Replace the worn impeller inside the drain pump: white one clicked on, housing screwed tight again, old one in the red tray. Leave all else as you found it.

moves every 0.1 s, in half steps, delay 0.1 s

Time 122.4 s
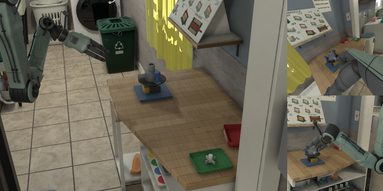C528 R435655661551564558571506430115t519487648i527625649m505626650r484626645e370665575

hold
Rm500498500
Ri497500500m500477498r500488501
Ri495500500m501448482r500451492
Ri493500499m502435455r502429465
Rm502451449r503438437
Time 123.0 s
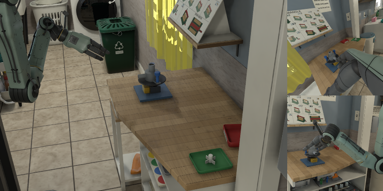C528 R435655661551564558571506430100t519487648i524625649m506588641r483594644e370665575

Rm502478463r503470443
hold
Rm501498492r500500491
Ri499500500m500500494r500500498
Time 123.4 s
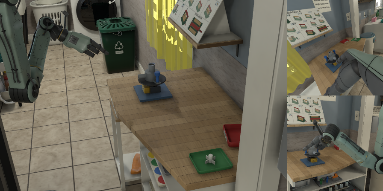C528 R435655661551564558571506430081t520487647i520621650m508553595r486548581e370665575

R512500497498498501500t500503501i500497500
R529500495496492502500t500507501i500494500
R551500491494488501500t500510501i500491500
R574500487492482502500t500511501i500491500
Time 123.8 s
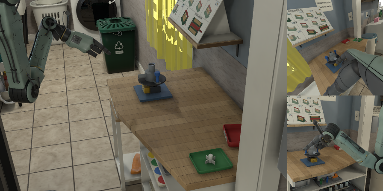C528 R441656661547566558575505434071t520494649i520614650m508553590r486548580e370665575

R585500483490480503500t500511500i500490500
R589500482490480503500t500511500i500489500
R590500484490480503500t500510500i500489500
R590502484489478501500t500510500i500489500
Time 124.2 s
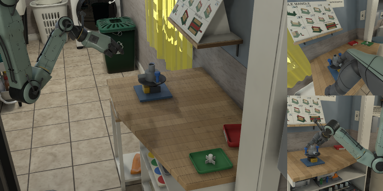C528 R457656658537571560583503445053t520505649i520602650m508553590r486548580e371665575

R592500484489478501500t500510500i500489500
R599500484490478503500t500510500i500490500
R603500484488476503500t500509500i500495500
R602500482487476502500t500499500
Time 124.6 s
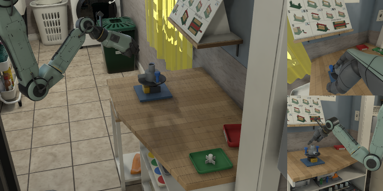C528 R477657654525576560592501460035t520517649i520590650m508553590r486548580e378664581

R596500483487478502500t500512498i501485497m500500498r500500498
R575500486491484500500t500501500i500498500m500499500r500500499
R553500490494490501500t500504500m500500501
R529500495496494500500t500500501i499507501m500500501r500500501
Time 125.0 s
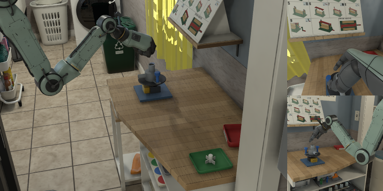C528 R495657651515581556597500474025t520524648i520583649m508552589r486548579e393661587

Rt500502500
hold
hold
R503506510489510505500
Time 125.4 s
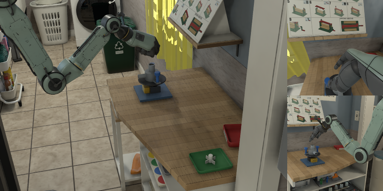C528 R497657650514582556597500476026t520525649i520588650m508552590r486548580e396660587

R506514517477518511500t500501500i500499500
R508518525468524516500
R509520527465528519500
R509520529463530520500t500505499i500496499r500500499
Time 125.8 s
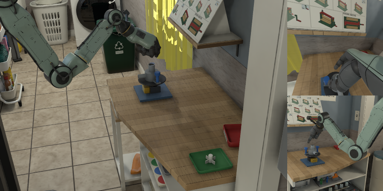C528 R498661653512592538593503462025t520525649i520587650m508552590r486548580e402657595

R509522527460530519500t500501500i500499500r501500500
R508520525462528518500t500504499i500496499m500500499
R508520521468526516500t499498500i499501500m500501500r500500501
R507524514475518512500m500500501
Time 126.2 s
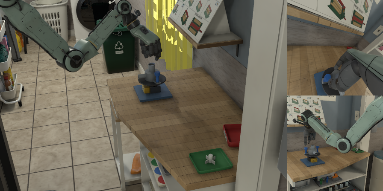C528 R500666658504599510581502442021t520528648i520585649m508552589r487548580e412647612

R503530510486510507500i500501501m500500501
R502534504
R500532500
R500522500
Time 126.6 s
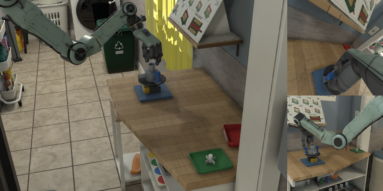C528 R500673659500600500577500436024t519526648i520586650m508552590r487548580e416641618

R500510500500500500500
hold
hold
R500498500500504500500
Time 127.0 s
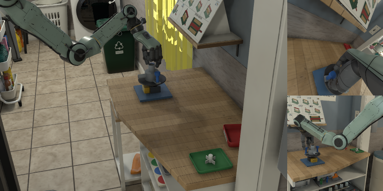C528 R501675659500600500577500436024t519526648i520586650m508552590r487548580e415642618

R497502504500522500500t500503501i500497500
R495504504500538500500t500503500i500495499m500500499r500500499
R497504504500528500500t500501500i500498500m500501500
Rt500503500i500496500m500501500
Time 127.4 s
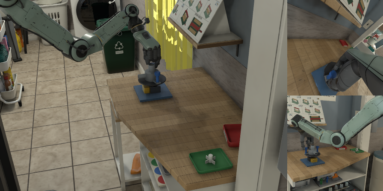C528 R500676660500600500564500423020t519529649i520583650m508552589r487548580e417639621

Rt500506500i500494500m500500501
R499500498500498500500t500509500
R500500500500496500500t500505500i501495500
Rt500504500i500498500
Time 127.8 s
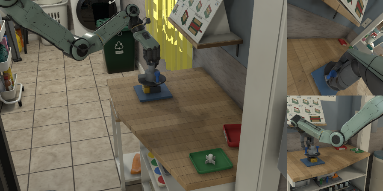C528 R500676660500600500564500423012t519534649i520578650m508552590r487548579e418638621

R500502500500496500500t501504499i501494499m500500499
R500500500500490500500t501511497i502488497m500499496r500500497
R500500500500464500500t502516495i503482494r500500496
R500500500500434500500m500500496
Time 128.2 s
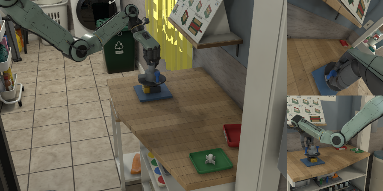C528 R500676660500600500569500428010t520536649i521577650m508552588r487548578e417639621

R500498500500420500500t502517495i503481494m500500496r500500497
R500498500502420499500i503482495m500500496r500500497
R500498500502422499500t501517495m500500496r500500497
R500498500502424499500m500500496r500501497
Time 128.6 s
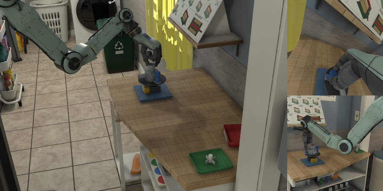C528 R500676660500600500598500478009t520536648i521576650m508552583r487549574e410648610

R500498500502426499500m500500496r500501497
R498498501500426500500
R498498501500428500500t502517495m500501497r500501497
R500498500503428501500
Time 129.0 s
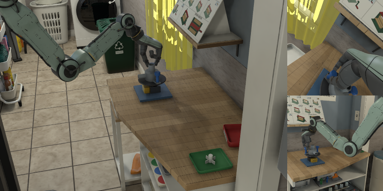C528 R500676660500600499594500534009t519536648i521576650m508552579r487550570e408653601

R497498499503426501500
R497498499500440500500t501510498i501490497
R498500501500468500500t500501500i500499500m500499501r500500501
R498502501501504502500t500499500i500501500
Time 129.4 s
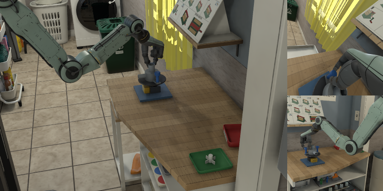C528 R500676660501600500568500573010t519536649i521576650m508553577r487550568e413652597

R497502499501542502500
R497502499500564500500t500499500i500501500
R500502500500572500500
R500500500498574501500t500496500i499503500
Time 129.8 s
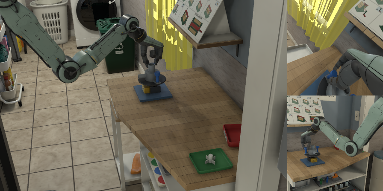C528 R500676660500600501588500548012t519535649i521579651m508552578r486550569e410653598

R500500500498572501500t500495500i499505499m500500505r500499505
R500500500499574498500i499505499m500500507r500499507
R500500500497576499500t501498500i500502499m500500504r500499507
R500498500497578499500m500500506r500499505
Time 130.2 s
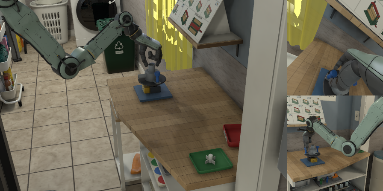C528 R500676660500600501600500494019t519530649i520584650m508552583r487549575e408652604

R501500502498580501500i500499500m500501505r500499504
R501500502498582501500m500501505
R500498500498574501500t500503500i500499500
R500498500498556501500t500507500i500495500
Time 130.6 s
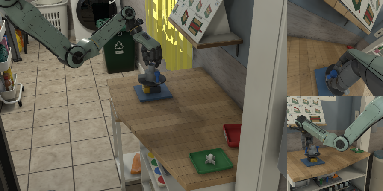C528 R500676660500600501579500438019t520530649i520584650m508553588r487548579e413644616

R500498500498534501500t500505500i501492500
R499498498498514501500t500504500i501490500
Rt500499500i500496500
R500500500500496500500t500503499i500499499
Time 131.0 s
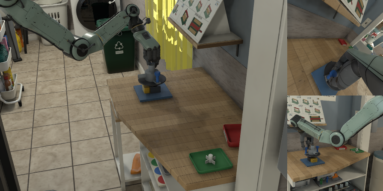C528 R500676660500600500563500423012t520534649i521577650m508553589r487548580e418638621

R500500500500480500500t501511497i501493497m500500498r500501497
R500500500500450500500t501517495i502486495m500500496r500500496
R500498500500426500500t501517495i502484495
R499498498500420500500m500500496r500500497
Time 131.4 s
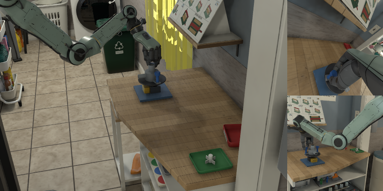C528 R500676660500600500581500441010t520536648i521577649m508553586r487549577e415642618

R499498498502422499500m500500496r500500497
R500496500502422499500r500500497
R500496500502424499500m500500496r500501497
R500496500502426499500m500500496r500501497
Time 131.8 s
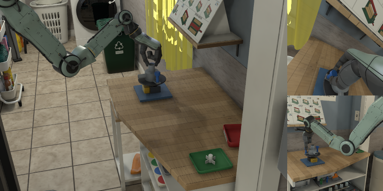C528 R500676660500600499600500497009t520536648i521577649m509553582r487548573e409650607

R500496500502428499500
R500498500503428501500m500500497r500501497
R500496500501428502500
R500496500500428500500t500514496i502486496m500501498r500501498
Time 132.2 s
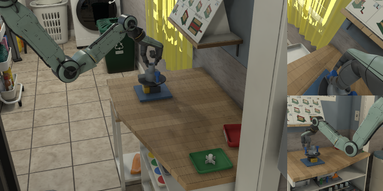C528 R500676660500600500586500550009t520537648i521577649m509553578r487550570e409653599

R500498500502448499500t500506499i501494499m500501500r500500501
R499500498503476501500t500500499i500501500m500500501r500499502
R499500498501516502500t500499500
R498500501500550500500i500501500
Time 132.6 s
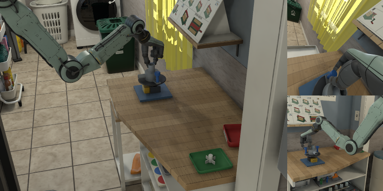C528 R500676660500600500568500573012t520535648i521578650m509554577r487550570e413652596

R498500501500568500500t500499500
R498502501500572500500t500499500i499502500
R500500500498574501500t500498500
R500500500497574499500
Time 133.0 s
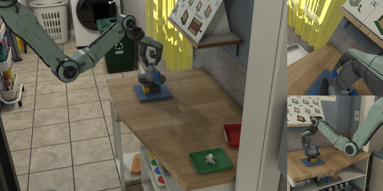C528 R500676660500600501595500531014t520534648i520580650m509553578r487549571e409653599

R500500500497574499500m500500501
R500502500498576501500t500498500i500501500m500499506r500499504
R500500500498580501500t500497500m499500507r500499506
R500500500497582499500i500501500m499500504r500499507
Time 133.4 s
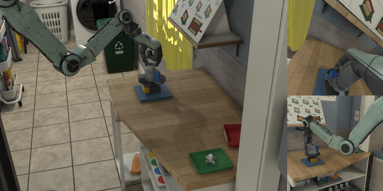C528 R500676660499600501597501475016t520532648i520581650m509553581r487549573e409650608

R500500500497584499500t500499500m499500507r500500506
R500500500498570501500t500504500i500497500
R500498500498550501500t500508501i501493501m500500505
R499498498498530501500t500503500i500496500
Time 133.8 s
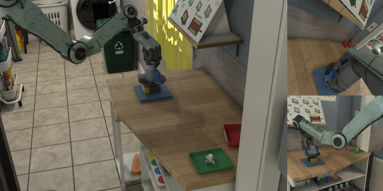C528 R500676660500600501569500428016t520532648i520581650m508552589r487548580e416641619

Rt500505499i500495499m500500499r500500499
Rt501510497i501490497m500500496r500500496
Rt502517495i503485495
Ri502486496m500500496r500500496
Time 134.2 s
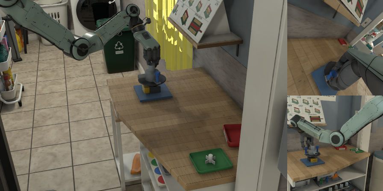C528 R500676660500600500563500422011t520535648i521577650m508553587r487548577e418638622

R500500500500476500500t501516496i502486496m500500496r500500497
R500498500500442500500t501515496m500500496r500500497
R500498500500424500500t501514496i502487496m500500496r500500497
R499498498502420499500m500500496r500501497
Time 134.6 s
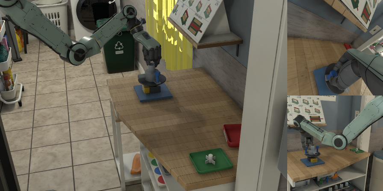C528 R500676660499600500582500443010t520536648i521577650m508553582r487548573e415642618

R499498498502420499500t501513497r500501497
R500498500502422499500i502487497m500500497r500501497
R500498500502424499500m500501497r500501497
R500498500502426499500i502488497
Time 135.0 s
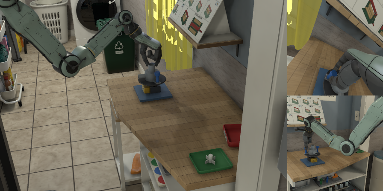C528 R500676660500600499600500498010t520536648i521577650m508553578r487550570e409650607

R500498500502428499500m500501498r500501498
R500498500502426499500i502487496r500502499
R500498500501426502500
R500498500501430502500t500510497i502489497r500501500
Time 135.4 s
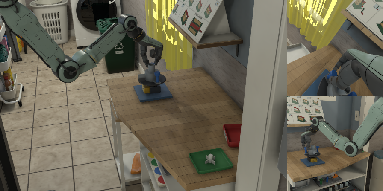C528 R500676660500600499585500552010t520536648i521577650m508554576r487551567e409653599

R500500500503452501500t500504499i501495499r500499500
Rt500499500i500501500
R497500499500518500500
R498502501500552500500i500501500
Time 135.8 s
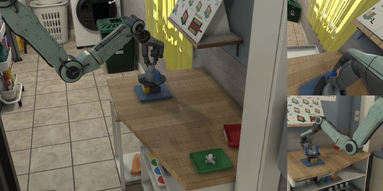C528 R500676660500600500569500572012t520535649i521578650m508554576r487551567e413652596

R498502501500570500500t500499500i500501500
R500502500500574500500t500498500i499502500
R500500500498572501500t500496500i499504500
R500500500498572501500
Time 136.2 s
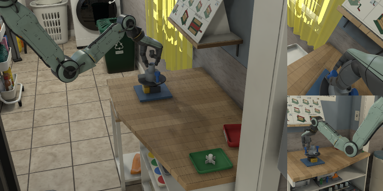C528 R500676660500600501595500530014t520534648i520580650m508554576r487551567e409653600

R501498502499576498500t500497500i500502500m500499505r500499504
R500500500497578499500m500498508r500498507
R500500500498578501500m500499510r500497508
R501500502498580501500r500499507
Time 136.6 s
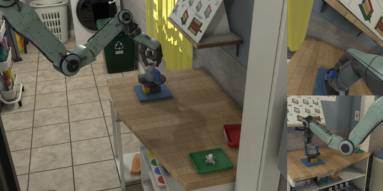C528 R500676660500600501596500473018t520530648i520583650m508552582r487549572e409650608

R500500500498582501500t500501500i500498500m500501507r500500506
R500498500497568499500t500504500i501494500m500500504
R500498500497548499500
R498498501498526501500t500504500i501494500
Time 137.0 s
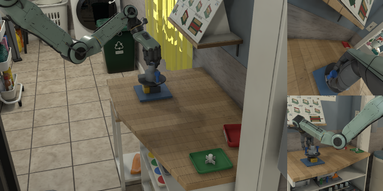C528 R500676660501600500569500427015t520532648i521580650m508552589r487549579e416641619

Rt499504500i500494500
R500500500501498502500i500499499
R500500500501492502500t500501500i500496499
R499500498500468500500t501506498i501491497m500500498r500500498
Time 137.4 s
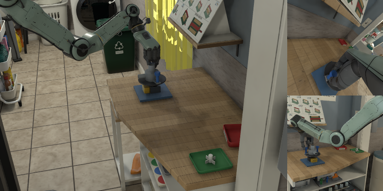C528 R500676660500600500564500423011t519535649i521578651m508552589r487549580e418638621

R500500500500438500500t501511497i502485496m500500496r500500496
R499498498500422500500t501513496i502484495
R497498499500420500500m500500496r500500496
R498498501502422499500i502485496m500500496r500500497
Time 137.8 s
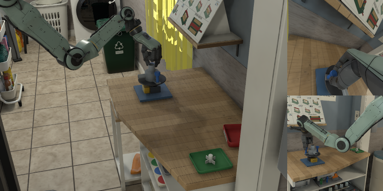C528 R500676660499600500592501460010t521536648i521576650m508552586r487549576e412646614

R498496501502422499500m500500496r500500497
R499496498502424499500t500512497m500500496r500501497
R499498498502428499500
R498498501502428499500m500500496r500501497
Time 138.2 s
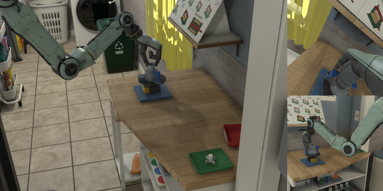C528 R500676660500600499599500517010t520536648i521576650m508553581r487549572e408652604

R497498499503426501500
R499498498501426502500m500500497r500501497
R499498498501434502500t500508498i502489497
R499498498503460501500t500502499i501497499m500500501r500500501
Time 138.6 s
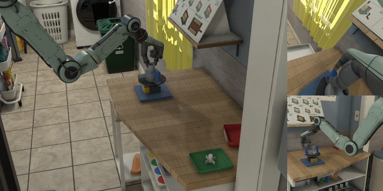C528 R500676660500600499572500570010t520536648i521577650m508553577r487551569e413652597

R499500498503492501500t500499500i500501500
R498500501501530502500
R498500501498558501500t500499500
R500500500500570500500t500499500i500501500
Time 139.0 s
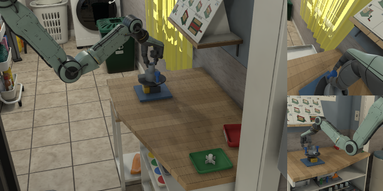C528 R500676660500600500578500562012t520534648i521579651m508553578r487550570e412652597

R500502500500574500500t500496500i499503500
R500500500500574500500t500495500i499505499m500500502r500499503
R500498500497574499500t500496500r500499506
R500500500497574499500i500502499m500500508r500499507
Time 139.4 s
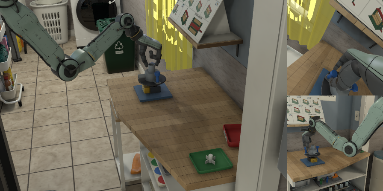C528 R500676660500600501599500512018t519531648i520582650m508553579r487550572e408653602

R500502500498576501500r500499506
R501500502498580501500i500499500m499500507
R501498502498582501500m499500503
R498498501498578501500t500501500i500500501m500500503r500500501
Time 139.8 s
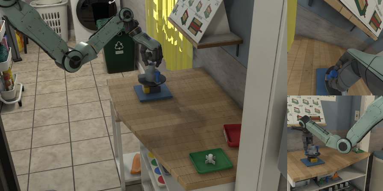C528 R500676660500600501589500454019t519530648i520583650m508552587r487548579e411647612

R500498500498562501500t500505500i500497500
R500500500498542501500t500508500i501493500
Rt500509501i500494500
Rt500503500i500495500
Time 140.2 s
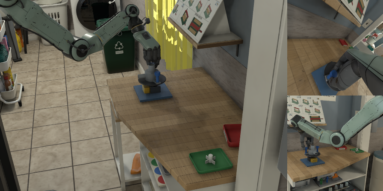C528 R500676660500600500564500423012t519534648i521579650m508552589r487548579e417639621

R500498500500498500500t500499500i500499500
R500500500500490500500t500504498i501494498m500500499r500500499
R500500500500460500500t501510497i502489497m500500496r500500497
R500500500500430500500t501514496i502486496r500500496
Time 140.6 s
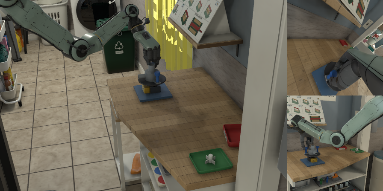C528 R500676660500600500569500427011t519535648i521578650m508552589r487548579e417639621

R499498498500420500500m500500496
R499498498500420500500m500500496r500500497
R500498500502422499500m500500496r500500497
R500496500502424499500m500500496r500500497
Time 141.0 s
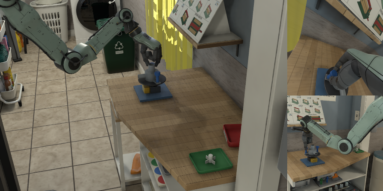C528 R500676660500600499598500479009t520536648i521577650m508552584r487548575e410648610

R499496498502426499500m500500496r500501497
R499498498502426499500m500500496r500501497
R500498500503428501500
R500496500501428502500m500501497r500501497
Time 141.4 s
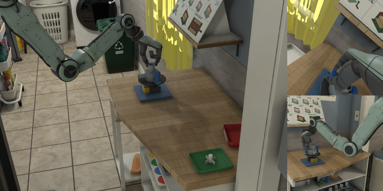C528 R500676660500600499594500534009t520536648i521577650m509553579r487549571e408653601

R500498500501426502500
R500498500503440501500t500507498i501493498m500500499r500500499
R499498498503468501500t500501500i500499500m500499501r500499501
Rt500499500i500501500r500499502
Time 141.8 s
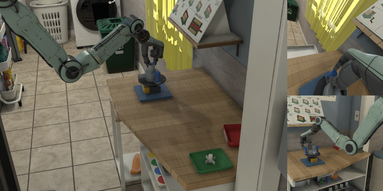C528 R500676660500600500568500573010t520536648i521577650m509553577r487550569e413652597

R500500500
Rt500499500i500501500m500500501
R500500500500500500500t500499500
Rt500497500i500503500
hold
Rt500497500m500500502r500500502
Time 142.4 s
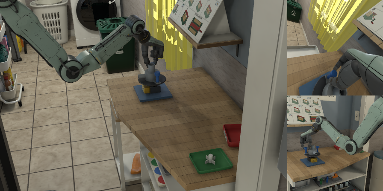C528 R500676660500600500567500575014t520534648i520580650m509552578r487549571e414652596

R500500500500502500500t500498500m500500506r500499505
R500500500500524500500m499500507r500499507
R500500500500554500500t500499500m499500507r500500506
R498500501500568500500m499500506r500500504
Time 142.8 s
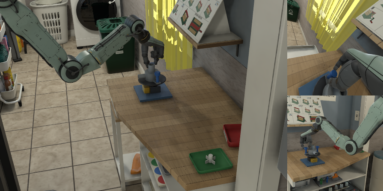C528 R500676660500600500576500565017t520531648i520582650m508552584r487548576e411653597

R498500501500572500500m500500503
R501498502499574498500i499500500m500500503
R501498502497574499500r500500501
R501500502498574501500t500499500
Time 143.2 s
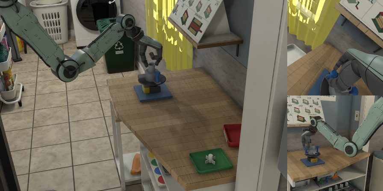C528 R500676660500600501597500523018t520530648i520582650m508552588r487548579e408653601

R500500500498576501500
R500500500497580499500m500501500
R498500501499582498500
R500500500500582500500i500498500
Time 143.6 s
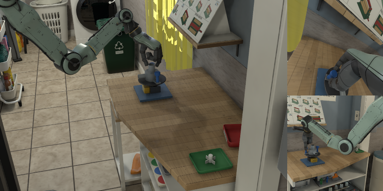C528 R500676660500600500594500466019t519530648i520583650m508552589r487548580e411648611

R500498500498568501500t500504500i501495500
R500498500498550501500t500507500i501494500
R500498500498526501500t500510500i501494500
Rt500503500i500499500
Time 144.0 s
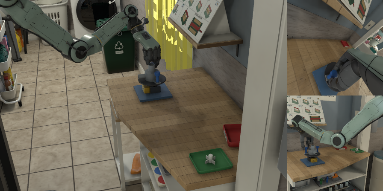C528 R500676660500600501566500425014t520533648i521579650m508553589r487548580e417639621

R500500500500498500500t500500499i500497499
R500500500500494500500t501505498i501491497m500500498r500500498
R500500500500470500500t501510497i502486496m500500496r500500496
R500498500500438500500t501512497i502485496
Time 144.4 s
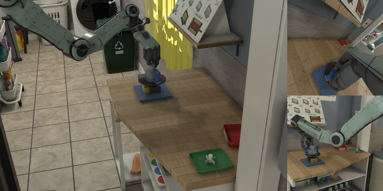C528 R500676660500600500565500424011t519535648i521578650m508553589r487548579e418638621

R499496498500422500500m500500496r500500496
R498496501500420500500t501512497m500500496r500500497
R498496501502420499500i502487496m500500496r500500497
R500496500502422499500m500500496r500501497
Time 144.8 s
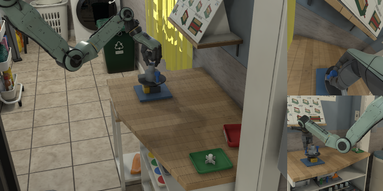C528 R500676660499600499594500467010t520536648i521576650m508553584r487548574e411648611

R499496498502424499500
R500496500502426499500m500500496r500501497
R500496500502428499500
R497498499503428501500m500500497r500501497
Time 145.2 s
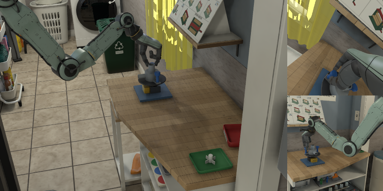C528 R500676660500600499597500524010t520535648i521576650m508553580r487549571e408652602

R500496500501428502500m500501497
R500496500500434500500t500508498i501490498m500501499
R500498500502458499500t500502499i500497499m500500501r500500501
R499498498503492501500t500499500i500501500r500499502
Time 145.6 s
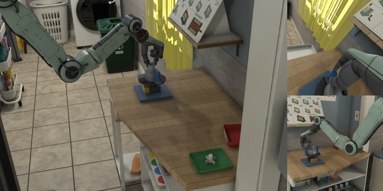C528 R500676660500600499572500570011t520535648i521576650m508554576r487550568e413652597

R497500499501532502500
R498500501500560500500t500499500i500501500
R500500500500570500500
R500500500500572500500t500496500i499503500
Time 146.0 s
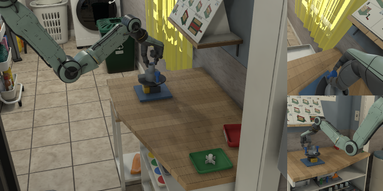C528 R500676660500600500582500557013t520534648i521578650m508553578r487549570e411653598

R500500500498574501500t500497500i499503500
R500502500498574501500t500498500
R500502500497576499500t500499500i500502500m500501504r500499504
R500500500497578499500m500501505r500499507
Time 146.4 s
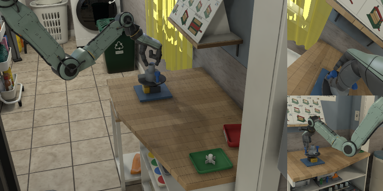C528 R500676660500600501600500505017t520531648i520581650m508553578r487549570e408652604

R500500500498580501500m500499505r500499507
R500500500498582501500m500500503r500500505
R498500501498578501500t500501501i500497500m500499507r500500503
R500498500498562501500t500504501i501494500
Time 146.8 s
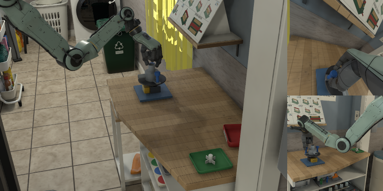C528 R500676660500600501585501448018t520531648i520583650m508553583r487548578e413645615

R500498500498542501500t500508500
R499498498498520501500t500505500i501494500
R499500498t500505500i500499500
R499500498500496500500t500503499i500495499
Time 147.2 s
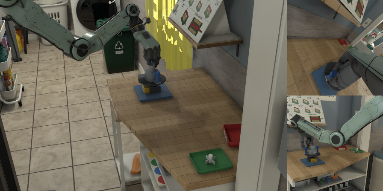C528 R500676660500600500563500423011t520535649i521578651m508553589r487548579e418638622

R500500500500488500500t501509497i501490497m500500497r500501497
R500500500500460500500t501514495i502485495m500500496r500500496
R500500500500432500500
R497498499500420500500i502485496m500500496r500500497
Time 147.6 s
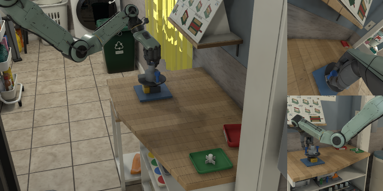C528 R500676660500600500574500432010t520536648i521577650m508553587r487549577e416641619

R497498499500420500500i502486496m500500496r500500497
R499498498502422499500t500513497r500500497
R499496498502424499500m500500496r500501497
R499496498502426499500m500500496r500501497
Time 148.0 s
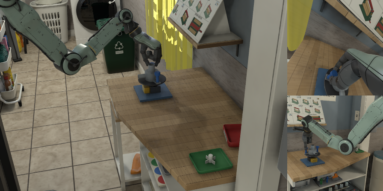C528 R500676660500600500600500493010t521536648i521577650m508553582r487548573e409651605

R500498500502426499500
R500498500502426499500m500500497r500501497
R499498498501428502500
R499498498501428502500m500501498r500501498
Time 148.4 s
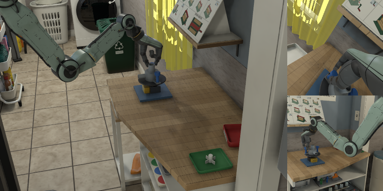C528 R500676660501600499591500541010t520536649i521577650m509553578r487550570e409653600

R502498499503440501500t499507498i501492498
R502498499503468501500t500501500i500499500m500500501r500499501
R500500500501504502500t500499500i500501500
R500500500501540502500i500501500
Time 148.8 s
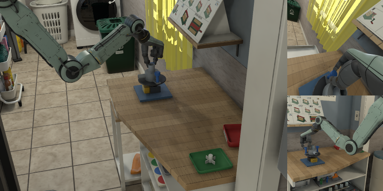C528 R500676660501600500567500574011t521535649i521577650m509554576r487550568e413652597

R500500500500564500500t500499500
R500500500500572500500i500501500
R498500501500574500500t500496500i499504500
R500500500500574500500i499505500
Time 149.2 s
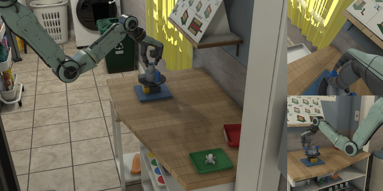C528 R500676660500600500591500542013t520534649i521579650m509553578r487549569e409653599

R501500502497574499500i499503500
R500502500498576501500m500499505r500499505
R500500500498578501500m500499508r500499507
R500500500498580501500t499499500m499499509r500499507
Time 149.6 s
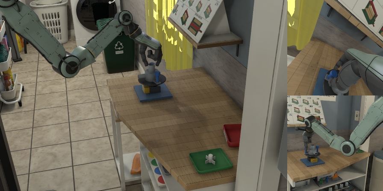C528 R500676660500600501599500487019t520530649i520583650m509553579r487549570e409650607

R501500502497584499500m500498504r500500506
R499500503497576499500t500504500i501495500m499501505r500500504
R498498501498556501500t500505500i501493500m500501503
R500498500498536501500t500505500
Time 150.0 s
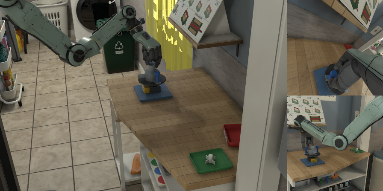C528 R500676660501600500574500433017t520530649i520582650m508551587r487548579e415642618

Rt500505500i501493500
Rt499500500i500497500
Rt501505499i501493498m500500499r500500499
Rt501510497i501488496m500500496r500500497
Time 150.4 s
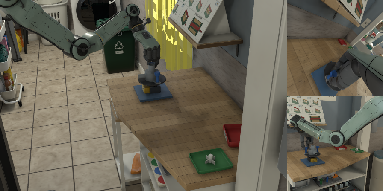C528 R500676660500600500563499422012t519534649i521577651m508552589r487548579e418638622

R498500501501484502500t501514496i502485495r500500496
R498500501501452502500m500500496
R498498501500428500500t501514496i503484495m500500496r500500496
R497498499502422499500m500500496
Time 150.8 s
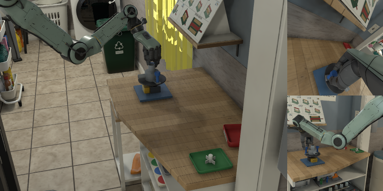C528 R500676660499600500580500439010t520536648i521576650m508553585r487548576e416641619

R499498498502422499500m500500496r500500497
R500496500502422499500m500500496r500501497
R498496501502422499500
R498496501502424499500m500500497r500501497
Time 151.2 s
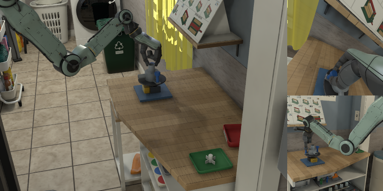C528 R500676660499600499600501494010t520536648i521576650m508553580r487549572e409650608

R500498500502426499500m500501497r500501497
R500498500502426499500
R499496498502428499500
R499496498501428502500m500501499r500502499
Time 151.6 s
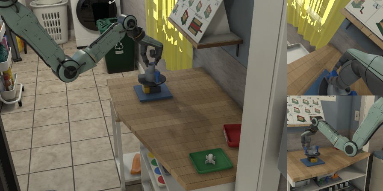C528 R500676660500600499588500548010t520536648i521576650m508554577r487550568e409653599

R500498500501442502500t501507498i501492498r500501500
R500498500503472501500t500499500i500499500m500500501r500499500
R499498498503508501500i500501500m500499501r500499501
R498500501500544500500i500501500
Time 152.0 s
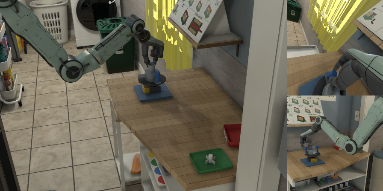C528 R500676660500600500568500573012t520534649i521577651m508554576r487550568e414652597

R498500501500566500500t500499500
R500500500500572500500i500501500
R500500500500574500500t500495500i499505500
R500500500498574501500t500496500i499506499m500499506r500499505
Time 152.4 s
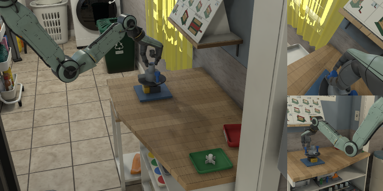C528 R500676660500600501594500534014t520533649i521579651m508553577r487550569e409653599

R500500500497574499500i499504499m500499508r500499506
R500500500497576499500t500499500m500499509r500499507
R500500500498578501500i500499500m500500507r500499506
R500500500498580501500m500500503r500499505
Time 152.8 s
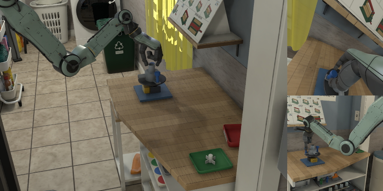C528 R500676660500600501598500478019t520530648i520584650m508552586r487549575e409650607

R500500500498584501500m499500503
R501500502497574499500t500503500i500498500
R500498500497554499500t500507500i500495500
R498498501498532501500t500510500i501492500m500501501
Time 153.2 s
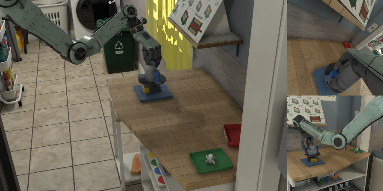C528 R500676660501600500570500429017t520531649i520582650m508552589r487548579e416641619

Rt500504500i500496500
Rt500498500
R501500497500496500500t500503499i500495499m500500499
R500500500500478500500t501510497i501490497m500500496r500500497
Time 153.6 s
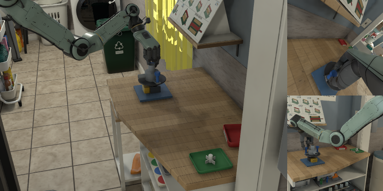C528 R500675660500600500564500423012t520534649i521579650m508553590r487548579e418638622

R500500500500446500500t501514496i502487496r500500496
R499498498500426500500m500500496
R499498498500420500500t501513497i502487497m500500496r500500496
R500498500502420499500m500500496
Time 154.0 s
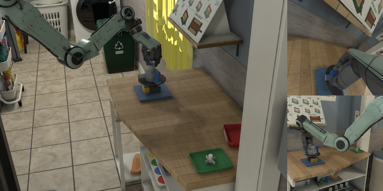C528 R500676660500600499590500456009t520536648i521577650m508553585r487548576e413645615

R500496500502422499500m500500496r500500497
R500498500502424499500m500500496r500501497
R500498500502426499500
R500498500503428501500i502487496m500500497r500501497
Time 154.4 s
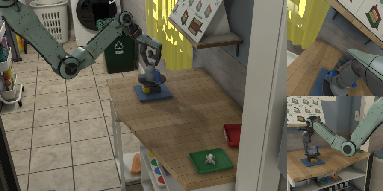C528 R500675660500600499599500513010t520536649i521577650m508553580r487549572e408652604

R500498500501428502500m500500497r500501497
R500498500500426500500
R500498500502428499500t500511497i502489497m500501498r500501499
R500498500503452501500t500505499i501496499m500501500
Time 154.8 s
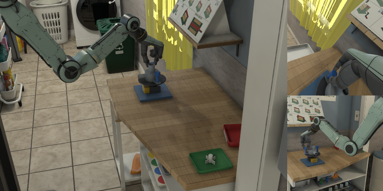C528 R500675660501600499573500568010t520536649i521577650m508553577r487550568e412652597

R500500500t500500499i500501500m500500502r500499501
R500500500500520500500t500499500
R500500500500552500500i500501500m500499501
R498500501500568500500t500499500
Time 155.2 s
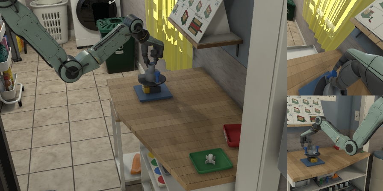C528 R500675660500600500576500565013t520534649i521578650m508553578r487549569e413652597

R498502501500572500500t500499500i499502500
R500502500500574500500t501496500i499505500m500500502r500500503
R500500500498574501500t500496500m500501505r500499506
R500500500497576499500i500503500m500500505r500499507
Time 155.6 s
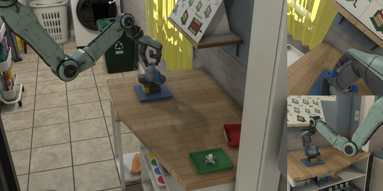C528 R500676660500600501599500517016t520532649i520582650m508553579r487549571e408653601

R500500500497578499500m500500503r500500507
R500500500498580501500i500499500m500500503
R500500500498582501500r500500503
R500500500497582499500t500501500i500498500m500500506
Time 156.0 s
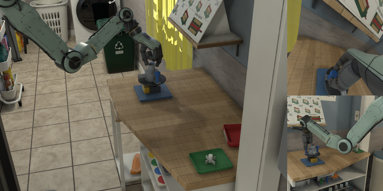C528 R500676660500600501591501459019t520530649i520583650m508553584r487549578e411648611

R500498500497568499500t499505500i500495500r500500501
R500498500498548501500t500508500i501494500
R499498498498526501500t500504500i501494500
R499500498t500504500i500494500
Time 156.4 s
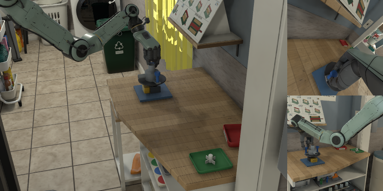C528 R500676660500600500564500423012t519535649i521579650m508553589r487548580e417639621

R500500500500498500500t500502499i500497499
R500500500500494500500t501508498i501493498m500500498r500500498
R500500500500470500500t501513496i502488496m500500496r500500496
R500498500500438500500t501514496i502486496
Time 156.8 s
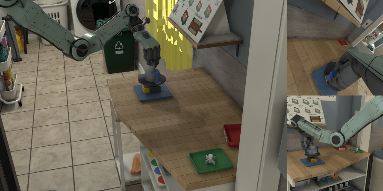C528 R500676660500600500567500426011t520535648i521577650m508553588r487548579e418638621

R499498498500420500500i502486496m500500496r500500496
R499498498500418500500m500500496r500500497
R500496500500420500500m500500496r500500497
R500496500502422499500m500500496r500500497
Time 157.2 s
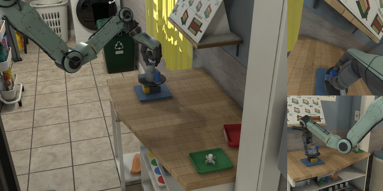C528 R500676660500600499597500475010t520536648i521577650m508553583r487549574e411648611

R500498500502424499500
R500496500502426499500m500500496r500501497
R500496500503426501500
R500498500503426501500m500500497r500501497
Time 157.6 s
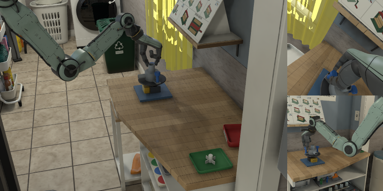C528 R500676660500600499595500532010t520536648i521577650m508553579r487549571e408652602

R500498500503428501500m500501498r500501498
R500496500500436500500t500509498i501491498
R500498500500462500500t500502500i500498500m500500501r500500501
Rt500499500i500501500
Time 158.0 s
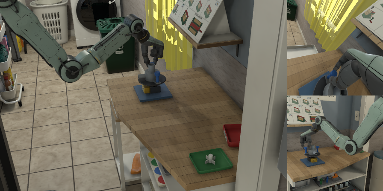C528 R500675660500600499568500573011t520536648i521577650m508554576r487550568e413652597

R500500500501498502500
Rt500500499i500501500
Rt500499500i500501500
Rt500497500i499504500
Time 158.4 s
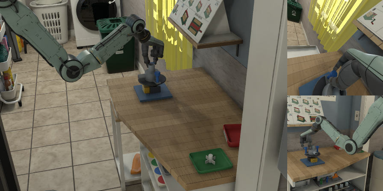C528 R500675660500600500567500575013t520534648i520578650m509553578r487550570e414651597

Rt500496500
Rt500497500m500500501r500499501
Rm500498504r500499505
R499500498500512500500m500500507r500499507
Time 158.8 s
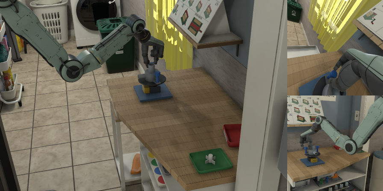C528 R500675660500600500567500575019t520530648i520582650m508553578r487549570e414651597

R499500498500540500500m500500504r500499507
R498500501500562500500m500500503r500500505
R498500501499570498500m499500503r500500503
R498500501499572498500
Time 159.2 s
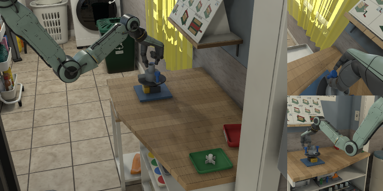C528 R500676660499600500587500549019t520530648i520583650m509552584r487548578e411653598

R500500500499574498500m500500503r500500501
R503498501500576500500m500500503
R501500502498576501500
R500500500497576499500m500500503
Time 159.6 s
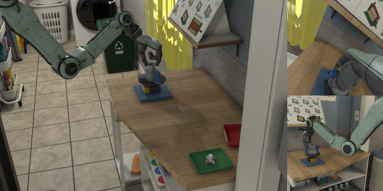C528 R500676660500600501600500495018t520530648i520583650m508552587r487548579e408652604

R500500500497580499500m500501502
R500498500498584501500
R500498500498578501500t500502500i501496500
R500498500498558501500t500506500i501493500
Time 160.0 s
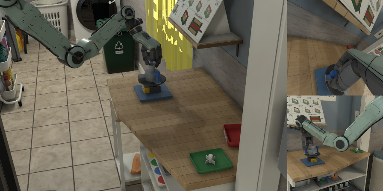C528 R500676660500600501579500439019t520530648i520583650m508553589r487548579e413644616

R500498500498536501500t500509500
Rt499504500i500494500
R500498500500502500500t499499500i500497499
R500500500500498500500t500504499i501492498m500500499r500500499
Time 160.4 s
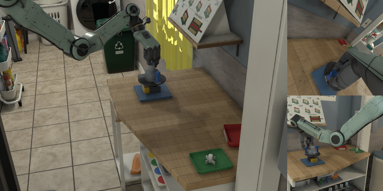C528 R500675660500600500564500423012t520534649i520578651m508553590r487548579e418638622

R498500501500484500500t501510497i502487496m500499496r500500496
R498498501500452500500t501514496i502485495
R498498501500428500500m500500496r500500496
R497496499500420500500t501513497i502484496m500500496r500500497
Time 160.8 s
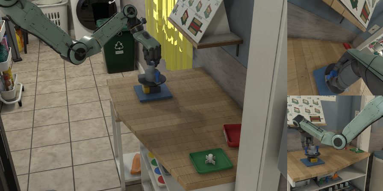C528 R500676660500600500580500440010t520536648i521576650m508552586r487548576e415641619

R499496498502418499500m500500496r500500497
R499496498502418499500m500500496r500500497
R497496499502422499500m500500496r500501497
R498496501502426499500
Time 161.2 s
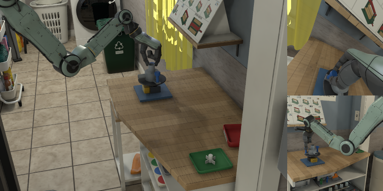C528 R500675660500600499600500497010t521536649i521576651m508552582r487549572e409650607

R500496500502428499500m500500496r500501497
R499496498503426501500
R499496498501426502500
R500496500501428502500t500512497i502486496m500501499r500501499
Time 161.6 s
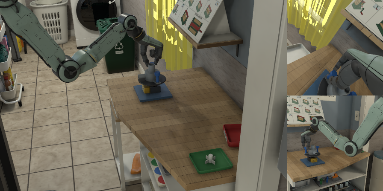C528 R500675660500600499583500557010t521536649i521576651m508553577r487550569e411652598

R499498498503448501500t500505499i501494499
R499500498503478501500t500500499i500501500m500500501r500500501
R500500500500516500500t500499500r500499501
R500500500500550500500
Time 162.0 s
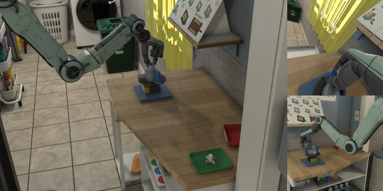C528 R500675660500600500569500573012t521535649i521578651m508553577r487550569e414652597

R500500500500568500500t500499500i500501500
R498502501500574500500t500498500i499502500
R498502501500576500500t500494500i499506499m500500502r500500502
R500500500500576500500i499506499r500499505
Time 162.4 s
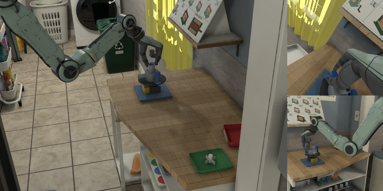C528 R500675660500600501595500530014t520533649i520579651m508553578r487550569e409653600

R500498500498576501500t500497500i500504499m500499508r500499507
R500500500498578501500t499500500i500501500r500499507
R501500502497578499500i500499500m499500508r500500505
R501500502498580501500m499501504r500500503
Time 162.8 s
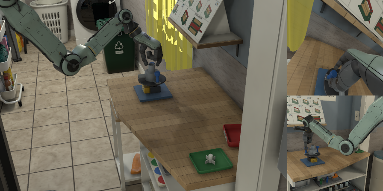C528 R500675660500600501596500473020t520529649i520584650m508552585r487548577e409650608

R500500500498582501500t500502500i500498500m500501504r500500502
R500498500498568501500t500505500i500495500
R500498500498548501500t500508500i501492500m500500501
R500500500498526501500t500505500i501494500
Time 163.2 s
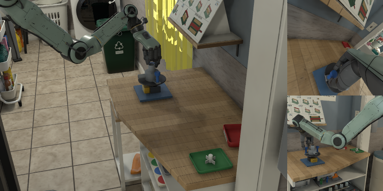C528 R500675660500600501569500427016t520532649i520581650m508552590r487548580e416641619

Rt500504500i501494500
R500500500500498500500t500502499i500497499
R500500500500494500500t501507498i501492498m500500498r500500498
R500500500500470500500t502512496i502487496m500500496r500500496
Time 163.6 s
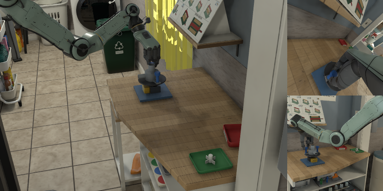C528 R500675660500600500564500423011t519535649i521578650m508552589r487548580e418638622

R500498500500438500500t501513496i502486496
R497496499500422500500t501514497i502485496m500500496r500500496
R500496500500418500500t501513497i502486496m500500496r500500497
R500496500502418499500m500500496r500500497
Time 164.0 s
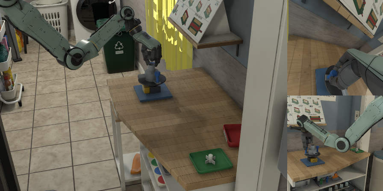C528 R500675660499600499592500460009t520536648i521577650m508552585r487548575e412645614

R499496498502422499500m500500496r500500497
R499496498502424499500
R500498500502426499500m500500496r500501497
R500500500503426501500
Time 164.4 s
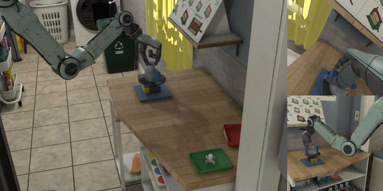C528 R500675660500600499598500518010t520536649i521576650m508553580r487548572e409652604

R500500500501428502500
R502500499501428502500m500501498r500501498
R500500500503436501500
R499496498503462501500
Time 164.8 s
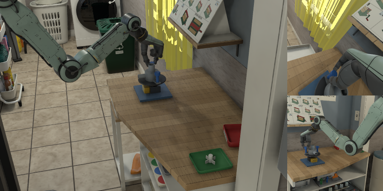C528 R500675660500600500571500570010t520536649i521576650m508553577r487550569e413652597

Rm500501499r499502499
R500496500501498502500
hold
R500498500500500500500
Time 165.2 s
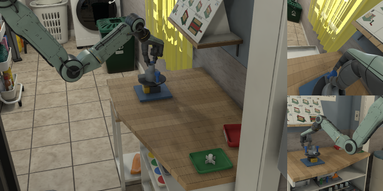C528 R500674660500600500567500575011t520536649i521576650m508554576r486552568e414651597

R500500500
R500496500
R500482500
R500472504
R494482516500502500500
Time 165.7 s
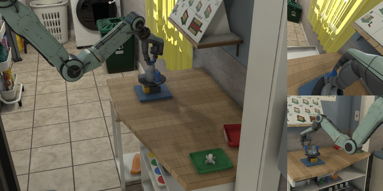C528 R500671660500600500567500575011t520536649i521576650m508554576r486552568e415651597

R490502529500504500500
R486534545500506500500
R483560557500508500500
R482572560500508500500
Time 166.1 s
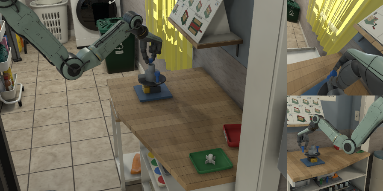C528 R498675668500600500569500572011t520536649i521576650m508554576r486552568e414650600

R482570555500506500500
R484562545500506500500
R489550532
R493542519501502497500
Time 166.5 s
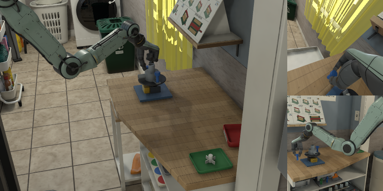C528 R494689679499600499573501569011t520536649i521576650m508554576r486552568e410651604

R497536508
R499530503
R500522500t500509498i501491498
R500512500t500502500i500498500
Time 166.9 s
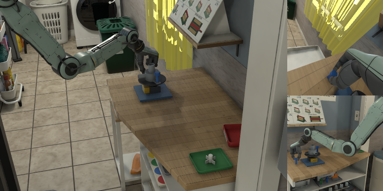C528 R494697681500600499573500568011t520536649i521576650m508554576r486552568e409652604

R500504500500502500500t500499500i500501500
hold
Rt500499500i500501500
Ri500501500
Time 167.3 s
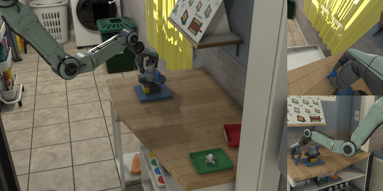C528 R494698681500600500573500568013t519534649i521578650m508554576r486552568e408652604

Rt500496500i499503500
Rt500494499i499506499m500498504r500498504
Rt500495500m500499504r501497507
Rm500498509r501497508
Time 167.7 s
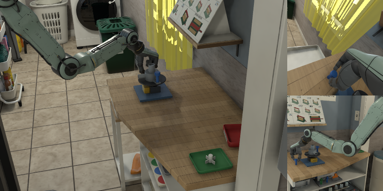C528 R494698681500600500573500568019t519530648i520582650m508553578r486551570e408652604

R499492498i500501500m500499509r500499507
R499476498m500500504r500500505
R501458497500502500500m500500503
R505444491500504500500m500500503r500500502
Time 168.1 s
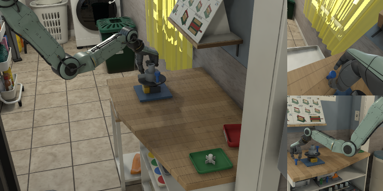C528 R494694680500600500574500568021t519528649i520585650m508552586r486549578e408652604

R508438476500514500500m500500503
R514436451500530500500m500501503
R518434431501542502500
R521434423501548502500
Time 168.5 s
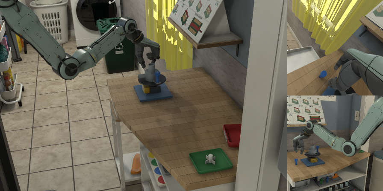C528 R496681673500600500584500555021t519528649i520585650m508552589r486549579e409652603

R522434421498548501500i500499500
R522434421498548501500
R522440421498550501500
R522454421498554501500
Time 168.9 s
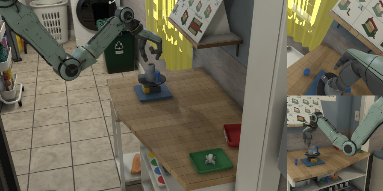C528 R500666656500600501598500522021t519528649i520584650m508553590r486549579e410652601

R524476420498554501500
R521508423496552502500
R518530436496546502500
R511536455497532499500
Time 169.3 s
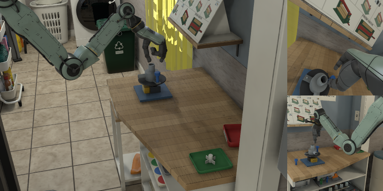C528 R505663639500600501598500482021t519528649i520584650m508553590r486549579e413651600

R506528475497518499500
R502514490498508501500
hold
hold
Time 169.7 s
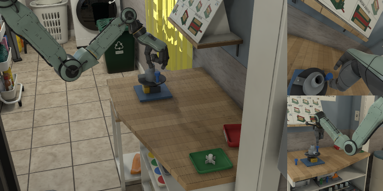C528 R506668634500600500595500470021t519528649i520584650m508553590r486549579e412652599

hold
R500498500
Re504506503
Re504512505
Re507516505
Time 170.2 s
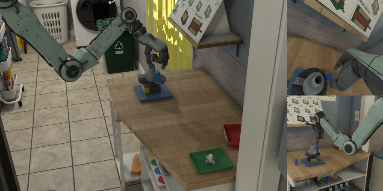C528 R506668634500600500595500470021t519528649i520584650m508553590r486549579e412652599

Re510518506
R500498500e511522508
Re513524509
Re516526510
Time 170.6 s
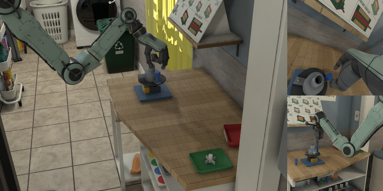C528 R506668634500600500596500470021t519528649i520584650m508553590r486549579e414656600

Re517526512
Re517526512
Re517526512
Re517526512
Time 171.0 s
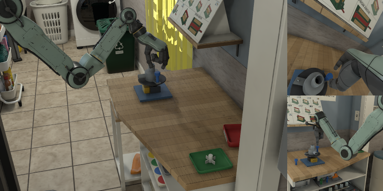C528 R506668634500600500596500470021t519528649i520584650m508553590r486549579e418662603

R500500500e517526512
Re519524513
Re517524512
R500500500e516520510
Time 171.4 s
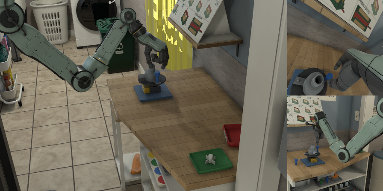C528 R506668634500600500596500470021t519528649i520584650m508553590r486549579e422668605

Re512516507
Re510512506
hold
R500502500e504506503
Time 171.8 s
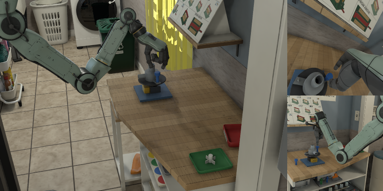C528 R506668634500600500596500470021t519528649i520584650m508553590r486549579e425671607

hold
hold
hold
hold
R500512500500504500500t501501500i500501500
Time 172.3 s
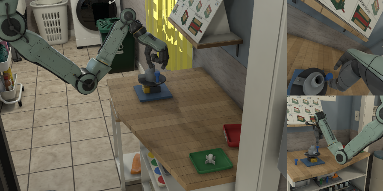C528 R506668634500600500596500470021t519528649i520584650m508553590r486549579e425672607

R500522500500506500500t500506499i500496499m500500499
R500526500500506500500t500501500i500499500m499500500
R500524500500506500500t500504499i500497500
R500520500500504500500t501509498i501492499m500500497r500500497
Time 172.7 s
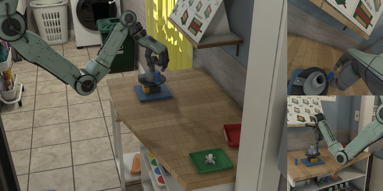C528 R506672634500600500594500466018t519531648i520583649m508553589r486549579e423674607

R500514500499504498500t500501500i500499500m500500501r500499500
R500512500t500502501i500497501m500500501r500500501
R500510500500502500500t500495501i500499501
R502506499501500502500
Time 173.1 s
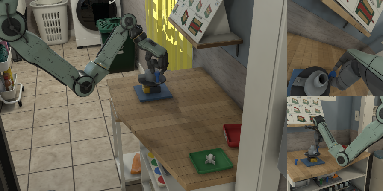C528 R506675634500600500593500464013t520534648i520580650m508552589r486548579e422675606

R501502497500498500500t500497500i501494500
R499500498500496500500t500507499i500494499m500500499r500500499
R498500501500496500500t501514497i502489496m500500496r500500496
Rt501520495i502483494
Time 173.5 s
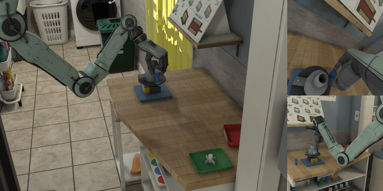C528 R506676634500600500594500465013t520532648i521576651m508552589r486549580e422675606

R498500501500490500500m500500496r500500496
R500498500500458500500m500500496r500500497
R500498500500424500500t502515496m500500496r500500497
R500498500502412499500m500500496r500501497
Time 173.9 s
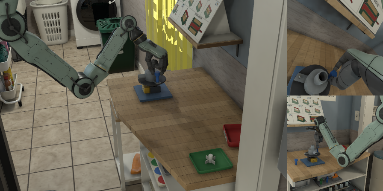C528 R506676634500600499598500480009t519536648i521576650m508553585r486549575e421676604

R500498500502412499500m500500496r500501497
R500498500502412499500
R500498500503410501500m500500497r500501497
R500498500501410502500m500500497r500501497
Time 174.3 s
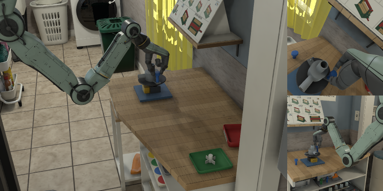C528 R506676634500600499589500545010t520536648i521576650m508553580r486550571e423678594

R500498500501410502500
R500498500503408501500m500501498r500501498
R499498498503420501500t500510497i501490497
R499498498503456501500t500502500i500498500m500500501r500500501
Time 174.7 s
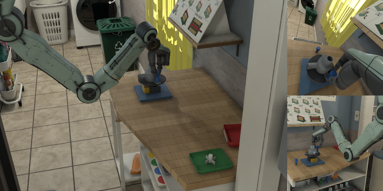C528 R506676634500600499540501592010t520536648i521576650m508553577r486551568e434672588

R500500500500500500500t500499500i500501500
R498500501500550500500
R498500501500582500500t500499500i500501500
R500502500500592500500t500499500i500501500
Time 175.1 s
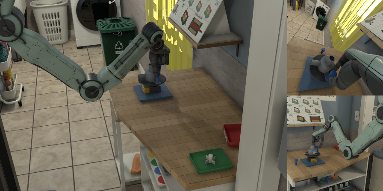C528 R506676634500600500537500593013t520534648i521578650m508553577r486551569e434671588

R500502500500594500500t500496500i499503500
R500500500500592500500i499503500
R498500501497590499500t500498500m500500501r500499501
R498500501497590499500t500499500i500502500m500501504r500498505
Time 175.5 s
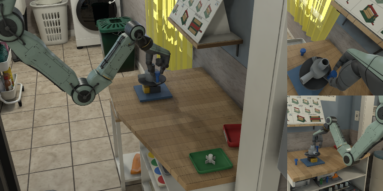C528 R506676634499600501588500548017t520531648i520580650m508553578r486551569e424677593

R500500500497590499500m500499505r500498507
R501500502497586499500t500502500i500497500m500499511r500499509
R499498503497568499500t500505500i501495500
R498498501497544499500i501494500
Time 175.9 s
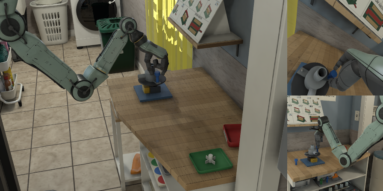C528 R506676634499600501599501484018t520530648i520582650m508552583r486549576e421676603

R500500500t500504500i501494500r500500501
Rt500503500i500499500
R500500500500498500500t500503499i500495498
R500500500500488500500t501510497i501489496m500500497r500500497
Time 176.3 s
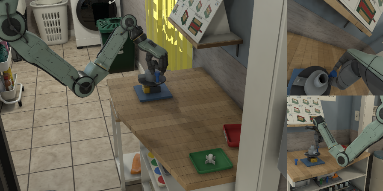C528 R506676634500600500594500465011t519534649i521577651m508552590r486549580e422675606

R500500500500454500500t502516495i503482494m500499496
R499498498500424500500t502516495i503483495r500500496
R499498498500412500500m500500496r500500497
R500498500502410499500t501515496m500500496r500500497
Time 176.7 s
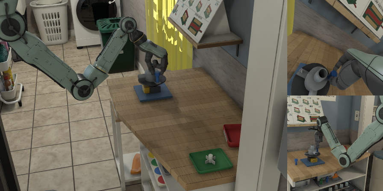C528 R506676634500600499600500504009t520536648i521576650m508551586r486549576e421678599

R500496500503412501500m500500496r500500497
R499496498503412501500m500500496r500501497
R499498498503410501500
R500498500501408502500m500500496r500501497
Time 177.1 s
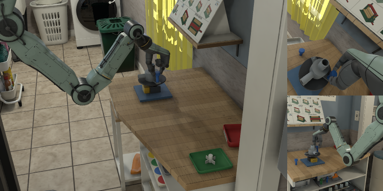C528 R506676634500600499581500559009t520536648i521576650m508552581r486549573e425677592

R500498500501406502500
R499498498503420501500t500510498i501490498m500500499
R501498497503456501500t500502500i500499500m500500502r500500501
R500500500501500502500t500500499i500501500r500500502
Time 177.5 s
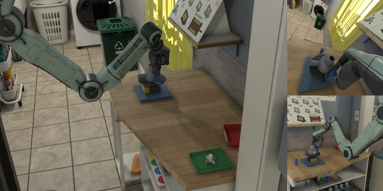C528 R506676634500600500527500596009t520535648i521576650m508552578r486550570e436670588

R500502500498550501500t500499500
R500502500500582500500i500501500
R498500501500592500500t500499500
R498500501500594500500t500497500i499503500
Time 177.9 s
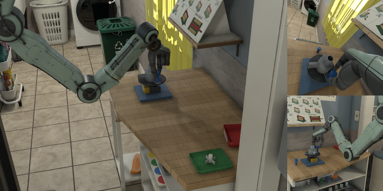C528 R506676634500600500552500585012t520534648i521578650m508552580r486550572e431673589

R500500500499592498500i499503499
R500500500497588499500
R500500500498588501500i500502500m500500503r500499503
R501500502498590501500t500499500m500498504r500499505
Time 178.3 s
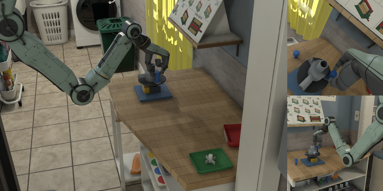C528 R506676634500600500595500533016t520531648i520581649m508552580r486550572e423678595

R499500503497586499500t500502501m500501509r500499507
R499498503497568499500t500504500i500496500
R498500501497544499500i501492500
R500500500497522499500t500505500i500495500
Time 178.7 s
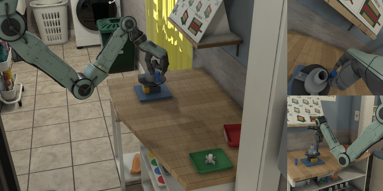C528 R506676634500600501596501473016t520532649i521582650m508552588r486549578e421676604

Ri500495500
Rt500500499i500498500
Rt500506498i501491498m500500498r500500499
R500500500500490500500t501513496i502485495m500499496r500500496
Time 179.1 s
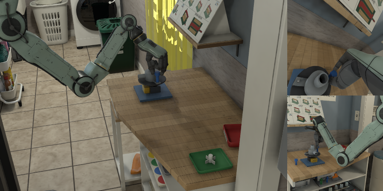C528 R506676634500600500593500464012t520535649i520578651m508553589r486549579e422675606

R499500498500456500500t502515496i503483495
R499498498501422502500t501515496m500500496r500500496
R499498498501410502500i502486496m500500496r500500497
R500498500502410499500t501514497m500500496r500500497
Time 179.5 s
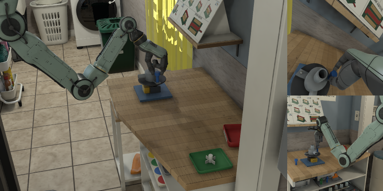C528 R506676634500600499600500494009t520536648i521576650m508552585r486549575e421677601

R500498500502412499500m500500496r500501497
R499498498503410501500m500500496r500501497
R499498498503408501500m500500496r500501497
R499498498503408501500
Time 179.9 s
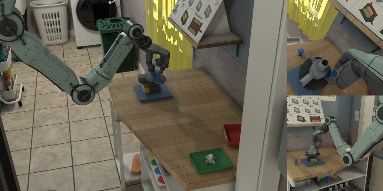C528 R506676634500600499582501558009t520536648i521576650m509552580r486550571e425677592

R500498500501406502500t500513497m500501497r500501497
R500498500500416500500t500508498i502491498m500501499r500501499
R501500497503452501500t500502499i500498499m500500501r500500501
R501500497503494501500t500500499i500501500
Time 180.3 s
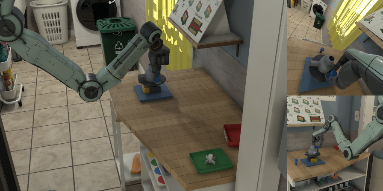C528 R506676634500600499528501596010t520536649i521576650m509553577r486551568e436670588

R500502500500544500500t500499500
R500502500500580500500i500501500
R498500501500592500500t500499500
R498500501500594500500t500497500i499503500
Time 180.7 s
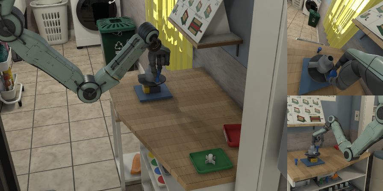C528 R506676634500600500551500586013t520534649i521578650m509552578r486550570e431673589

R500500500499592498500t500496500i499505500m500499503r500499504
R501500502499588498500m500500506r500499506
R499498503497588499500i500502499m500500505r500499507
R498500501498590501500m499500504r500499505
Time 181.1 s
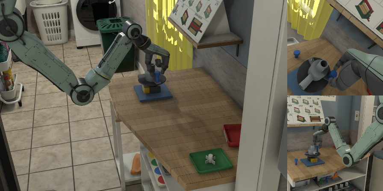C528 R506676634500600501594500534018t520531649i520583650m509552581r486549573e423678595

R499500503498586501500t499502500i500497500m499501506r500499504
R501500502497568499500t500505500i501494500
R500498500497546499500i501491500m500501504
R500498500497522499500t500504500i501495500m500500502
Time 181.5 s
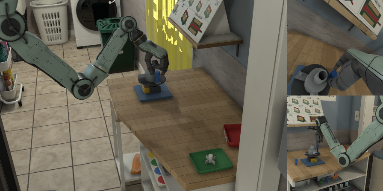C528 R506676634500600501597500474016t520532649i520581650m508552588r486548579e421676604

Rt500499500i500499500
R498500501500498500500t500504499i500497499m500500499r500500499
R500500500500490500500t501510497i501492497m500500496r500500497
R500500500500458500500t501514496i502487496r500500496
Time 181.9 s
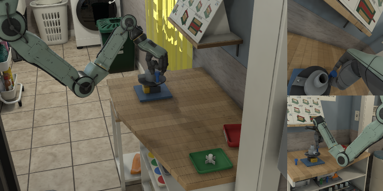C528 R506676634500600500594500465012t519534649i521578650m508552589r486548579e421675606

R500498500500424500500m500500496
R500498500500412500500t501512497m500500496r500500496
R500496500501412502500m500500496
R500496500503412501500m500500496r500500497
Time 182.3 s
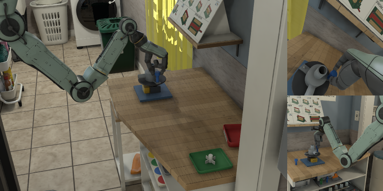C528 R506676634500600499599500511010t520536648i521576649m508553584r487548575e421678599

R500498500503410501500m500500496r500501497
R500496500503410501500
R500496500503408501500m500500497r500501497
R500498500503406501500m500501497r500501497
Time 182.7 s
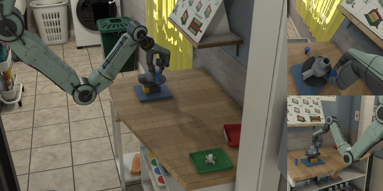C528 R506676634500600499571501571010t520536648i521576649m508553579r486549571e428676591

R500498500503418501500t501508498i501492498m500500498r500500499
R499498498500452500500t500502500i500498500m500500501r500500501
R499500498500496500500t499500500i500501500
R500500500501546502500t499499500m500500502
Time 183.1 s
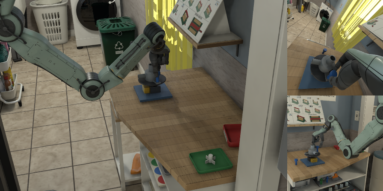C528 R506676634500600500521500598011t520535648i521577650m508553577r486549569e437669588

R500500500501580502500i500501500r500500501
R498500501500592500500t501499500i500501500
R498502501499594498500t501497500i500502500
R498502501499592498500
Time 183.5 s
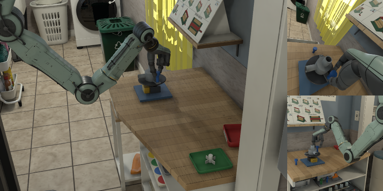C528 R506676634499600500565500576013t519534648i521579650m508553579r486549571e429675590

R500500500500590500500m500500501r500499501
R500500500498588501500i499502500m500499505r500499504
R500500500497590499500t500499500m500500507r500499506
R501500502497588499500t499501500i499500500m500500509r500500508
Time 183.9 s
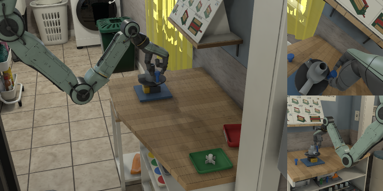C528 R506676634499600501598501518016t520531648i521580650m508553580r487549572e422678597

R499498503497570499500t499504500i500496500
R498498501497548499500t500504500i501492500r500500503
Rt500504500i500496500
R500500500t500503500i500501500
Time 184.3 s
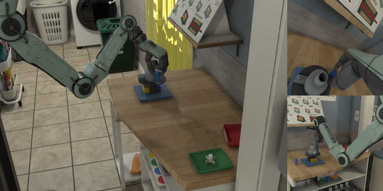C528 R506676634500600500594500465012t519534648i521578650m508553589r487548580e422675606

Ri500497499
R500500500500490500500t501507498i501492498m500500497r500500497
R500500500500458500500t501511497i502486497m500499496r500500496
R500500500500426500500t501512496i502486496
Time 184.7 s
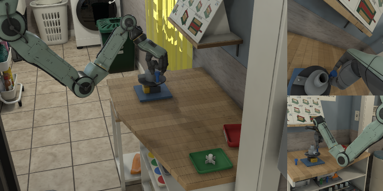C528 R506676634500600500595500468011t519535649i521578650m508553589r487548579e421675605

R500498500500412500500t501512497i502486496m500500496r500500496
R500498500500412500500t501513497m500500496
R500498500503412501500m500500496r500500497
R499498498503410501500m500500496r500501497
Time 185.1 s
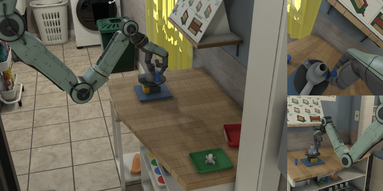C528 R506676634500600499596500528010t520535648i521576650m508552584r487548574e422678597

R499498498503410501500
R500498500501408502500m500500496r500501497
R500498500501406502500
R499498498503418501500t500509498i501491498
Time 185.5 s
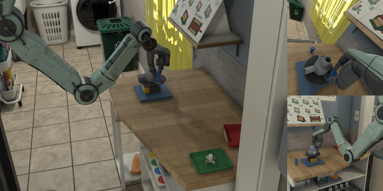C528 R506676634500600499557501582010t520535648i521576650m508552579r487549571e430674589

R499500498503452501500t500502500i500498500m500500501r500500501
Rt500499500i500501500m500500502
R500500500500498500500
Rt500499500i500500499
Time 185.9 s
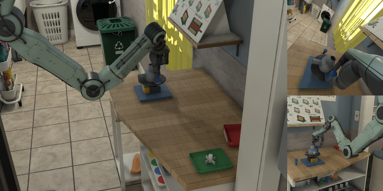C528 R506676634500600500521500598011t520535649i520577650m509552579r487550571e437669588

Rt500499500i500501500
Rt500496500i500504500
hold
Rm500500502r500499502
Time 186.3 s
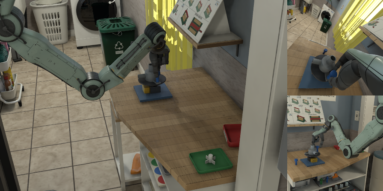C528 R506676634500600500521500598015t520532649i521580650m509552579r486550571e437669588

Rm500500506r500499505
R500500500500528500500m499500507r500499506
R500500500498568501500m500500503r500500506
R498500501500590500500m500500503
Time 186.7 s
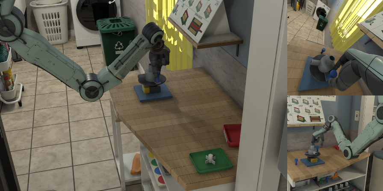C528 R506676634500600500536500593018t520530649i521582650m508552585r487548576e436670588

R498498501500592500500i499500500m500500503
R500500500499592498500r500500501
R503500501499590498500m500501503
R500500500499588498500
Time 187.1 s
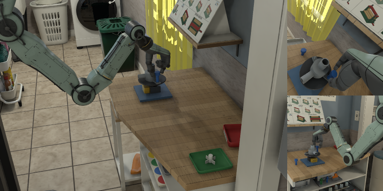C528 R506676634499600500587500549018t520530649i520582650m508552588r487549579e425677592

R498498501497590499500
R498500501498590501500
R501498502497578499500t500504500i501497500
R501498502497558499500t500505500i501495500
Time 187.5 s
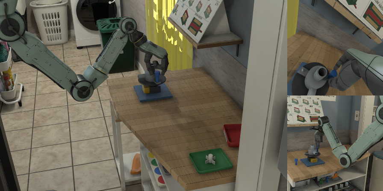C528 R506676634500600501599501485019t520530649i520582650m508553590r487549579e421677601

R500500500497534499500
R500500500t499504500i500495500
R500500500500500500500t500499500i500495500
R500500500500496500500t500502499i500498499
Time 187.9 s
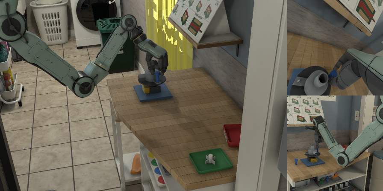C528 R506676634500600500594500465012t519534649i521578650m508553590r487549579e422675606

R500500500500476500500t501507498i501493498m500500498r500500498
R500500500500440500500t501514496i502489496m500499496r500500496
R500498500500416500500t501514496i502487496
R499496498500410500500m500500496r500500496
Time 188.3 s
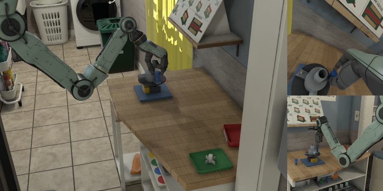C528 R506676634500600499600500502010t520536648i521576650m508552587r487549576e421677600

R500496500500410500500m500500496r500500497
R500496500503410501500t500512497m500500496r500500497
R499496498503410501500t500513497m500500496r500501497
R499496498503410501500
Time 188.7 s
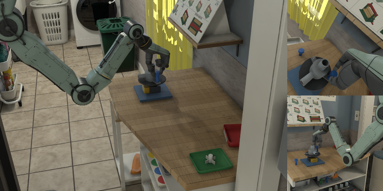C528 R506676634500600499582501558010t520536648i521576650m509552582r487549573e424677593

R500496500501408502500m500500496r500501497
R502496499501406502500t500511497i502489497r500501497
R502496499503432501500t500505499i501495499m500500499r500500499
R500498500503472501500t500500499i500501500m500500502r500499502
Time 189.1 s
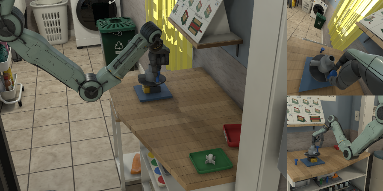C528 R506676634500600499527501596010t520536648i521576650m509552578r487550569e435670588

R500498500500522500500t500499500
R500500500500566500500i500501500
R500500500500588500500i500501500
R498500501500592500500t500499500i499502500
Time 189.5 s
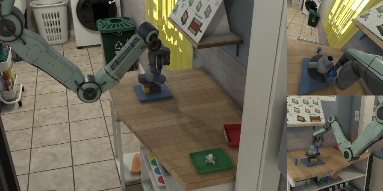C528 R506676634500600500551500586013t520534648i521578650m509552580r487549572e433672588

R500500500500592500500t500497500i499503500
R500500500499590498500i499502500
R498500501497588499500m500500503r500500503
R498500501497590499500t500498500i500501500m499501504r500500505
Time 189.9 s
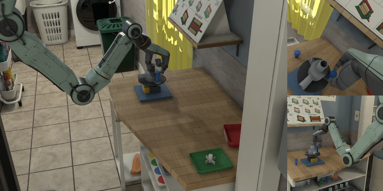C528 R506676634500600501594500534017t520531648i520581650m509552581r487549572e424678594

R501500502497592499500m499501505r500500506
R501500502497580499500t499503500i500497500m499500507r500500506
R499500503499558498500t499505500i500496500
R498500501500532500500i500496500
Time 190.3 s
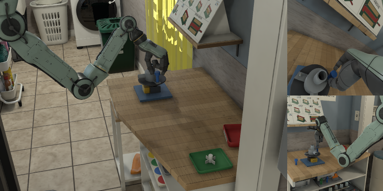C528 R506676634500600500596500473016t520531648i520581650m508552587r487549579e421676604

Rt500504500i500495500m500500501
R500500500498500501500t500504500
Rt501500500i500499500
R500500500498476501500t501505499i501495499m500500499r500500499
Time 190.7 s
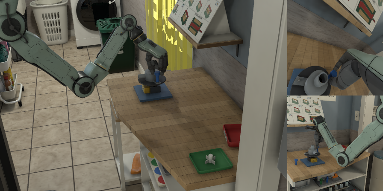C528 R506676634500600500594500465011t519535649i520578651m508552589r487549580e422675606

R500500500500438500500t501510497i502490497m500500496r500500496
R499498498500416500500t501513496i502486496
R501498497502412499500m500500496r500500496
R502498499502412499500t500513497i502486496m500500496r500500497
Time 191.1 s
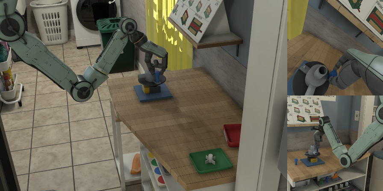C528 R506676634500600499599500511010t521536648i521577650m508552586r487549576e421677600

R500496500502410499500m500500496r500500497
R499496498501408502500m500500496r500500497
R501498497501410502500m500500496r500501497
R502498499503408501500
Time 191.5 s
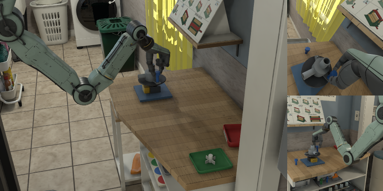C528 R506676634500600499570501571009t520536649i521576650m508553581r487549573e426676592

R502498499503408501500t500512497i502488497m500500498r500501497
R502498499503432501500t500506499i501494499m500500499r500499500
R502500499503470501500t500500499i500501500m500500502r500499501
R500500500501520502500t500499500m500500502r500499502
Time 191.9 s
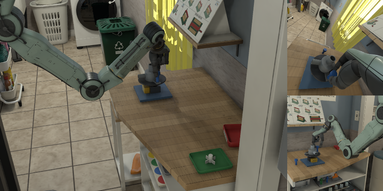C528 R506676634500600500522500598010t521535649i521577650m508553579r487549571e436669588

R500500500500566500500
R500500500500590500500t500499500i500501500
R498500501500594500500t500499500i499502500
R500500500499592498500t500495500i499505500m500500502r500500501
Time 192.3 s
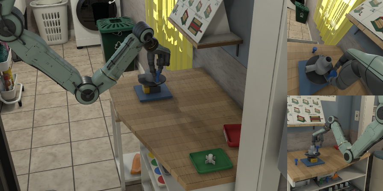C528 R506676634499600500566500575013t520534649i521579650m508553581r487549572e430674589

R500500500499590498500m500499504r500500504
R500500500498588501500t499497500i499502500m500498505r500500506
R501500502498588501500m500499504
R499500503497590499500m500500503r500500504
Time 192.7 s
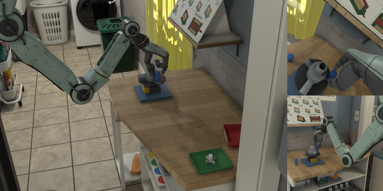C528 R506676634499600501598501518018t520529649i520583650m508551585r487549577e422678596

R498500501497580499500t500505500i501496500m500502504
R499498503497558499500i501494500
R501500502497534499500t500505500i501494500
Rt500504500i501494500
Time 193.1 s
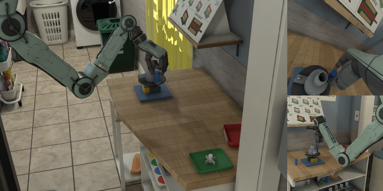C528 R506676634500600500594500467013t520534649i521579650m508552589r487549579e421675605

Rt500499500i500498500
R499500498500500500500t500504499i500494499m500500499r500500499
Rt501509498i501490497m500500496r500500496
R500500500500478500500t501513497i502487496
R500500500501440502500m500500496r500500496
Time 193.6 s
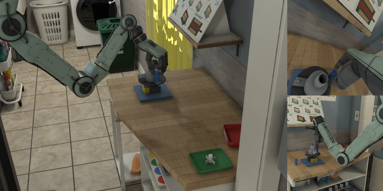C528 R506676634500600500594500466011t520535649i521576650m508553587r487549577e422675606

R499498498501416502500t501514496i502486496m500500496r500500497
R499498498500410500500t501515496i502485496m500500496r500500497
R500498500502412499500m500500496r500501497
R500498500502412499500t500514496m500500496r500501497
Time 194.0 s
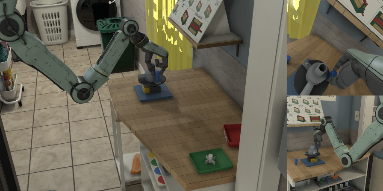C528 R506676634500600499597501526010t520536649i521576650m508553582r487549573e422678598

R499498498502410499500r500501497
R499498498501408502500m500500497r500501497
R500498500501408502500m500500497r500501497
R502498499501406502500t500513497
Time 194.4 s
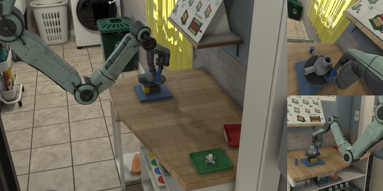C528 R506676634500600499558501581010t520536648i521576650m508553578r487550569e429675590

R501498497503430501500t500506498i501493498m500500499r499500500
R501500497503466501500t500501500i500501500m500500502r500499502
R500500500501516502500t499500500
R500500500499562503500t500499500i500501500
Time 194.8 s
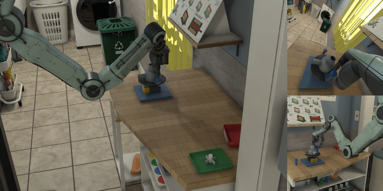C528 R506675634500600500523500597012t521535649i521577651m508553578r486550569e437669588

R500500500500588500500t500499500
R498500501499594498500t501498500i500501500
R498500501499592498500t500495500i499505500m500500501r500500501
R500500500500590500500i499506499m500498504r500499505
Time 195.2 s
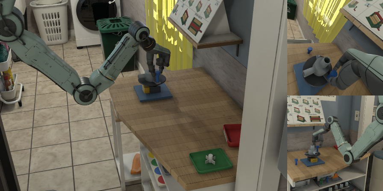C528 R506675634500600500582500558015t520532649i520580651m508553579r486550570e425677592

R500500500500588500500t499497500i499504499m500498505r500499507
R501500502497588499500m500497505r500499507
R499500503497590499500i500499500m500499504r500500505
R499500503497582499500t500504500i500497500m499502506r500500503
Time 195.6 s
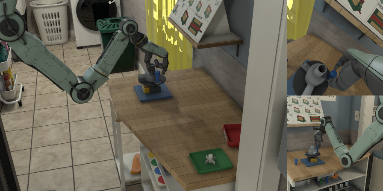C528 R506676634500600501600500503019t520529649i520584650m508550584r487548577e421678598

R501500502497560499500t500506500i501494500
R500500500498536501500i501491500
Rt500505500i501495500
Rt500499500i500495500
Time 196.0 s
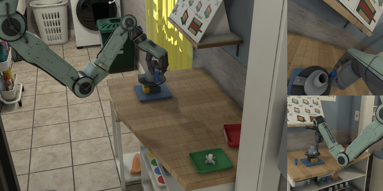C528 R506676634500600501593500464012t520534649i521578650m508553589r487549579e422675606

R498500501498496501500t500504499i500497499
R500500500500478500500t501509497i501491497m500500497r500500497
R500500500500444500500t501514496i502486496m500500496r500500496
R500498500500418500500
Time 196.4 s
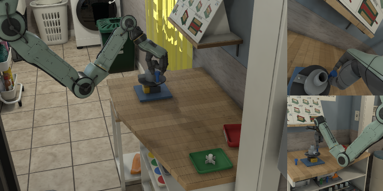C528 R506676634500600500597500477011t520535648i521577650m508553588r487549578e422675605

R500496500500410500500m500500496r500500497
R500496500502412499500i502487496m500500496r500500497
R500496500503412501500r500500497
R499496498503410501500t501513497m500500496r500501497
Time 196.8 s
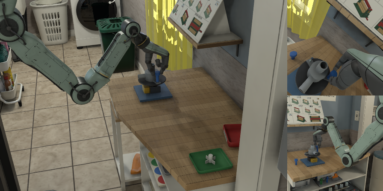C528 R506676634500600499591500542010t520535648i521576650m508553583r487549574e423678596

R499496498503410501500m500500496r500501497
R500498500503408501500
R500498500501406502500t500512497m500500498r500501497
R499496498501430502500t500506499i501494499r500500499
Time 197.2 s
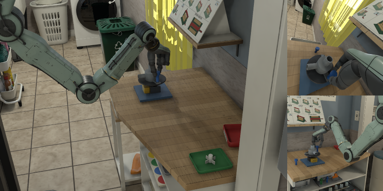C528 R506676634500600499543500590010t520535648i521576650m508553579r487550570e431673589

R500498500503468501500t501500500i500501500m500500501r500500501
R500500500500516500500t500499500m500500502
R499500498500562500500i500501500
R498500501500588500500t500499500i500501500
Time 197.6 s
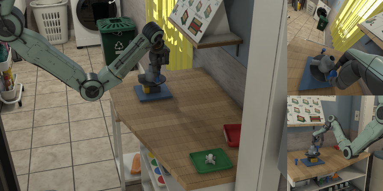C528 R506676634500600500534500594013t520534649i521578650m508553580r487550571e436670588

R498500501500594500500t500499500
R500500500500592500500t500496500i499504500
R500500500500590500500t500497500i499503500
R500500500497588499500m500500501r500499502
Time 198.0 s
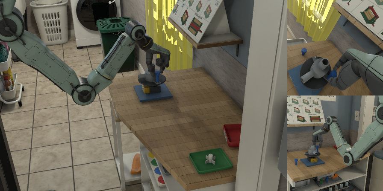C528 R506675634499600501586500550016t520532649i520580650m508553580r487550571e426677592

R501500502497588499500t500499500i500501500m500500503r500499505
R499500503497590499500t500499500r500499506
R501500502497582499500t500504500i501496500m500499508r500499507
R501500502497560499500t500505500i501494500
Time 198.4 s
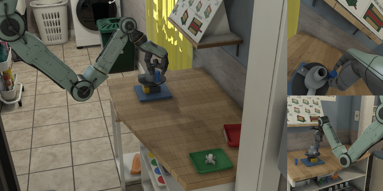C528 R506675634500600501599500486018t520530649i520583650m508553583r487549576e421677601

R498500501498534501500i500494500
Rt500504500i500494500
R500500500t500502499i500497499
R500500500500498500500t501507498i501492497m500500498r500501498
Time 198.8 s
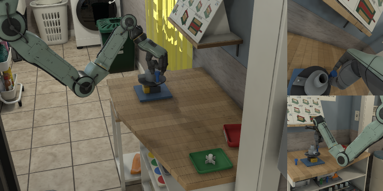C528 R506675634500600500594500465011t520534649i521577651m508552589r487548580e422675606

R500500500500480500500t501512497i502487496m500500496r500500496
R500500500500444500500t501513497i502486496
R500498500500416500500m500500496r500500496
R499498498500410500500t501513496m500500496r500500497
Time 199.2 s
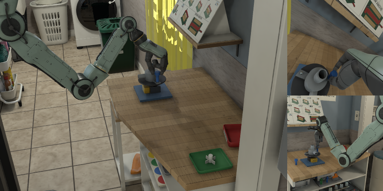C528 R506676634500600500600500492010t520536648i521576650m508552585r487548576e421676603

R499498498502412499500m500500496r500500497
R500496500502412499500m500500496r500501497
R500496500503410501500
R500498500503410501500t500513497m500500496r500501497
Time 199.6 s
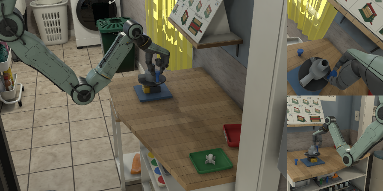C528 R506676634500600499583500556010t520536648i521576650m508552581r487549572e424677594

R500498500501408502500
R500496500501406502500t500512497r500501497
R502498499503430501500t500506499i501494499m500501500r500500499
R501498497503466501500t501500500i500501500m500500502r500500502
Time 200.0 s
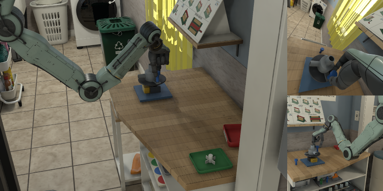C528 R506675634500600499529501596010t520535648i521576650m508552577r487550569e435671589

R499498498
R500500500t500499500
Ri500500499
Rt500498500i500501500
Rt499496500i499504500
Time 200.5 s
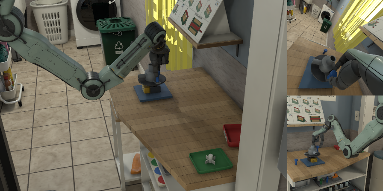C528 R506675634500600500521500598013t521534649i521578650m508552579r487550572e437668588

Rt499496499
Rt499498500m500500503r500499502
R500500500500512500500m500498504r500499505
R500500500500548500500m500498505r500499506
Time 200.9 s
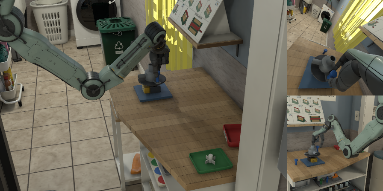C528 R506675634500600500522500598018t520530648i520582650m508552581r487549573e437668588

R498500501500580500500t500499500m500499504r500500505
R498500501499592498500r500500503
R498500501499592498500m500500503r500500502
R500500500500590500500m500500503
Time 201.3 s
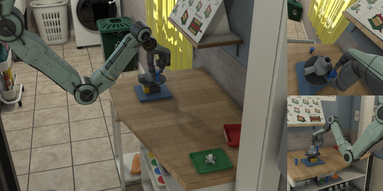C528 R506676634500600500572500570018t519529649i520583650m508550585r487549579e429675590

R500500500500590500500m500501502
R500500500497590499500m500501502
R501498502497590499500m500501501
R501498502497588499500t500501500i500498500m499502502
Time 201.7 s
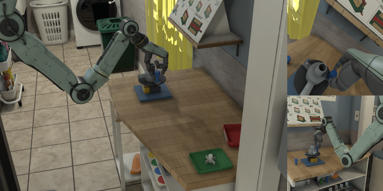C528 R506676634499600501600501509018t519529648i520583650m508551588r487548579e422678597

R499498503497568499500t500505500i501495500
R498498501497546499500t500508500
Rt500506500i501495500
R500500500i500495500
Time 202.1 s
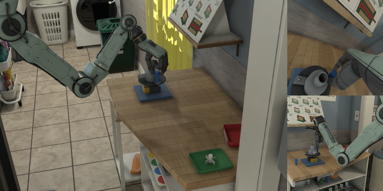C528 R506675634500600500594500465012t519534649i521579650m508553589r487548579e422675606

Rt500501499i500497499
R500500500500490500500t501507498i501492498m500500498r500500498
R500500500500458500500t501512497i502488496m500500496r500500496
R500498500500426500500t501513497i502487496
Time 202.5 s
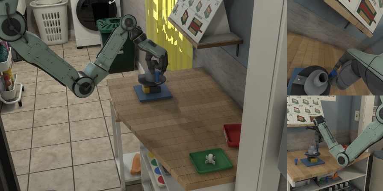C528 R506675634500600500598500478010t520535648i521577650m508553588r487548578e421676604

R500496500500412500500t501513497i502486496m500500496r500500496
R500496500500410500500m500500496r500500497
R500496500503412501500r500500497
R500496500503412501500m500500496r500501497
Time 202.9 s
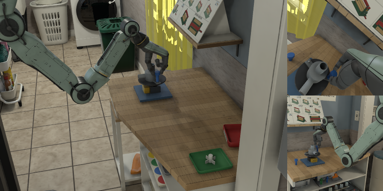C528 R506675634500600499593501536010t520536648i521576650m508553583r487549574e422678597

R500496500503410501500
R500496500503408501500m500500496r500501497
R500496500503408501500
R499496498503418501500t500509498i501492498
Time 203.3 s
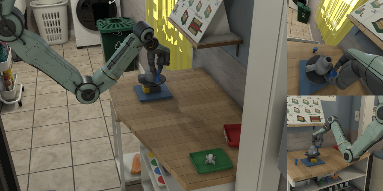C528 R506675634500600499549501587010t520536648i521576650m508553579r487550570e430674590

R499498498502452499500t500502500i500498500m500500501r500500501
R500500500500496500500t500499500i500501500m500500502
R500500500500546500500
R500502500500580500500t500499500i500501500r500500501
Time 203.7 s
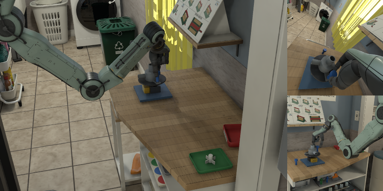C528 R506675634500600500529500596012t520534649i521578650m508553580r487550571e437669588

R498502501500592500500i500501500
R498500501500594500500t500496500i499504500
R500500500500592500500
R500500500499590498500m500500502r500499501
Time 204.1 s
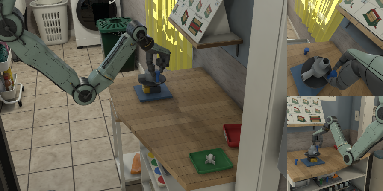C528 R506675634500600500583500556016t520532649i521580650m508553580r487550571e426676591

R500500500497590499500r500499505
R498500501498590501500m500501504r500499506
R499500503497588499500t500503500i500497500m500500508r500500507
R500500500497570499500t500505500i501494500
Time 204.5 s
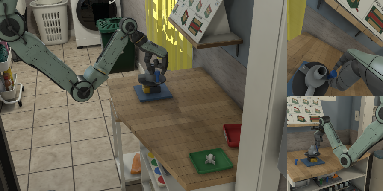C528 R506675634499600501600501493019t519530649i520583650m508553583r487548576e422677600

R500498500497546499500t500505500
R500498500499522498500t500505500i501494500r500500501
Rt500501500i500498500
R500502500498498501500t501505498i501493498m500500499r500500499
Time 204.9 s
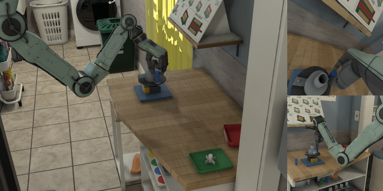C528 R506675634500600500593500464012t519534649i521577651m508553589r487549580e422675606

R500502500498490501500t501510497i501488496m500500496r500500496
R500500500500458500500t502514496i502486495
R500498500500424500500t501513497i502487496m500500496r500500496
R499496498500412500500t501514497m500500496r500500497
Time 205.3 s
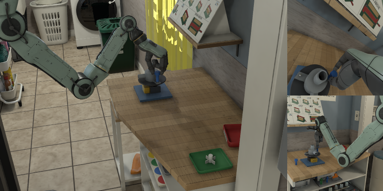C528 R506675634500600499599500486010t520535648i521576650m508553586r487549576e421676604

R499496498503412501500m500500496r500500497
R499496498503412501500i502487496m500500496r500500497
R500496500502410499500m500500496r500501497
R500496500502410499500
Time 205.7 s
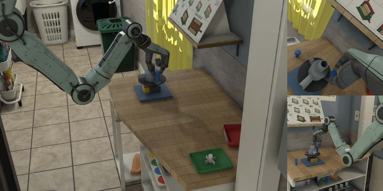C528 R506675634500600499586501551010t520536649i521576650m508553581r487549573e424677594

R499496498501408502500t501513496m500500497r500501497
R501498497501406502500m500500497r500501497
R502498499503418501500
R502496499503452501500
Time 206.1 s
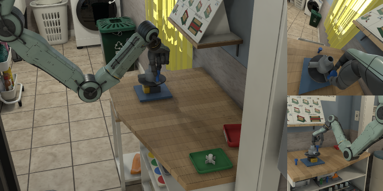C528 R506675634501600499534501594010t520536648i521576650m508553577r487550569e434671589

R500494500501484502500m500501499r500501499
hold
hold
hold
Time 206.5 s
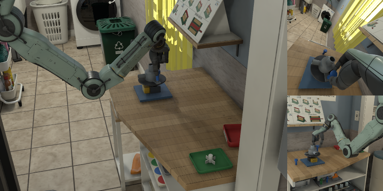C528 R506674634500600500521500598010t520536648i521576650m508554576r487551568e438668588

R501482497
R501466497500502500500
R507476488500514500500
R514500478500528500500
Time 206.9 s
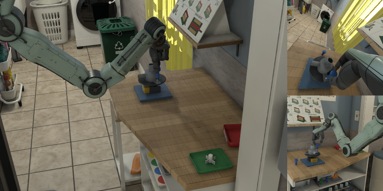C528 R507670634500600500523500597010t520536648i521576650m508554576r487551568e439666588

R521530465500542500500
R525552459500550500500
R526562457500554500500
R527562458499554498500
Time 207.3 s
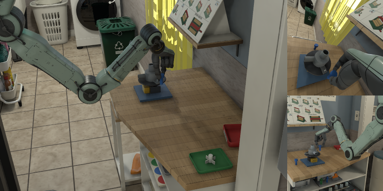C528 R511677626499600500553500585010t520536648i521576650m508554576r487551568e434671585

R526562461499552498500
R523560465499548498500
R515552475499532498500
R506542488499514498500
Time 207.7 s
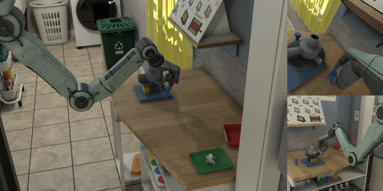C528 R517690618500600500580500560010t520536648i521576650m508554576r487551568e425679583

R503536496
R500530500t501510498i501490498
R500518500t500503499i500497499
R500506500500502500500t500499500i500501500
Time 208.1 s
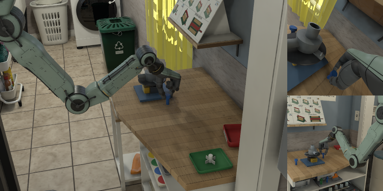C528 R517698617500600500582500557011t520535648i521576650m508554576r487551568e421681582

hold
Rt500499500i500501500
Rt500499500
Rt500497500i500503500
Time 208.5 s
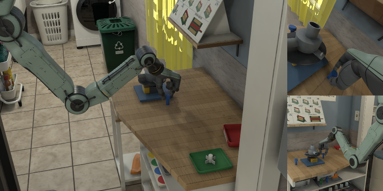C528 R517698617500600500582500557013t519534648i521578650m508554576r487551568e421681582

Rt500494500i499506500m500499504r500499503
Rm500500507r500498507
R500494500t500499500i499502500m500500507r500497508
R500480500t500499500i499501500m500500507r500498508
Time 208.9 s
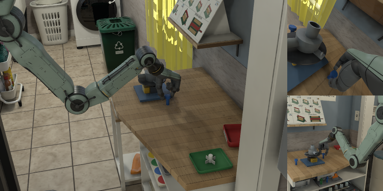C528 R517698617500600500582500557021t519528648i520584650m508553581r487550572e421682582

R498464501t500499500i499502500m500500503r500499505
R497450504t500498500m500500503r500500503
R493444508505508502500t500498500m500500503r500500502
R483448515517524503500
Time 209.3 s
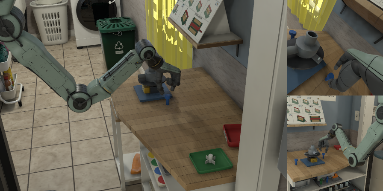C528 R517689617500600501583499556023t519528648i519586650m508553586r487548579e423680583

R473454522524536504500t500498501i500501500
R468456526529540504500m500500502
R466458527529540506500t500498500i500501500
R467458529529540506500m500499502
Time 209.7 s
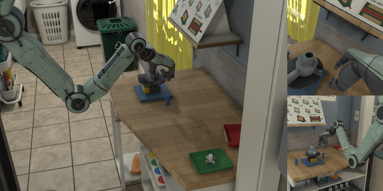C528 R511679623500598520595493531026t519525649i520587650m508553589r487548580e421681584

R467460529529540506500i500501500
R466460530529540506500t501499500
R465460528529540506500t501498500i500502500
R465460528527540505500
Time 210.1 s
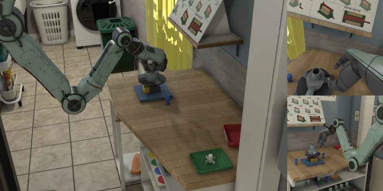C528 R503669630506591540600494499027t519524649i520588650m508552590r487548580e415684586

R467462529527538505500
R474472524522530505500t500499500
R483482515515520504500
R492490506505510502500
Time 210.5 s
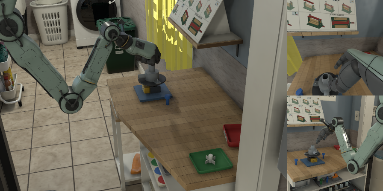C528 R497662636516583553596499473029t520523649i520589650m508552590r487548580e411685590

hold
hold
R503510507t500501500i500499500
R504520513t500503500i500496500m500500499
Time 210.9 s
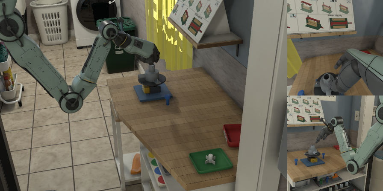C528 R497661637517582554596500470029t520523649i520589650m508552590r487548580e411685591

R505530520t500510499i501489498m500500497r500501498
R506534522t500502500i500497500m499500500r500501500
R507534523t500501500i500498500r500500501
R506532522t500504499i500495499m500500499r500500499
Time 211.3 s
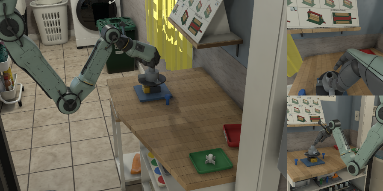C528 R498668641516583554596500471020t520528648i520583650m508552589r487549579e408687591

R506528517t500499500i500499500m500501501r500499500
R504522513t500503500i500498500
R502512508t500504501i500498501r500500501
Rt500509500
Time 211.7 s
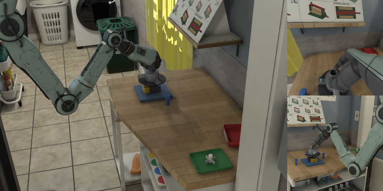C528 R499673645516583554596500471019t520529648i520582650m508553590r487548579e405688591

Rt500504500i501495500
Ri500497499
Rt500508498i501489497m500500497r500500498
Rt501517495i502482494m500499496r500500496
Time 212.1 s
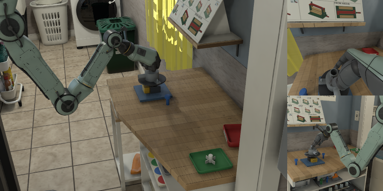C528 R499673645516583554596500471015t520533649i521579650m508553590r487549580e405688591

Rt502521494i503479494
Rm500500496r500500496
R500498500t502520494m500500496r500500497
R500488500m500500496r500500497
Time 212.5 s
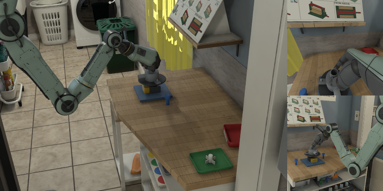C528 R499673645516583554596500471012t519534648i521577650m508552585r487549575e405688591

R500474500m500500496r500501497
R500460500
R500454500m500500496r500501497
R500460500
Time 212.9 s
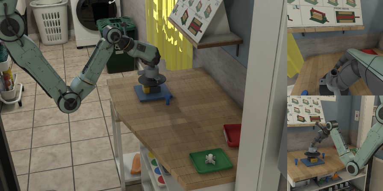C528 R499667645517582554596500471012t519534648i520578650m508553580r487550571e408686593

R499472498m500500497r500501497
R499486498
Rm500501498r500501498
hold
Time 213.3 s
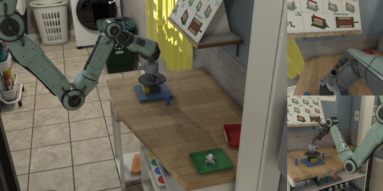C528 R499662645517583554596500471012t519534648i520578650m508553577r487551568e412684595

hold
R500498482500502500500
R500498462500504500500
R500500436502508499500
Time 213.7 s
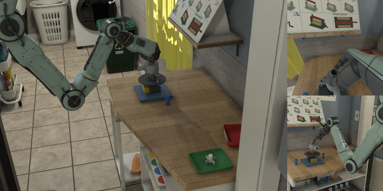C528 R499662642517583554595500470012t519534648i520578650m508553576r487551568e412684594

R499500414500512500500
R499502401500514500500
R499508401500516500500
R499526405500516500500
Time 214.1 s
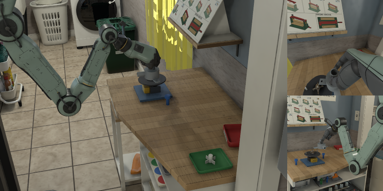C528 R499662623522582553592500461012t519534648i520578650m508553576r487551568e409687587

R499546414498516501500
R498570432498516501500
R499582452500516500500
R500580467500514500500
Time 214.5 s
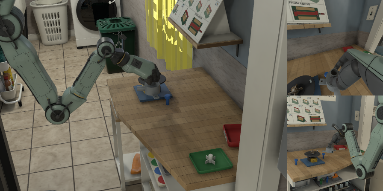C528 R499674606528582550587500451012t519534648i520578650m508553576r487551568e399691579

R499570476500510500500
R498556487499506498500
R499544494
R499534498
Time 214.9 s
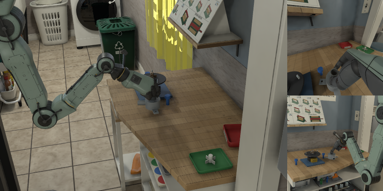C528 R499689602531582548584500445012t519534648i520578650m508553576r487551568e387694576

R500528500t502515496i502485496r500501500
R500518500t501505499i501495499r500501500
R500504500501502502500t500499500i500501500r500499500
Rr500499500
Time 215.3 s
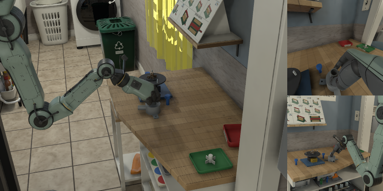C528 R499694602532582548583500445013t520534648i520578650m508553576r487552567e383695575

Rt500499500
Ri500501500
Rt500497500i500503500
Rt500494500i499507500m500499504r500499503
Rt500494500m500499508r500499506
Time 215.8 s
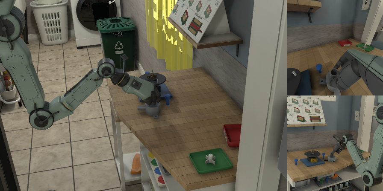C528 R499693602531582548583501444018t519531648i520582650m508553576r487551568e383695575

Ri499503500m500498509r500500508
R500498500t500499500m500500507r500499507
R499484498m500500503r500499506
R497466499t500501500i500499500m500500503
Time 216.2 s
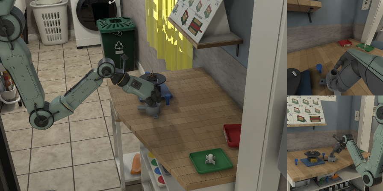C528 R499693602531582548583501444024t519526648i519586650m508552586r487549576e383695575

R497450508498498501500m500500503r500499503
R495444522498494501500t500501500i500498500m500501504
R496450551498488501500t500503500i500496499m500501502
R496462580498484501500t500508499i501491498m500501498r500501497
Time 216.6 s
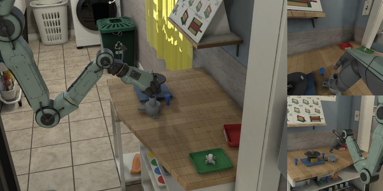C528 R498682605530583548585500447023t519527648i520585650m508552589r487548580e389694577

R497466595498482501500t500499500i500499500m499500500r500501500
R495464596498480501500t501504499i501495499m500500499r500500499
R497466590498480501500t500498501i499503501m500500502r500500502
R497468581500484500500
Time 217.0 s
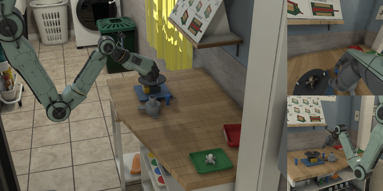C528 R497674625523584550591500459017t520531648i520580649m508552588r487549579e398691583

R496476562500488500500t500500501i500500501m500500501
R498484541500490500500t500499500i500501500
R498494519
R500498504t500499500i500501500
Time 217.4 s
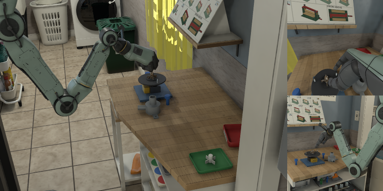C528 R497670638518584551594499467018t520530649i520582650m508552589r487549580e404688589

hold
hold
R503510505t500502500i500498500
R505522511t500506499i500494499r500500499
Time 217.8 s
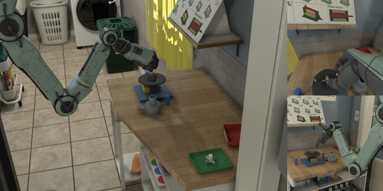C528 R497670638518584551594500467019t519529649i520583650m508552589r487549580e404688590

R506530517t500502500i500499500r500499500
R506532522t500504500i500497500
R506534522t500504499i500496499r500500499
R507534519t501514496i502485496m500500497r500500497
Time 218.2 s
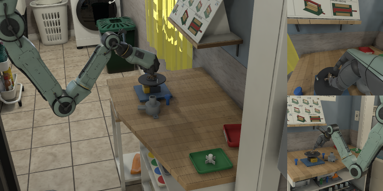C528 R498677642518584551594500467014t520533649i520580650m508552589r487548580e402689590

R506530517t500501500i500499500m500500501r500501500
R504520513t500500501i500500501r500500501
R502512508501502502500t500495502i499505502m500500502
Rt501513496i502487496m500500498r500500498
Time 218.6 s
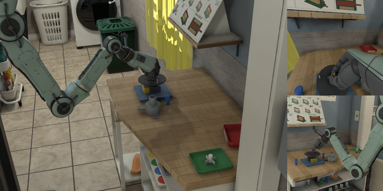C528 R499682645518584551594500467007t520537648i521575650m508552590r487549579e400690590

R500500500500500500500t503528490i505472489m500499496r500500496
Rt499500501i499504501m499500500r500500501
Rt501507498i501494498m500501500r500500501
Rt502520493i503481493m500501498r500501499
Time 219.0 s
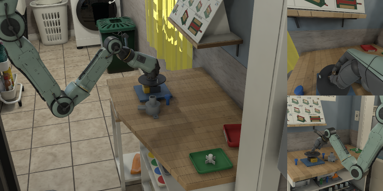C528 R499683645518584551594500466002t520541648i522572649m508552588r487548578e400690590

Rt504532486i506468485m500500496r500500496
Rm500500496
R501498497t504532486i505469485m500500496r500500497
R499490498m500500496r500500497
R499480498m500500496r500500497
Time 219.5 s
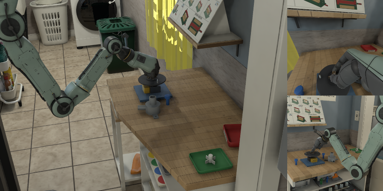C528 R499683645518584551594500467000t520543647i522570649m508553583r487549575e400690590

R502472499m500500496r500501497
R499464498i504469485m500500496r500501497
R499474498
R503478501t506531486m500501498r500501497
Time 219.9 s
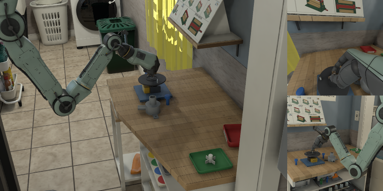C528 R499678645518584551594500466000t518543647i524570649m508553578r487550571e402689591

R503472501
R500464500t509531486m500501499r500501498
R497464499
R500470500t510531486r500501499
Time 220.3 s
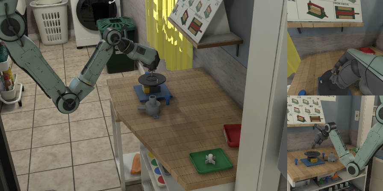C528 R499672645518584551594500466000t516544647i523570649m508554576r487551568e406687593

R500484500
hold
hold
hold
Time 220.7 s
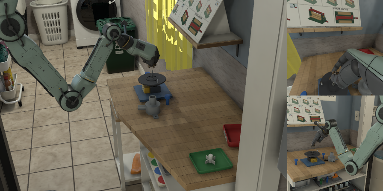C528 R499667645518584551594500466000t517544647i523570649m508554576r487552567e409685594

R514502487500502500500t510531486
R527506469500504500500
R543510451500508500500
R555512434500510500500
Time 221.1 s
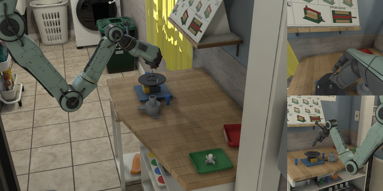C528 R503668641519584551593500464000t518544647i523570649m508554576r487552567e410685593

R564512425500512500500
R567514421499514498500t510531486
R567514421499514498500
R567514421500514500500
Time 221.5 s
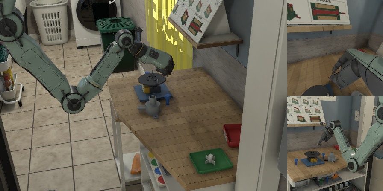C528 R517672624523584549590500456000t520543647i523571649m508554576r487552567e414684588

R569514422500514500500
R568516421499514498500
R567514421499512498500
R567514421499514498500t501532486i505470486
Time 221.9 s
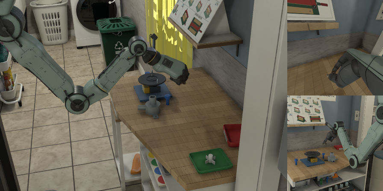C528 R533675607528584547585501448000t526543647i523570649m508554576r487552567e421681582

R569512422499514498500
R567514423499514498500
R567514421499514498500
R567514421499514498500t499531486
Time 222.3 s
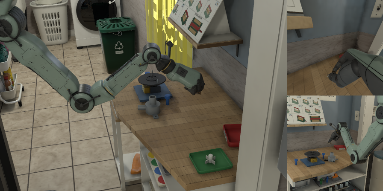C528 R548678589532584544580501440000t527544647i521571649m508554576r487552567e428677576

R567512423499514498500
R569512422499514498500
R569514422499514498500
R567514423499514498500
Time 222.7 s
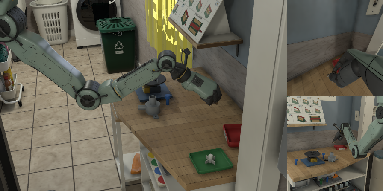C528 R563681572536584541574501433000t526544647i521571649m508554576r487552567e437670570

R567512423497514499500t498530486i506469485
R567512423497514499500
R563512428499514498500
R557512435499512498500
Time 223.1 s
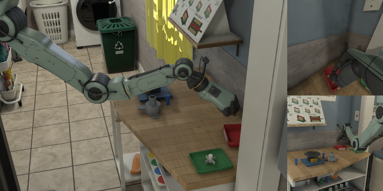C528 R578684555540584537567501426000t524544647i522571649m508554576r487552567e447659564

R545508450499510498500
R529504468
R514502487499504498500
hold
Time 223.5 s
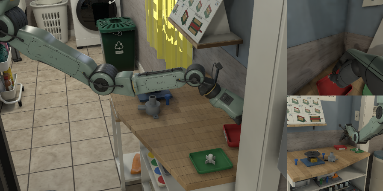C528 R586686544542584535563501422000t523544647i522571649m508554576r487552567e455648559

hold
R501498502
R502500499t499528488i505470486
R501512502t498524490i504474489
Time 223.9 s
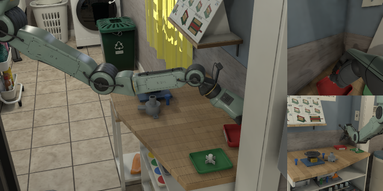C528 R587686545543584534562500422000t523543647i522571649m508554576r487552567e455647559

R501526506t498521492i504477491
R503538510t502519493i499479491
R504546509t508514495i491487494
R503544507t511513496
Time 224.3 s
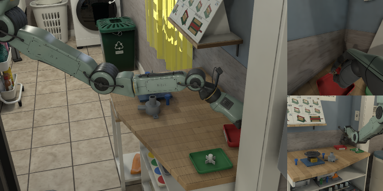C528 R587692546543584534562500422000t510547645i527569649m508554576r487552567e455647560

R502536504t511514496
R499528503t510514496
R498524501t505513496i502486495
R498514501t500506498i501495498
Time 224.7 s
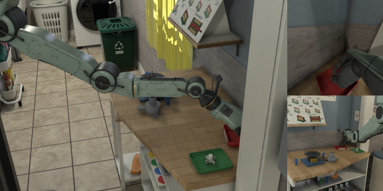C528 R587700547543584534562500422000t515543647i522570649m508554576r487552567e456646560

R500504500t497501499i500501500
hold
R500500500t499500500
Rt500499500i500501500
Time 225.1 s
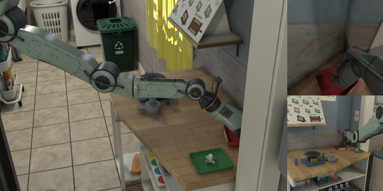C528 R587701547543584534562500422002t512543646i522572649m508554576r487552567e456646560

Rt501498500i500502500
Rt501496500i500504500
hold
Rt502495501i499503500m500499504r500498504
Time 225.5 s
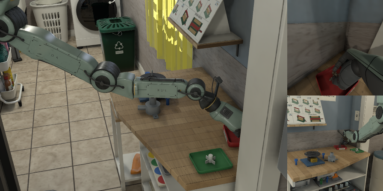C528 R587701547543584534562500422007t512539647i522576649m508554576r487552567e456646560

R499490498t505496501m500500507r500497507
R497474499t505496502i498502501m500501508r500498509
R492460493498498501500t505497501m500501505r500499507
R487452486497494504500m500501504r500500506
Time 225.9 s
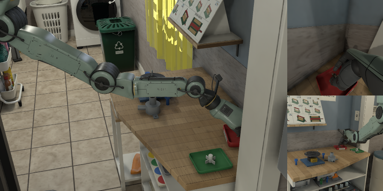C528 R587698546543584534562500422012t517535648i521578650m508554583r487549575e456647560

R475460467490484507500t502498500i500501500
R463480447480470510500t501500500i500499499m500500503
R453496434477460511500t500498500i500502499
R450498429475458512500t500499500i500501500
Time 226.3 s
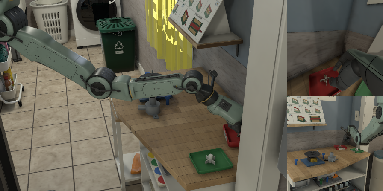C528 R580691538533589531574496433014t519533648i521579650m508554587r487549579e453650556

R448500429475456512500t500498500i499503500m500499502
R447500430475456512500
R447500430475458512500t500498500
R449500431474458515500m500499501
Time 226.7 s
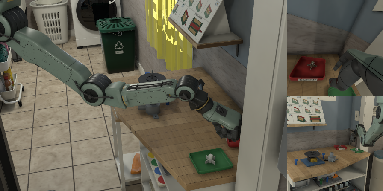C528 R568691522516597520592493462017t519531648i520581650m508553589r487549579e449652546

R451500435476460514500i500501500
R453500438477462511500
R461500450480468510500
R472500465486478509500
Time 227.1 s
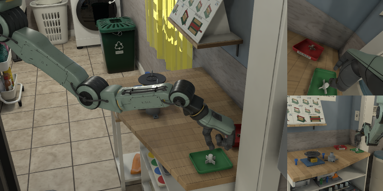C528 R556692507503600505600497491018t519530648i520582650m508552590r487549579e447650538

R484500481494488505500
hold
R500500500498498501500
hold
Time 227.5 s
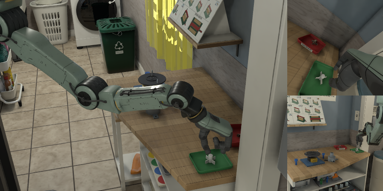C528 R553692503500600500600500500018t519530648i520582650m508552590r487549579e447649535

hold
R495502504500510500500
R492506511500524500500
R486514518500534500500
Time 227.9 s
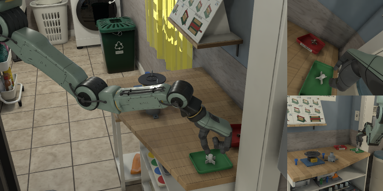C528 R553692504500600500600500494018t519530648i520582650m508552590r487549579e446650536

R485516520500542500500
R489524519500536500500t500503500i500497500
R494534516500520500500t501501500i500499500
R498536514t501506499i501495499m500500498r500500499
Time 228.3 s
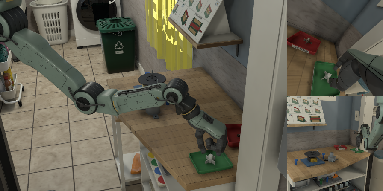C528 R550698508500600500595500468016t519532648i520581650m508552590r487549579e442660544

R501532511t500502500i500499500m499500500r500500501
R503518505t500503500i500497500
R501508502500502500500t500502501i500498501m500500501
Rt500503501
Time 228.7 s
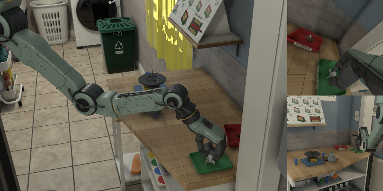C528 R550702510500600500594500467012t520535648i521579650m508552589r487549580e441661545

R500500500500498500500t499503500i500496500
Rt499505500i500495500
Rt500505500i501495500
Ri500495500
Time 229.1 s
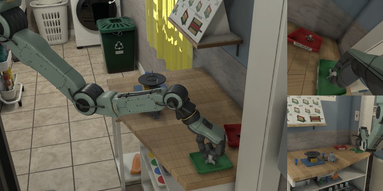C528 R550702510500600500595500468005t519539649i521574650m508552589r487549580e441661545

Rt500505500i500495500
Rt501505498i501495498r500500499
R500488500t501510496i502490496m500500497r500500496
R500472500t502515494i503485494m500500496
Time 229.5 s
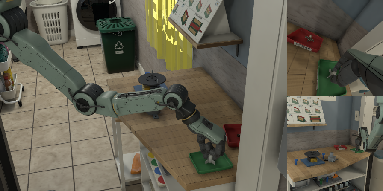C528 R550702510500600500595500468002t519541649i521572650m508552589r487549580e441661545

R496456511i502486495r500500496
R489450528498496501500t501514496m500500496r500500497
R480456552498490501500m500500496r500500497
R472472576501486502500m500500496r500500497
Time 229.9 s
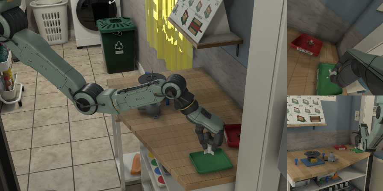C528 R549693514500600499595499469001t519542648i521571650m508552584r487549575e442661546

R466484592501484502500m500500496r500501497
R464486597501482502500
R464486600501482502500m500500496r500501497
R464486600501482502500
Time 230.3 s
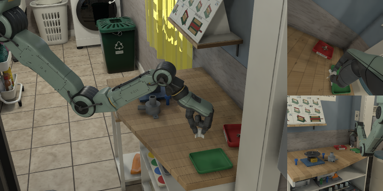C528 R542688533500600499598499481001t519542648i521571650m508553580r487550571e437668553

R463488598501482502500m500501497r500501497
R464488597501482502500
R464486597501482502500
R464486597501482502500
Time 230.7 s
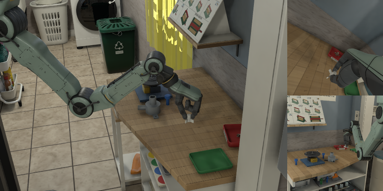C528 R534685554501600499600499494001t519542648i521571650m508554577r487551568e432674562

R463488598503482501500
R464486597503482501500
R464486597501482502500
R464486600501482502500
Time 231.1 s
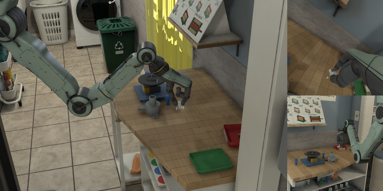C528 R526682575501600500600499507001t519542648i521571650m508554577r487551568e428677570

R465486599501482502500
R464486597501482502500
R464486595501484502500
R464486595501484502500
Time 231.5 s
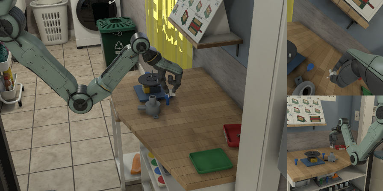C528 R517678599501600499598500522001t519542648i521571650m508554577r487551568e425679580

R464486597501482502500
R464486597503482501500
R465484594503482501500
R465484594501482502500
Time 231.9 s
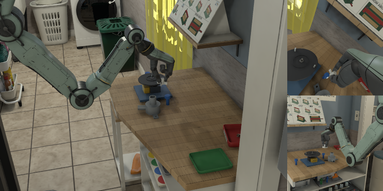C528 R510676618500600500594500533001t519542648i521571650m508554577r487551568e424679586

R465484594500484500500
R465486594500484500500
R469492584503484501500
R476502565503488501500
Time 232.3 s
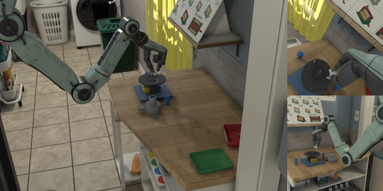C528 R503672639500600499589500545001t519542648i521571650m508554577r487551568e424677596

R484514541500492500500
R492524520500496500500
R498522505
hold
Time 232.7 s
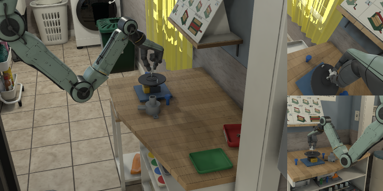C528 R500676647500600499587500549001t519542648i521571650m508554577r487551568e421678599

hold
hold
hold
R500502500
R497504499
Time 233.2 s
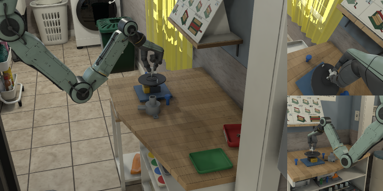C528 R500677646500600500587500549001t519542648i521571650m508554577r487551568e421678599

R497506499
R499506498t503514496m500500499r500501499
R500506500
R500508500
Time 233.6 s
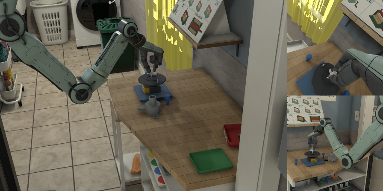C528 R500678646500600500587500549001t519542648i521571650m508554576r487551568e420679599

R500510500
R500512500
R500510500
R500510500
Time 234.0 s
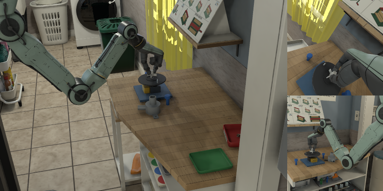C528 R500680646500600500587500549001t520542648i521571650m508554576r487552567e419679598

R500510500
R500510500
R500508500
hold
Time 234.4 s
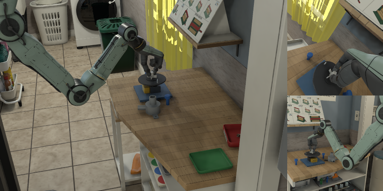C528 R500682646500600500587500549001t520542648i521571650m508554576r487552567e418680597

hold
R500504500t502519493i503482493m500500501r500500501
R500508500t504531487i506470487r500499501
R500514500t505537483i507465483
R500520500i507465482
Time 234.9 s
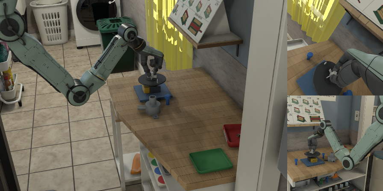C528 R500682646500600500587500549001t520542648i521570649m508554576r487552568e417680597

R500524500i507465482r500501499
R500530500t505536483m500500499
R500534500
R500538500
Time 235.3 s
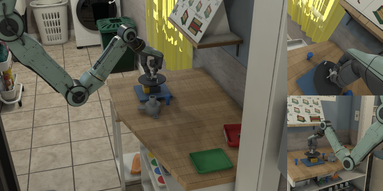C528 R500683646502600501587498549000t519543648i522570649m508554576r487552567e417681597

R500540500
R503538501
R503540501
hold
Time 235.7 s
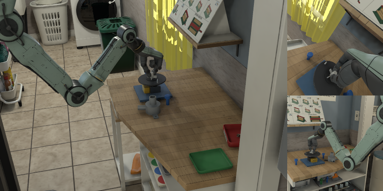C528 R500683646502600501587498549000t519543648i522570649m508554576r487552567e416681597

hold
R503526501
R502514499
R500504500
R500494500
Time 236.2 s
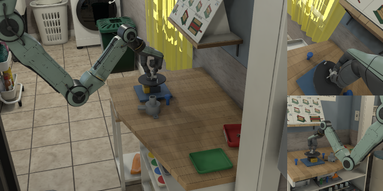C528 R500683646501600500587499549000t519543648i522570649m508554576r487552567e417681597

R500494500
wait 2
Rt502519493i503481493
Rt500499500i500499500
R500494500500502500500i500501500
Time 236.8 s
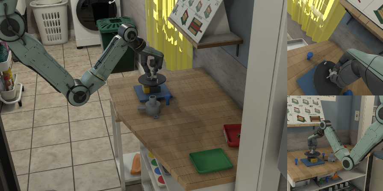C528 R500683646500600500587500549000t519542648i522570649m508554576r487552567e417681597

R500496500
Rt500500499i500500499
R500496500t500501500
R500482500t500497500i499503500
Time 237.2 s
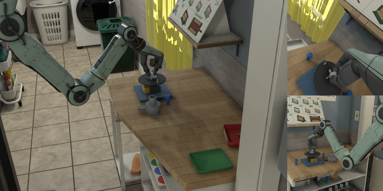C528 R500682646500600500588500548004t519540648i522572650m508554576r487552567e417680597

R499464498t501496500i500504500m500500502r500499502
R498456486504506500500t501492500i499508500r500498505
R497460470509514500500t500497500i499504500m500499509r500499506
R496482444518528500500t500496501i499506501m500499506r500499506
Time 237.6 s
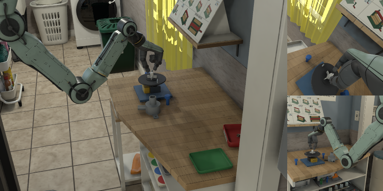C528 R500675645500600501588499547010t519536648i521576649m508554577r487551569e420678598

R493504426527542500500t500497501i499504501m500500505r500499506
R492514415529548500500t500494500i499507500m499500503r500499505
R490516414529548500500t500499500i500501500r500499504
R490518414527548500500t500496500i499503500m500500503r500499503
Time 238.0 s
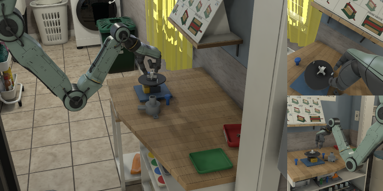C528 R498674631504598518598493520018t519531649i520583650m508553584r487549577e414684590

R490518414527548500500t500498500i500501500m500500503
R490518414528548498500t500495500i499504500
R491518416528548498500t500499500i500500499m500500503
R489518417527546500500t500496500i500503500
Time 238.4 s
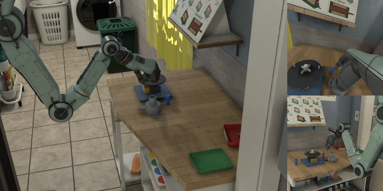C528 R497677613514592537598492482023t519527649i520586650m508552587r487548580e400691580

R489518421525544501500t500498500i500501500
R492516437520538499500t501496500i500503500
R495510458513526498500
R497506479506514499500i500501500
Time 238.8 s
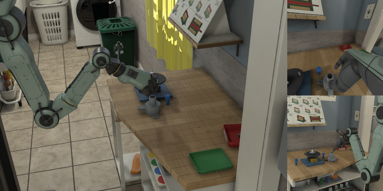C528 R495680597528584547587498450027t519524649i520589650m508552589r487548580e388694575

hold
hold
hold
R503510507t500502500i500499500
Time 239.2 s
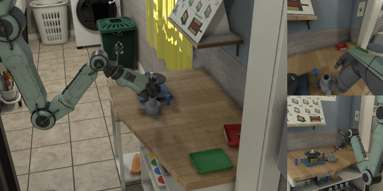C528 R495681594532582547583500445030t520522649i520590650m508552589r487548580e386695574

R508520512t500504500i500497500
R510528517t500511499i501490499m500500498r500500497
R511532519t500502500i500498500m500500501r499500500
R514536520t500501500i500499500m500500501r500500501
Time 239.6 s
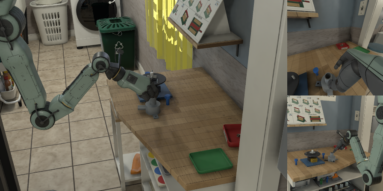C528 R496685596531582547583500445024t520526649i520587650m508552589r487548579e385695574

R513534518t500504499i500496499m500500499r500501500
R510528515t499500500i499500500m499500500r500500501
R508520512t500502500i500497500
R503510507t499502501i500496501
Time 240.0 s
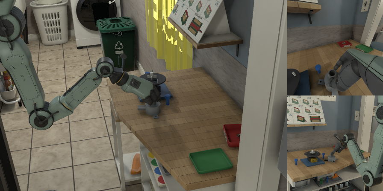C528 R499692600531582547584500445018t520531648i520582649m508552588r486549579e383695575

Ri501491501m500500501
R500500500t500504500i500496500
Rt500502500
Rt501509498i501492498m500500499r500500498
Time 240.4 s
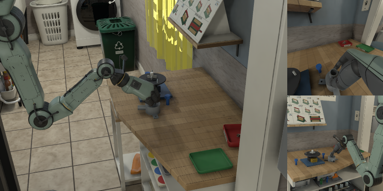C528 R499693601532582547583500445015t519531649i520579651m508552589r486548580e383695575

Rt502517496i503484496m500500496r500500496
Rt502523493i504478493
Rm500500496r500500496
R500496500i503478493m500500496r500500497
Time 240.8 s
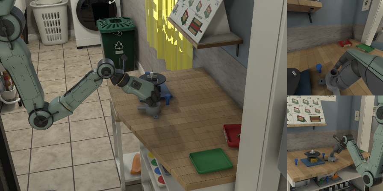C528 R499693601532582547583500445012t519534648i522577650m508552586r486548576e383695575

R500480500t502515496i502484496m500500496r500500497
R499460503t501510498i500490498m500500496r500501497
R500442509500498500500m500500496r500501497
R501430520500494500500t502511498i501488497m500500496r500501497
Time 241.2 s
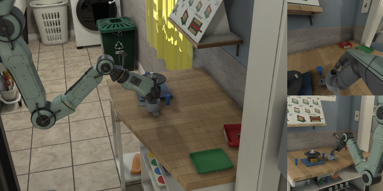C528 R499688602532582547583500445013t519534649i521578651m508552581r486549572e385695575

R501418539500488500500t502514497i502486496m500500496r500501497
R503414556501486502500t502516496i502484495m500501497r500501497
R502418570501484502500t502518495i503482494
R501428577498482501500t502520494i503480494m500502499r500501498
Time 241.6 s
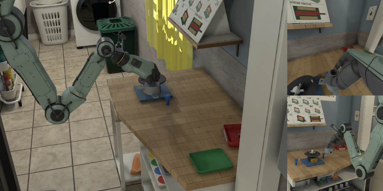C528 R499670611527582550588500452013t520533649i520577650m508553577r486550569e399691580

R500446589500480500500t502523493i503479493m500501499r500501499
R501464599500482500500
R502482601500484500500
R503496594500486500500
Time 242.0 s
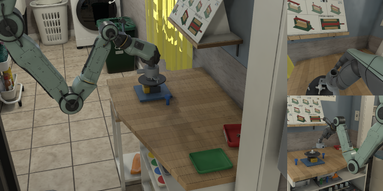C528 R499660632520583552593500464013t519534649i520577650m508554576r486551567e411685589

R502514568503488501500
R501528539
R499534516502498499500
R499530503
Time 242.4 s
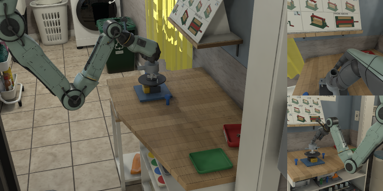C528 R500664645516583554596500471013t519534649i520577650m508554576r486551567e412684594

R499518498
hold
hold
hold
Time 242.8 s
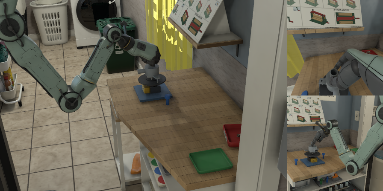C528 R500667645516582554596500471013t519534649i520577650m508554576r486551567e409686593

R500500500500498500500
R502502499500494500500
R502504499500494500500
R500504500
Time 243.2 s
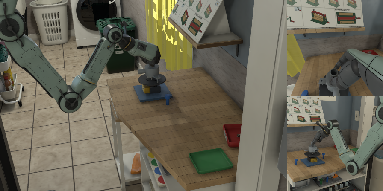C528 R500667645515582555596500473013t519534649i520577650m508554576r486551567e409686592

R498506501
R498508501
R500510500
R500510500
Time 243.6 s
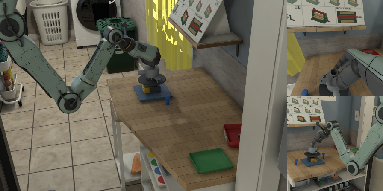C528 R500669645515582555597500474013t519534649i520577650m508554576r486551567e408686592

R500510500
R500510500
R500510500
R500510500
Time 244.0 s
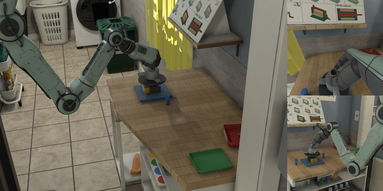C528 R500671645515582555597500474013t519534649i520577650m508554576r486551567e407687591

R500510500
R500510500
R499506498
R499502498
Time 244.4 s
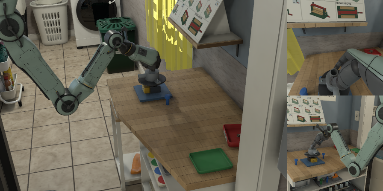C528 R500674645515582555597500474013t519534649i520577650m508554576r486551567e405688590

R500502500
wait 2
Rt501511497i502489497
Rt500499500i500499500
Ri500501500
R500498500501502502500
R499484498500500500500t500500499i500501500
R500466496497498499500t500501500i500499500
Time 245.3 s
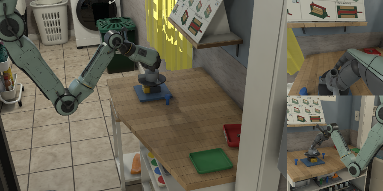C528 R500673645515582555596500473016t519532649i520579650m508554576r486551567e405688590

R506460486495492498500t500497500i499503500
R514470473488484497500t500498500m500500501r500499501
R526502461479472497500t500495500i499506500m500499505r500498504
R536528454471462496500t501500500i500500499m500499507r500497507
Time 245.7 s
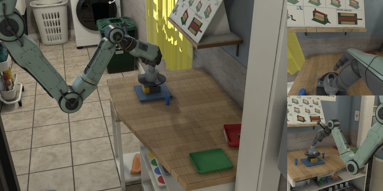C528 R501667641512586550598497483020t519530649i520582650m508554576r486551568e413684590

R539542448467458496500t500497500i500502499m500499504r501498508
R538544446467458496500t500499500m500497506r500499507
R537546447467458496500t500498500i500503500m500498505r500500505
R537546449466458494500r500500503
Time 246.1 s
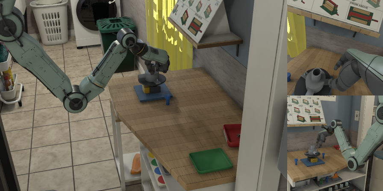C528 R508675630502595532599494511022t519527649i520584650m508552582r487548576e418683586

R537546449468458493500m500500503
R535544452469460495500m500501502r500500501
R526534461475468494500m500501502
R517522474482478495500m500501502
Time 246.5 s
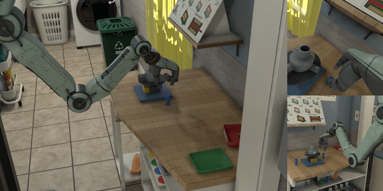C528 R516686618499600508590498543023t520527649i520586650m508551587r487548579e424680583

R507510488490488498500m500501502
R503502496
hold
hold
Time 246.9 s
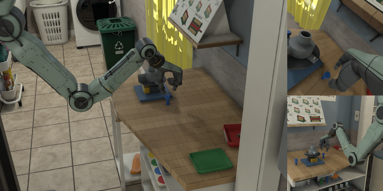C528 R519689614500600500585500553023t520527649i520586650m508552589r486548579e425679582

R497510504t500501500
R496520506t500502500i500499500
R495528507t500506499i500495499m500500498r500500499
R494532510t500502500i500498500m500501500r500500501
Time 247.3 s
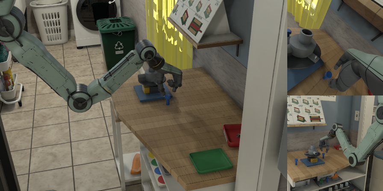C528 R518692615500600500585500553022t520528649i520586650m508552589r486548579e424679582

R494528510t500503500i500497500
R496520506t500502501i500496501r500500501
R499510503t500506500i501492500m500500501
R498504501500502500500t500504500i501490500
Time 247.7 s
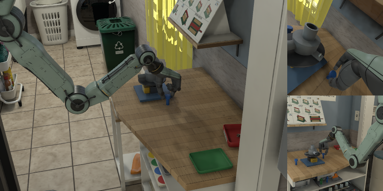C528 R517697616500600500585500553017t520532649i520582650m508553589r486548580e421681582

Rt500505500i501495500
R500500500500500500500t500501500i500499500
Rt501508498i501495498m500500498r500500498
Rt501512496i501489496m500499496r500500496
Rt501514496i502487496
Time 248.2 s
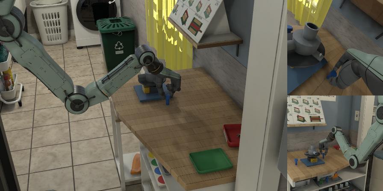C528 R517697617500600500585500552011t520534649i521577650m508553589r486548580e420682582

Rt501514496i502487496m500500496r500500496
R500496500m500500496r500500497
R500484500m500500496r500500497
R498466501m500500496r500501497
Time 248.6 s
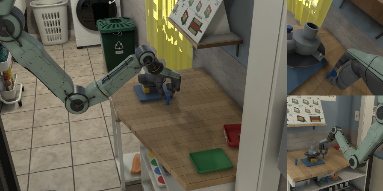C528 R517697617500600500585500552009t519536648i521576650m508552584r486548575e421682582

R495448504500496500500
R493438512500490500500m500500496r500501497
R488442521500474500500
R483448528500458500500m500500497r500501497
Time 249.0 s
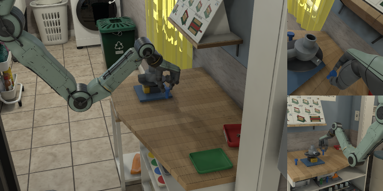C528 R516687618500600500583500555009t519536648i521576650m508552580r486549572e425679583

R479452535500450500500
R478454537501448502500t502513497m500501498r500501498
R477454540501448502500
R477456540501450502500m500502499r500502499
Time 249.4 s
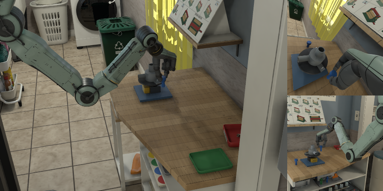C528 R512676625501600500560500580010t519536648i521576650m508553577r486550569e432673585

R479464535501450502500
R482476531501454502500
R488498521501472502500
R494516510
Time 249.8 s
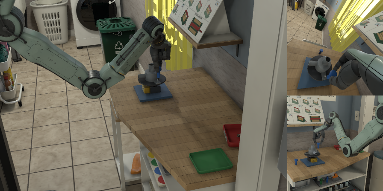C528 R507668633500600500527500596010t520536648i521576650m508554576r486552568e440666588

R497516504
R498506501
hold
hold
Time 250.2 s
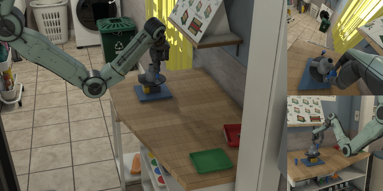C528 R506671634500600500523500597010t520536648i521576650m508554576r486552568e439667588

hold
R502500499
hold
R500502500
R500506500
R500508500
R500510500
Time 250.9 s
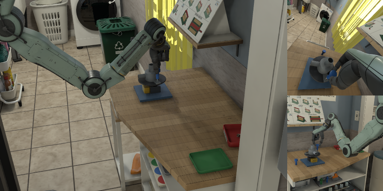C528 R507672634500600500523500597010t520536648i521576650m508554576r486552568e439667588

R500510500
R500510500
R500512500
R500512500
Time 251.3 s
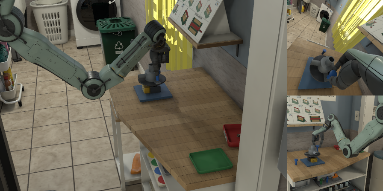C528 R507674634500600500523500597010t520536648i521576650m508554576r486552568e438668588

hold
hold
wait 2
R499502498500540500500
R497502499500580500500
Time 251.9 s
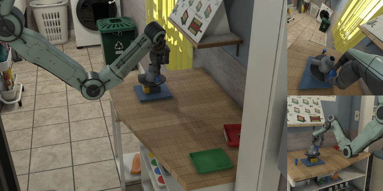C528 R507675634500600500523500597011t520536648i521576649m508554576r486552568e437668588

R497502499499594498500
R498504501499594498500
R500504500500594500500t504513497
R500502500500590500500
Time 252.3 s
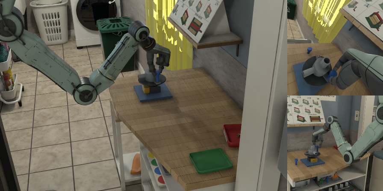C528 R506675634500600500582500557010t519536648i521576649m508554576r486552568e425677593

R500502500498590501500
R500504500497590499500
R501502502497592499500
R499502503497576499500t501508498i500493498
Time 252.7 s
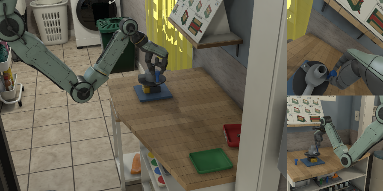C528 R506675634500600501600500501011t520536649i521576649m508554576r486552568e421677600

R501502502499542498500t500501500i500499500
R500502500500496500500t501500500i500501500
R500502500498448501500t501499500
R500502500498418501500i500501500
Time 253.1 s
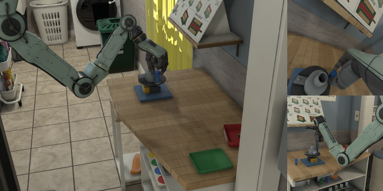C528 R506675634500600501596500471012t519534649i521577650m508554576r486552568e421675605

R502502499500410500500t500499500i500501500
R500500500502410499500t500497500i500503500
R500500500502410499500t500496500i500503500
R499498498503410501500i500502500m500500501r500500501
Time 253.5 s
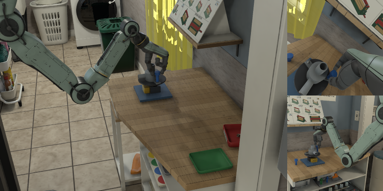C528 R506676634500600499594500533015t520533649i521579650m508554576r486552568e423678596

R499498498501408502500m500499506r500498505
R502500499501404502500t499500500i499501500m500499507r500499506
R502498499503416501500t499505500i499498500m499498512r500497511
R502498499503440501500t499506500i500496500
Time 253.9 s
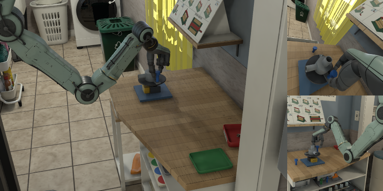C528 R506676634500600499551501586019t520530649i521581650m508553581r486551572e431673589

R500498500503466501500
Rt500505500i500496500
R500498500500500500500t500501500i500499500
Rt501506499i501495499m500501499r500500498
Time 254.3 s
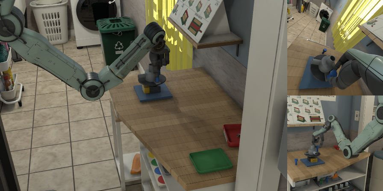C528 R506676634500600500523500597012t519535649i521579650m508552589r486549580e437669588

R500500500500524500500t501510497i502489497m500500496r500500496
R500500500500562500500t501513496i502487496
R498500501500586500500m500500496r500500496
R498500501500592500500t501514496i501487496m500500496r500500497
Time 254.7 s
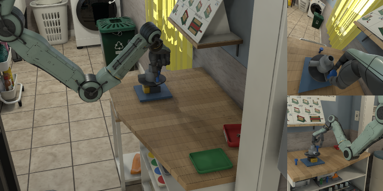C528 R507676634500600500544500590010t519536649i521577650m508552586r486549577e433672588

R500500500499592498500i501487497r500500497
R500500500499592498500t503514497m500500496r500501497
R500500500499590498500i502488497m500500496r500501497
R500500500498588501500
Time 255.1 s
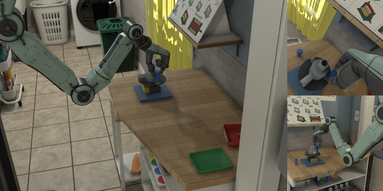C528 R506676634500600501592500540009t518536648i521577650m508552582r486549573e423678594

R500500500498590501500t503515496m500500497r500501497
R501500502497586499500t502511497i501491497
R501500502497554499500t501504499i500497499m500501500r500499500
R501500502498514501500t500499500i500501500m500500502r500499502
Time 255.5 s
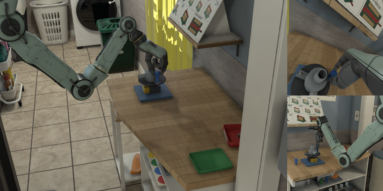C528 R506676634500600501597500475010t518536649i521576650m508552578r486550569e421676604

R502500499498466501500i500501500
R502500499498426501500t501499500i500501500
R499500498500410500500
R499500498500410500500t500498500i500503500
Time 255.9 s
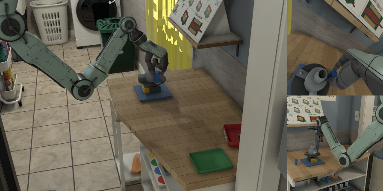C528 R506676634500600500600500494013t519534649i521578650m508552580r486549571e421677601

R500500500500410500500t500495500i499504500m500500503r500500503
R500500500503410501500i499504500m500498504r500499505
R500500500503408501500t501497500i499502500m500498505r500499506
R501500497501406502500m500499504r500499505
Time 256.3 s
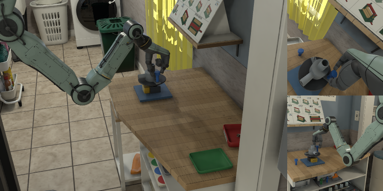C528 R506676634500600499582500557018t519530649i520582650m508552582r486549574e425677592

R501500497501408502500t501505500i500499500m500502506r500500504
R500500500503430501500t500507500i500495500m500502505
R500498500503456501500i501492500
R499498498500478500500t500505500i500495500
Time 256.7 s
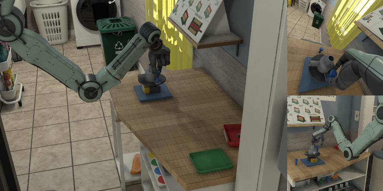C528 R506676634500600500532500595015t520533649i520582650m508552588r486548579e435670588

R499500498500496500500t500500499i501495500
R500500500t500504499i500496499r500500499
R500500500500512500500t500509497i501491497m500500497r500500497
R500500500500546500500t501515496i502487496m500500496r500500496
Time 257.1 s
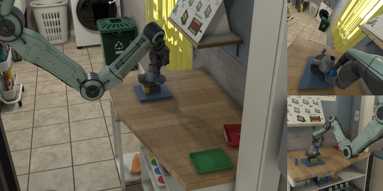C528 R506676634500600500524500597012t520535649i521578650m508552589r486549580e437669588

R500500500500578500500i502487496
R500500500500590500500m500500496r500500497
R500500500500592500500m500500496r500500497
R500500500499592498500m500500496r500500497
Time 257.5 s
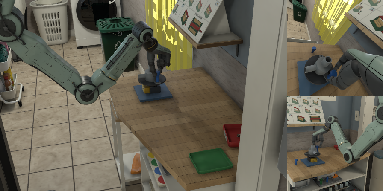C528 R506676634499600500567500574009t519536648i521577650m508552585r486549576e428675590

R500500500499590498500m500500496r500501497
R500500500499588498500m500500496r500501497
R500500500498588501500
R501500502498590501500i501489497m500500498r500501497
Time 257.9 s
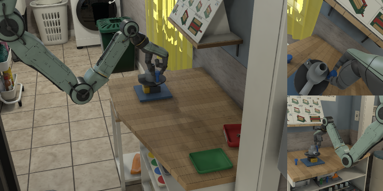C528 R506676634500600501599500514010t519536648i521577650m508553580r486549572e421678598

R501500502497568499500t501506499i501495499r500500499
R500500500497532499500t501500500i500501500m500500501r500500501
R502500499498510501500t501499500m500500502
Ri500501500
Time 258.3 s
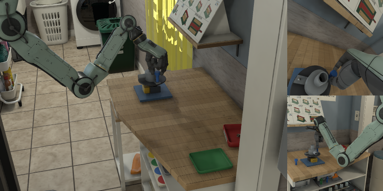C528 R506676634500600501594500467011t518535649i521577650m508553578r486550570e421675605

Rt501500500
Rt501499500i500502500
Rt500497500i499503500
R500500500
R500500500500498500500r500500501
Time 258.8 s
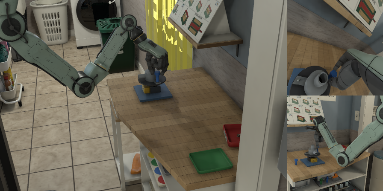C528 R506676634500600500594500466015t519532649i521579650m508553580r486550571e422675606

R500500500500472500500i500501500m500499504r500499504
R500500500500434500500t501499500i500501500m500498505r500499506
R499498498500414500500i500501500m500498505r500499506
R499498498500410500500m500499504r500500504
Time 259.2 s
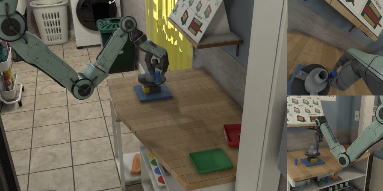C528 R506676634500600500599500489017t519531649i520582650m508551583r486549575e421677602

R499500498502410499500m500500503r500500503
R500500500503410501500
R500500500503410501500m500501502
R501498497503408501500
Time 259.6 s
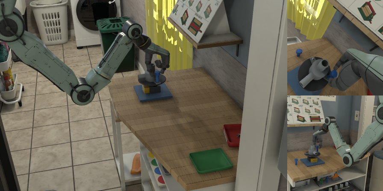C528 R506676634500600499584500554017t519530649i520582650m508550587r486549579e425677593

R501500497501406502500t500501500m500502502
R501498497503424501500t500505500i500496500
R502498499503450501500i501493500
R500498500500474500500t500505500i500496500
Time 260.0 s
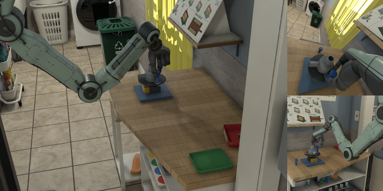C528 R506676634500600500534500594017t520531649i520582650m508552589r486549580e435671588

R499500498500492500500t500504500i500496500
R499500498500502500500t500501500i500498500
R500500500500506500500t500505498i501492498m500500498r500500498
R500500500500534500500t501510497i502487496m500499496r500500496
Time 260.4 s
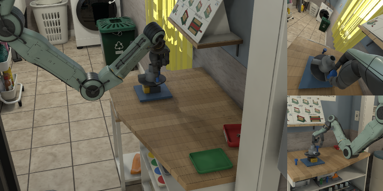C528 R506676634500600500525500597012t520535649i520579651m508552589r486549580e436669588

R500500500501572502500t501513496i502485495
R497500499500590500500i502486496m500500496r500500496
R497500499499592498500i502487497m500500496r500500497
R500500500499592498500m500500496r500500497
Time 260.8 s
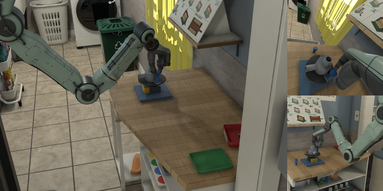C528 R506676634500600500564500577009t519536648i521576650m508552585r486549576e429675590

R500500500500590500500m500500496r500501497
R498500501500588500500
R500500500497590499500m500500496r500501497
R500500500497590499500
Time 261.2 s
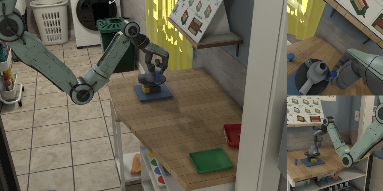C528 R506676634500600501598500519010t519536648i521576650m509552581r486550572e422678597

R499500503498578501500t501508498i501493498m500500498
R501500502498544501500t500502500i500499500m500500502r500500501
R500500500498500501500t501500500i500501500r500500502
R500500500498452501500t501500500i500501500
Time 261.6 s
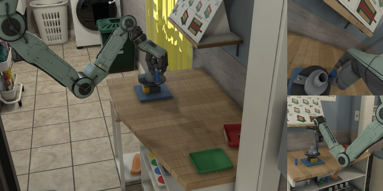C528 R506676634500600501594500467010t518535648i521576650m509552578r486550570e421675605

R500500500498420501500t501500500i500501500
R500500500500410500500t500499500i500501500
R500500500502408499500t499496500i499504500
R500500500502410499500t499495499
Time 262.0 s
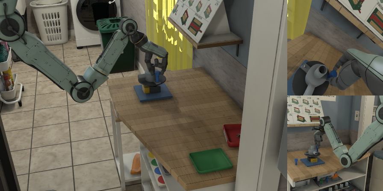C528 R506676634500600499599500515013t519534649i521578650m509552580r486550572e422678598

R499500498501410502500t500497500i500504500m500500502r500499501
R501500497501408502500i500502500m500501504r500499504
R502500499503404501500m499501505r500499506
R502498499503414501500t501503501i500495500m499500508r500499507
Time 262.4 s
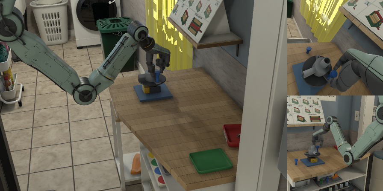C528 R506676634500600499567501574019t519529648i520583650m509552582r486549573e428675590

R499498498503438501500t500505500i500494500
R500498500503464501500i500494500m500500504
R500500500500486500500t500506500i500494500
Ri500499500
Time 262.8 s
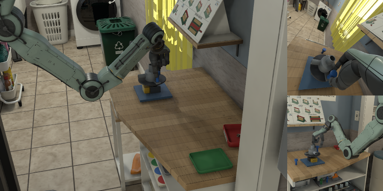C528 R506676634500600500525500597013t519533649i520579651m508552590r486548580e436669588

R499500498500502500500t501500500i500497499
R499500498500522500500t501504499i501492498m500500499r500500499
R500502500500558500500t501509497i502486496m500499496r500500497
R498500501500584500500t501513496i503483495r500500496
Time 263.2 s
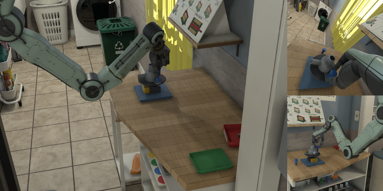C528 R506676634500600500530500595011t519535649i520578651m508553590r486548580e435670588

R497500499500592500500t501513496m500500496
R499500498500592500500m500500496r500500496
R500500500500592500500m500500496
R498500501499590498500t503513497m500500496r500500497
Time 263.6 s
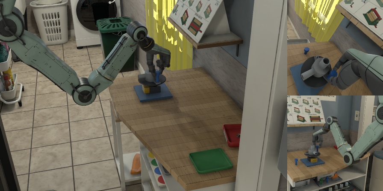C528 R506676634500600500582500557010t518536648i521576650m508552585r487548575e425677592

R498500501497588499500m500500496r500501497
R498500501498590501500
R500500500498588501500t502511497i501488497m500500498r500500498
R499498503497558499500t500504499i500496499m500500501r500499500
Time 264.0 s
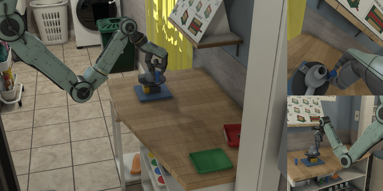C528 R506676634500600501600500492010t519535648i521576650m508552580r486549571e421677601

R499498503497520499500t499500500i500501500m500500502r500499502
R500500500498470501500
R500500500500428500500t501499500i501501500
R500500500500412500500i500501500
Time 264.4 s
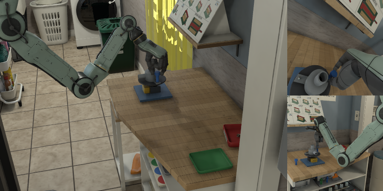C528 R506676634500600500597500476012t518534649i521577650m508552581r487548573e421676604

R499500498500410500500t500497500i500502500
R500500500500410500500t500495500i499505500m500500502r500500502
R500500500501410502500i499505499m500500503r500500504
R500500500503408501500t501498500i499503500m500501504r500500505
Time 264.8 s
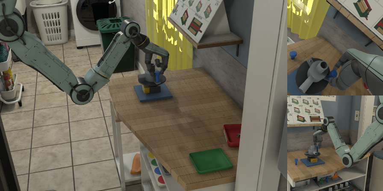C528 R506676634500600499591500541016t518531649i521580650m508552582r487548573e423678594

R501498497503406501500m500501504r500500504
R501500497503408501500t501503500i500499500m500500505r500500503
R502498499503428501500t500506500i500495500
R500498500503452501500t500505500i500494500
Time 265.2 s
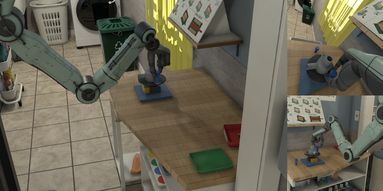C528 R506676634501600499544500590019t519530649i520583650m508553587r487548579e433672589

R500498500500476500500t500505500
R499500498500492500500t500504500i500494500
Rt500499500i500498500
Rt500504499i501493498r500501499
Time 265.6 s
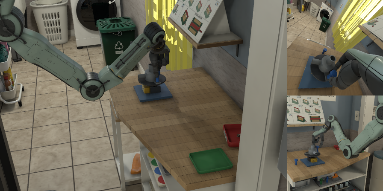C528 R506676634501600500523500597011t519535649i520578651m508552589r486548579e437669588

R500500500500508500500t501509497i502488496m500500496r500500497
R500500500500542500500t501513496i502485495r500500496
R500500500500576500500i502486496r500500496
R497500499500592500500t501513496i502486496m500500496r500500497
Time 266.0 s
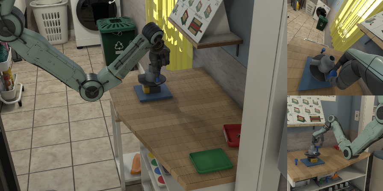C528 R507676634500600500535500594010t519535648i521576650m508552586r487548577e434671588

R499500498500592500500t502513497m500500496r500500497
R500500500500590500500r500501497
R500500500499590498500m500500496r500501497
R498500501497588499500r500501497
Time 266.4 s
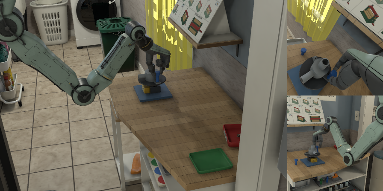C528 R506676634500600501587500549010t519536648i521576650m508553582r486549573e424677593

R498500501498590501500
R500500500498590501500m500500497r500501497
R500500500497574499500t501507498i501493498m500500499r500500499
R501500502497540499500t500501500i500499500m500500501r500500501
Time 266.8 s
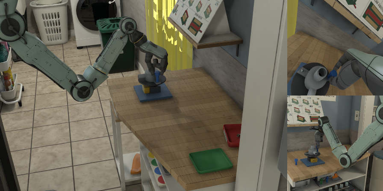C528 R506676634500600501599500483010t519535648i521576650m508553579r486550570e421677602

R500500500498494501500t501500500i500501500
R500500500500446500500t501500500i500501500
R500500500500418500500t501500500i500501500
R500500500500410500500t499499500i500501500
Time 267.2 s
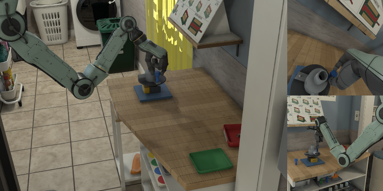C528 R506676634500600500600500492013t520534649i521578650m509553579r486550570e421677600

R500500500500410500500t499496500i499504500
R500500500501410502500t499495499
R499500498503410501500t500497500m500500502r500499502
R501500497503406501500m500500506r500499505
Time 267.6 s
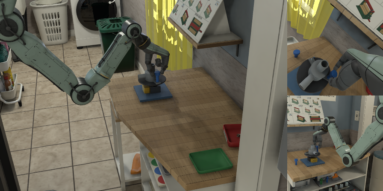C528 R506676634500600499583501556018t519530648i520582650m509553579r486550571e426677592

R500500500503404501500r500499507
R500498500503416501500t500503500i500495500m499500508r500500507
R502498499503440501500t500505500i501494500r500500505
R500498500503466501500t500505500i501494500
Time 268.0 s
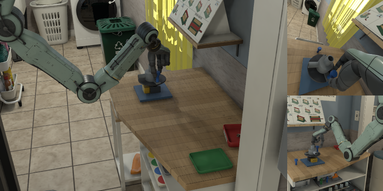C528 R506676634500600499538500592018t519530649i520582650m508552586r487548577e434671588

R499498498500488500500t500504500i501494500
Rt500504500i500499500
R500500500500502500500t500504500
R500500500500524500500t500502499i501493498
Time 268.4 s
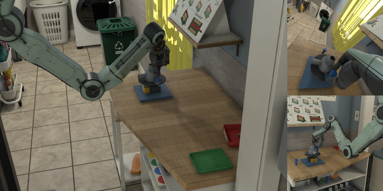C528 R506676634500600500524500597012t520535649i521578651m508552589r487549580e437669588

R500500500500562500500t501507498i502488497m500500498r500500497
R498502501500586500500t501512496i502483495m500500496r500500496
R497500499500592500500t502514496i502483495
R497500499500592500500m500500496r500500496
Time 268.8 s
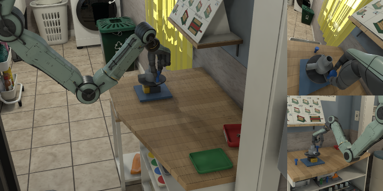C528 R506676634500600500566500575010t518536648i521576650m508553587r487549577e427676590

R500500500500592500500t503513497m500500496
R500500500499590498500r500500497
R498500501497588499500m500500496r500501497
R498500501498590501500
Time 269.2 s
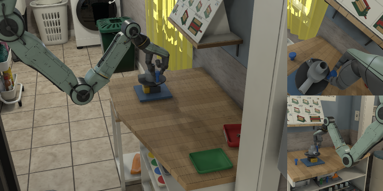C528 R507676634500600501597500524010t519535648i521575650m508553583r487549574e422678596

R498500501498586501500t502510497i502489497r500500498
R499500503497554499500t501504499i501496499m500500501r500499501
R499500503497514499500t500499500i500501500m500500502r500499502
R500500500498466501500
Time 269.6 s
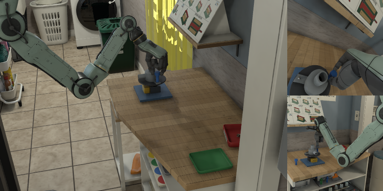C528 R506676634500600501595500468011t519535648i521576650m508553580r487549571e421676605

R500500500498428501500t501499500i500501500
R500500500500410500500t500499500
R500500500500408500500t500497500i500502500
R500500500501410502500t500495500i499506499m500500502r500500502
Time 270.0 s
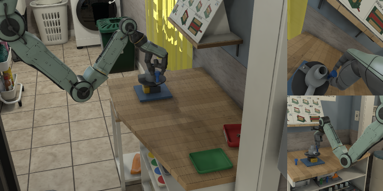C528 R506676634500600499599500511013t519533649i521578651m508553582r487548573e421678599

R500500500503410501500t500496500m500500503r500500504
R501500497503410501500t500499500i499503500r500500505
R501500497501406502500m500500503r500500504
R500500500501408502500t500503500m500500505r500500503
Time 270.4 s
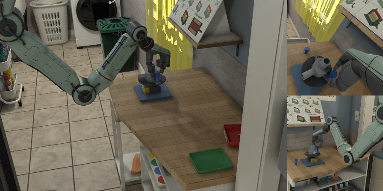C528 R506676634500600499571500571020t519529649i520583650m508553585r487548577e427676591

R500498500503430501500t500505500i500495500
R499498498503456501500t500505500i500493500
Rt500504500
Rt500504500i501493500
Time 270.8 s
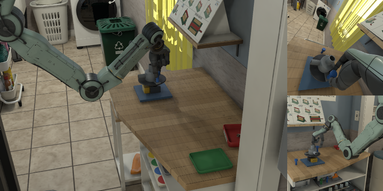C528 R506676634500600500526500597014t519533649i520580650m508553589r487548580e436669588

R500500500500502500500t500504500i500498499
R502500499500512500500t500501500i501494499
R500502500500546500500t501506498i502490497m500500497r500500498
R500502500500578500500t501512497i502485496m500499496r500500496
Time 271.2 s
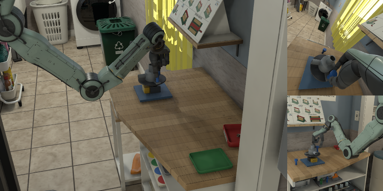C528 R506676634500600500527500596011t519535649i520578651m508553590r487548580e436670588

R499500498500590500500t502514496i502485495
R499500498500594500500t502514496i502484495m500500496r500500496
R500500500499592498500m500500496r500500497
R498500501499590498500i502485496m500500496r500500497
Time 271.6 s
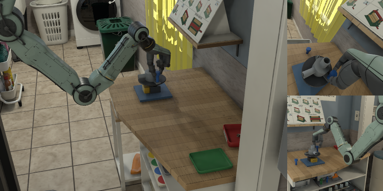C528 R506676634499600501579500561009t519536648i521576650m508552586r487548576e426677591

R498500501498588501500m500500496r500501497
R500500500498590501500
R500500500497592499500t502513497m500500497r500501497
R498500501497568499500t501507498i501494498m500500499r500500499
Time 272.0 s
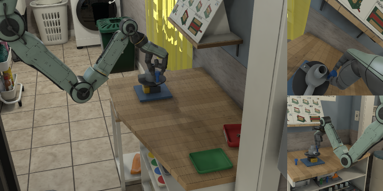C528 R506676634500600501600500498010t519535648i521576650m508553581r487549572e421677600

R498500501497532499500t500501500i500501500m500500502r500499501
R500500500498510501500t501500500i500501500r500499502
Rt501499500i500501500
Ri500501500
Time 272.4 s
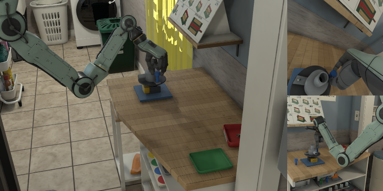C528 R506676634500600500594500466012t519534649i521577650m508552581r487549572e421675605

Rt500499500i499502500
Rt500495500i499505500m500500501r500500501
Rt500494500m500500503r500500504
Rt501496500m500499504r500500506
R500500500500496500500t501500500m500499504
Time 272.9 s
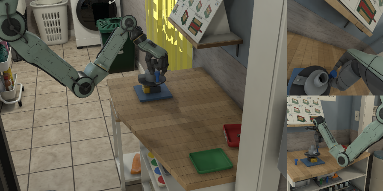C528 R506676634500600500594500466018t519530649i520582650m508553583r487548573e421675606

R500500500500464500500m500499504r500500504
R500500500500428500500t500501500m500500503
R499498498500412500500
R499498498502410499500m499501502
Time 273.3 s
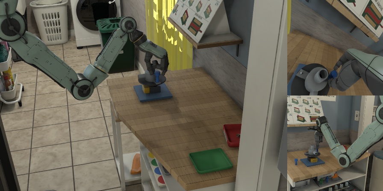C528 R506676634500600499600500492019t520529649i520583650m508551588r487548579e421677601

R501500497503410501500
R499500498501410502500
R500500500503410501500
R502500499503408501500
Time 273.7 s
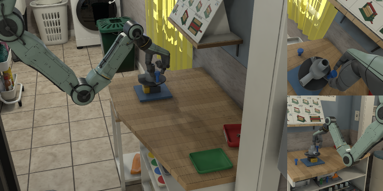C528 R506676634500600499577501563019t520529649i520583651m508552589r487548580e427676591

R501500497502408499500t500501500i500496499
R501498497502428499500t500505500i501493500
R499498498501454502500t500508500
R500498500501478502500t500504500i501495500
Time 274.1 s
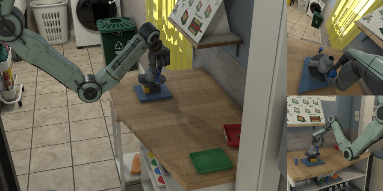C528 R506676634501600500533500594017t520531649i520581650m508552589r487548580e434671588

Rt500504500i500499499
R500500500500502500500t500501500i500495499
R500500500500510500500t500507498i501490497m500500497r500500498
R500500500500542500500t501512496i502485496m501500496r500500496
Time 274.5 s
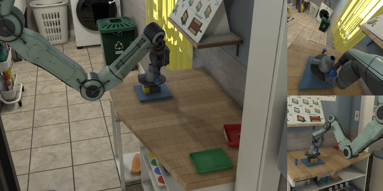C528 R506676634500600500524500597011t520535649i521578650m507552590r487548580e436669588

R500500500500576500500t501513496i502484496
R497500499500592500500i502486496m500500496r500500496
R497500499500592500500m500500496r500500497
R500500500500590500500m500500496r500500497
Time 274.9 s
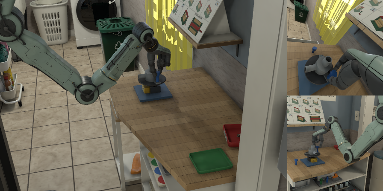C528 R506676634500600500566500575010t519536648i521576650m508552586r487548576e428675590

R500500500499590498500m500500496r500501497
R498500501497590499500
R498500501498590501500m500500496r500501497
R500500500498590501500
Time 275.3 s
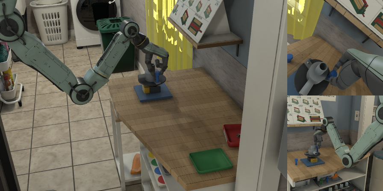C528 R506676634500600501599500516010t519535648i521576650m508553581r487549572e421678597

R500498500497570499500t501507498i501493498m500500499r500500499
R498498501497536499500t500501500i500501500m500500502r500500502
R500498500498490501500t501500500
R500498500498444501500t501499500i500501500
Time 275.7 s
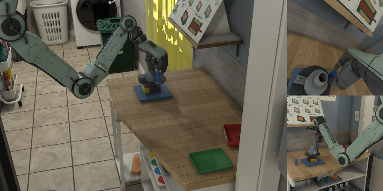C528 R506676634501600501594500467011t518535648i521576650m508552579r487550570e421676605

R500500500498416501500
R500500500500410500500t500499500i500501500
R500500500502410499500t499496500i499504500
R500500500503410501500
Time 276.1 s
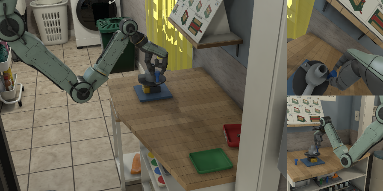C528 R506676634500600499598500519013t520533648i521578650m508553580r486550572e422678598

R499500498501410502500m500500502r500499501
R499500498501406502500t500499500m500499504r500499504
R499502498501404502500t501501500i500499500m500500508r500499508
R502500499503418501500t500504500i500495500m500500508
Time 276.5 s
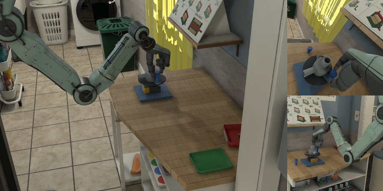C528 R506676634500600499564501577019t519530648i520582650m508552582r487549573e429675590

R502498499503442501500t500506500i500494500r500500504
R500498500503468501500t500504500i500494500
Rt500504500i500499500
R499500498500500500500t500499500i500497499
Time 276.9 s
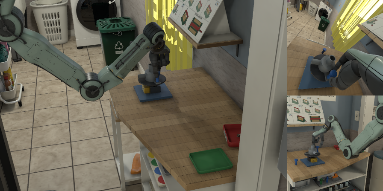C528 R506676634500600500524500597012t519534648i520578651m508552590r487548580e436669588

R499500498500504500500t501504499i501492498m500500499r500500499
R498500501500528500500t501509498i502487497m500500496r500500496
R500500500500566500500t501513497i502484496
R499500498500588500500m500500496r500500496
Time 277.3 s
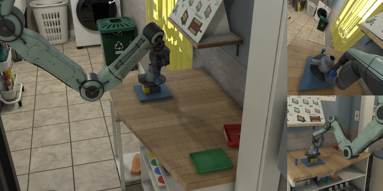C528 R506676634500600500532500595010t519535648i521577650m508552589r487548579e435670588

R497500499500592500500t501513497i502485496m500500496r500500497
R498500501500592500500t502513497m500500496r500500497
R500500500499590498500m500500496r500500497
R500500500497590499500m500500496r500501497
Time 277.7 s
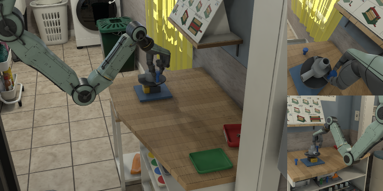C528 R506676634500600501584500554010t518535648i521576650m508552583r487548574e425677592

R498500501498590501500
R498502501498590501500m500500496r500501497
R500500500497582499500t502509498i502490497m500500498
R498500501497552499500t500503499i500497499m500500501r500499500
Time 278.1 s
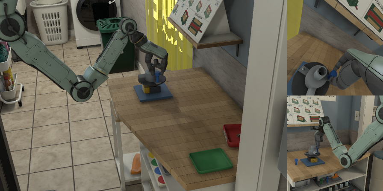C528 R506676634500600501599500489010t519535649i521576650m509553579r487550571e421677601

R501500502497510499500t500499500i500501500r500499502
R501500502498460501500
R500500500500424500500i500501500
R499500498500410500500t500499500
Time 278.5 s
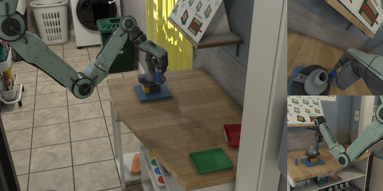C528 R506676634500600500598500479012t519534649i521577651m509552580r487549571e421676603

R499500498500410500500t500497500i500503500
R500500500501410502500t500494500i499506499m500500503r500500503
R500500500503410501500t500496500m499501504r500500505
R502498499503408501500t500499500i499503500m499501505r500500506
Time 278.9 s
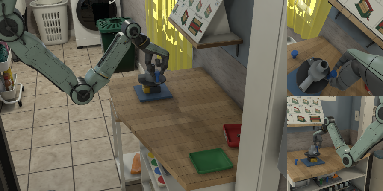C528 R506676634500600499590501545017t519531649i520580650m509552581r487549572e424678594

R501498497503406501500m499501504r500500505
R499500498503412501500t500504500i500498500m500499506r500500504
R499500498503432501500t501506500i501494500
R500498500502456499500i501493500
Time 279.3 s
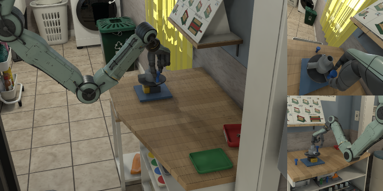C528 R506676634500600499542500591019t519530649i520584650m508553586r487548579e433672588

R500498500500480500500t500505500
Rt500504500i501494500
Rt500502499i500495499
Rt501507498i501490497m500500497r500500497
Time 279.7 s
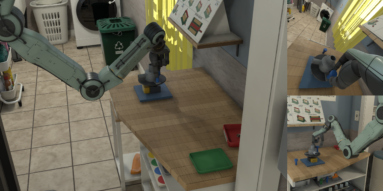C528 R506676634500600500523500597011t519535649i521578651m508552589r487549580e437669588

R500500500500512500500t501512496i502486495m500500496r500500496
R500500500500548500500t501513496i502486495
R499500498500582500500t501514496i502486496m500500496r500500496
R499500498500592500500m500500496
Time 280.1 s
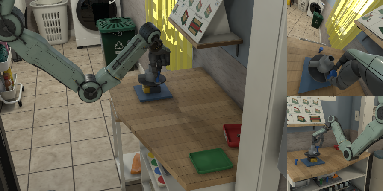C528 R506676634500600500546500589009t519536648i521576650m508552586r487549576e434671588

R500500500500592500500m500500496r500500497
R500500500499590498500t502513497m500500496r500501497
R500500500499590498500
R500500500499588498500m500500496r500501497
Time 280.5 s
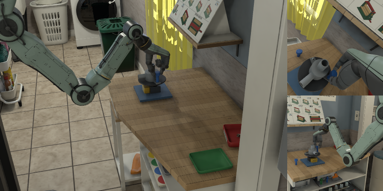C528 R506676634500600500592500539009t519536648i521576650m508552581r487549572e424678593

R500500500498588501500
R500500500498590501500i502487497r500501497
R500498500497568499500t501506499i501494499r500500499
R500498500497532499500t500500499i500501500m500500502r500500502
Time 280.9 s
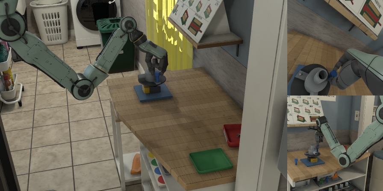C528 R506676634500600501595500470010t519535648i521576650m508552578r486550569e421676605

R500500500498486501500t500499500
R500500500500440500500r500500502
R500500500500414500500t501499500i500501500
R499500498500408500500t500499500
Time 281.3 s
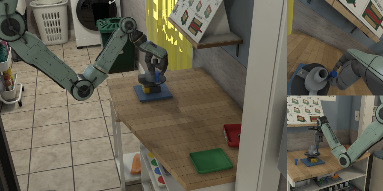C528 R506676634500600500600500495013t519534649i521578650m508552579r486550571e421677602

R500500500500408500500t500496500i499504500
R500500500503410501500
R501500497503410501500m500500502r500499502
R501498497503408501500m500501504r500499505
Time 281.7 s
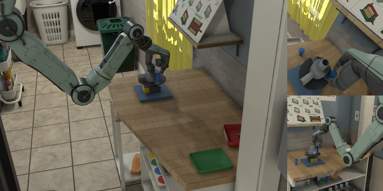C528 R506676634500600499581500559018t519530649i520582650m508552580r486550571e424677593

R499500498501404502500t500501500i500499500m500500510r500499508
R500498500503420501500t501505500i501495500
R502498499503444501500i501494500
R500498500502470499500i501494500
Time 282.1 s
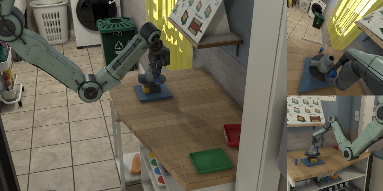C528 R506676634500600500531500595015t519532649i520580650m508552589r487549579e434671588

R499500498500492500500t500504500i500494500
Rt499500500i500497499
R500500500501504502500t500505499i501492498m500500498r500500499
R500500500500532500500t501510497i502487496m500499496r500500496
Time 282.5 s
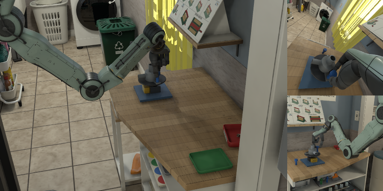C528 R506676634500600500524500597012t519534649i520578651m508552590r487549580e436669588

R499500498500568500500t501513496i502485495
R497500499500588500500i502486496m500500496r500500496
R498500501500592500500t501513497i502485496m500500496r500500497
R500500500500592500500t503513497m500500496r500500497
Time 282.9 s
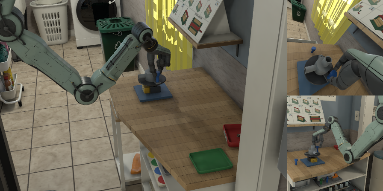C528 R506676634500600500569500573009t518536648i521576650m508552585r487549575e429675589

R500500500499590498500m500500496r500501497
R500500500497590499500
R498500501498590501500m500500496r500501497
R498500501498590501500
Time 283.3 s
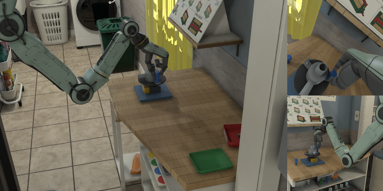C528 R506676634500600501599500513010t519535648i521575650m508552581r487550572e422678597

R498500501497580499500t501509498i501491498m500500498
R498500501497548499500t500502500i500498500m500500501r500500501
R500498500498506501500t500499500i500501500m500500502r500500502
R500500500498458501500
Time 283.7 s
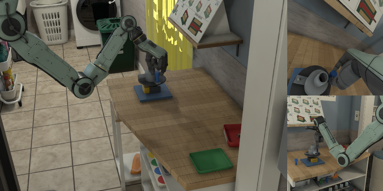C528 R506676634500600500595500469011t519534649i520577651m509552579r487550571e421675605

R500500500500422500500t501499500i500500499
R500500500500410500500t500499500i500501500m500500501
R500500500500410500500t500496500i499503500
R500500500502410499500t500495500i499506500m500500503r500499503
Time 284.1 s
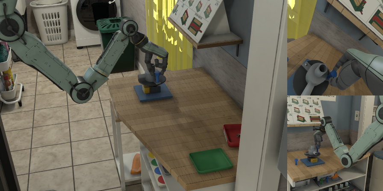C528 R506676634500600499598500522013t519533649i520578650m509552580r486550572e421678598

R500500500503410501500t500497500m499501504r500499505
R499498498501410502500i500503500m499501505r500499506
R501498497503412501500t500503500i500496500m499500507r500499505
R502500499503430501500t501506500i501493500
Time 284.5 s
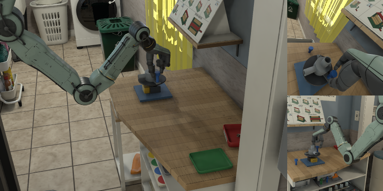C528 R506676634500600499563501578020t519529649i520584650m508552585r487549577e428676591

R500500500503452501500
R500498500502476499500t500505500i501493500
Rt500504500i500498499
Rt500501500i500496499
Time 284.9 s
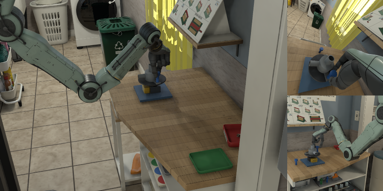C528 R506676634501600500537500593011t520535649i521578651m508552590r487548579e434671588

Rt500506498i501491497m500500498r500500499
R500500500500502500500t501512496i502485496m500500496r500500496
R500498500500514500500t502520494i504477493
R499498498500530500500t502523492i504475491m500500496r500500496
R497498499500536500500t502524492i504475491m500500496r500500497
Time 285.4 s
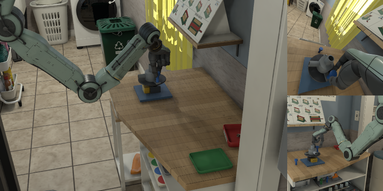C528 R507676634500600500544500590009t520536648i521576650m508552586r487548576e432673588

R497498499500536500500i504475491r500500497
R499498498500536500500t503524492m500500496r500501497
R500498500500538500500m500500496r500501497
R500498500500538500500
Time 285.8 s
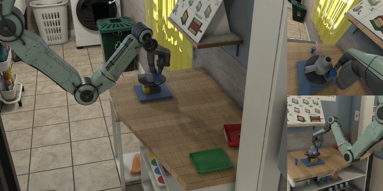C528 R506676634500600500564500577009t519536648i521576650m508552582r487548572e429675589

R500498500500534500500t504524492m500500496r500501497
R500498500498526501500
R500498500498518501500
R498498501500512500500m500501498r500502498
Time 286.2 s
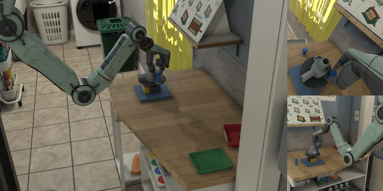C528 R506676634500600500581500558009t519536648i521576650m508553578r487550569e425677592

R498498501499512498500
R500498500499512498500
R500498500500514500500
R500498500500522500500
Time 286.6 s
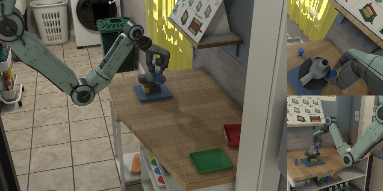C528 R506676634501600500586500550009t518536648i521576650m508553576r487552567e424678593

R500498500500532500500
R500498500500536500500
R500498500500536500500t506525492m500501500
R500498500500536500500
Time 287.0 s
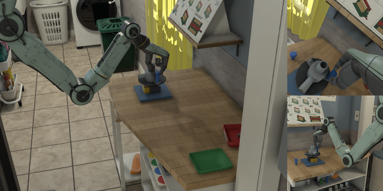C528 R506676634500600500595500531009t518536648i521575650m508553576r487552567e422678595

R500498500498534501500
R500498500498522501500
hold
hold
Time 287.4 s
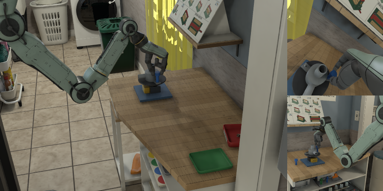C528 R506676634500600500600500508010t517536648i522575650m508554576r487552567e421678599

Rt508525492
hold
hold
hold
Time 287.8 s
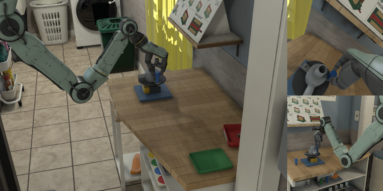C528 R506676634500600500600500508010t518536648i522575650m508554576r487552567e421678599

hold
R500498500500514500500
R500498500500528500500
R498498501500532500500
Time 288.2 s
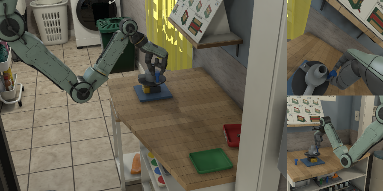C528 R506676634500600500600500504010t519536648i522575650m508554576r487552567e421678599

R500498500500532500500
R500498500500520500500t509525491i503476491
hold
hold
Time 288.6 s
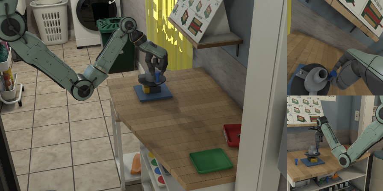C528 R506676634500600500599500484010t517536648i522575650m508554576r487552567e421677602

Rt508520494i502482494
R500496500500502500500t503507499i501494499
Rt499500500i501500500
R500496500500502500500t500499500i501501500
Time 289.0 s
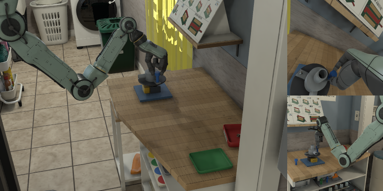C528 R506676634500600500599500484011t517535648i521575650m508554576r487552567e421677603

R498482501i500501500
R498466501500498500500t501502500i500499500
R499454507500496500500t500499500i499500500
R495450518498492501500t501499500i500502500m500500502r500498504
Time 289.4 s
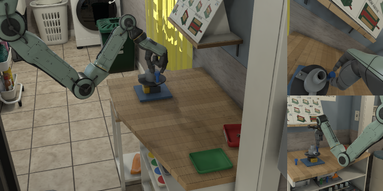C528 R506672634500600500599500484013t517534648i521577650m508554576r487552567e423675604

R489460545498478501500t502495500i499506499m500498508r500499506
R484476572500464500500t502500500i500501500m500499505r500499506
R480498583500458500500t501497500i499503500m500499508r500499507
R480518583500456500500i499502500m500501505r500499506
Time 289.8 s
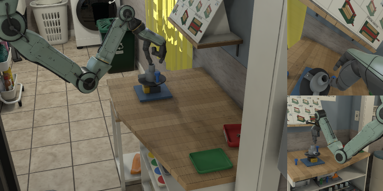C528 R504664643500600500600500499016t519531649i521581650m508553581r487550572e426671609

R482538578503454501500t501495500i499505499r500498505
R482554573503452501500t501499500i500501500m500500503r500499503
R482566569502452499500t500497500i499503500m500500502
R484568568502454499500t500498500m500500502
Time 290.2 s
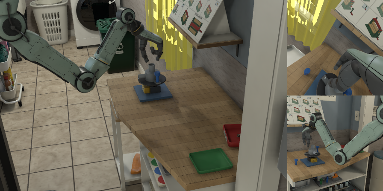C528 R500671661500600499594500534021t519528648i520584650m508553586r487548579e422672611

R484566563503456501500m500500502
R487560555503460501500
R490546540502472499500
R494530525502482499500
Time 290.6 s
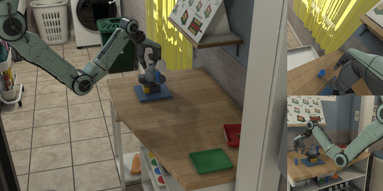C528 R497684675500600499578501562024t519527648i519586650m508553589r487548579e419675610

R497516512m500500501
R499506503
hold
hold
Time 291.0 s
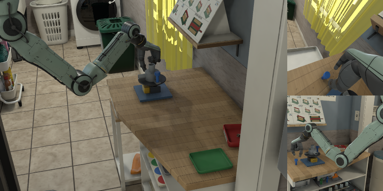C528 R496689678500600500573500569024t519527648i519586650m508553589r487548579e418675610

R496510502t500501500i500498500
R495520504t500503500i500496500m500500499
R493528508t500501500i500498500m499500500
R491532509t500504500i500496500
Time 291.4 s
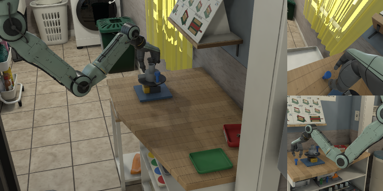C528 R495691679500600500573500568022t519528648i520585650m508553590r487548579e417676609

R493530508i500496499m499500500
R495522504t500500501i500498500m500500501
Rt500502500i500496500
R500502500t500504500
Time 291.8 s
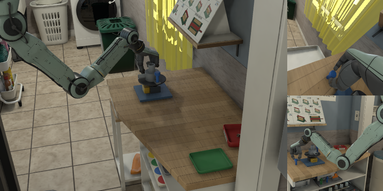C528 R494697681500600500573500568018t519530649i520581650m507552589r487548579e415678609

Rt500506500i501495500
Rt500505500i501495500
Rt500504500i501495500
Rt500503499i500496499m500500499
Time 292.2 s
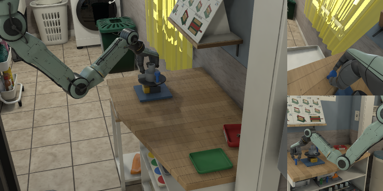C528 R494697681500600500573500568012t519534649i521578650m508552590r487548579e415678609

Rt501508497i501492497m500500497r500500497
Rt502514496i502487496m500499496r500500496
Rm500500496
Rm500500496r500500497
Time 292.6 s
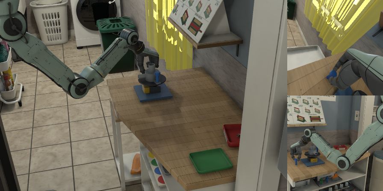C528 R494697681500600500573500568010t520535648i521576650m508552587r487548576e415678609

R500492500m500500496r500500497
R500478500i501487496m500500496r500500497
R501458497500498500500m500500496r500501497
R504440489m500500496r500501497
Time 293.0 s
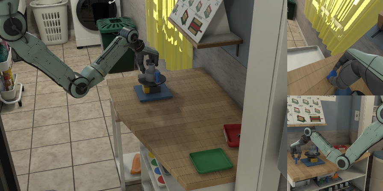C528 R494694681500600500573500569010t520535648i521576650m508552582r487549573e415677609

R508430474500498500500
R515428457500494500500m500500497r500501497
R520430444500492500500
R521434437499492503500t502514496m500501497r500501498
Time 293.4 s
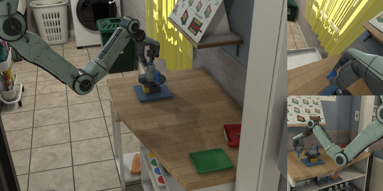C528 R496679674501600500571499571010t520535648i521576650m508552578r487550570e421674610

R520444439499492503500
R517460447498494501500m500501499r500501499
R511482464500496500500
R505506482
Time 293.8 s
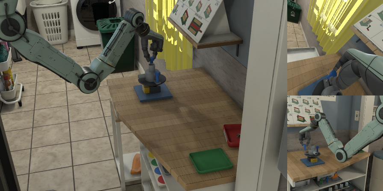C528 R500668662501600500567499574010t520536648i521576650m508553576r487551568e428670606

R504516494
R502512499498500501500
hold
hold
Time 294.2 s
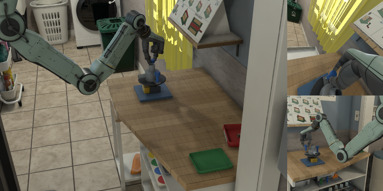C528 R501671660500600500566500575010t520536648i521576650m508554576r487551568e428671604

hold
R498498501
R496500502
R496502500
R497504499
R500506500
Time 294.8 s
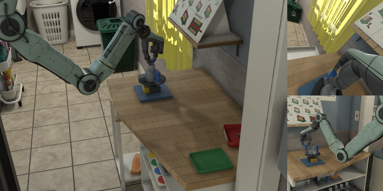C528 R500671660500600500566500575010t520536648i521576650m508554576r487551568e428671604

R502508499
R500510500
R500512500
R500512500
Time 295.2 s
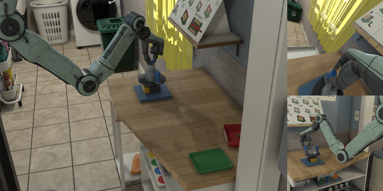C528 R500672660500600500567500575010t520536648i521576650m508554576r487551568e427672604

R500510500
R500508500
hold
hold
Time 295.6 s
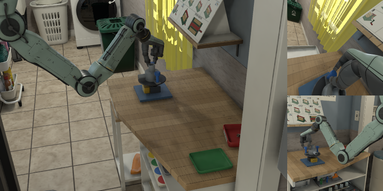C528 R500675660500600500567500575010t520536648i521576650m508554576r487551568e426673603

hold
R500500500500538500500
R499502498500578500500
R497502499500592500500
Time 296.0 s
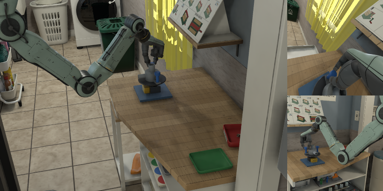C528 R500675660500600500574500567010t520535648i521576650m508554576r487551568e425674604

R500502500500594500500
R500502500497592499500
R500502500497592499500
R500502500497586499500t502509498i502491498
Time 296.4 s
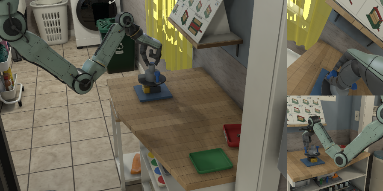C528 R500675660500600501600500504010t519536648i521576650m508554576r487551568e419673613

R500502500498552501500t500503499i500497499
R500502500498510501500t500499500i500501500
R500502500498460501500
R500502500500424500500t501499500i500501500
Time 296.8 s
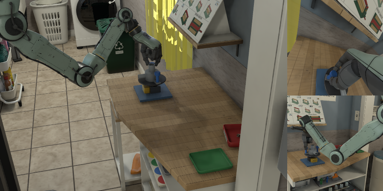C528 R500675660500600500594500466012t518535648i521577650m508554576r487551568e420669619

R499500498500410500500t500499500
R501498497500408500500t500497500i500503500
R502500499502408499500t500497500
R500500500503410501500t500501500i500499500m500499514r500497512
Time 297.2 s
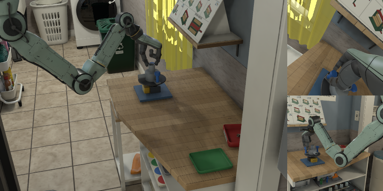C528 R500675660500600499596500527014t519533648i521579650m508554576r487551568e420674610

R499500498503430501500t500504500i500496500
R501498497503452501500
R502498499502476499500t500504500i500495500
Rt500501500i500497499
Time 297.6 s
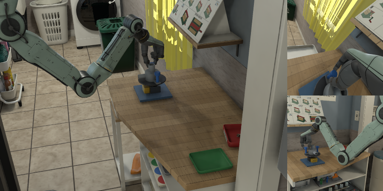C528 R500675660500600500569500572012t519534648i520578650m508552589r487548579e425673603

R500500500501502502500t501506499i501493498m500500498r500500498
R499500498501508502500t501512497i502488496m500499496r500500496
R500500500500536500500t501513496i502487496
R498500501500570500500t501513496i502486496m500500496r500500496
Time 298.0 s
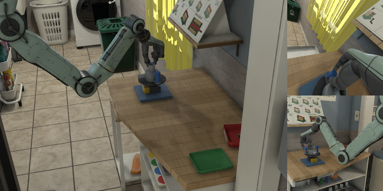C528 R500675660500600500569500572010t519535648i521577650m508553588r487548578e425673603

R498500501500588500500m500500496r500500497
R500500500499592498500t502513497m500500496r500500497
R500500500497594499500m500500496r500501497
R500500500498594501500
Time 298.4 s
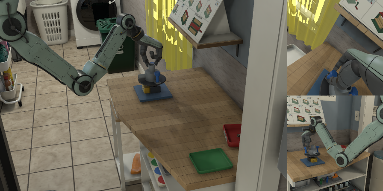C528 R500675660500600501598500521010t519536648i521576650m508552583r487548573e420674610

R500500500498584501500t501509498i501491498m500500498r500500498
R500498500497552499500t500503499i500497499m500500501r500499501
R500498500497510499500t500500499i500501500m500500502r500499502
R500500500500460500500t500499500
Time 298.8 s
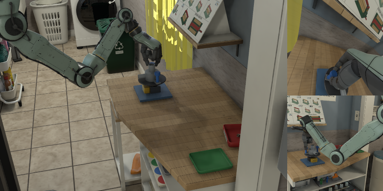C528 R500675660500600500594500465010t518535648i521576650m508552581r487549571e420669619

R499500498500424500500i500501500
R499500498500410500500t500499500i500501500
R500500500500408500500t500497500i499503500
R500500500502408499500
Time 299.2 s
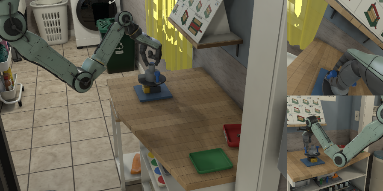C528 R500675660500600499599500510013t518534648i521579650m508552582r487548573e419674612

R500498500502410499500t501501500i500499500m500500507r500500507
R501500497503428501500t501504500i500496500
R501500497503452501500
R499500498501476502500t501504500i501495500
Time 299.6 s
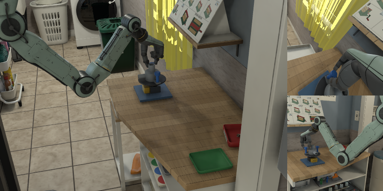C528 R500675660501600499574500567013t519533648i520579650m508552588r487548578e424674604

Rt501500500i500498499
R500500500500502500500t500505499i501493498m500500499r500500498
R500500500500508500500t501510497i502488496m500499496r500500496
R498500501500536500500t501513497i502486496
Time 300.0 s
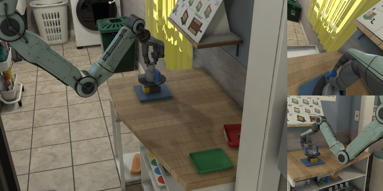C528 R500675660500600500567500574011t520535648i520578650m508552589r487548580e426673603

R498500501500570500500m500500496r500500496
R498498501500588500500m500500496r500500497
R498500501500592500500m500500496r500500497
R500500500499594498500m500500496r500501497
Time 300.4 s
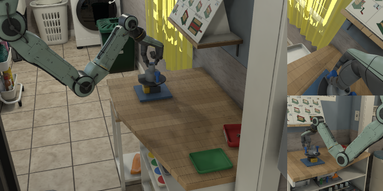C528 R500675660499600500593501538009t518536648i521576650m508552584r487548575e421675608

R500500500499594498500
R500500500497584499500t502508498i501491498m500500498r500500498
R500498500497552499500t500503499i500498499m500500501r500499501
R500498500497512499500t500499500i500501500m500500502r500499502
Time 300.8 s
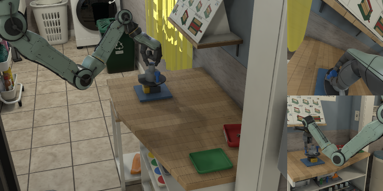C528 R500676660500600500595500467010t518536648i521577650m508552580r487549571e419670619

R500498500500460500500
R500500500500422500500t501499500i500501500
R501500497500410500500t500499500
R501500497500408500500t500497500i500503500
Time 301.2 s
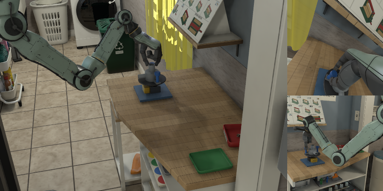C528 R500675660500600500600500502012t518534648i521579650m508552582r487548574e419674612

R500500500502408499500
R500498500502412499500t501501500i499500500m499500507r500500506
R499498498503430501500t502505500i500497500
R501500497503452501500
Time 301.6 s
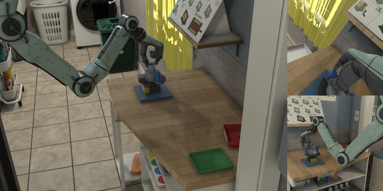C528 R500675660501600499582500558016t518532648i520581650m508552583r487548575e423674605

R502500499501474502500t501504500i501496500
Rt500501500i500499500
Rt500505499i501494499m500501499r500500499
R498500501502500499500t500511497i501490497m500500496r500500496
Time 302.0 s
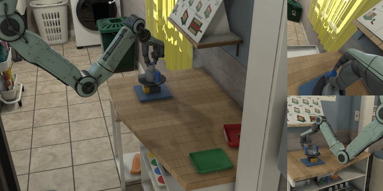C528 R500675660500600500566500575011t520535649i521578650m508552589r487548579e426673603

Rt501513496i502488496
R500500500500504500500t501514496i502487496m500500496r500500496
R500500500500536500500m500500496r500500497
R500500500500572500500i501488497r500500497
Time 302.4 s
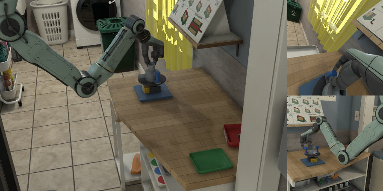C528 R500675660500600500567500574009t520536648i521577649m508552585r487548575e426673603

R500500500500588500500m500500496r500501497
R500500500498592501500m500500496r500501497
R500500500497594499500
R500500500497594499500m500500497r500501497
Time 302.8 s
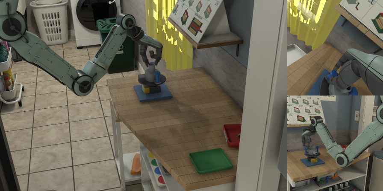C528 R500675660499600501597500523009t519536648i521577650m508552580r487549572e420674610

R500500500499586498500t501510498i501491498
R500500500499556498500t500503499i500497499m500501500r500500501
R502500499498516501500t500499500i500501500m500500502
R502500499498464501500
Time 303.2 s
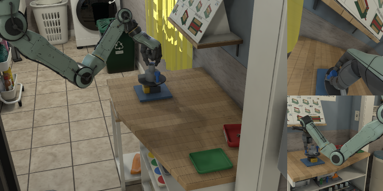C528 R500675660501600501594500465010t518536648i521577650m508553578r487550569e419670619

R502500499498426501500t501499500i500501500
R499500498500410500500i500501500
R499500498502408499500t500498500i500503500
R501500497502408499500t500497500
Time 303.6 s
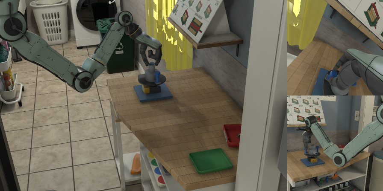C528 R500675660500600499600500508013t519534648i521579650m508552579r487549571e419673612

R502500499500410500500t500500501i499500500m500500510r500499509
R499500498501426502500t500504500i500497500
R499498498503450501500
R500498500503474501500t500506500i500496500r500500502
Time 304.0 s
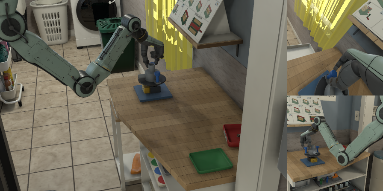C528 R500676660500600499575501566014t519533649i520580650m508552587r487548578e424674604

Rt500500499i500501500
R500500500t500505499i500496499m500500499r500500499
R500500500500506500500t501510497i502491497m500500496r500500496
R500500500500534500500t501514496i502487496
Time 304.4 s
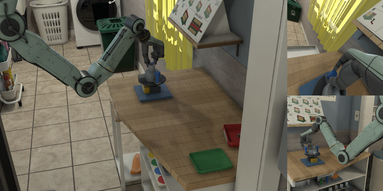C528 R500675660500600500568500574011t520535648i520579650m508552589r487548579e425673603

R500500500500568500500i502488497m500500496r500500496
R500500500500586500500m500500496r500500497
R500500500499592498500t502513497m500500496r500500497
R500500500499594498500t503513497m500500496r500500497
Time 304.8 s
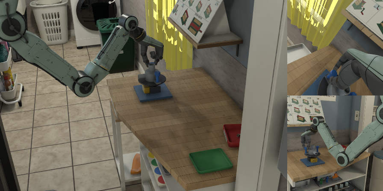C528 R500676660499600500592500540009t518536648i521577649m508553584r487548575e421675607

R500500500497594499500m500500496r500501497
R500500500498586501500t503510498i501492498m500500498r500500498
R500500500497556499500t500503499i500497499m500500501r500500501
R502500499497516499500t499500500i500501500
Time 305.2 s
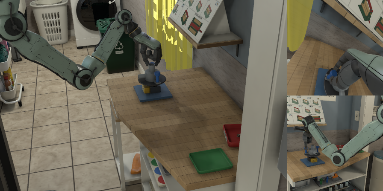C528 R500676660500600501596500473010t519536648i521577649m508553579r487549571e419671618

R502500499500464500500t500499500m500500502
R502500499500424500500i500501500r500500501
R501500497500410500500t500499500i500501500
R499500498500408500500t500498500i500503500
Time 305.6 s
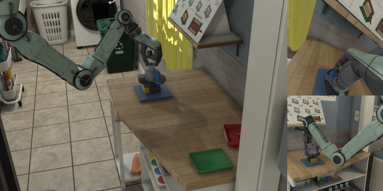C528 R500676660500600500600500492012t519534649i521578650m508552581r487549573e419672615

R499500498500408500500
R500500500502410499500t501501500i499501501m500500508r500500506
R502500499503426501500t501506500i499496501
R501498497503450501500i500492500
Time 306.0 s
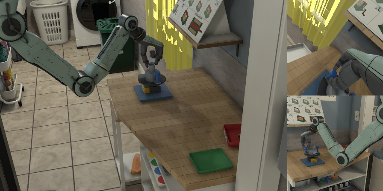C528 R500676660501600499579500562015t519533649i521581650m508552585r487548576e424674604

R499498498503474501500t501500500i500494500
R500500500t500502499i501496499
R500500500500500500500t500508498i501492498m500500498r500500499
R500500500500506500500t500514496i502487496m500499496r500500496
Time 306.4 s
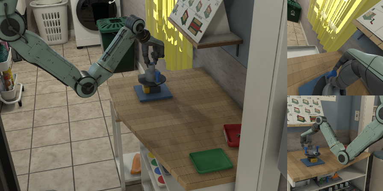C528 R500675660500600500567500574012t520534649i520578651m508552589r487549579e426673603

R498500501500534500500t500516496i502485496
R498500501500568500500m500500496r500500496
R500500500500586500500m500500496r500500497
R500500500500592500500t502515496m500500496r500500497
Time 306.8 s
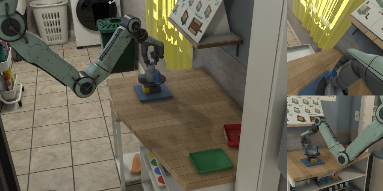C528 R500676660500600500584500554009t519536649i521576650m508552585r487549575e422675605

R500500500498592501500t503515496m500500496r500501497
R500500500498592501500
R500500500497588499500t502511497i501489497m500500498r500500498
R500500500497556499500t500504499i500497499m500500501r500499500
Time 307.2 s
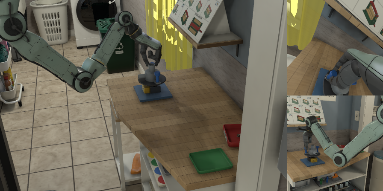C528 R500676660499600501599501488009t519536649i521576650m508552581r487549572e419672615

R500500500497516499500t499500500i500501500m500500502r500499502
R500500500498466501500t500499500
R500500500500426500500i500501500r500500501
R501500497500408500500t500499500i500501500
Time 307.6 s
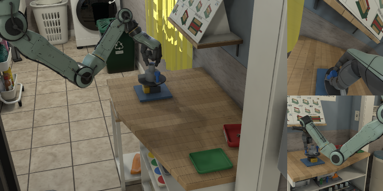C528 R500676660500600500597500475012t518534649i520578651m509552582r487548573e419671618

R501500497500406500500t500497500i500503500
R500500500502408499500t500494500i499505500m500500502r500500502
R500500500503410501500t501502500i500497500m499500508r500500507
R501498497503428501500t501506500i500493500
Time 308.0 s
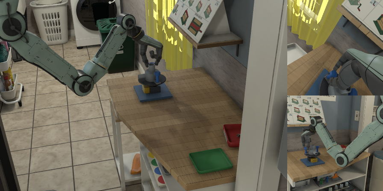C528 R500676660500600499591500542016t518531649i520581651m508552582r487549573e421675607

R501498497503450501500t501507500
R499500498502472499500t501506500i501497500
Rt500504499i501493498m500500499
Rt500509497i502487496m500500497r500500497
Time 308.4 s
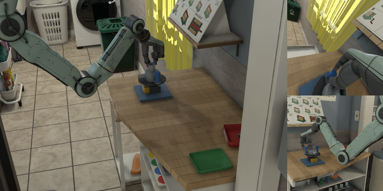C528 R500675660501600500567500574011t520535649i520578651m508552590r487549580e425673603

R500500500t501514495i503482494m500500496r500500496
R500500500501502502500t501514496m500500496
R498500501499530503500m500500496r500500497
R498500501498568501500m500500496r500500497
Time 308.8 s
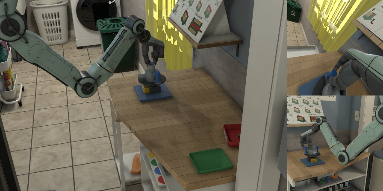C528 R500676660500600500567499574010t520536648i521576650m508552586r487549576e425674603

R498500501499588498500m500500496r500500497
R497500499499592498500i502485496m500500496r500500497
R499500498500594500500m500500496r500501497
R500500500500594500500
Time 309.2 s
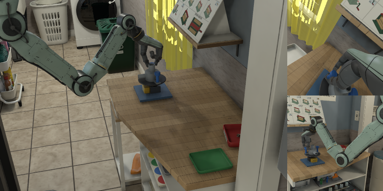C528 R500676660500600500597500525010t518536648i522576650m508553581r487549573e420675609

R498500501497590499500t503512497i501488496m500500498r500500498
R498500501497560499500t501505499i500496499m500500501r500499500
R500498500497520499500t500500499i500501500m500500502r500499502
R500498500498470501500t500499500r500500502
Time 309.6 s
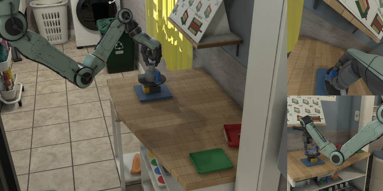C528 R500676660500600501594500466010t517535649i521576650m508553579r487549570e419670619

R500500500500428500500i500501500
R499500498500410500500t500499500
R499500498500408500500t500498500i500502500
R500500500502408499500t500495500i499506499m500500502r500500502
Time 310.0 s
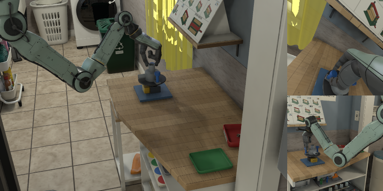C528 R500676660500600499600500507013t518534649i521578651m508553580r487549572e419674613

R500500500503410501500t502501500i499499499m500500509r500499508
R501498497503426501500t502506500i499499499
R501498497503448501500t502506500i499500500r500500505
R500500500503472501500t501505500
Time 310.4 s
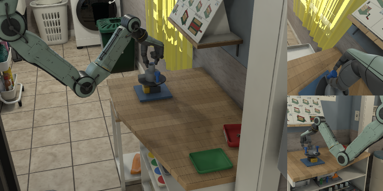C528 R500676660500600499576500565014t519533648i521580650m508552587r487548579e424674604

Rt500502500i500498500
R500500500500500500500t500507498i501491498m500500498r500500497
R500500500500504500500t501512497i502486497m500500496r500500496
R501500502500530500500t501513496i502487497
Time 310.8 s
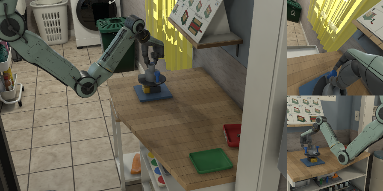C528 R500675660500600500567500574011t519536649i520579650m508553589r487548579e425673603

R501500502500566500500t501513496m500500496r500500496
R500500500500586500500t502514496m500500496
R500500500500592500500m500500496r500500497
R500500500498594501500m500500496r500501497
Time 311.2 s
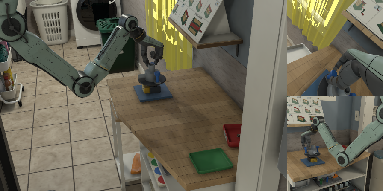C528 R500676660500600500591500541010t519536648i521577650m508553584r487548574e421675607

R500500500497594499500
R500500500497588499500t502511497i501491497m500500498r500500498
R500500500497558499500t500504499i500497499m500500501r500499500
Rt500499500i500501500m500500502r500499502
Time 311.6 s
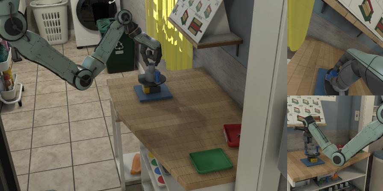C528 R500676660500600501597500474010t519536648i521577650m508553580r487549571e419671618

R502500499500472500500
R502500499500428500500t501499500i500501500
R501500497500410500500i500501500
R501500497500408500500t500498500i500502500
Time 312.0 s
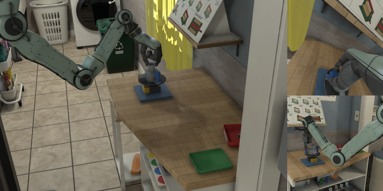C528 R500676660500600500599500489013t519534649i521579650m508553582r487548573e419672615

R499500498500408500500t499497500i499503500
R500500500502408499500t500499500i499501500m500500507r500500506
R499500498503424501500i500497500m500500508r500500507
R501498497503448501500
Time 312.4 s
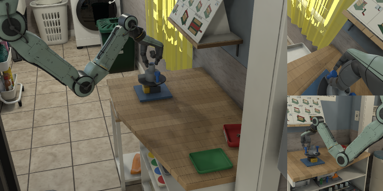C528 R500676660501600499583500555016t519532649i520581650m508553583r487548574e422675606

R502498499503472501500i500496500
R500500500i500496500
R498500501500500500500t500502500i500499500
R499500498500504500500t501506499i501496499m500500498r500500498
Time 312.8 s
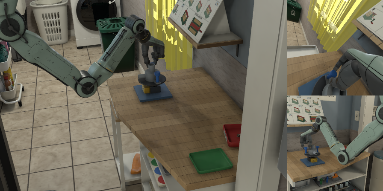C528 R500676660500600500567500574014t519532649i520578650m508553590r487548580e426673603

R499500498500530500500t501511497i501491497m500499496r500500496
R500500500500566500500t501513497i502487496
R498500501500586500500m500500496r500500496
R498500501500592500500t502512497i502488497m500500496r500500497
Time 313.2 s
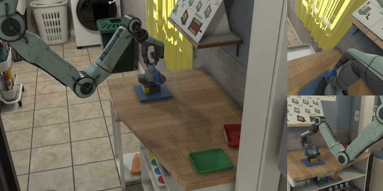C528 R500676660500600500583500556010t519536648i521576649m508552586r487548577e423675605

R500500500500594500500m500500496r500500497
R500500500497592499500m500500496r500500497
R500500500497588499500t502510498i501491498
R501500502497560499500t500504499i500497499m500500501r500501500
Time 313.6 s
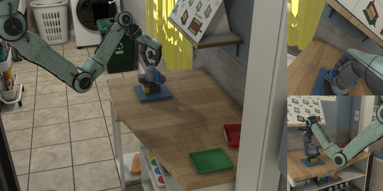C528 R500676660500600501599500490010t519536648i521576650m508552582r487548573e419672615

R501498502498520501500t499500500i500501500r500500502
R500500500498470501500t501500500
R500500500500428500500t501499500i500501500m500500501
R499500498500410500500
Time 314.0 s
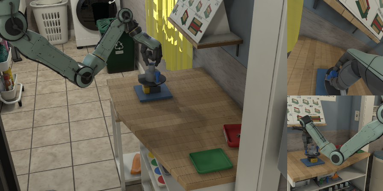C528 R500676660500600500596500474012t518534648i521578650m508552582r487549574e419670618

R501500497500408500500t500497500i500502500
R502500499502408499500i500503500
R500500500503410501500t501500500i499501500m499500507r500500506
R499500498503426501500t501505500i500496500
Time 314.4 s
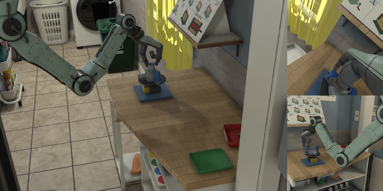C528 R500676660500600499591500540015t519532648i521580650m508552583r487548574e421675608

R501498497503448501500t501505500i500496500
R500498500502470499500i500495500
R500500500500488500500t500501500i500498500
Rt500506498i501493498m500500498r500500498
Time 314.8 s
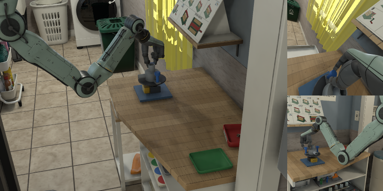C528 R500676660501600500567500574011t520535649i521578650m508552590r487548580e425674603

Rt501511497i502488496m500500496r500500496
Rt501513496i502487496
Rt501513497i502487497m500500496r500500496
Rt500513497m500500496r500500497
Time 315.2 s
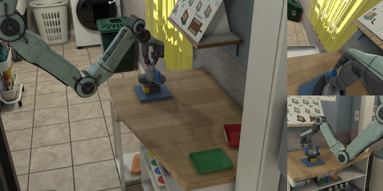C528 R500676660500600500566500575010t520536648i521577650m508552586r487548576e426673603

Rr500500497
Rm500500496r500500497
hold
Ri502487496m500500496r500501497
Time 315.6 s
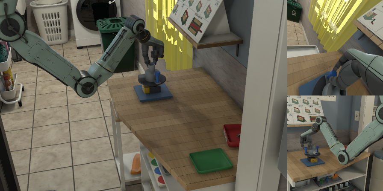C528 R500676660500600500566500575009t520536648i521577650m508552582r487549573e426673603

hold
R498502501500512500500m500500497r500501497
R498502501500546500500m500501497r500501498
R498502501500578500500
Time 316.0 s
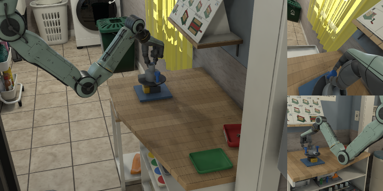C528 R500676660500600500569500572009t519536648i521577650m508552578r487550570e425674603

R500502500500590500500t503513496i501487496m500501498r500502499
R500502500500592500500
R500502500498594501500
R500502500498594501500
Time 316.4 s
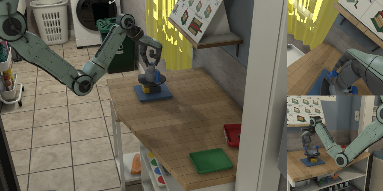C528 R500676660500600501598500518010t518536648i521576650m508554575r487551568e419674610

R500500500497580499500t502508498i501492498
R500500500497544499500t500502500i500499500
R499500498497500499500t499500500i500501500
R499500498500452500500t500499500i500501500
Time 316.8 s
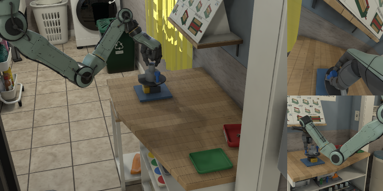C528 R500676660500600500594500465011t518535648i521577650m508554575r487552568e419669619

R499502498500420500500i500501500
R501500497500408500500t500499500
R500500500500408500500t500496500i500503500
R500500500503408501500t500497500
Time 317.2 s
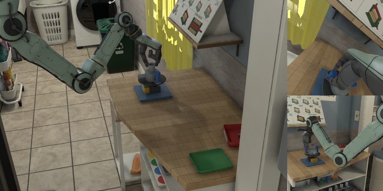C528 R500676660500600499599500514013t518534648i521579650m508554575r487552568e419674611

R499500498503414501500t502502500i500498500m500499514r500497512
R501498497502434499500t502505500i500495500
R502498499502456499500
Rt501504501i500499500
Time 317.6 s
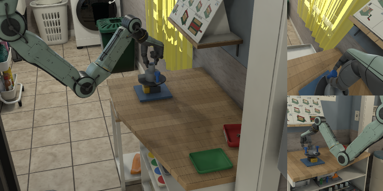C528 R500676660501600499573500568013t519534648i521579650m508552586r487549577e424674604

Rt500501500i500496499
R498500501501502502500t500507498i501491498m500500498r500500498
R500500500501512502500t500512496i502486496m500500496r500500496
R500502500500544500500t501512496i502485496
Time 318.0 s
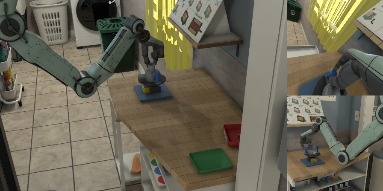C528 R500676660500600500567500574011t519536649i520578650m508553589r487549579e425674603

R498500501500576500500t501513497i502485496m500500496r500500496
R497500499500590500500m500500496r500500497
R500502500500592500500t502513497r500500497
R500502500497592499500m500500496r500500497
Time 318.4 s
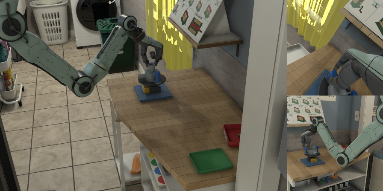C528 R500676660500600501594500534009t518536648i521577650m508553584r487549574e420675608

R500502500497592499500
R500500500497578499500t501508498i501492498
R500500500498544501500t500501500i500499500m500500502r500500501
R500500500498500501500t500499500i500501500r500500502
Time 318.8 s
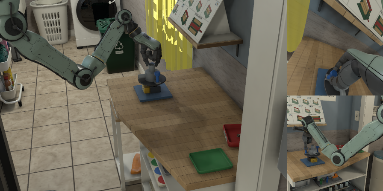C528 R500676660500600501595500470010t518536648i521576650m508553580r487549571e419670618

R499500498498452501500
R499502498500420500500t500499500i500501500
R499500498500408500500
R500500500500408500500t500496500i500503500
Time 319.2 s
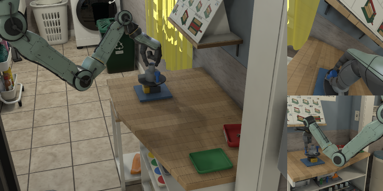C528 R500676660500600500600500496013t518534649i520579651m508553582r487549573e419673614

R500500500502408499500t500496500i499505499m500500503r500500503
R499500498503414501500t501503500i500498499m500500507r500500506
R501498497503434501500t501506500i500499500
R502498499503456501500i500501500r500500504
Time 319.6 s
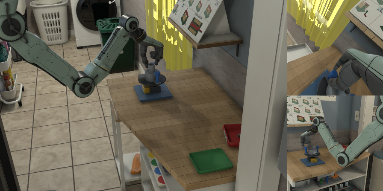C528 R500676660500600499580500559017t518531649i520582650m508553585r487549576e423675605

Rt501505500
Rt500504499i500496499
R500500500500502500500t501509497i501489498m500500497r500500497
R500500500500512500500t501514496i502484497m500500496
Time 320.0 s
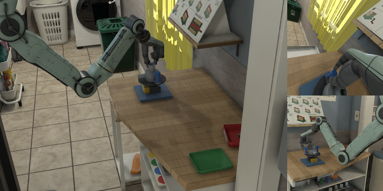C528 R500676660500600500567500574012t519536649i520582650m508553589r487549580e425674603

R501500502500544500500i502487497r500500496
R500500500500574500500m500500496r500500496
R500500500500588500500t502514496m500500496
R500502500500592500500r500500497
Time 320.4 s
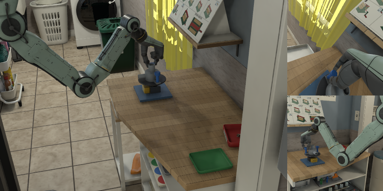C528 R500676660500600500587500550010t519537649i521577650m508553585r487549576e422675606

R500502500497594499500m500500496r500500497
R500500500497594499500
R500500500497580499500t502508498i501493498
R500500500497544499500t500502500i500499500m500500502r500500501
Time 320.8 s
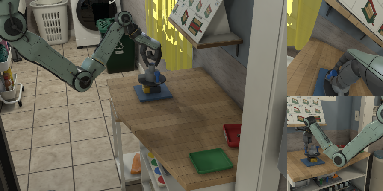C528 R500676660500600501598500483010t519537648i521577650m508553580r487549572e419672616

R502500499498500501500t500499500i500501500r500500502
R501500497498450501500
R501500497500418500500i500501500
R501500497500408500500t500499500i500501500
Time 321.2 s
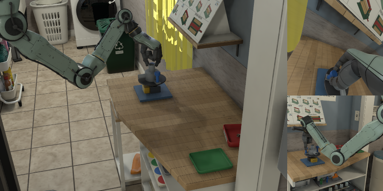C528 R500676660500600500598500480012t519534649i521579650m508553582r487549573e419671617

R499500498500408500500t500497500i500504500
R500500500503408501500t500496500i500503500
R500500500503414501500t501503500i500499500m499499508r500500507
R501498497502434499500t501506500i500495500
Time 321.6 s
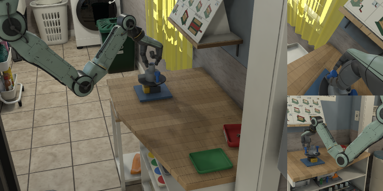C528 R500676660500600499589500547016t518532649i521582650m508553582r487549573e421675607

R499498498503456501500i500491500r500500505
R498500501503478501500t501500500i500496500
R500500500t500503499i500498499
Rt500509497i501494497m500500497r500500497
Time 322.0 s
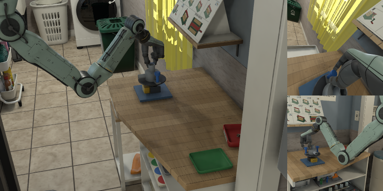C528 R500676660500600500567500574011t520535649i521578651m508552589r487549580e425674603

Rt501515496i502488496m500500496r500500496
R500500500500508500500
R501500502500542500500m500500496r500500497
R501500502500576500500m500500496r500500497
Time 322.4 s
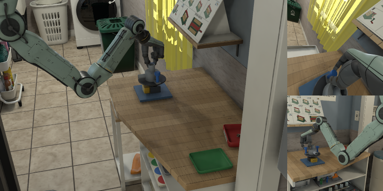C528 R500676660500600500568500573009t520537648i521578649m508552586r487549576e425674603

R498500501500590500500r500500497
R500500500498592501500m500500496r500500497
R501500502497594499500m500500496r500501497
R500500500497594499500
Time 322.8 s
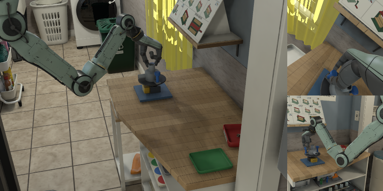C528 R500676660499600501598501520009t519537648i521577649m508552582r487549573e419675610

R500500500499582498500t502509498i501493498r500500499
R502500499499548498500t500502500i500498500m500500502r500499501
R502498499498504501500t500499500i500501500
R502498499498456501500
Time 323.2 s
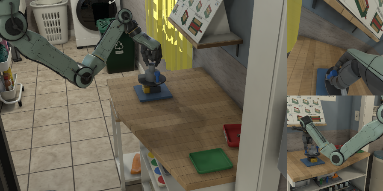C528 R500676660501600501594500465010t518536649i521577649m508552579r487549571e419670619

R502500499500420500500t501499500i500501500r500500501
R499500498500408500500i500501500
R499500498500408500500t500498500i500503500
R499500498502408499500
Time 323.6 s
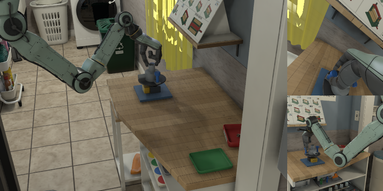C528 R500676660500600499599500512013t519534649i521579650m508552581r487549572e419674612

R501500497502412499500t500503500i499500501m500500509r500500507
R501500497503432501500t500506500i499495501
R500498500503454501500i500492501r500500506
Rt500500499i500494500
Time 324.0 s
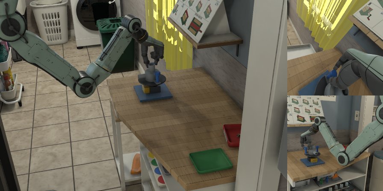C528 R500676660500600499574500567012t519535649i521580651m508552588r487548578e424674604

R500500500t501505498i501495498
Rt501511497i502491497m500500497r500500498
R500500500500508500500t501516496i502486495m500499496r500500496
R500500500500540500500t501516496i502485496
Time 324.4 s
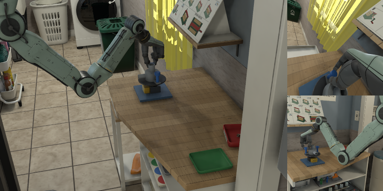C528 R500676660500600500568500574010t520536648i521578650m508552590r487548579e425674603

R498500501500574500500m500500496r500500496
R500500500500588500500i502486496m500500496r500500497
R500500500500592500500m500500496r500500497
R500500500498594501500t503515496m500500496r500501497
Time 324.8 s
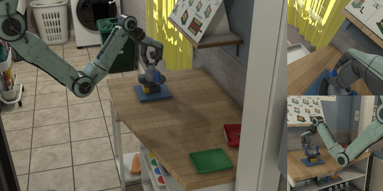C528 R500676660500600501593500536009t518537648i521577650m508552584r487549574e420675608

R500500500497592499500
R500500500497580499500t502510498i501491498r500500498
R500498500497548499500t500502500i500498500m500500501r500499501
R502498499498506501500t500499500i500501500m500500502r500499502
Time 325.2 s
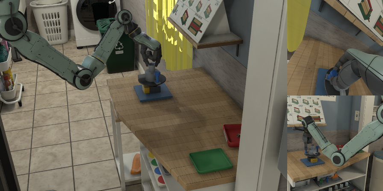C528 R500676660500600501596500471009t518536649i521577650m508552580r487549571e419671618

R501500497498456501500
R499500498500420500500i500501500
R499500498500408500500t500500499i500501500
R500500500502406499500t500497500i500504500
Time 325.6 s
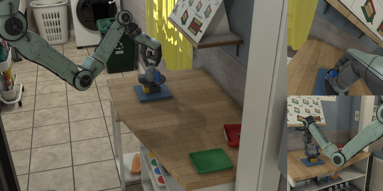C528 R500676660500600500600500503012t518535649i521579651m508552582r487548573e419674612

R500500500502406499500t500494500i499505499m500500503r500500503
R501500497502412499500t501501500i500496499m500500507r500500507
R501498497503432501500t501505500i500494500
R499498498503454501500t501506500
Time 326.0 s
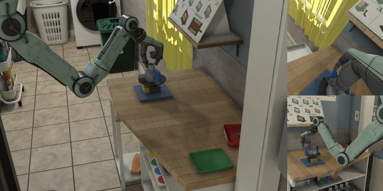C528 R500676660501600499581500559017t518531649i520582650m508552585r487548576e422675605

R498500501500478500500t501505500i500501500
Rt501502500i501496499
R500500500501502502500t500506498i501490497m500500498r500500497
R500500500503510501500t501511496i502485496m500500496r500500496
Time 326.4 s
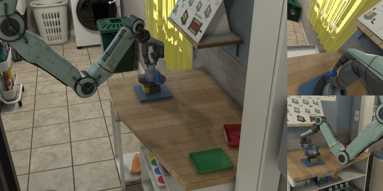C528 R500676660501600499567500574011t519536649i521579650m508552589r487548580e425674603

R500500500500540500500t501513496i502485496
R500500500500572500500m500500496r500500496
R498500501500588500500t502513497m500500496
R498500501499592498500m500500496r500500497
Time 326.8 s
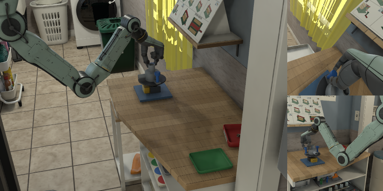C528 R500676660500600500586500551009t519536648i521576650m508552585r487548576e422675606

R500500500497592499500m500500496r500500497
R500500500498592501500
R500500500498582501500t501509498i501491498
R500500500497548499500t500502500i500498500m500500501r500500501
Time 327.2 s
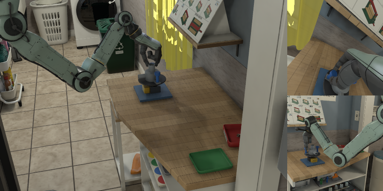C528 R500676660500600501599501485009t519536648i521576650m508552580r487548572e419672616

R500500500497506499500t500499500i500501500m500500502r500500502
R500500500500456500500
R499500498500422500500i500501500
R499500498500410500500t500499500i500501500
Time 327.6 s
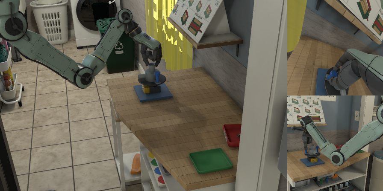C528 R500676660500600500599500486012t519534649i521578650m508552582r487548573e419673614

R499500498500408500500t500496500i500503500
R500500500500408500500i500504500
R502500499503412501500t501502500i500498500m499500508r500500506
R501498497503430501500t501506500i500495500
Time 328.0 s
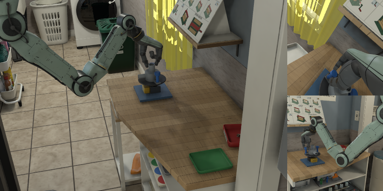C528 R500676660500600499590500545016t518531649i521581650m508552582r487548573e421675607

R501498497503452501500t501505500
R500498500503476501500t501504500r500500502
Rt500502499i500495499
Rt500508498i501490497m500500497r500500498
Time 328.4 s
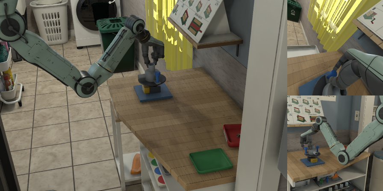C528 R500676660500600500566500575011t520535649i521579651m507552589r487548579e426673603

Rt501513497i502485496m501500496r500500496
R500500500500506500500t501513497
R498500501500538500500t501514496i503485496m500500496r500500496
R498500501500574500500i502486496m500500496r500500497
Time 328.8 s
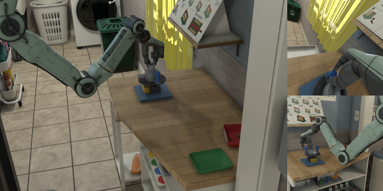C528 R500676660500600500570500571010t520536649i521577650m508552586r487548576e425674603

R500500500500590500500m500500496r500500497
R500500500497592499500m500500496r500501497
R500500500497594499500
R500500500497594499500m500500496r500501497
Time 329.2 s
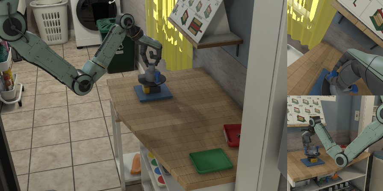C528 R500676660500600500599500513009t518536648i521576650m508553581r487549572e419675610

R499500498497584499500t502510498i501490498m500500498
R499500498499552498500t500503499i500497499m500500501r500499500
R500500500500510500500t500499500i500501500r500499502
R499500498498460501500
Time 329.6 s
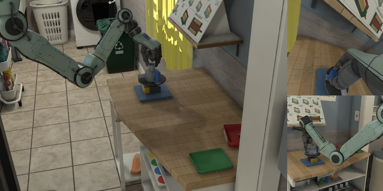C528 R500676660501600501594500465010t518535648i520577650m508552579r487549570e419670619

R499500498498424501500t500499500i500501500
R499500498500410500500t500499500
R500498500502408499500t500497500i500503500
R500498500502408499500t500496500i499504499m500500503r500500503
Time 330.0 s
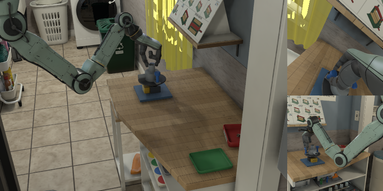C528 R500676660500600499598500519013t518534648i520579650m508553580r487549572e419674612

R502500499501410502500t501501500i500498499m500500509r500500508
R501500497503428501500t501505500i500495500
R501498497503452501500
R500498500502476499500t501504500i500499500
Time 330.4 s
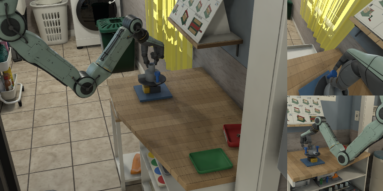C528 R500676660500600500572500570012t519535648i520579650m508552588r487548579e424674604

R500500500500494500500t501501500i501497499
R498500501501502502500t501506498i501492498m500500498r500500498
R500500500501508502500t501511497i502487497m500499496r500500496
R500500500500536500500t501513496i502485496
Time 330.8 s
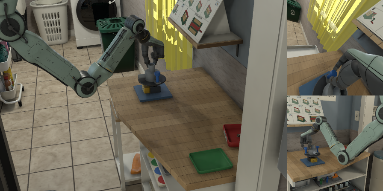C528 R500676660500600500568500573010t519536648i521578650m508553588r487549579e425674603

R498500501500570500500m500500496r500500496
R498500501500588500500m500500496r500500497
R500500500499592498500t502513497m500500496r500500497
R500500500497594499500t503513497m500500496r500500497
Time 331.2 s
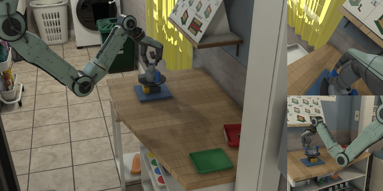C528 R500676660499600501595500530009t518536648i521577650m508552583r487549574e421675607

R500500500497594499500
R500500500497584499500t502509498i501491498m500500498
R500500500499552498500t500503499i500497499m500500501r500500501
R500500500500512500500t499500500i500501500m500500502
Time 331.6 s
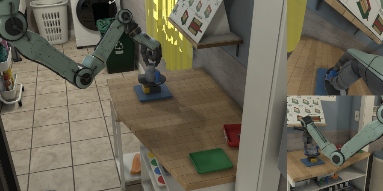C528 R500676660500600500595500467009t518536648i521577650m509552580r487549572e419671618

R500500500498462501500t500499500
R500500500498424501500i500501500r500500501
R501500497500408500500t500499500
R501500497502404499500t500497500i500503500
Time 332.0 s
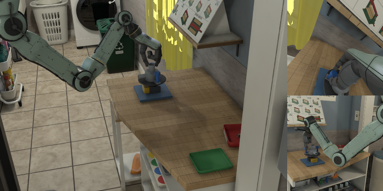C528 R500676660500600499600500501012t518534648i521579650m509552582r487549573e419673615

R499500498502406499500t500496500
R499500498500410500500t502500500i500499500m499500507r500500506
R502498499503426501500t501505500i500495500m499500508
R502498499503448501500t501505500
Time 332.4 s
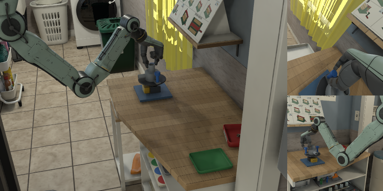C528 R500676660501600499577500564015t519532648i521580650m508552585r487548576e422675605

R500498500503470501500t500505500i500495500r500500502
Rt500502499i500496499
R500500500500498500500t500507498i501491497m500500497r500500498
Rt501512497i502486496m500500496r500500496
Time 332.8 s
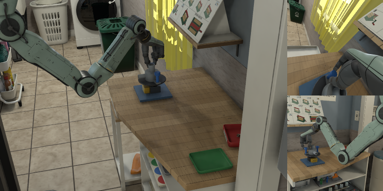C528 R500676660500600500564500577011t519535649i520578650m508552590r487548579e426673602

Rt501513497i502486496
Rt501514496m500500496r500500496
R499498498500504500500t502518495i503482495m500500496r500500497
R499500498500518500500t502524492i504476492r500500497
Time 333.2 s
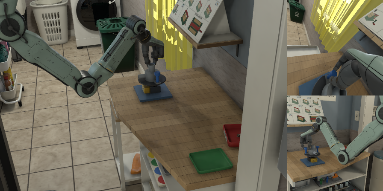C528 R500676660500600500564500577009t519536648i521576650m508552585r487549575e426673603

R500500500500532500500i504475491m500500496r500500497
R500500500500536500500t502525492i504475491m500500496r500501497
R499500498500536500500r500501497
R499500498500538500500t503525492m500500497r500501497
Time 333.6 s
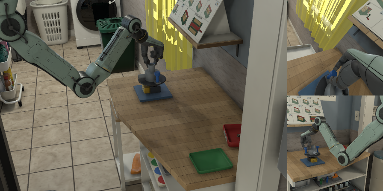C528 R500676660500600500580500561009t519536648i521576650m508553580r487549571e423674604

R500500500500538500500m500501497
R500500500500536500500r499501498
R500500500498536501500
R500500500498536501500
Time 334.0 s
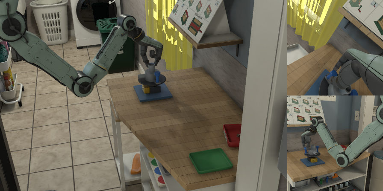C528 R500676660500600501593500536009t519537648i521576650m508554577r486550568e420675607

R500500500499536498500
R499500498499536498500
R500500500500536500500
R500500500498536501500
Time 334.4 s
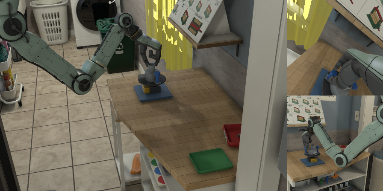C528 R500676660501600500600499509009t519537648i521576650m508554576r486551568e419674611

R499500498498534501500
R500500500500524500500
R499500498500516500500
R499498498500512500500
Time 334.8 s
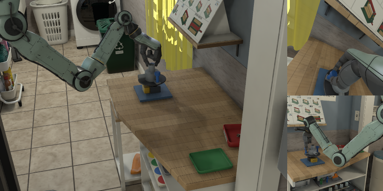C528 R500676660500600500599500487009t517537648i521576650m508554576r486551568e419672615

R499500498500512500500
R499500498500512500500
R499498498498510501500t507525492m500501499r500501500
R499498498498506501500
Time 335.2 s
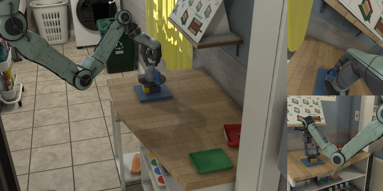C528 R500676660500600500597500478009t517537648i521576650m508554576r486551568e419671617

hold
hold
Rt504516495i502484495
R499500498500502500500t501504499i501496499
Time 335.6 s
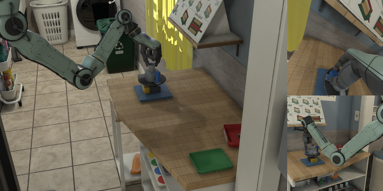C528 R500676660500600500597500477010t518537648i521576650m508555576r486551568e419671617

Rt500499500i500501500
R499496498
R500484500
R500470500500498500500
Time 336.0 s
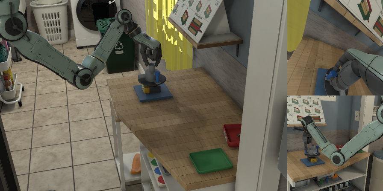C528 R500675660500600500597500476013t517535648i521578650m508555576r486551568e419671617

R496454500t500498500i500502500
R489446501504498500500t501498500i500502500m500498503r500499503
R470446501521494497500t501495500i499505500m500500505r500499506
R449454500538490495500t501498500i499501500m500501508r500499506
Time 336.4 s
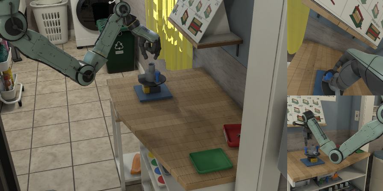C528 R498665660501600503597500478014t518533648i521580650m508553577r486551569e421668620

R436458500546488494500t501496500i499503500m500500506r500499507
R430458502548488493500t501499500i499501500r501499506
R430460502546488494500t501495500i499504499m500500503r501498505
R439464503540488496500t501499500i500501499m500500503
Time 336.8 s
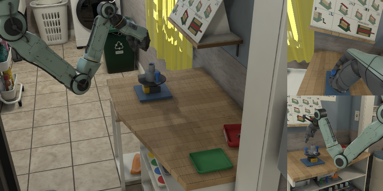C528 R484655662505593536599500486019t519530648i520583650m508553584r486549578e416675613

R454474502532490498500t501496500i500504500
R470484501521494499500t500494500i500506500m500500502
R485492501512498501500t500490500i499509500m500500502
Rt500489500i500511500
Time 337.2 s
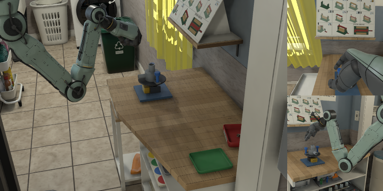C528 R475650663505584555600499492027t520525648i520588650m508554587r487548579e411681606

Rt500488500i500511500m500499502
Rt500489500i500510500
R500500500t500493500
hold
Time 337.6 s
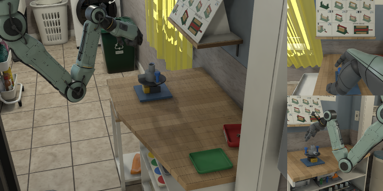C528 R475650663504583555600500492047t519511648i520601650m508553589r487548579e411681606

hold
hold
hold
hold
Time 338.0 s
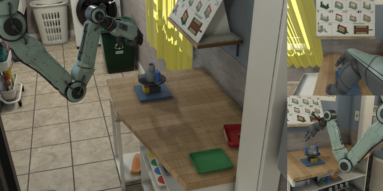C528 R475650663504583555600500492049t520509648i519603650m508553589r487548579e411681606

hold
hold
hold
hold
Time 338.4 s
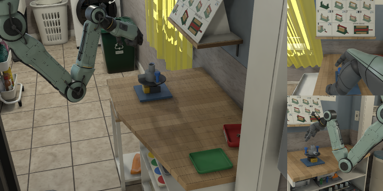C528 R475650663504583555600500492049t520509648i519603650m508553589r487548579e411681606

done
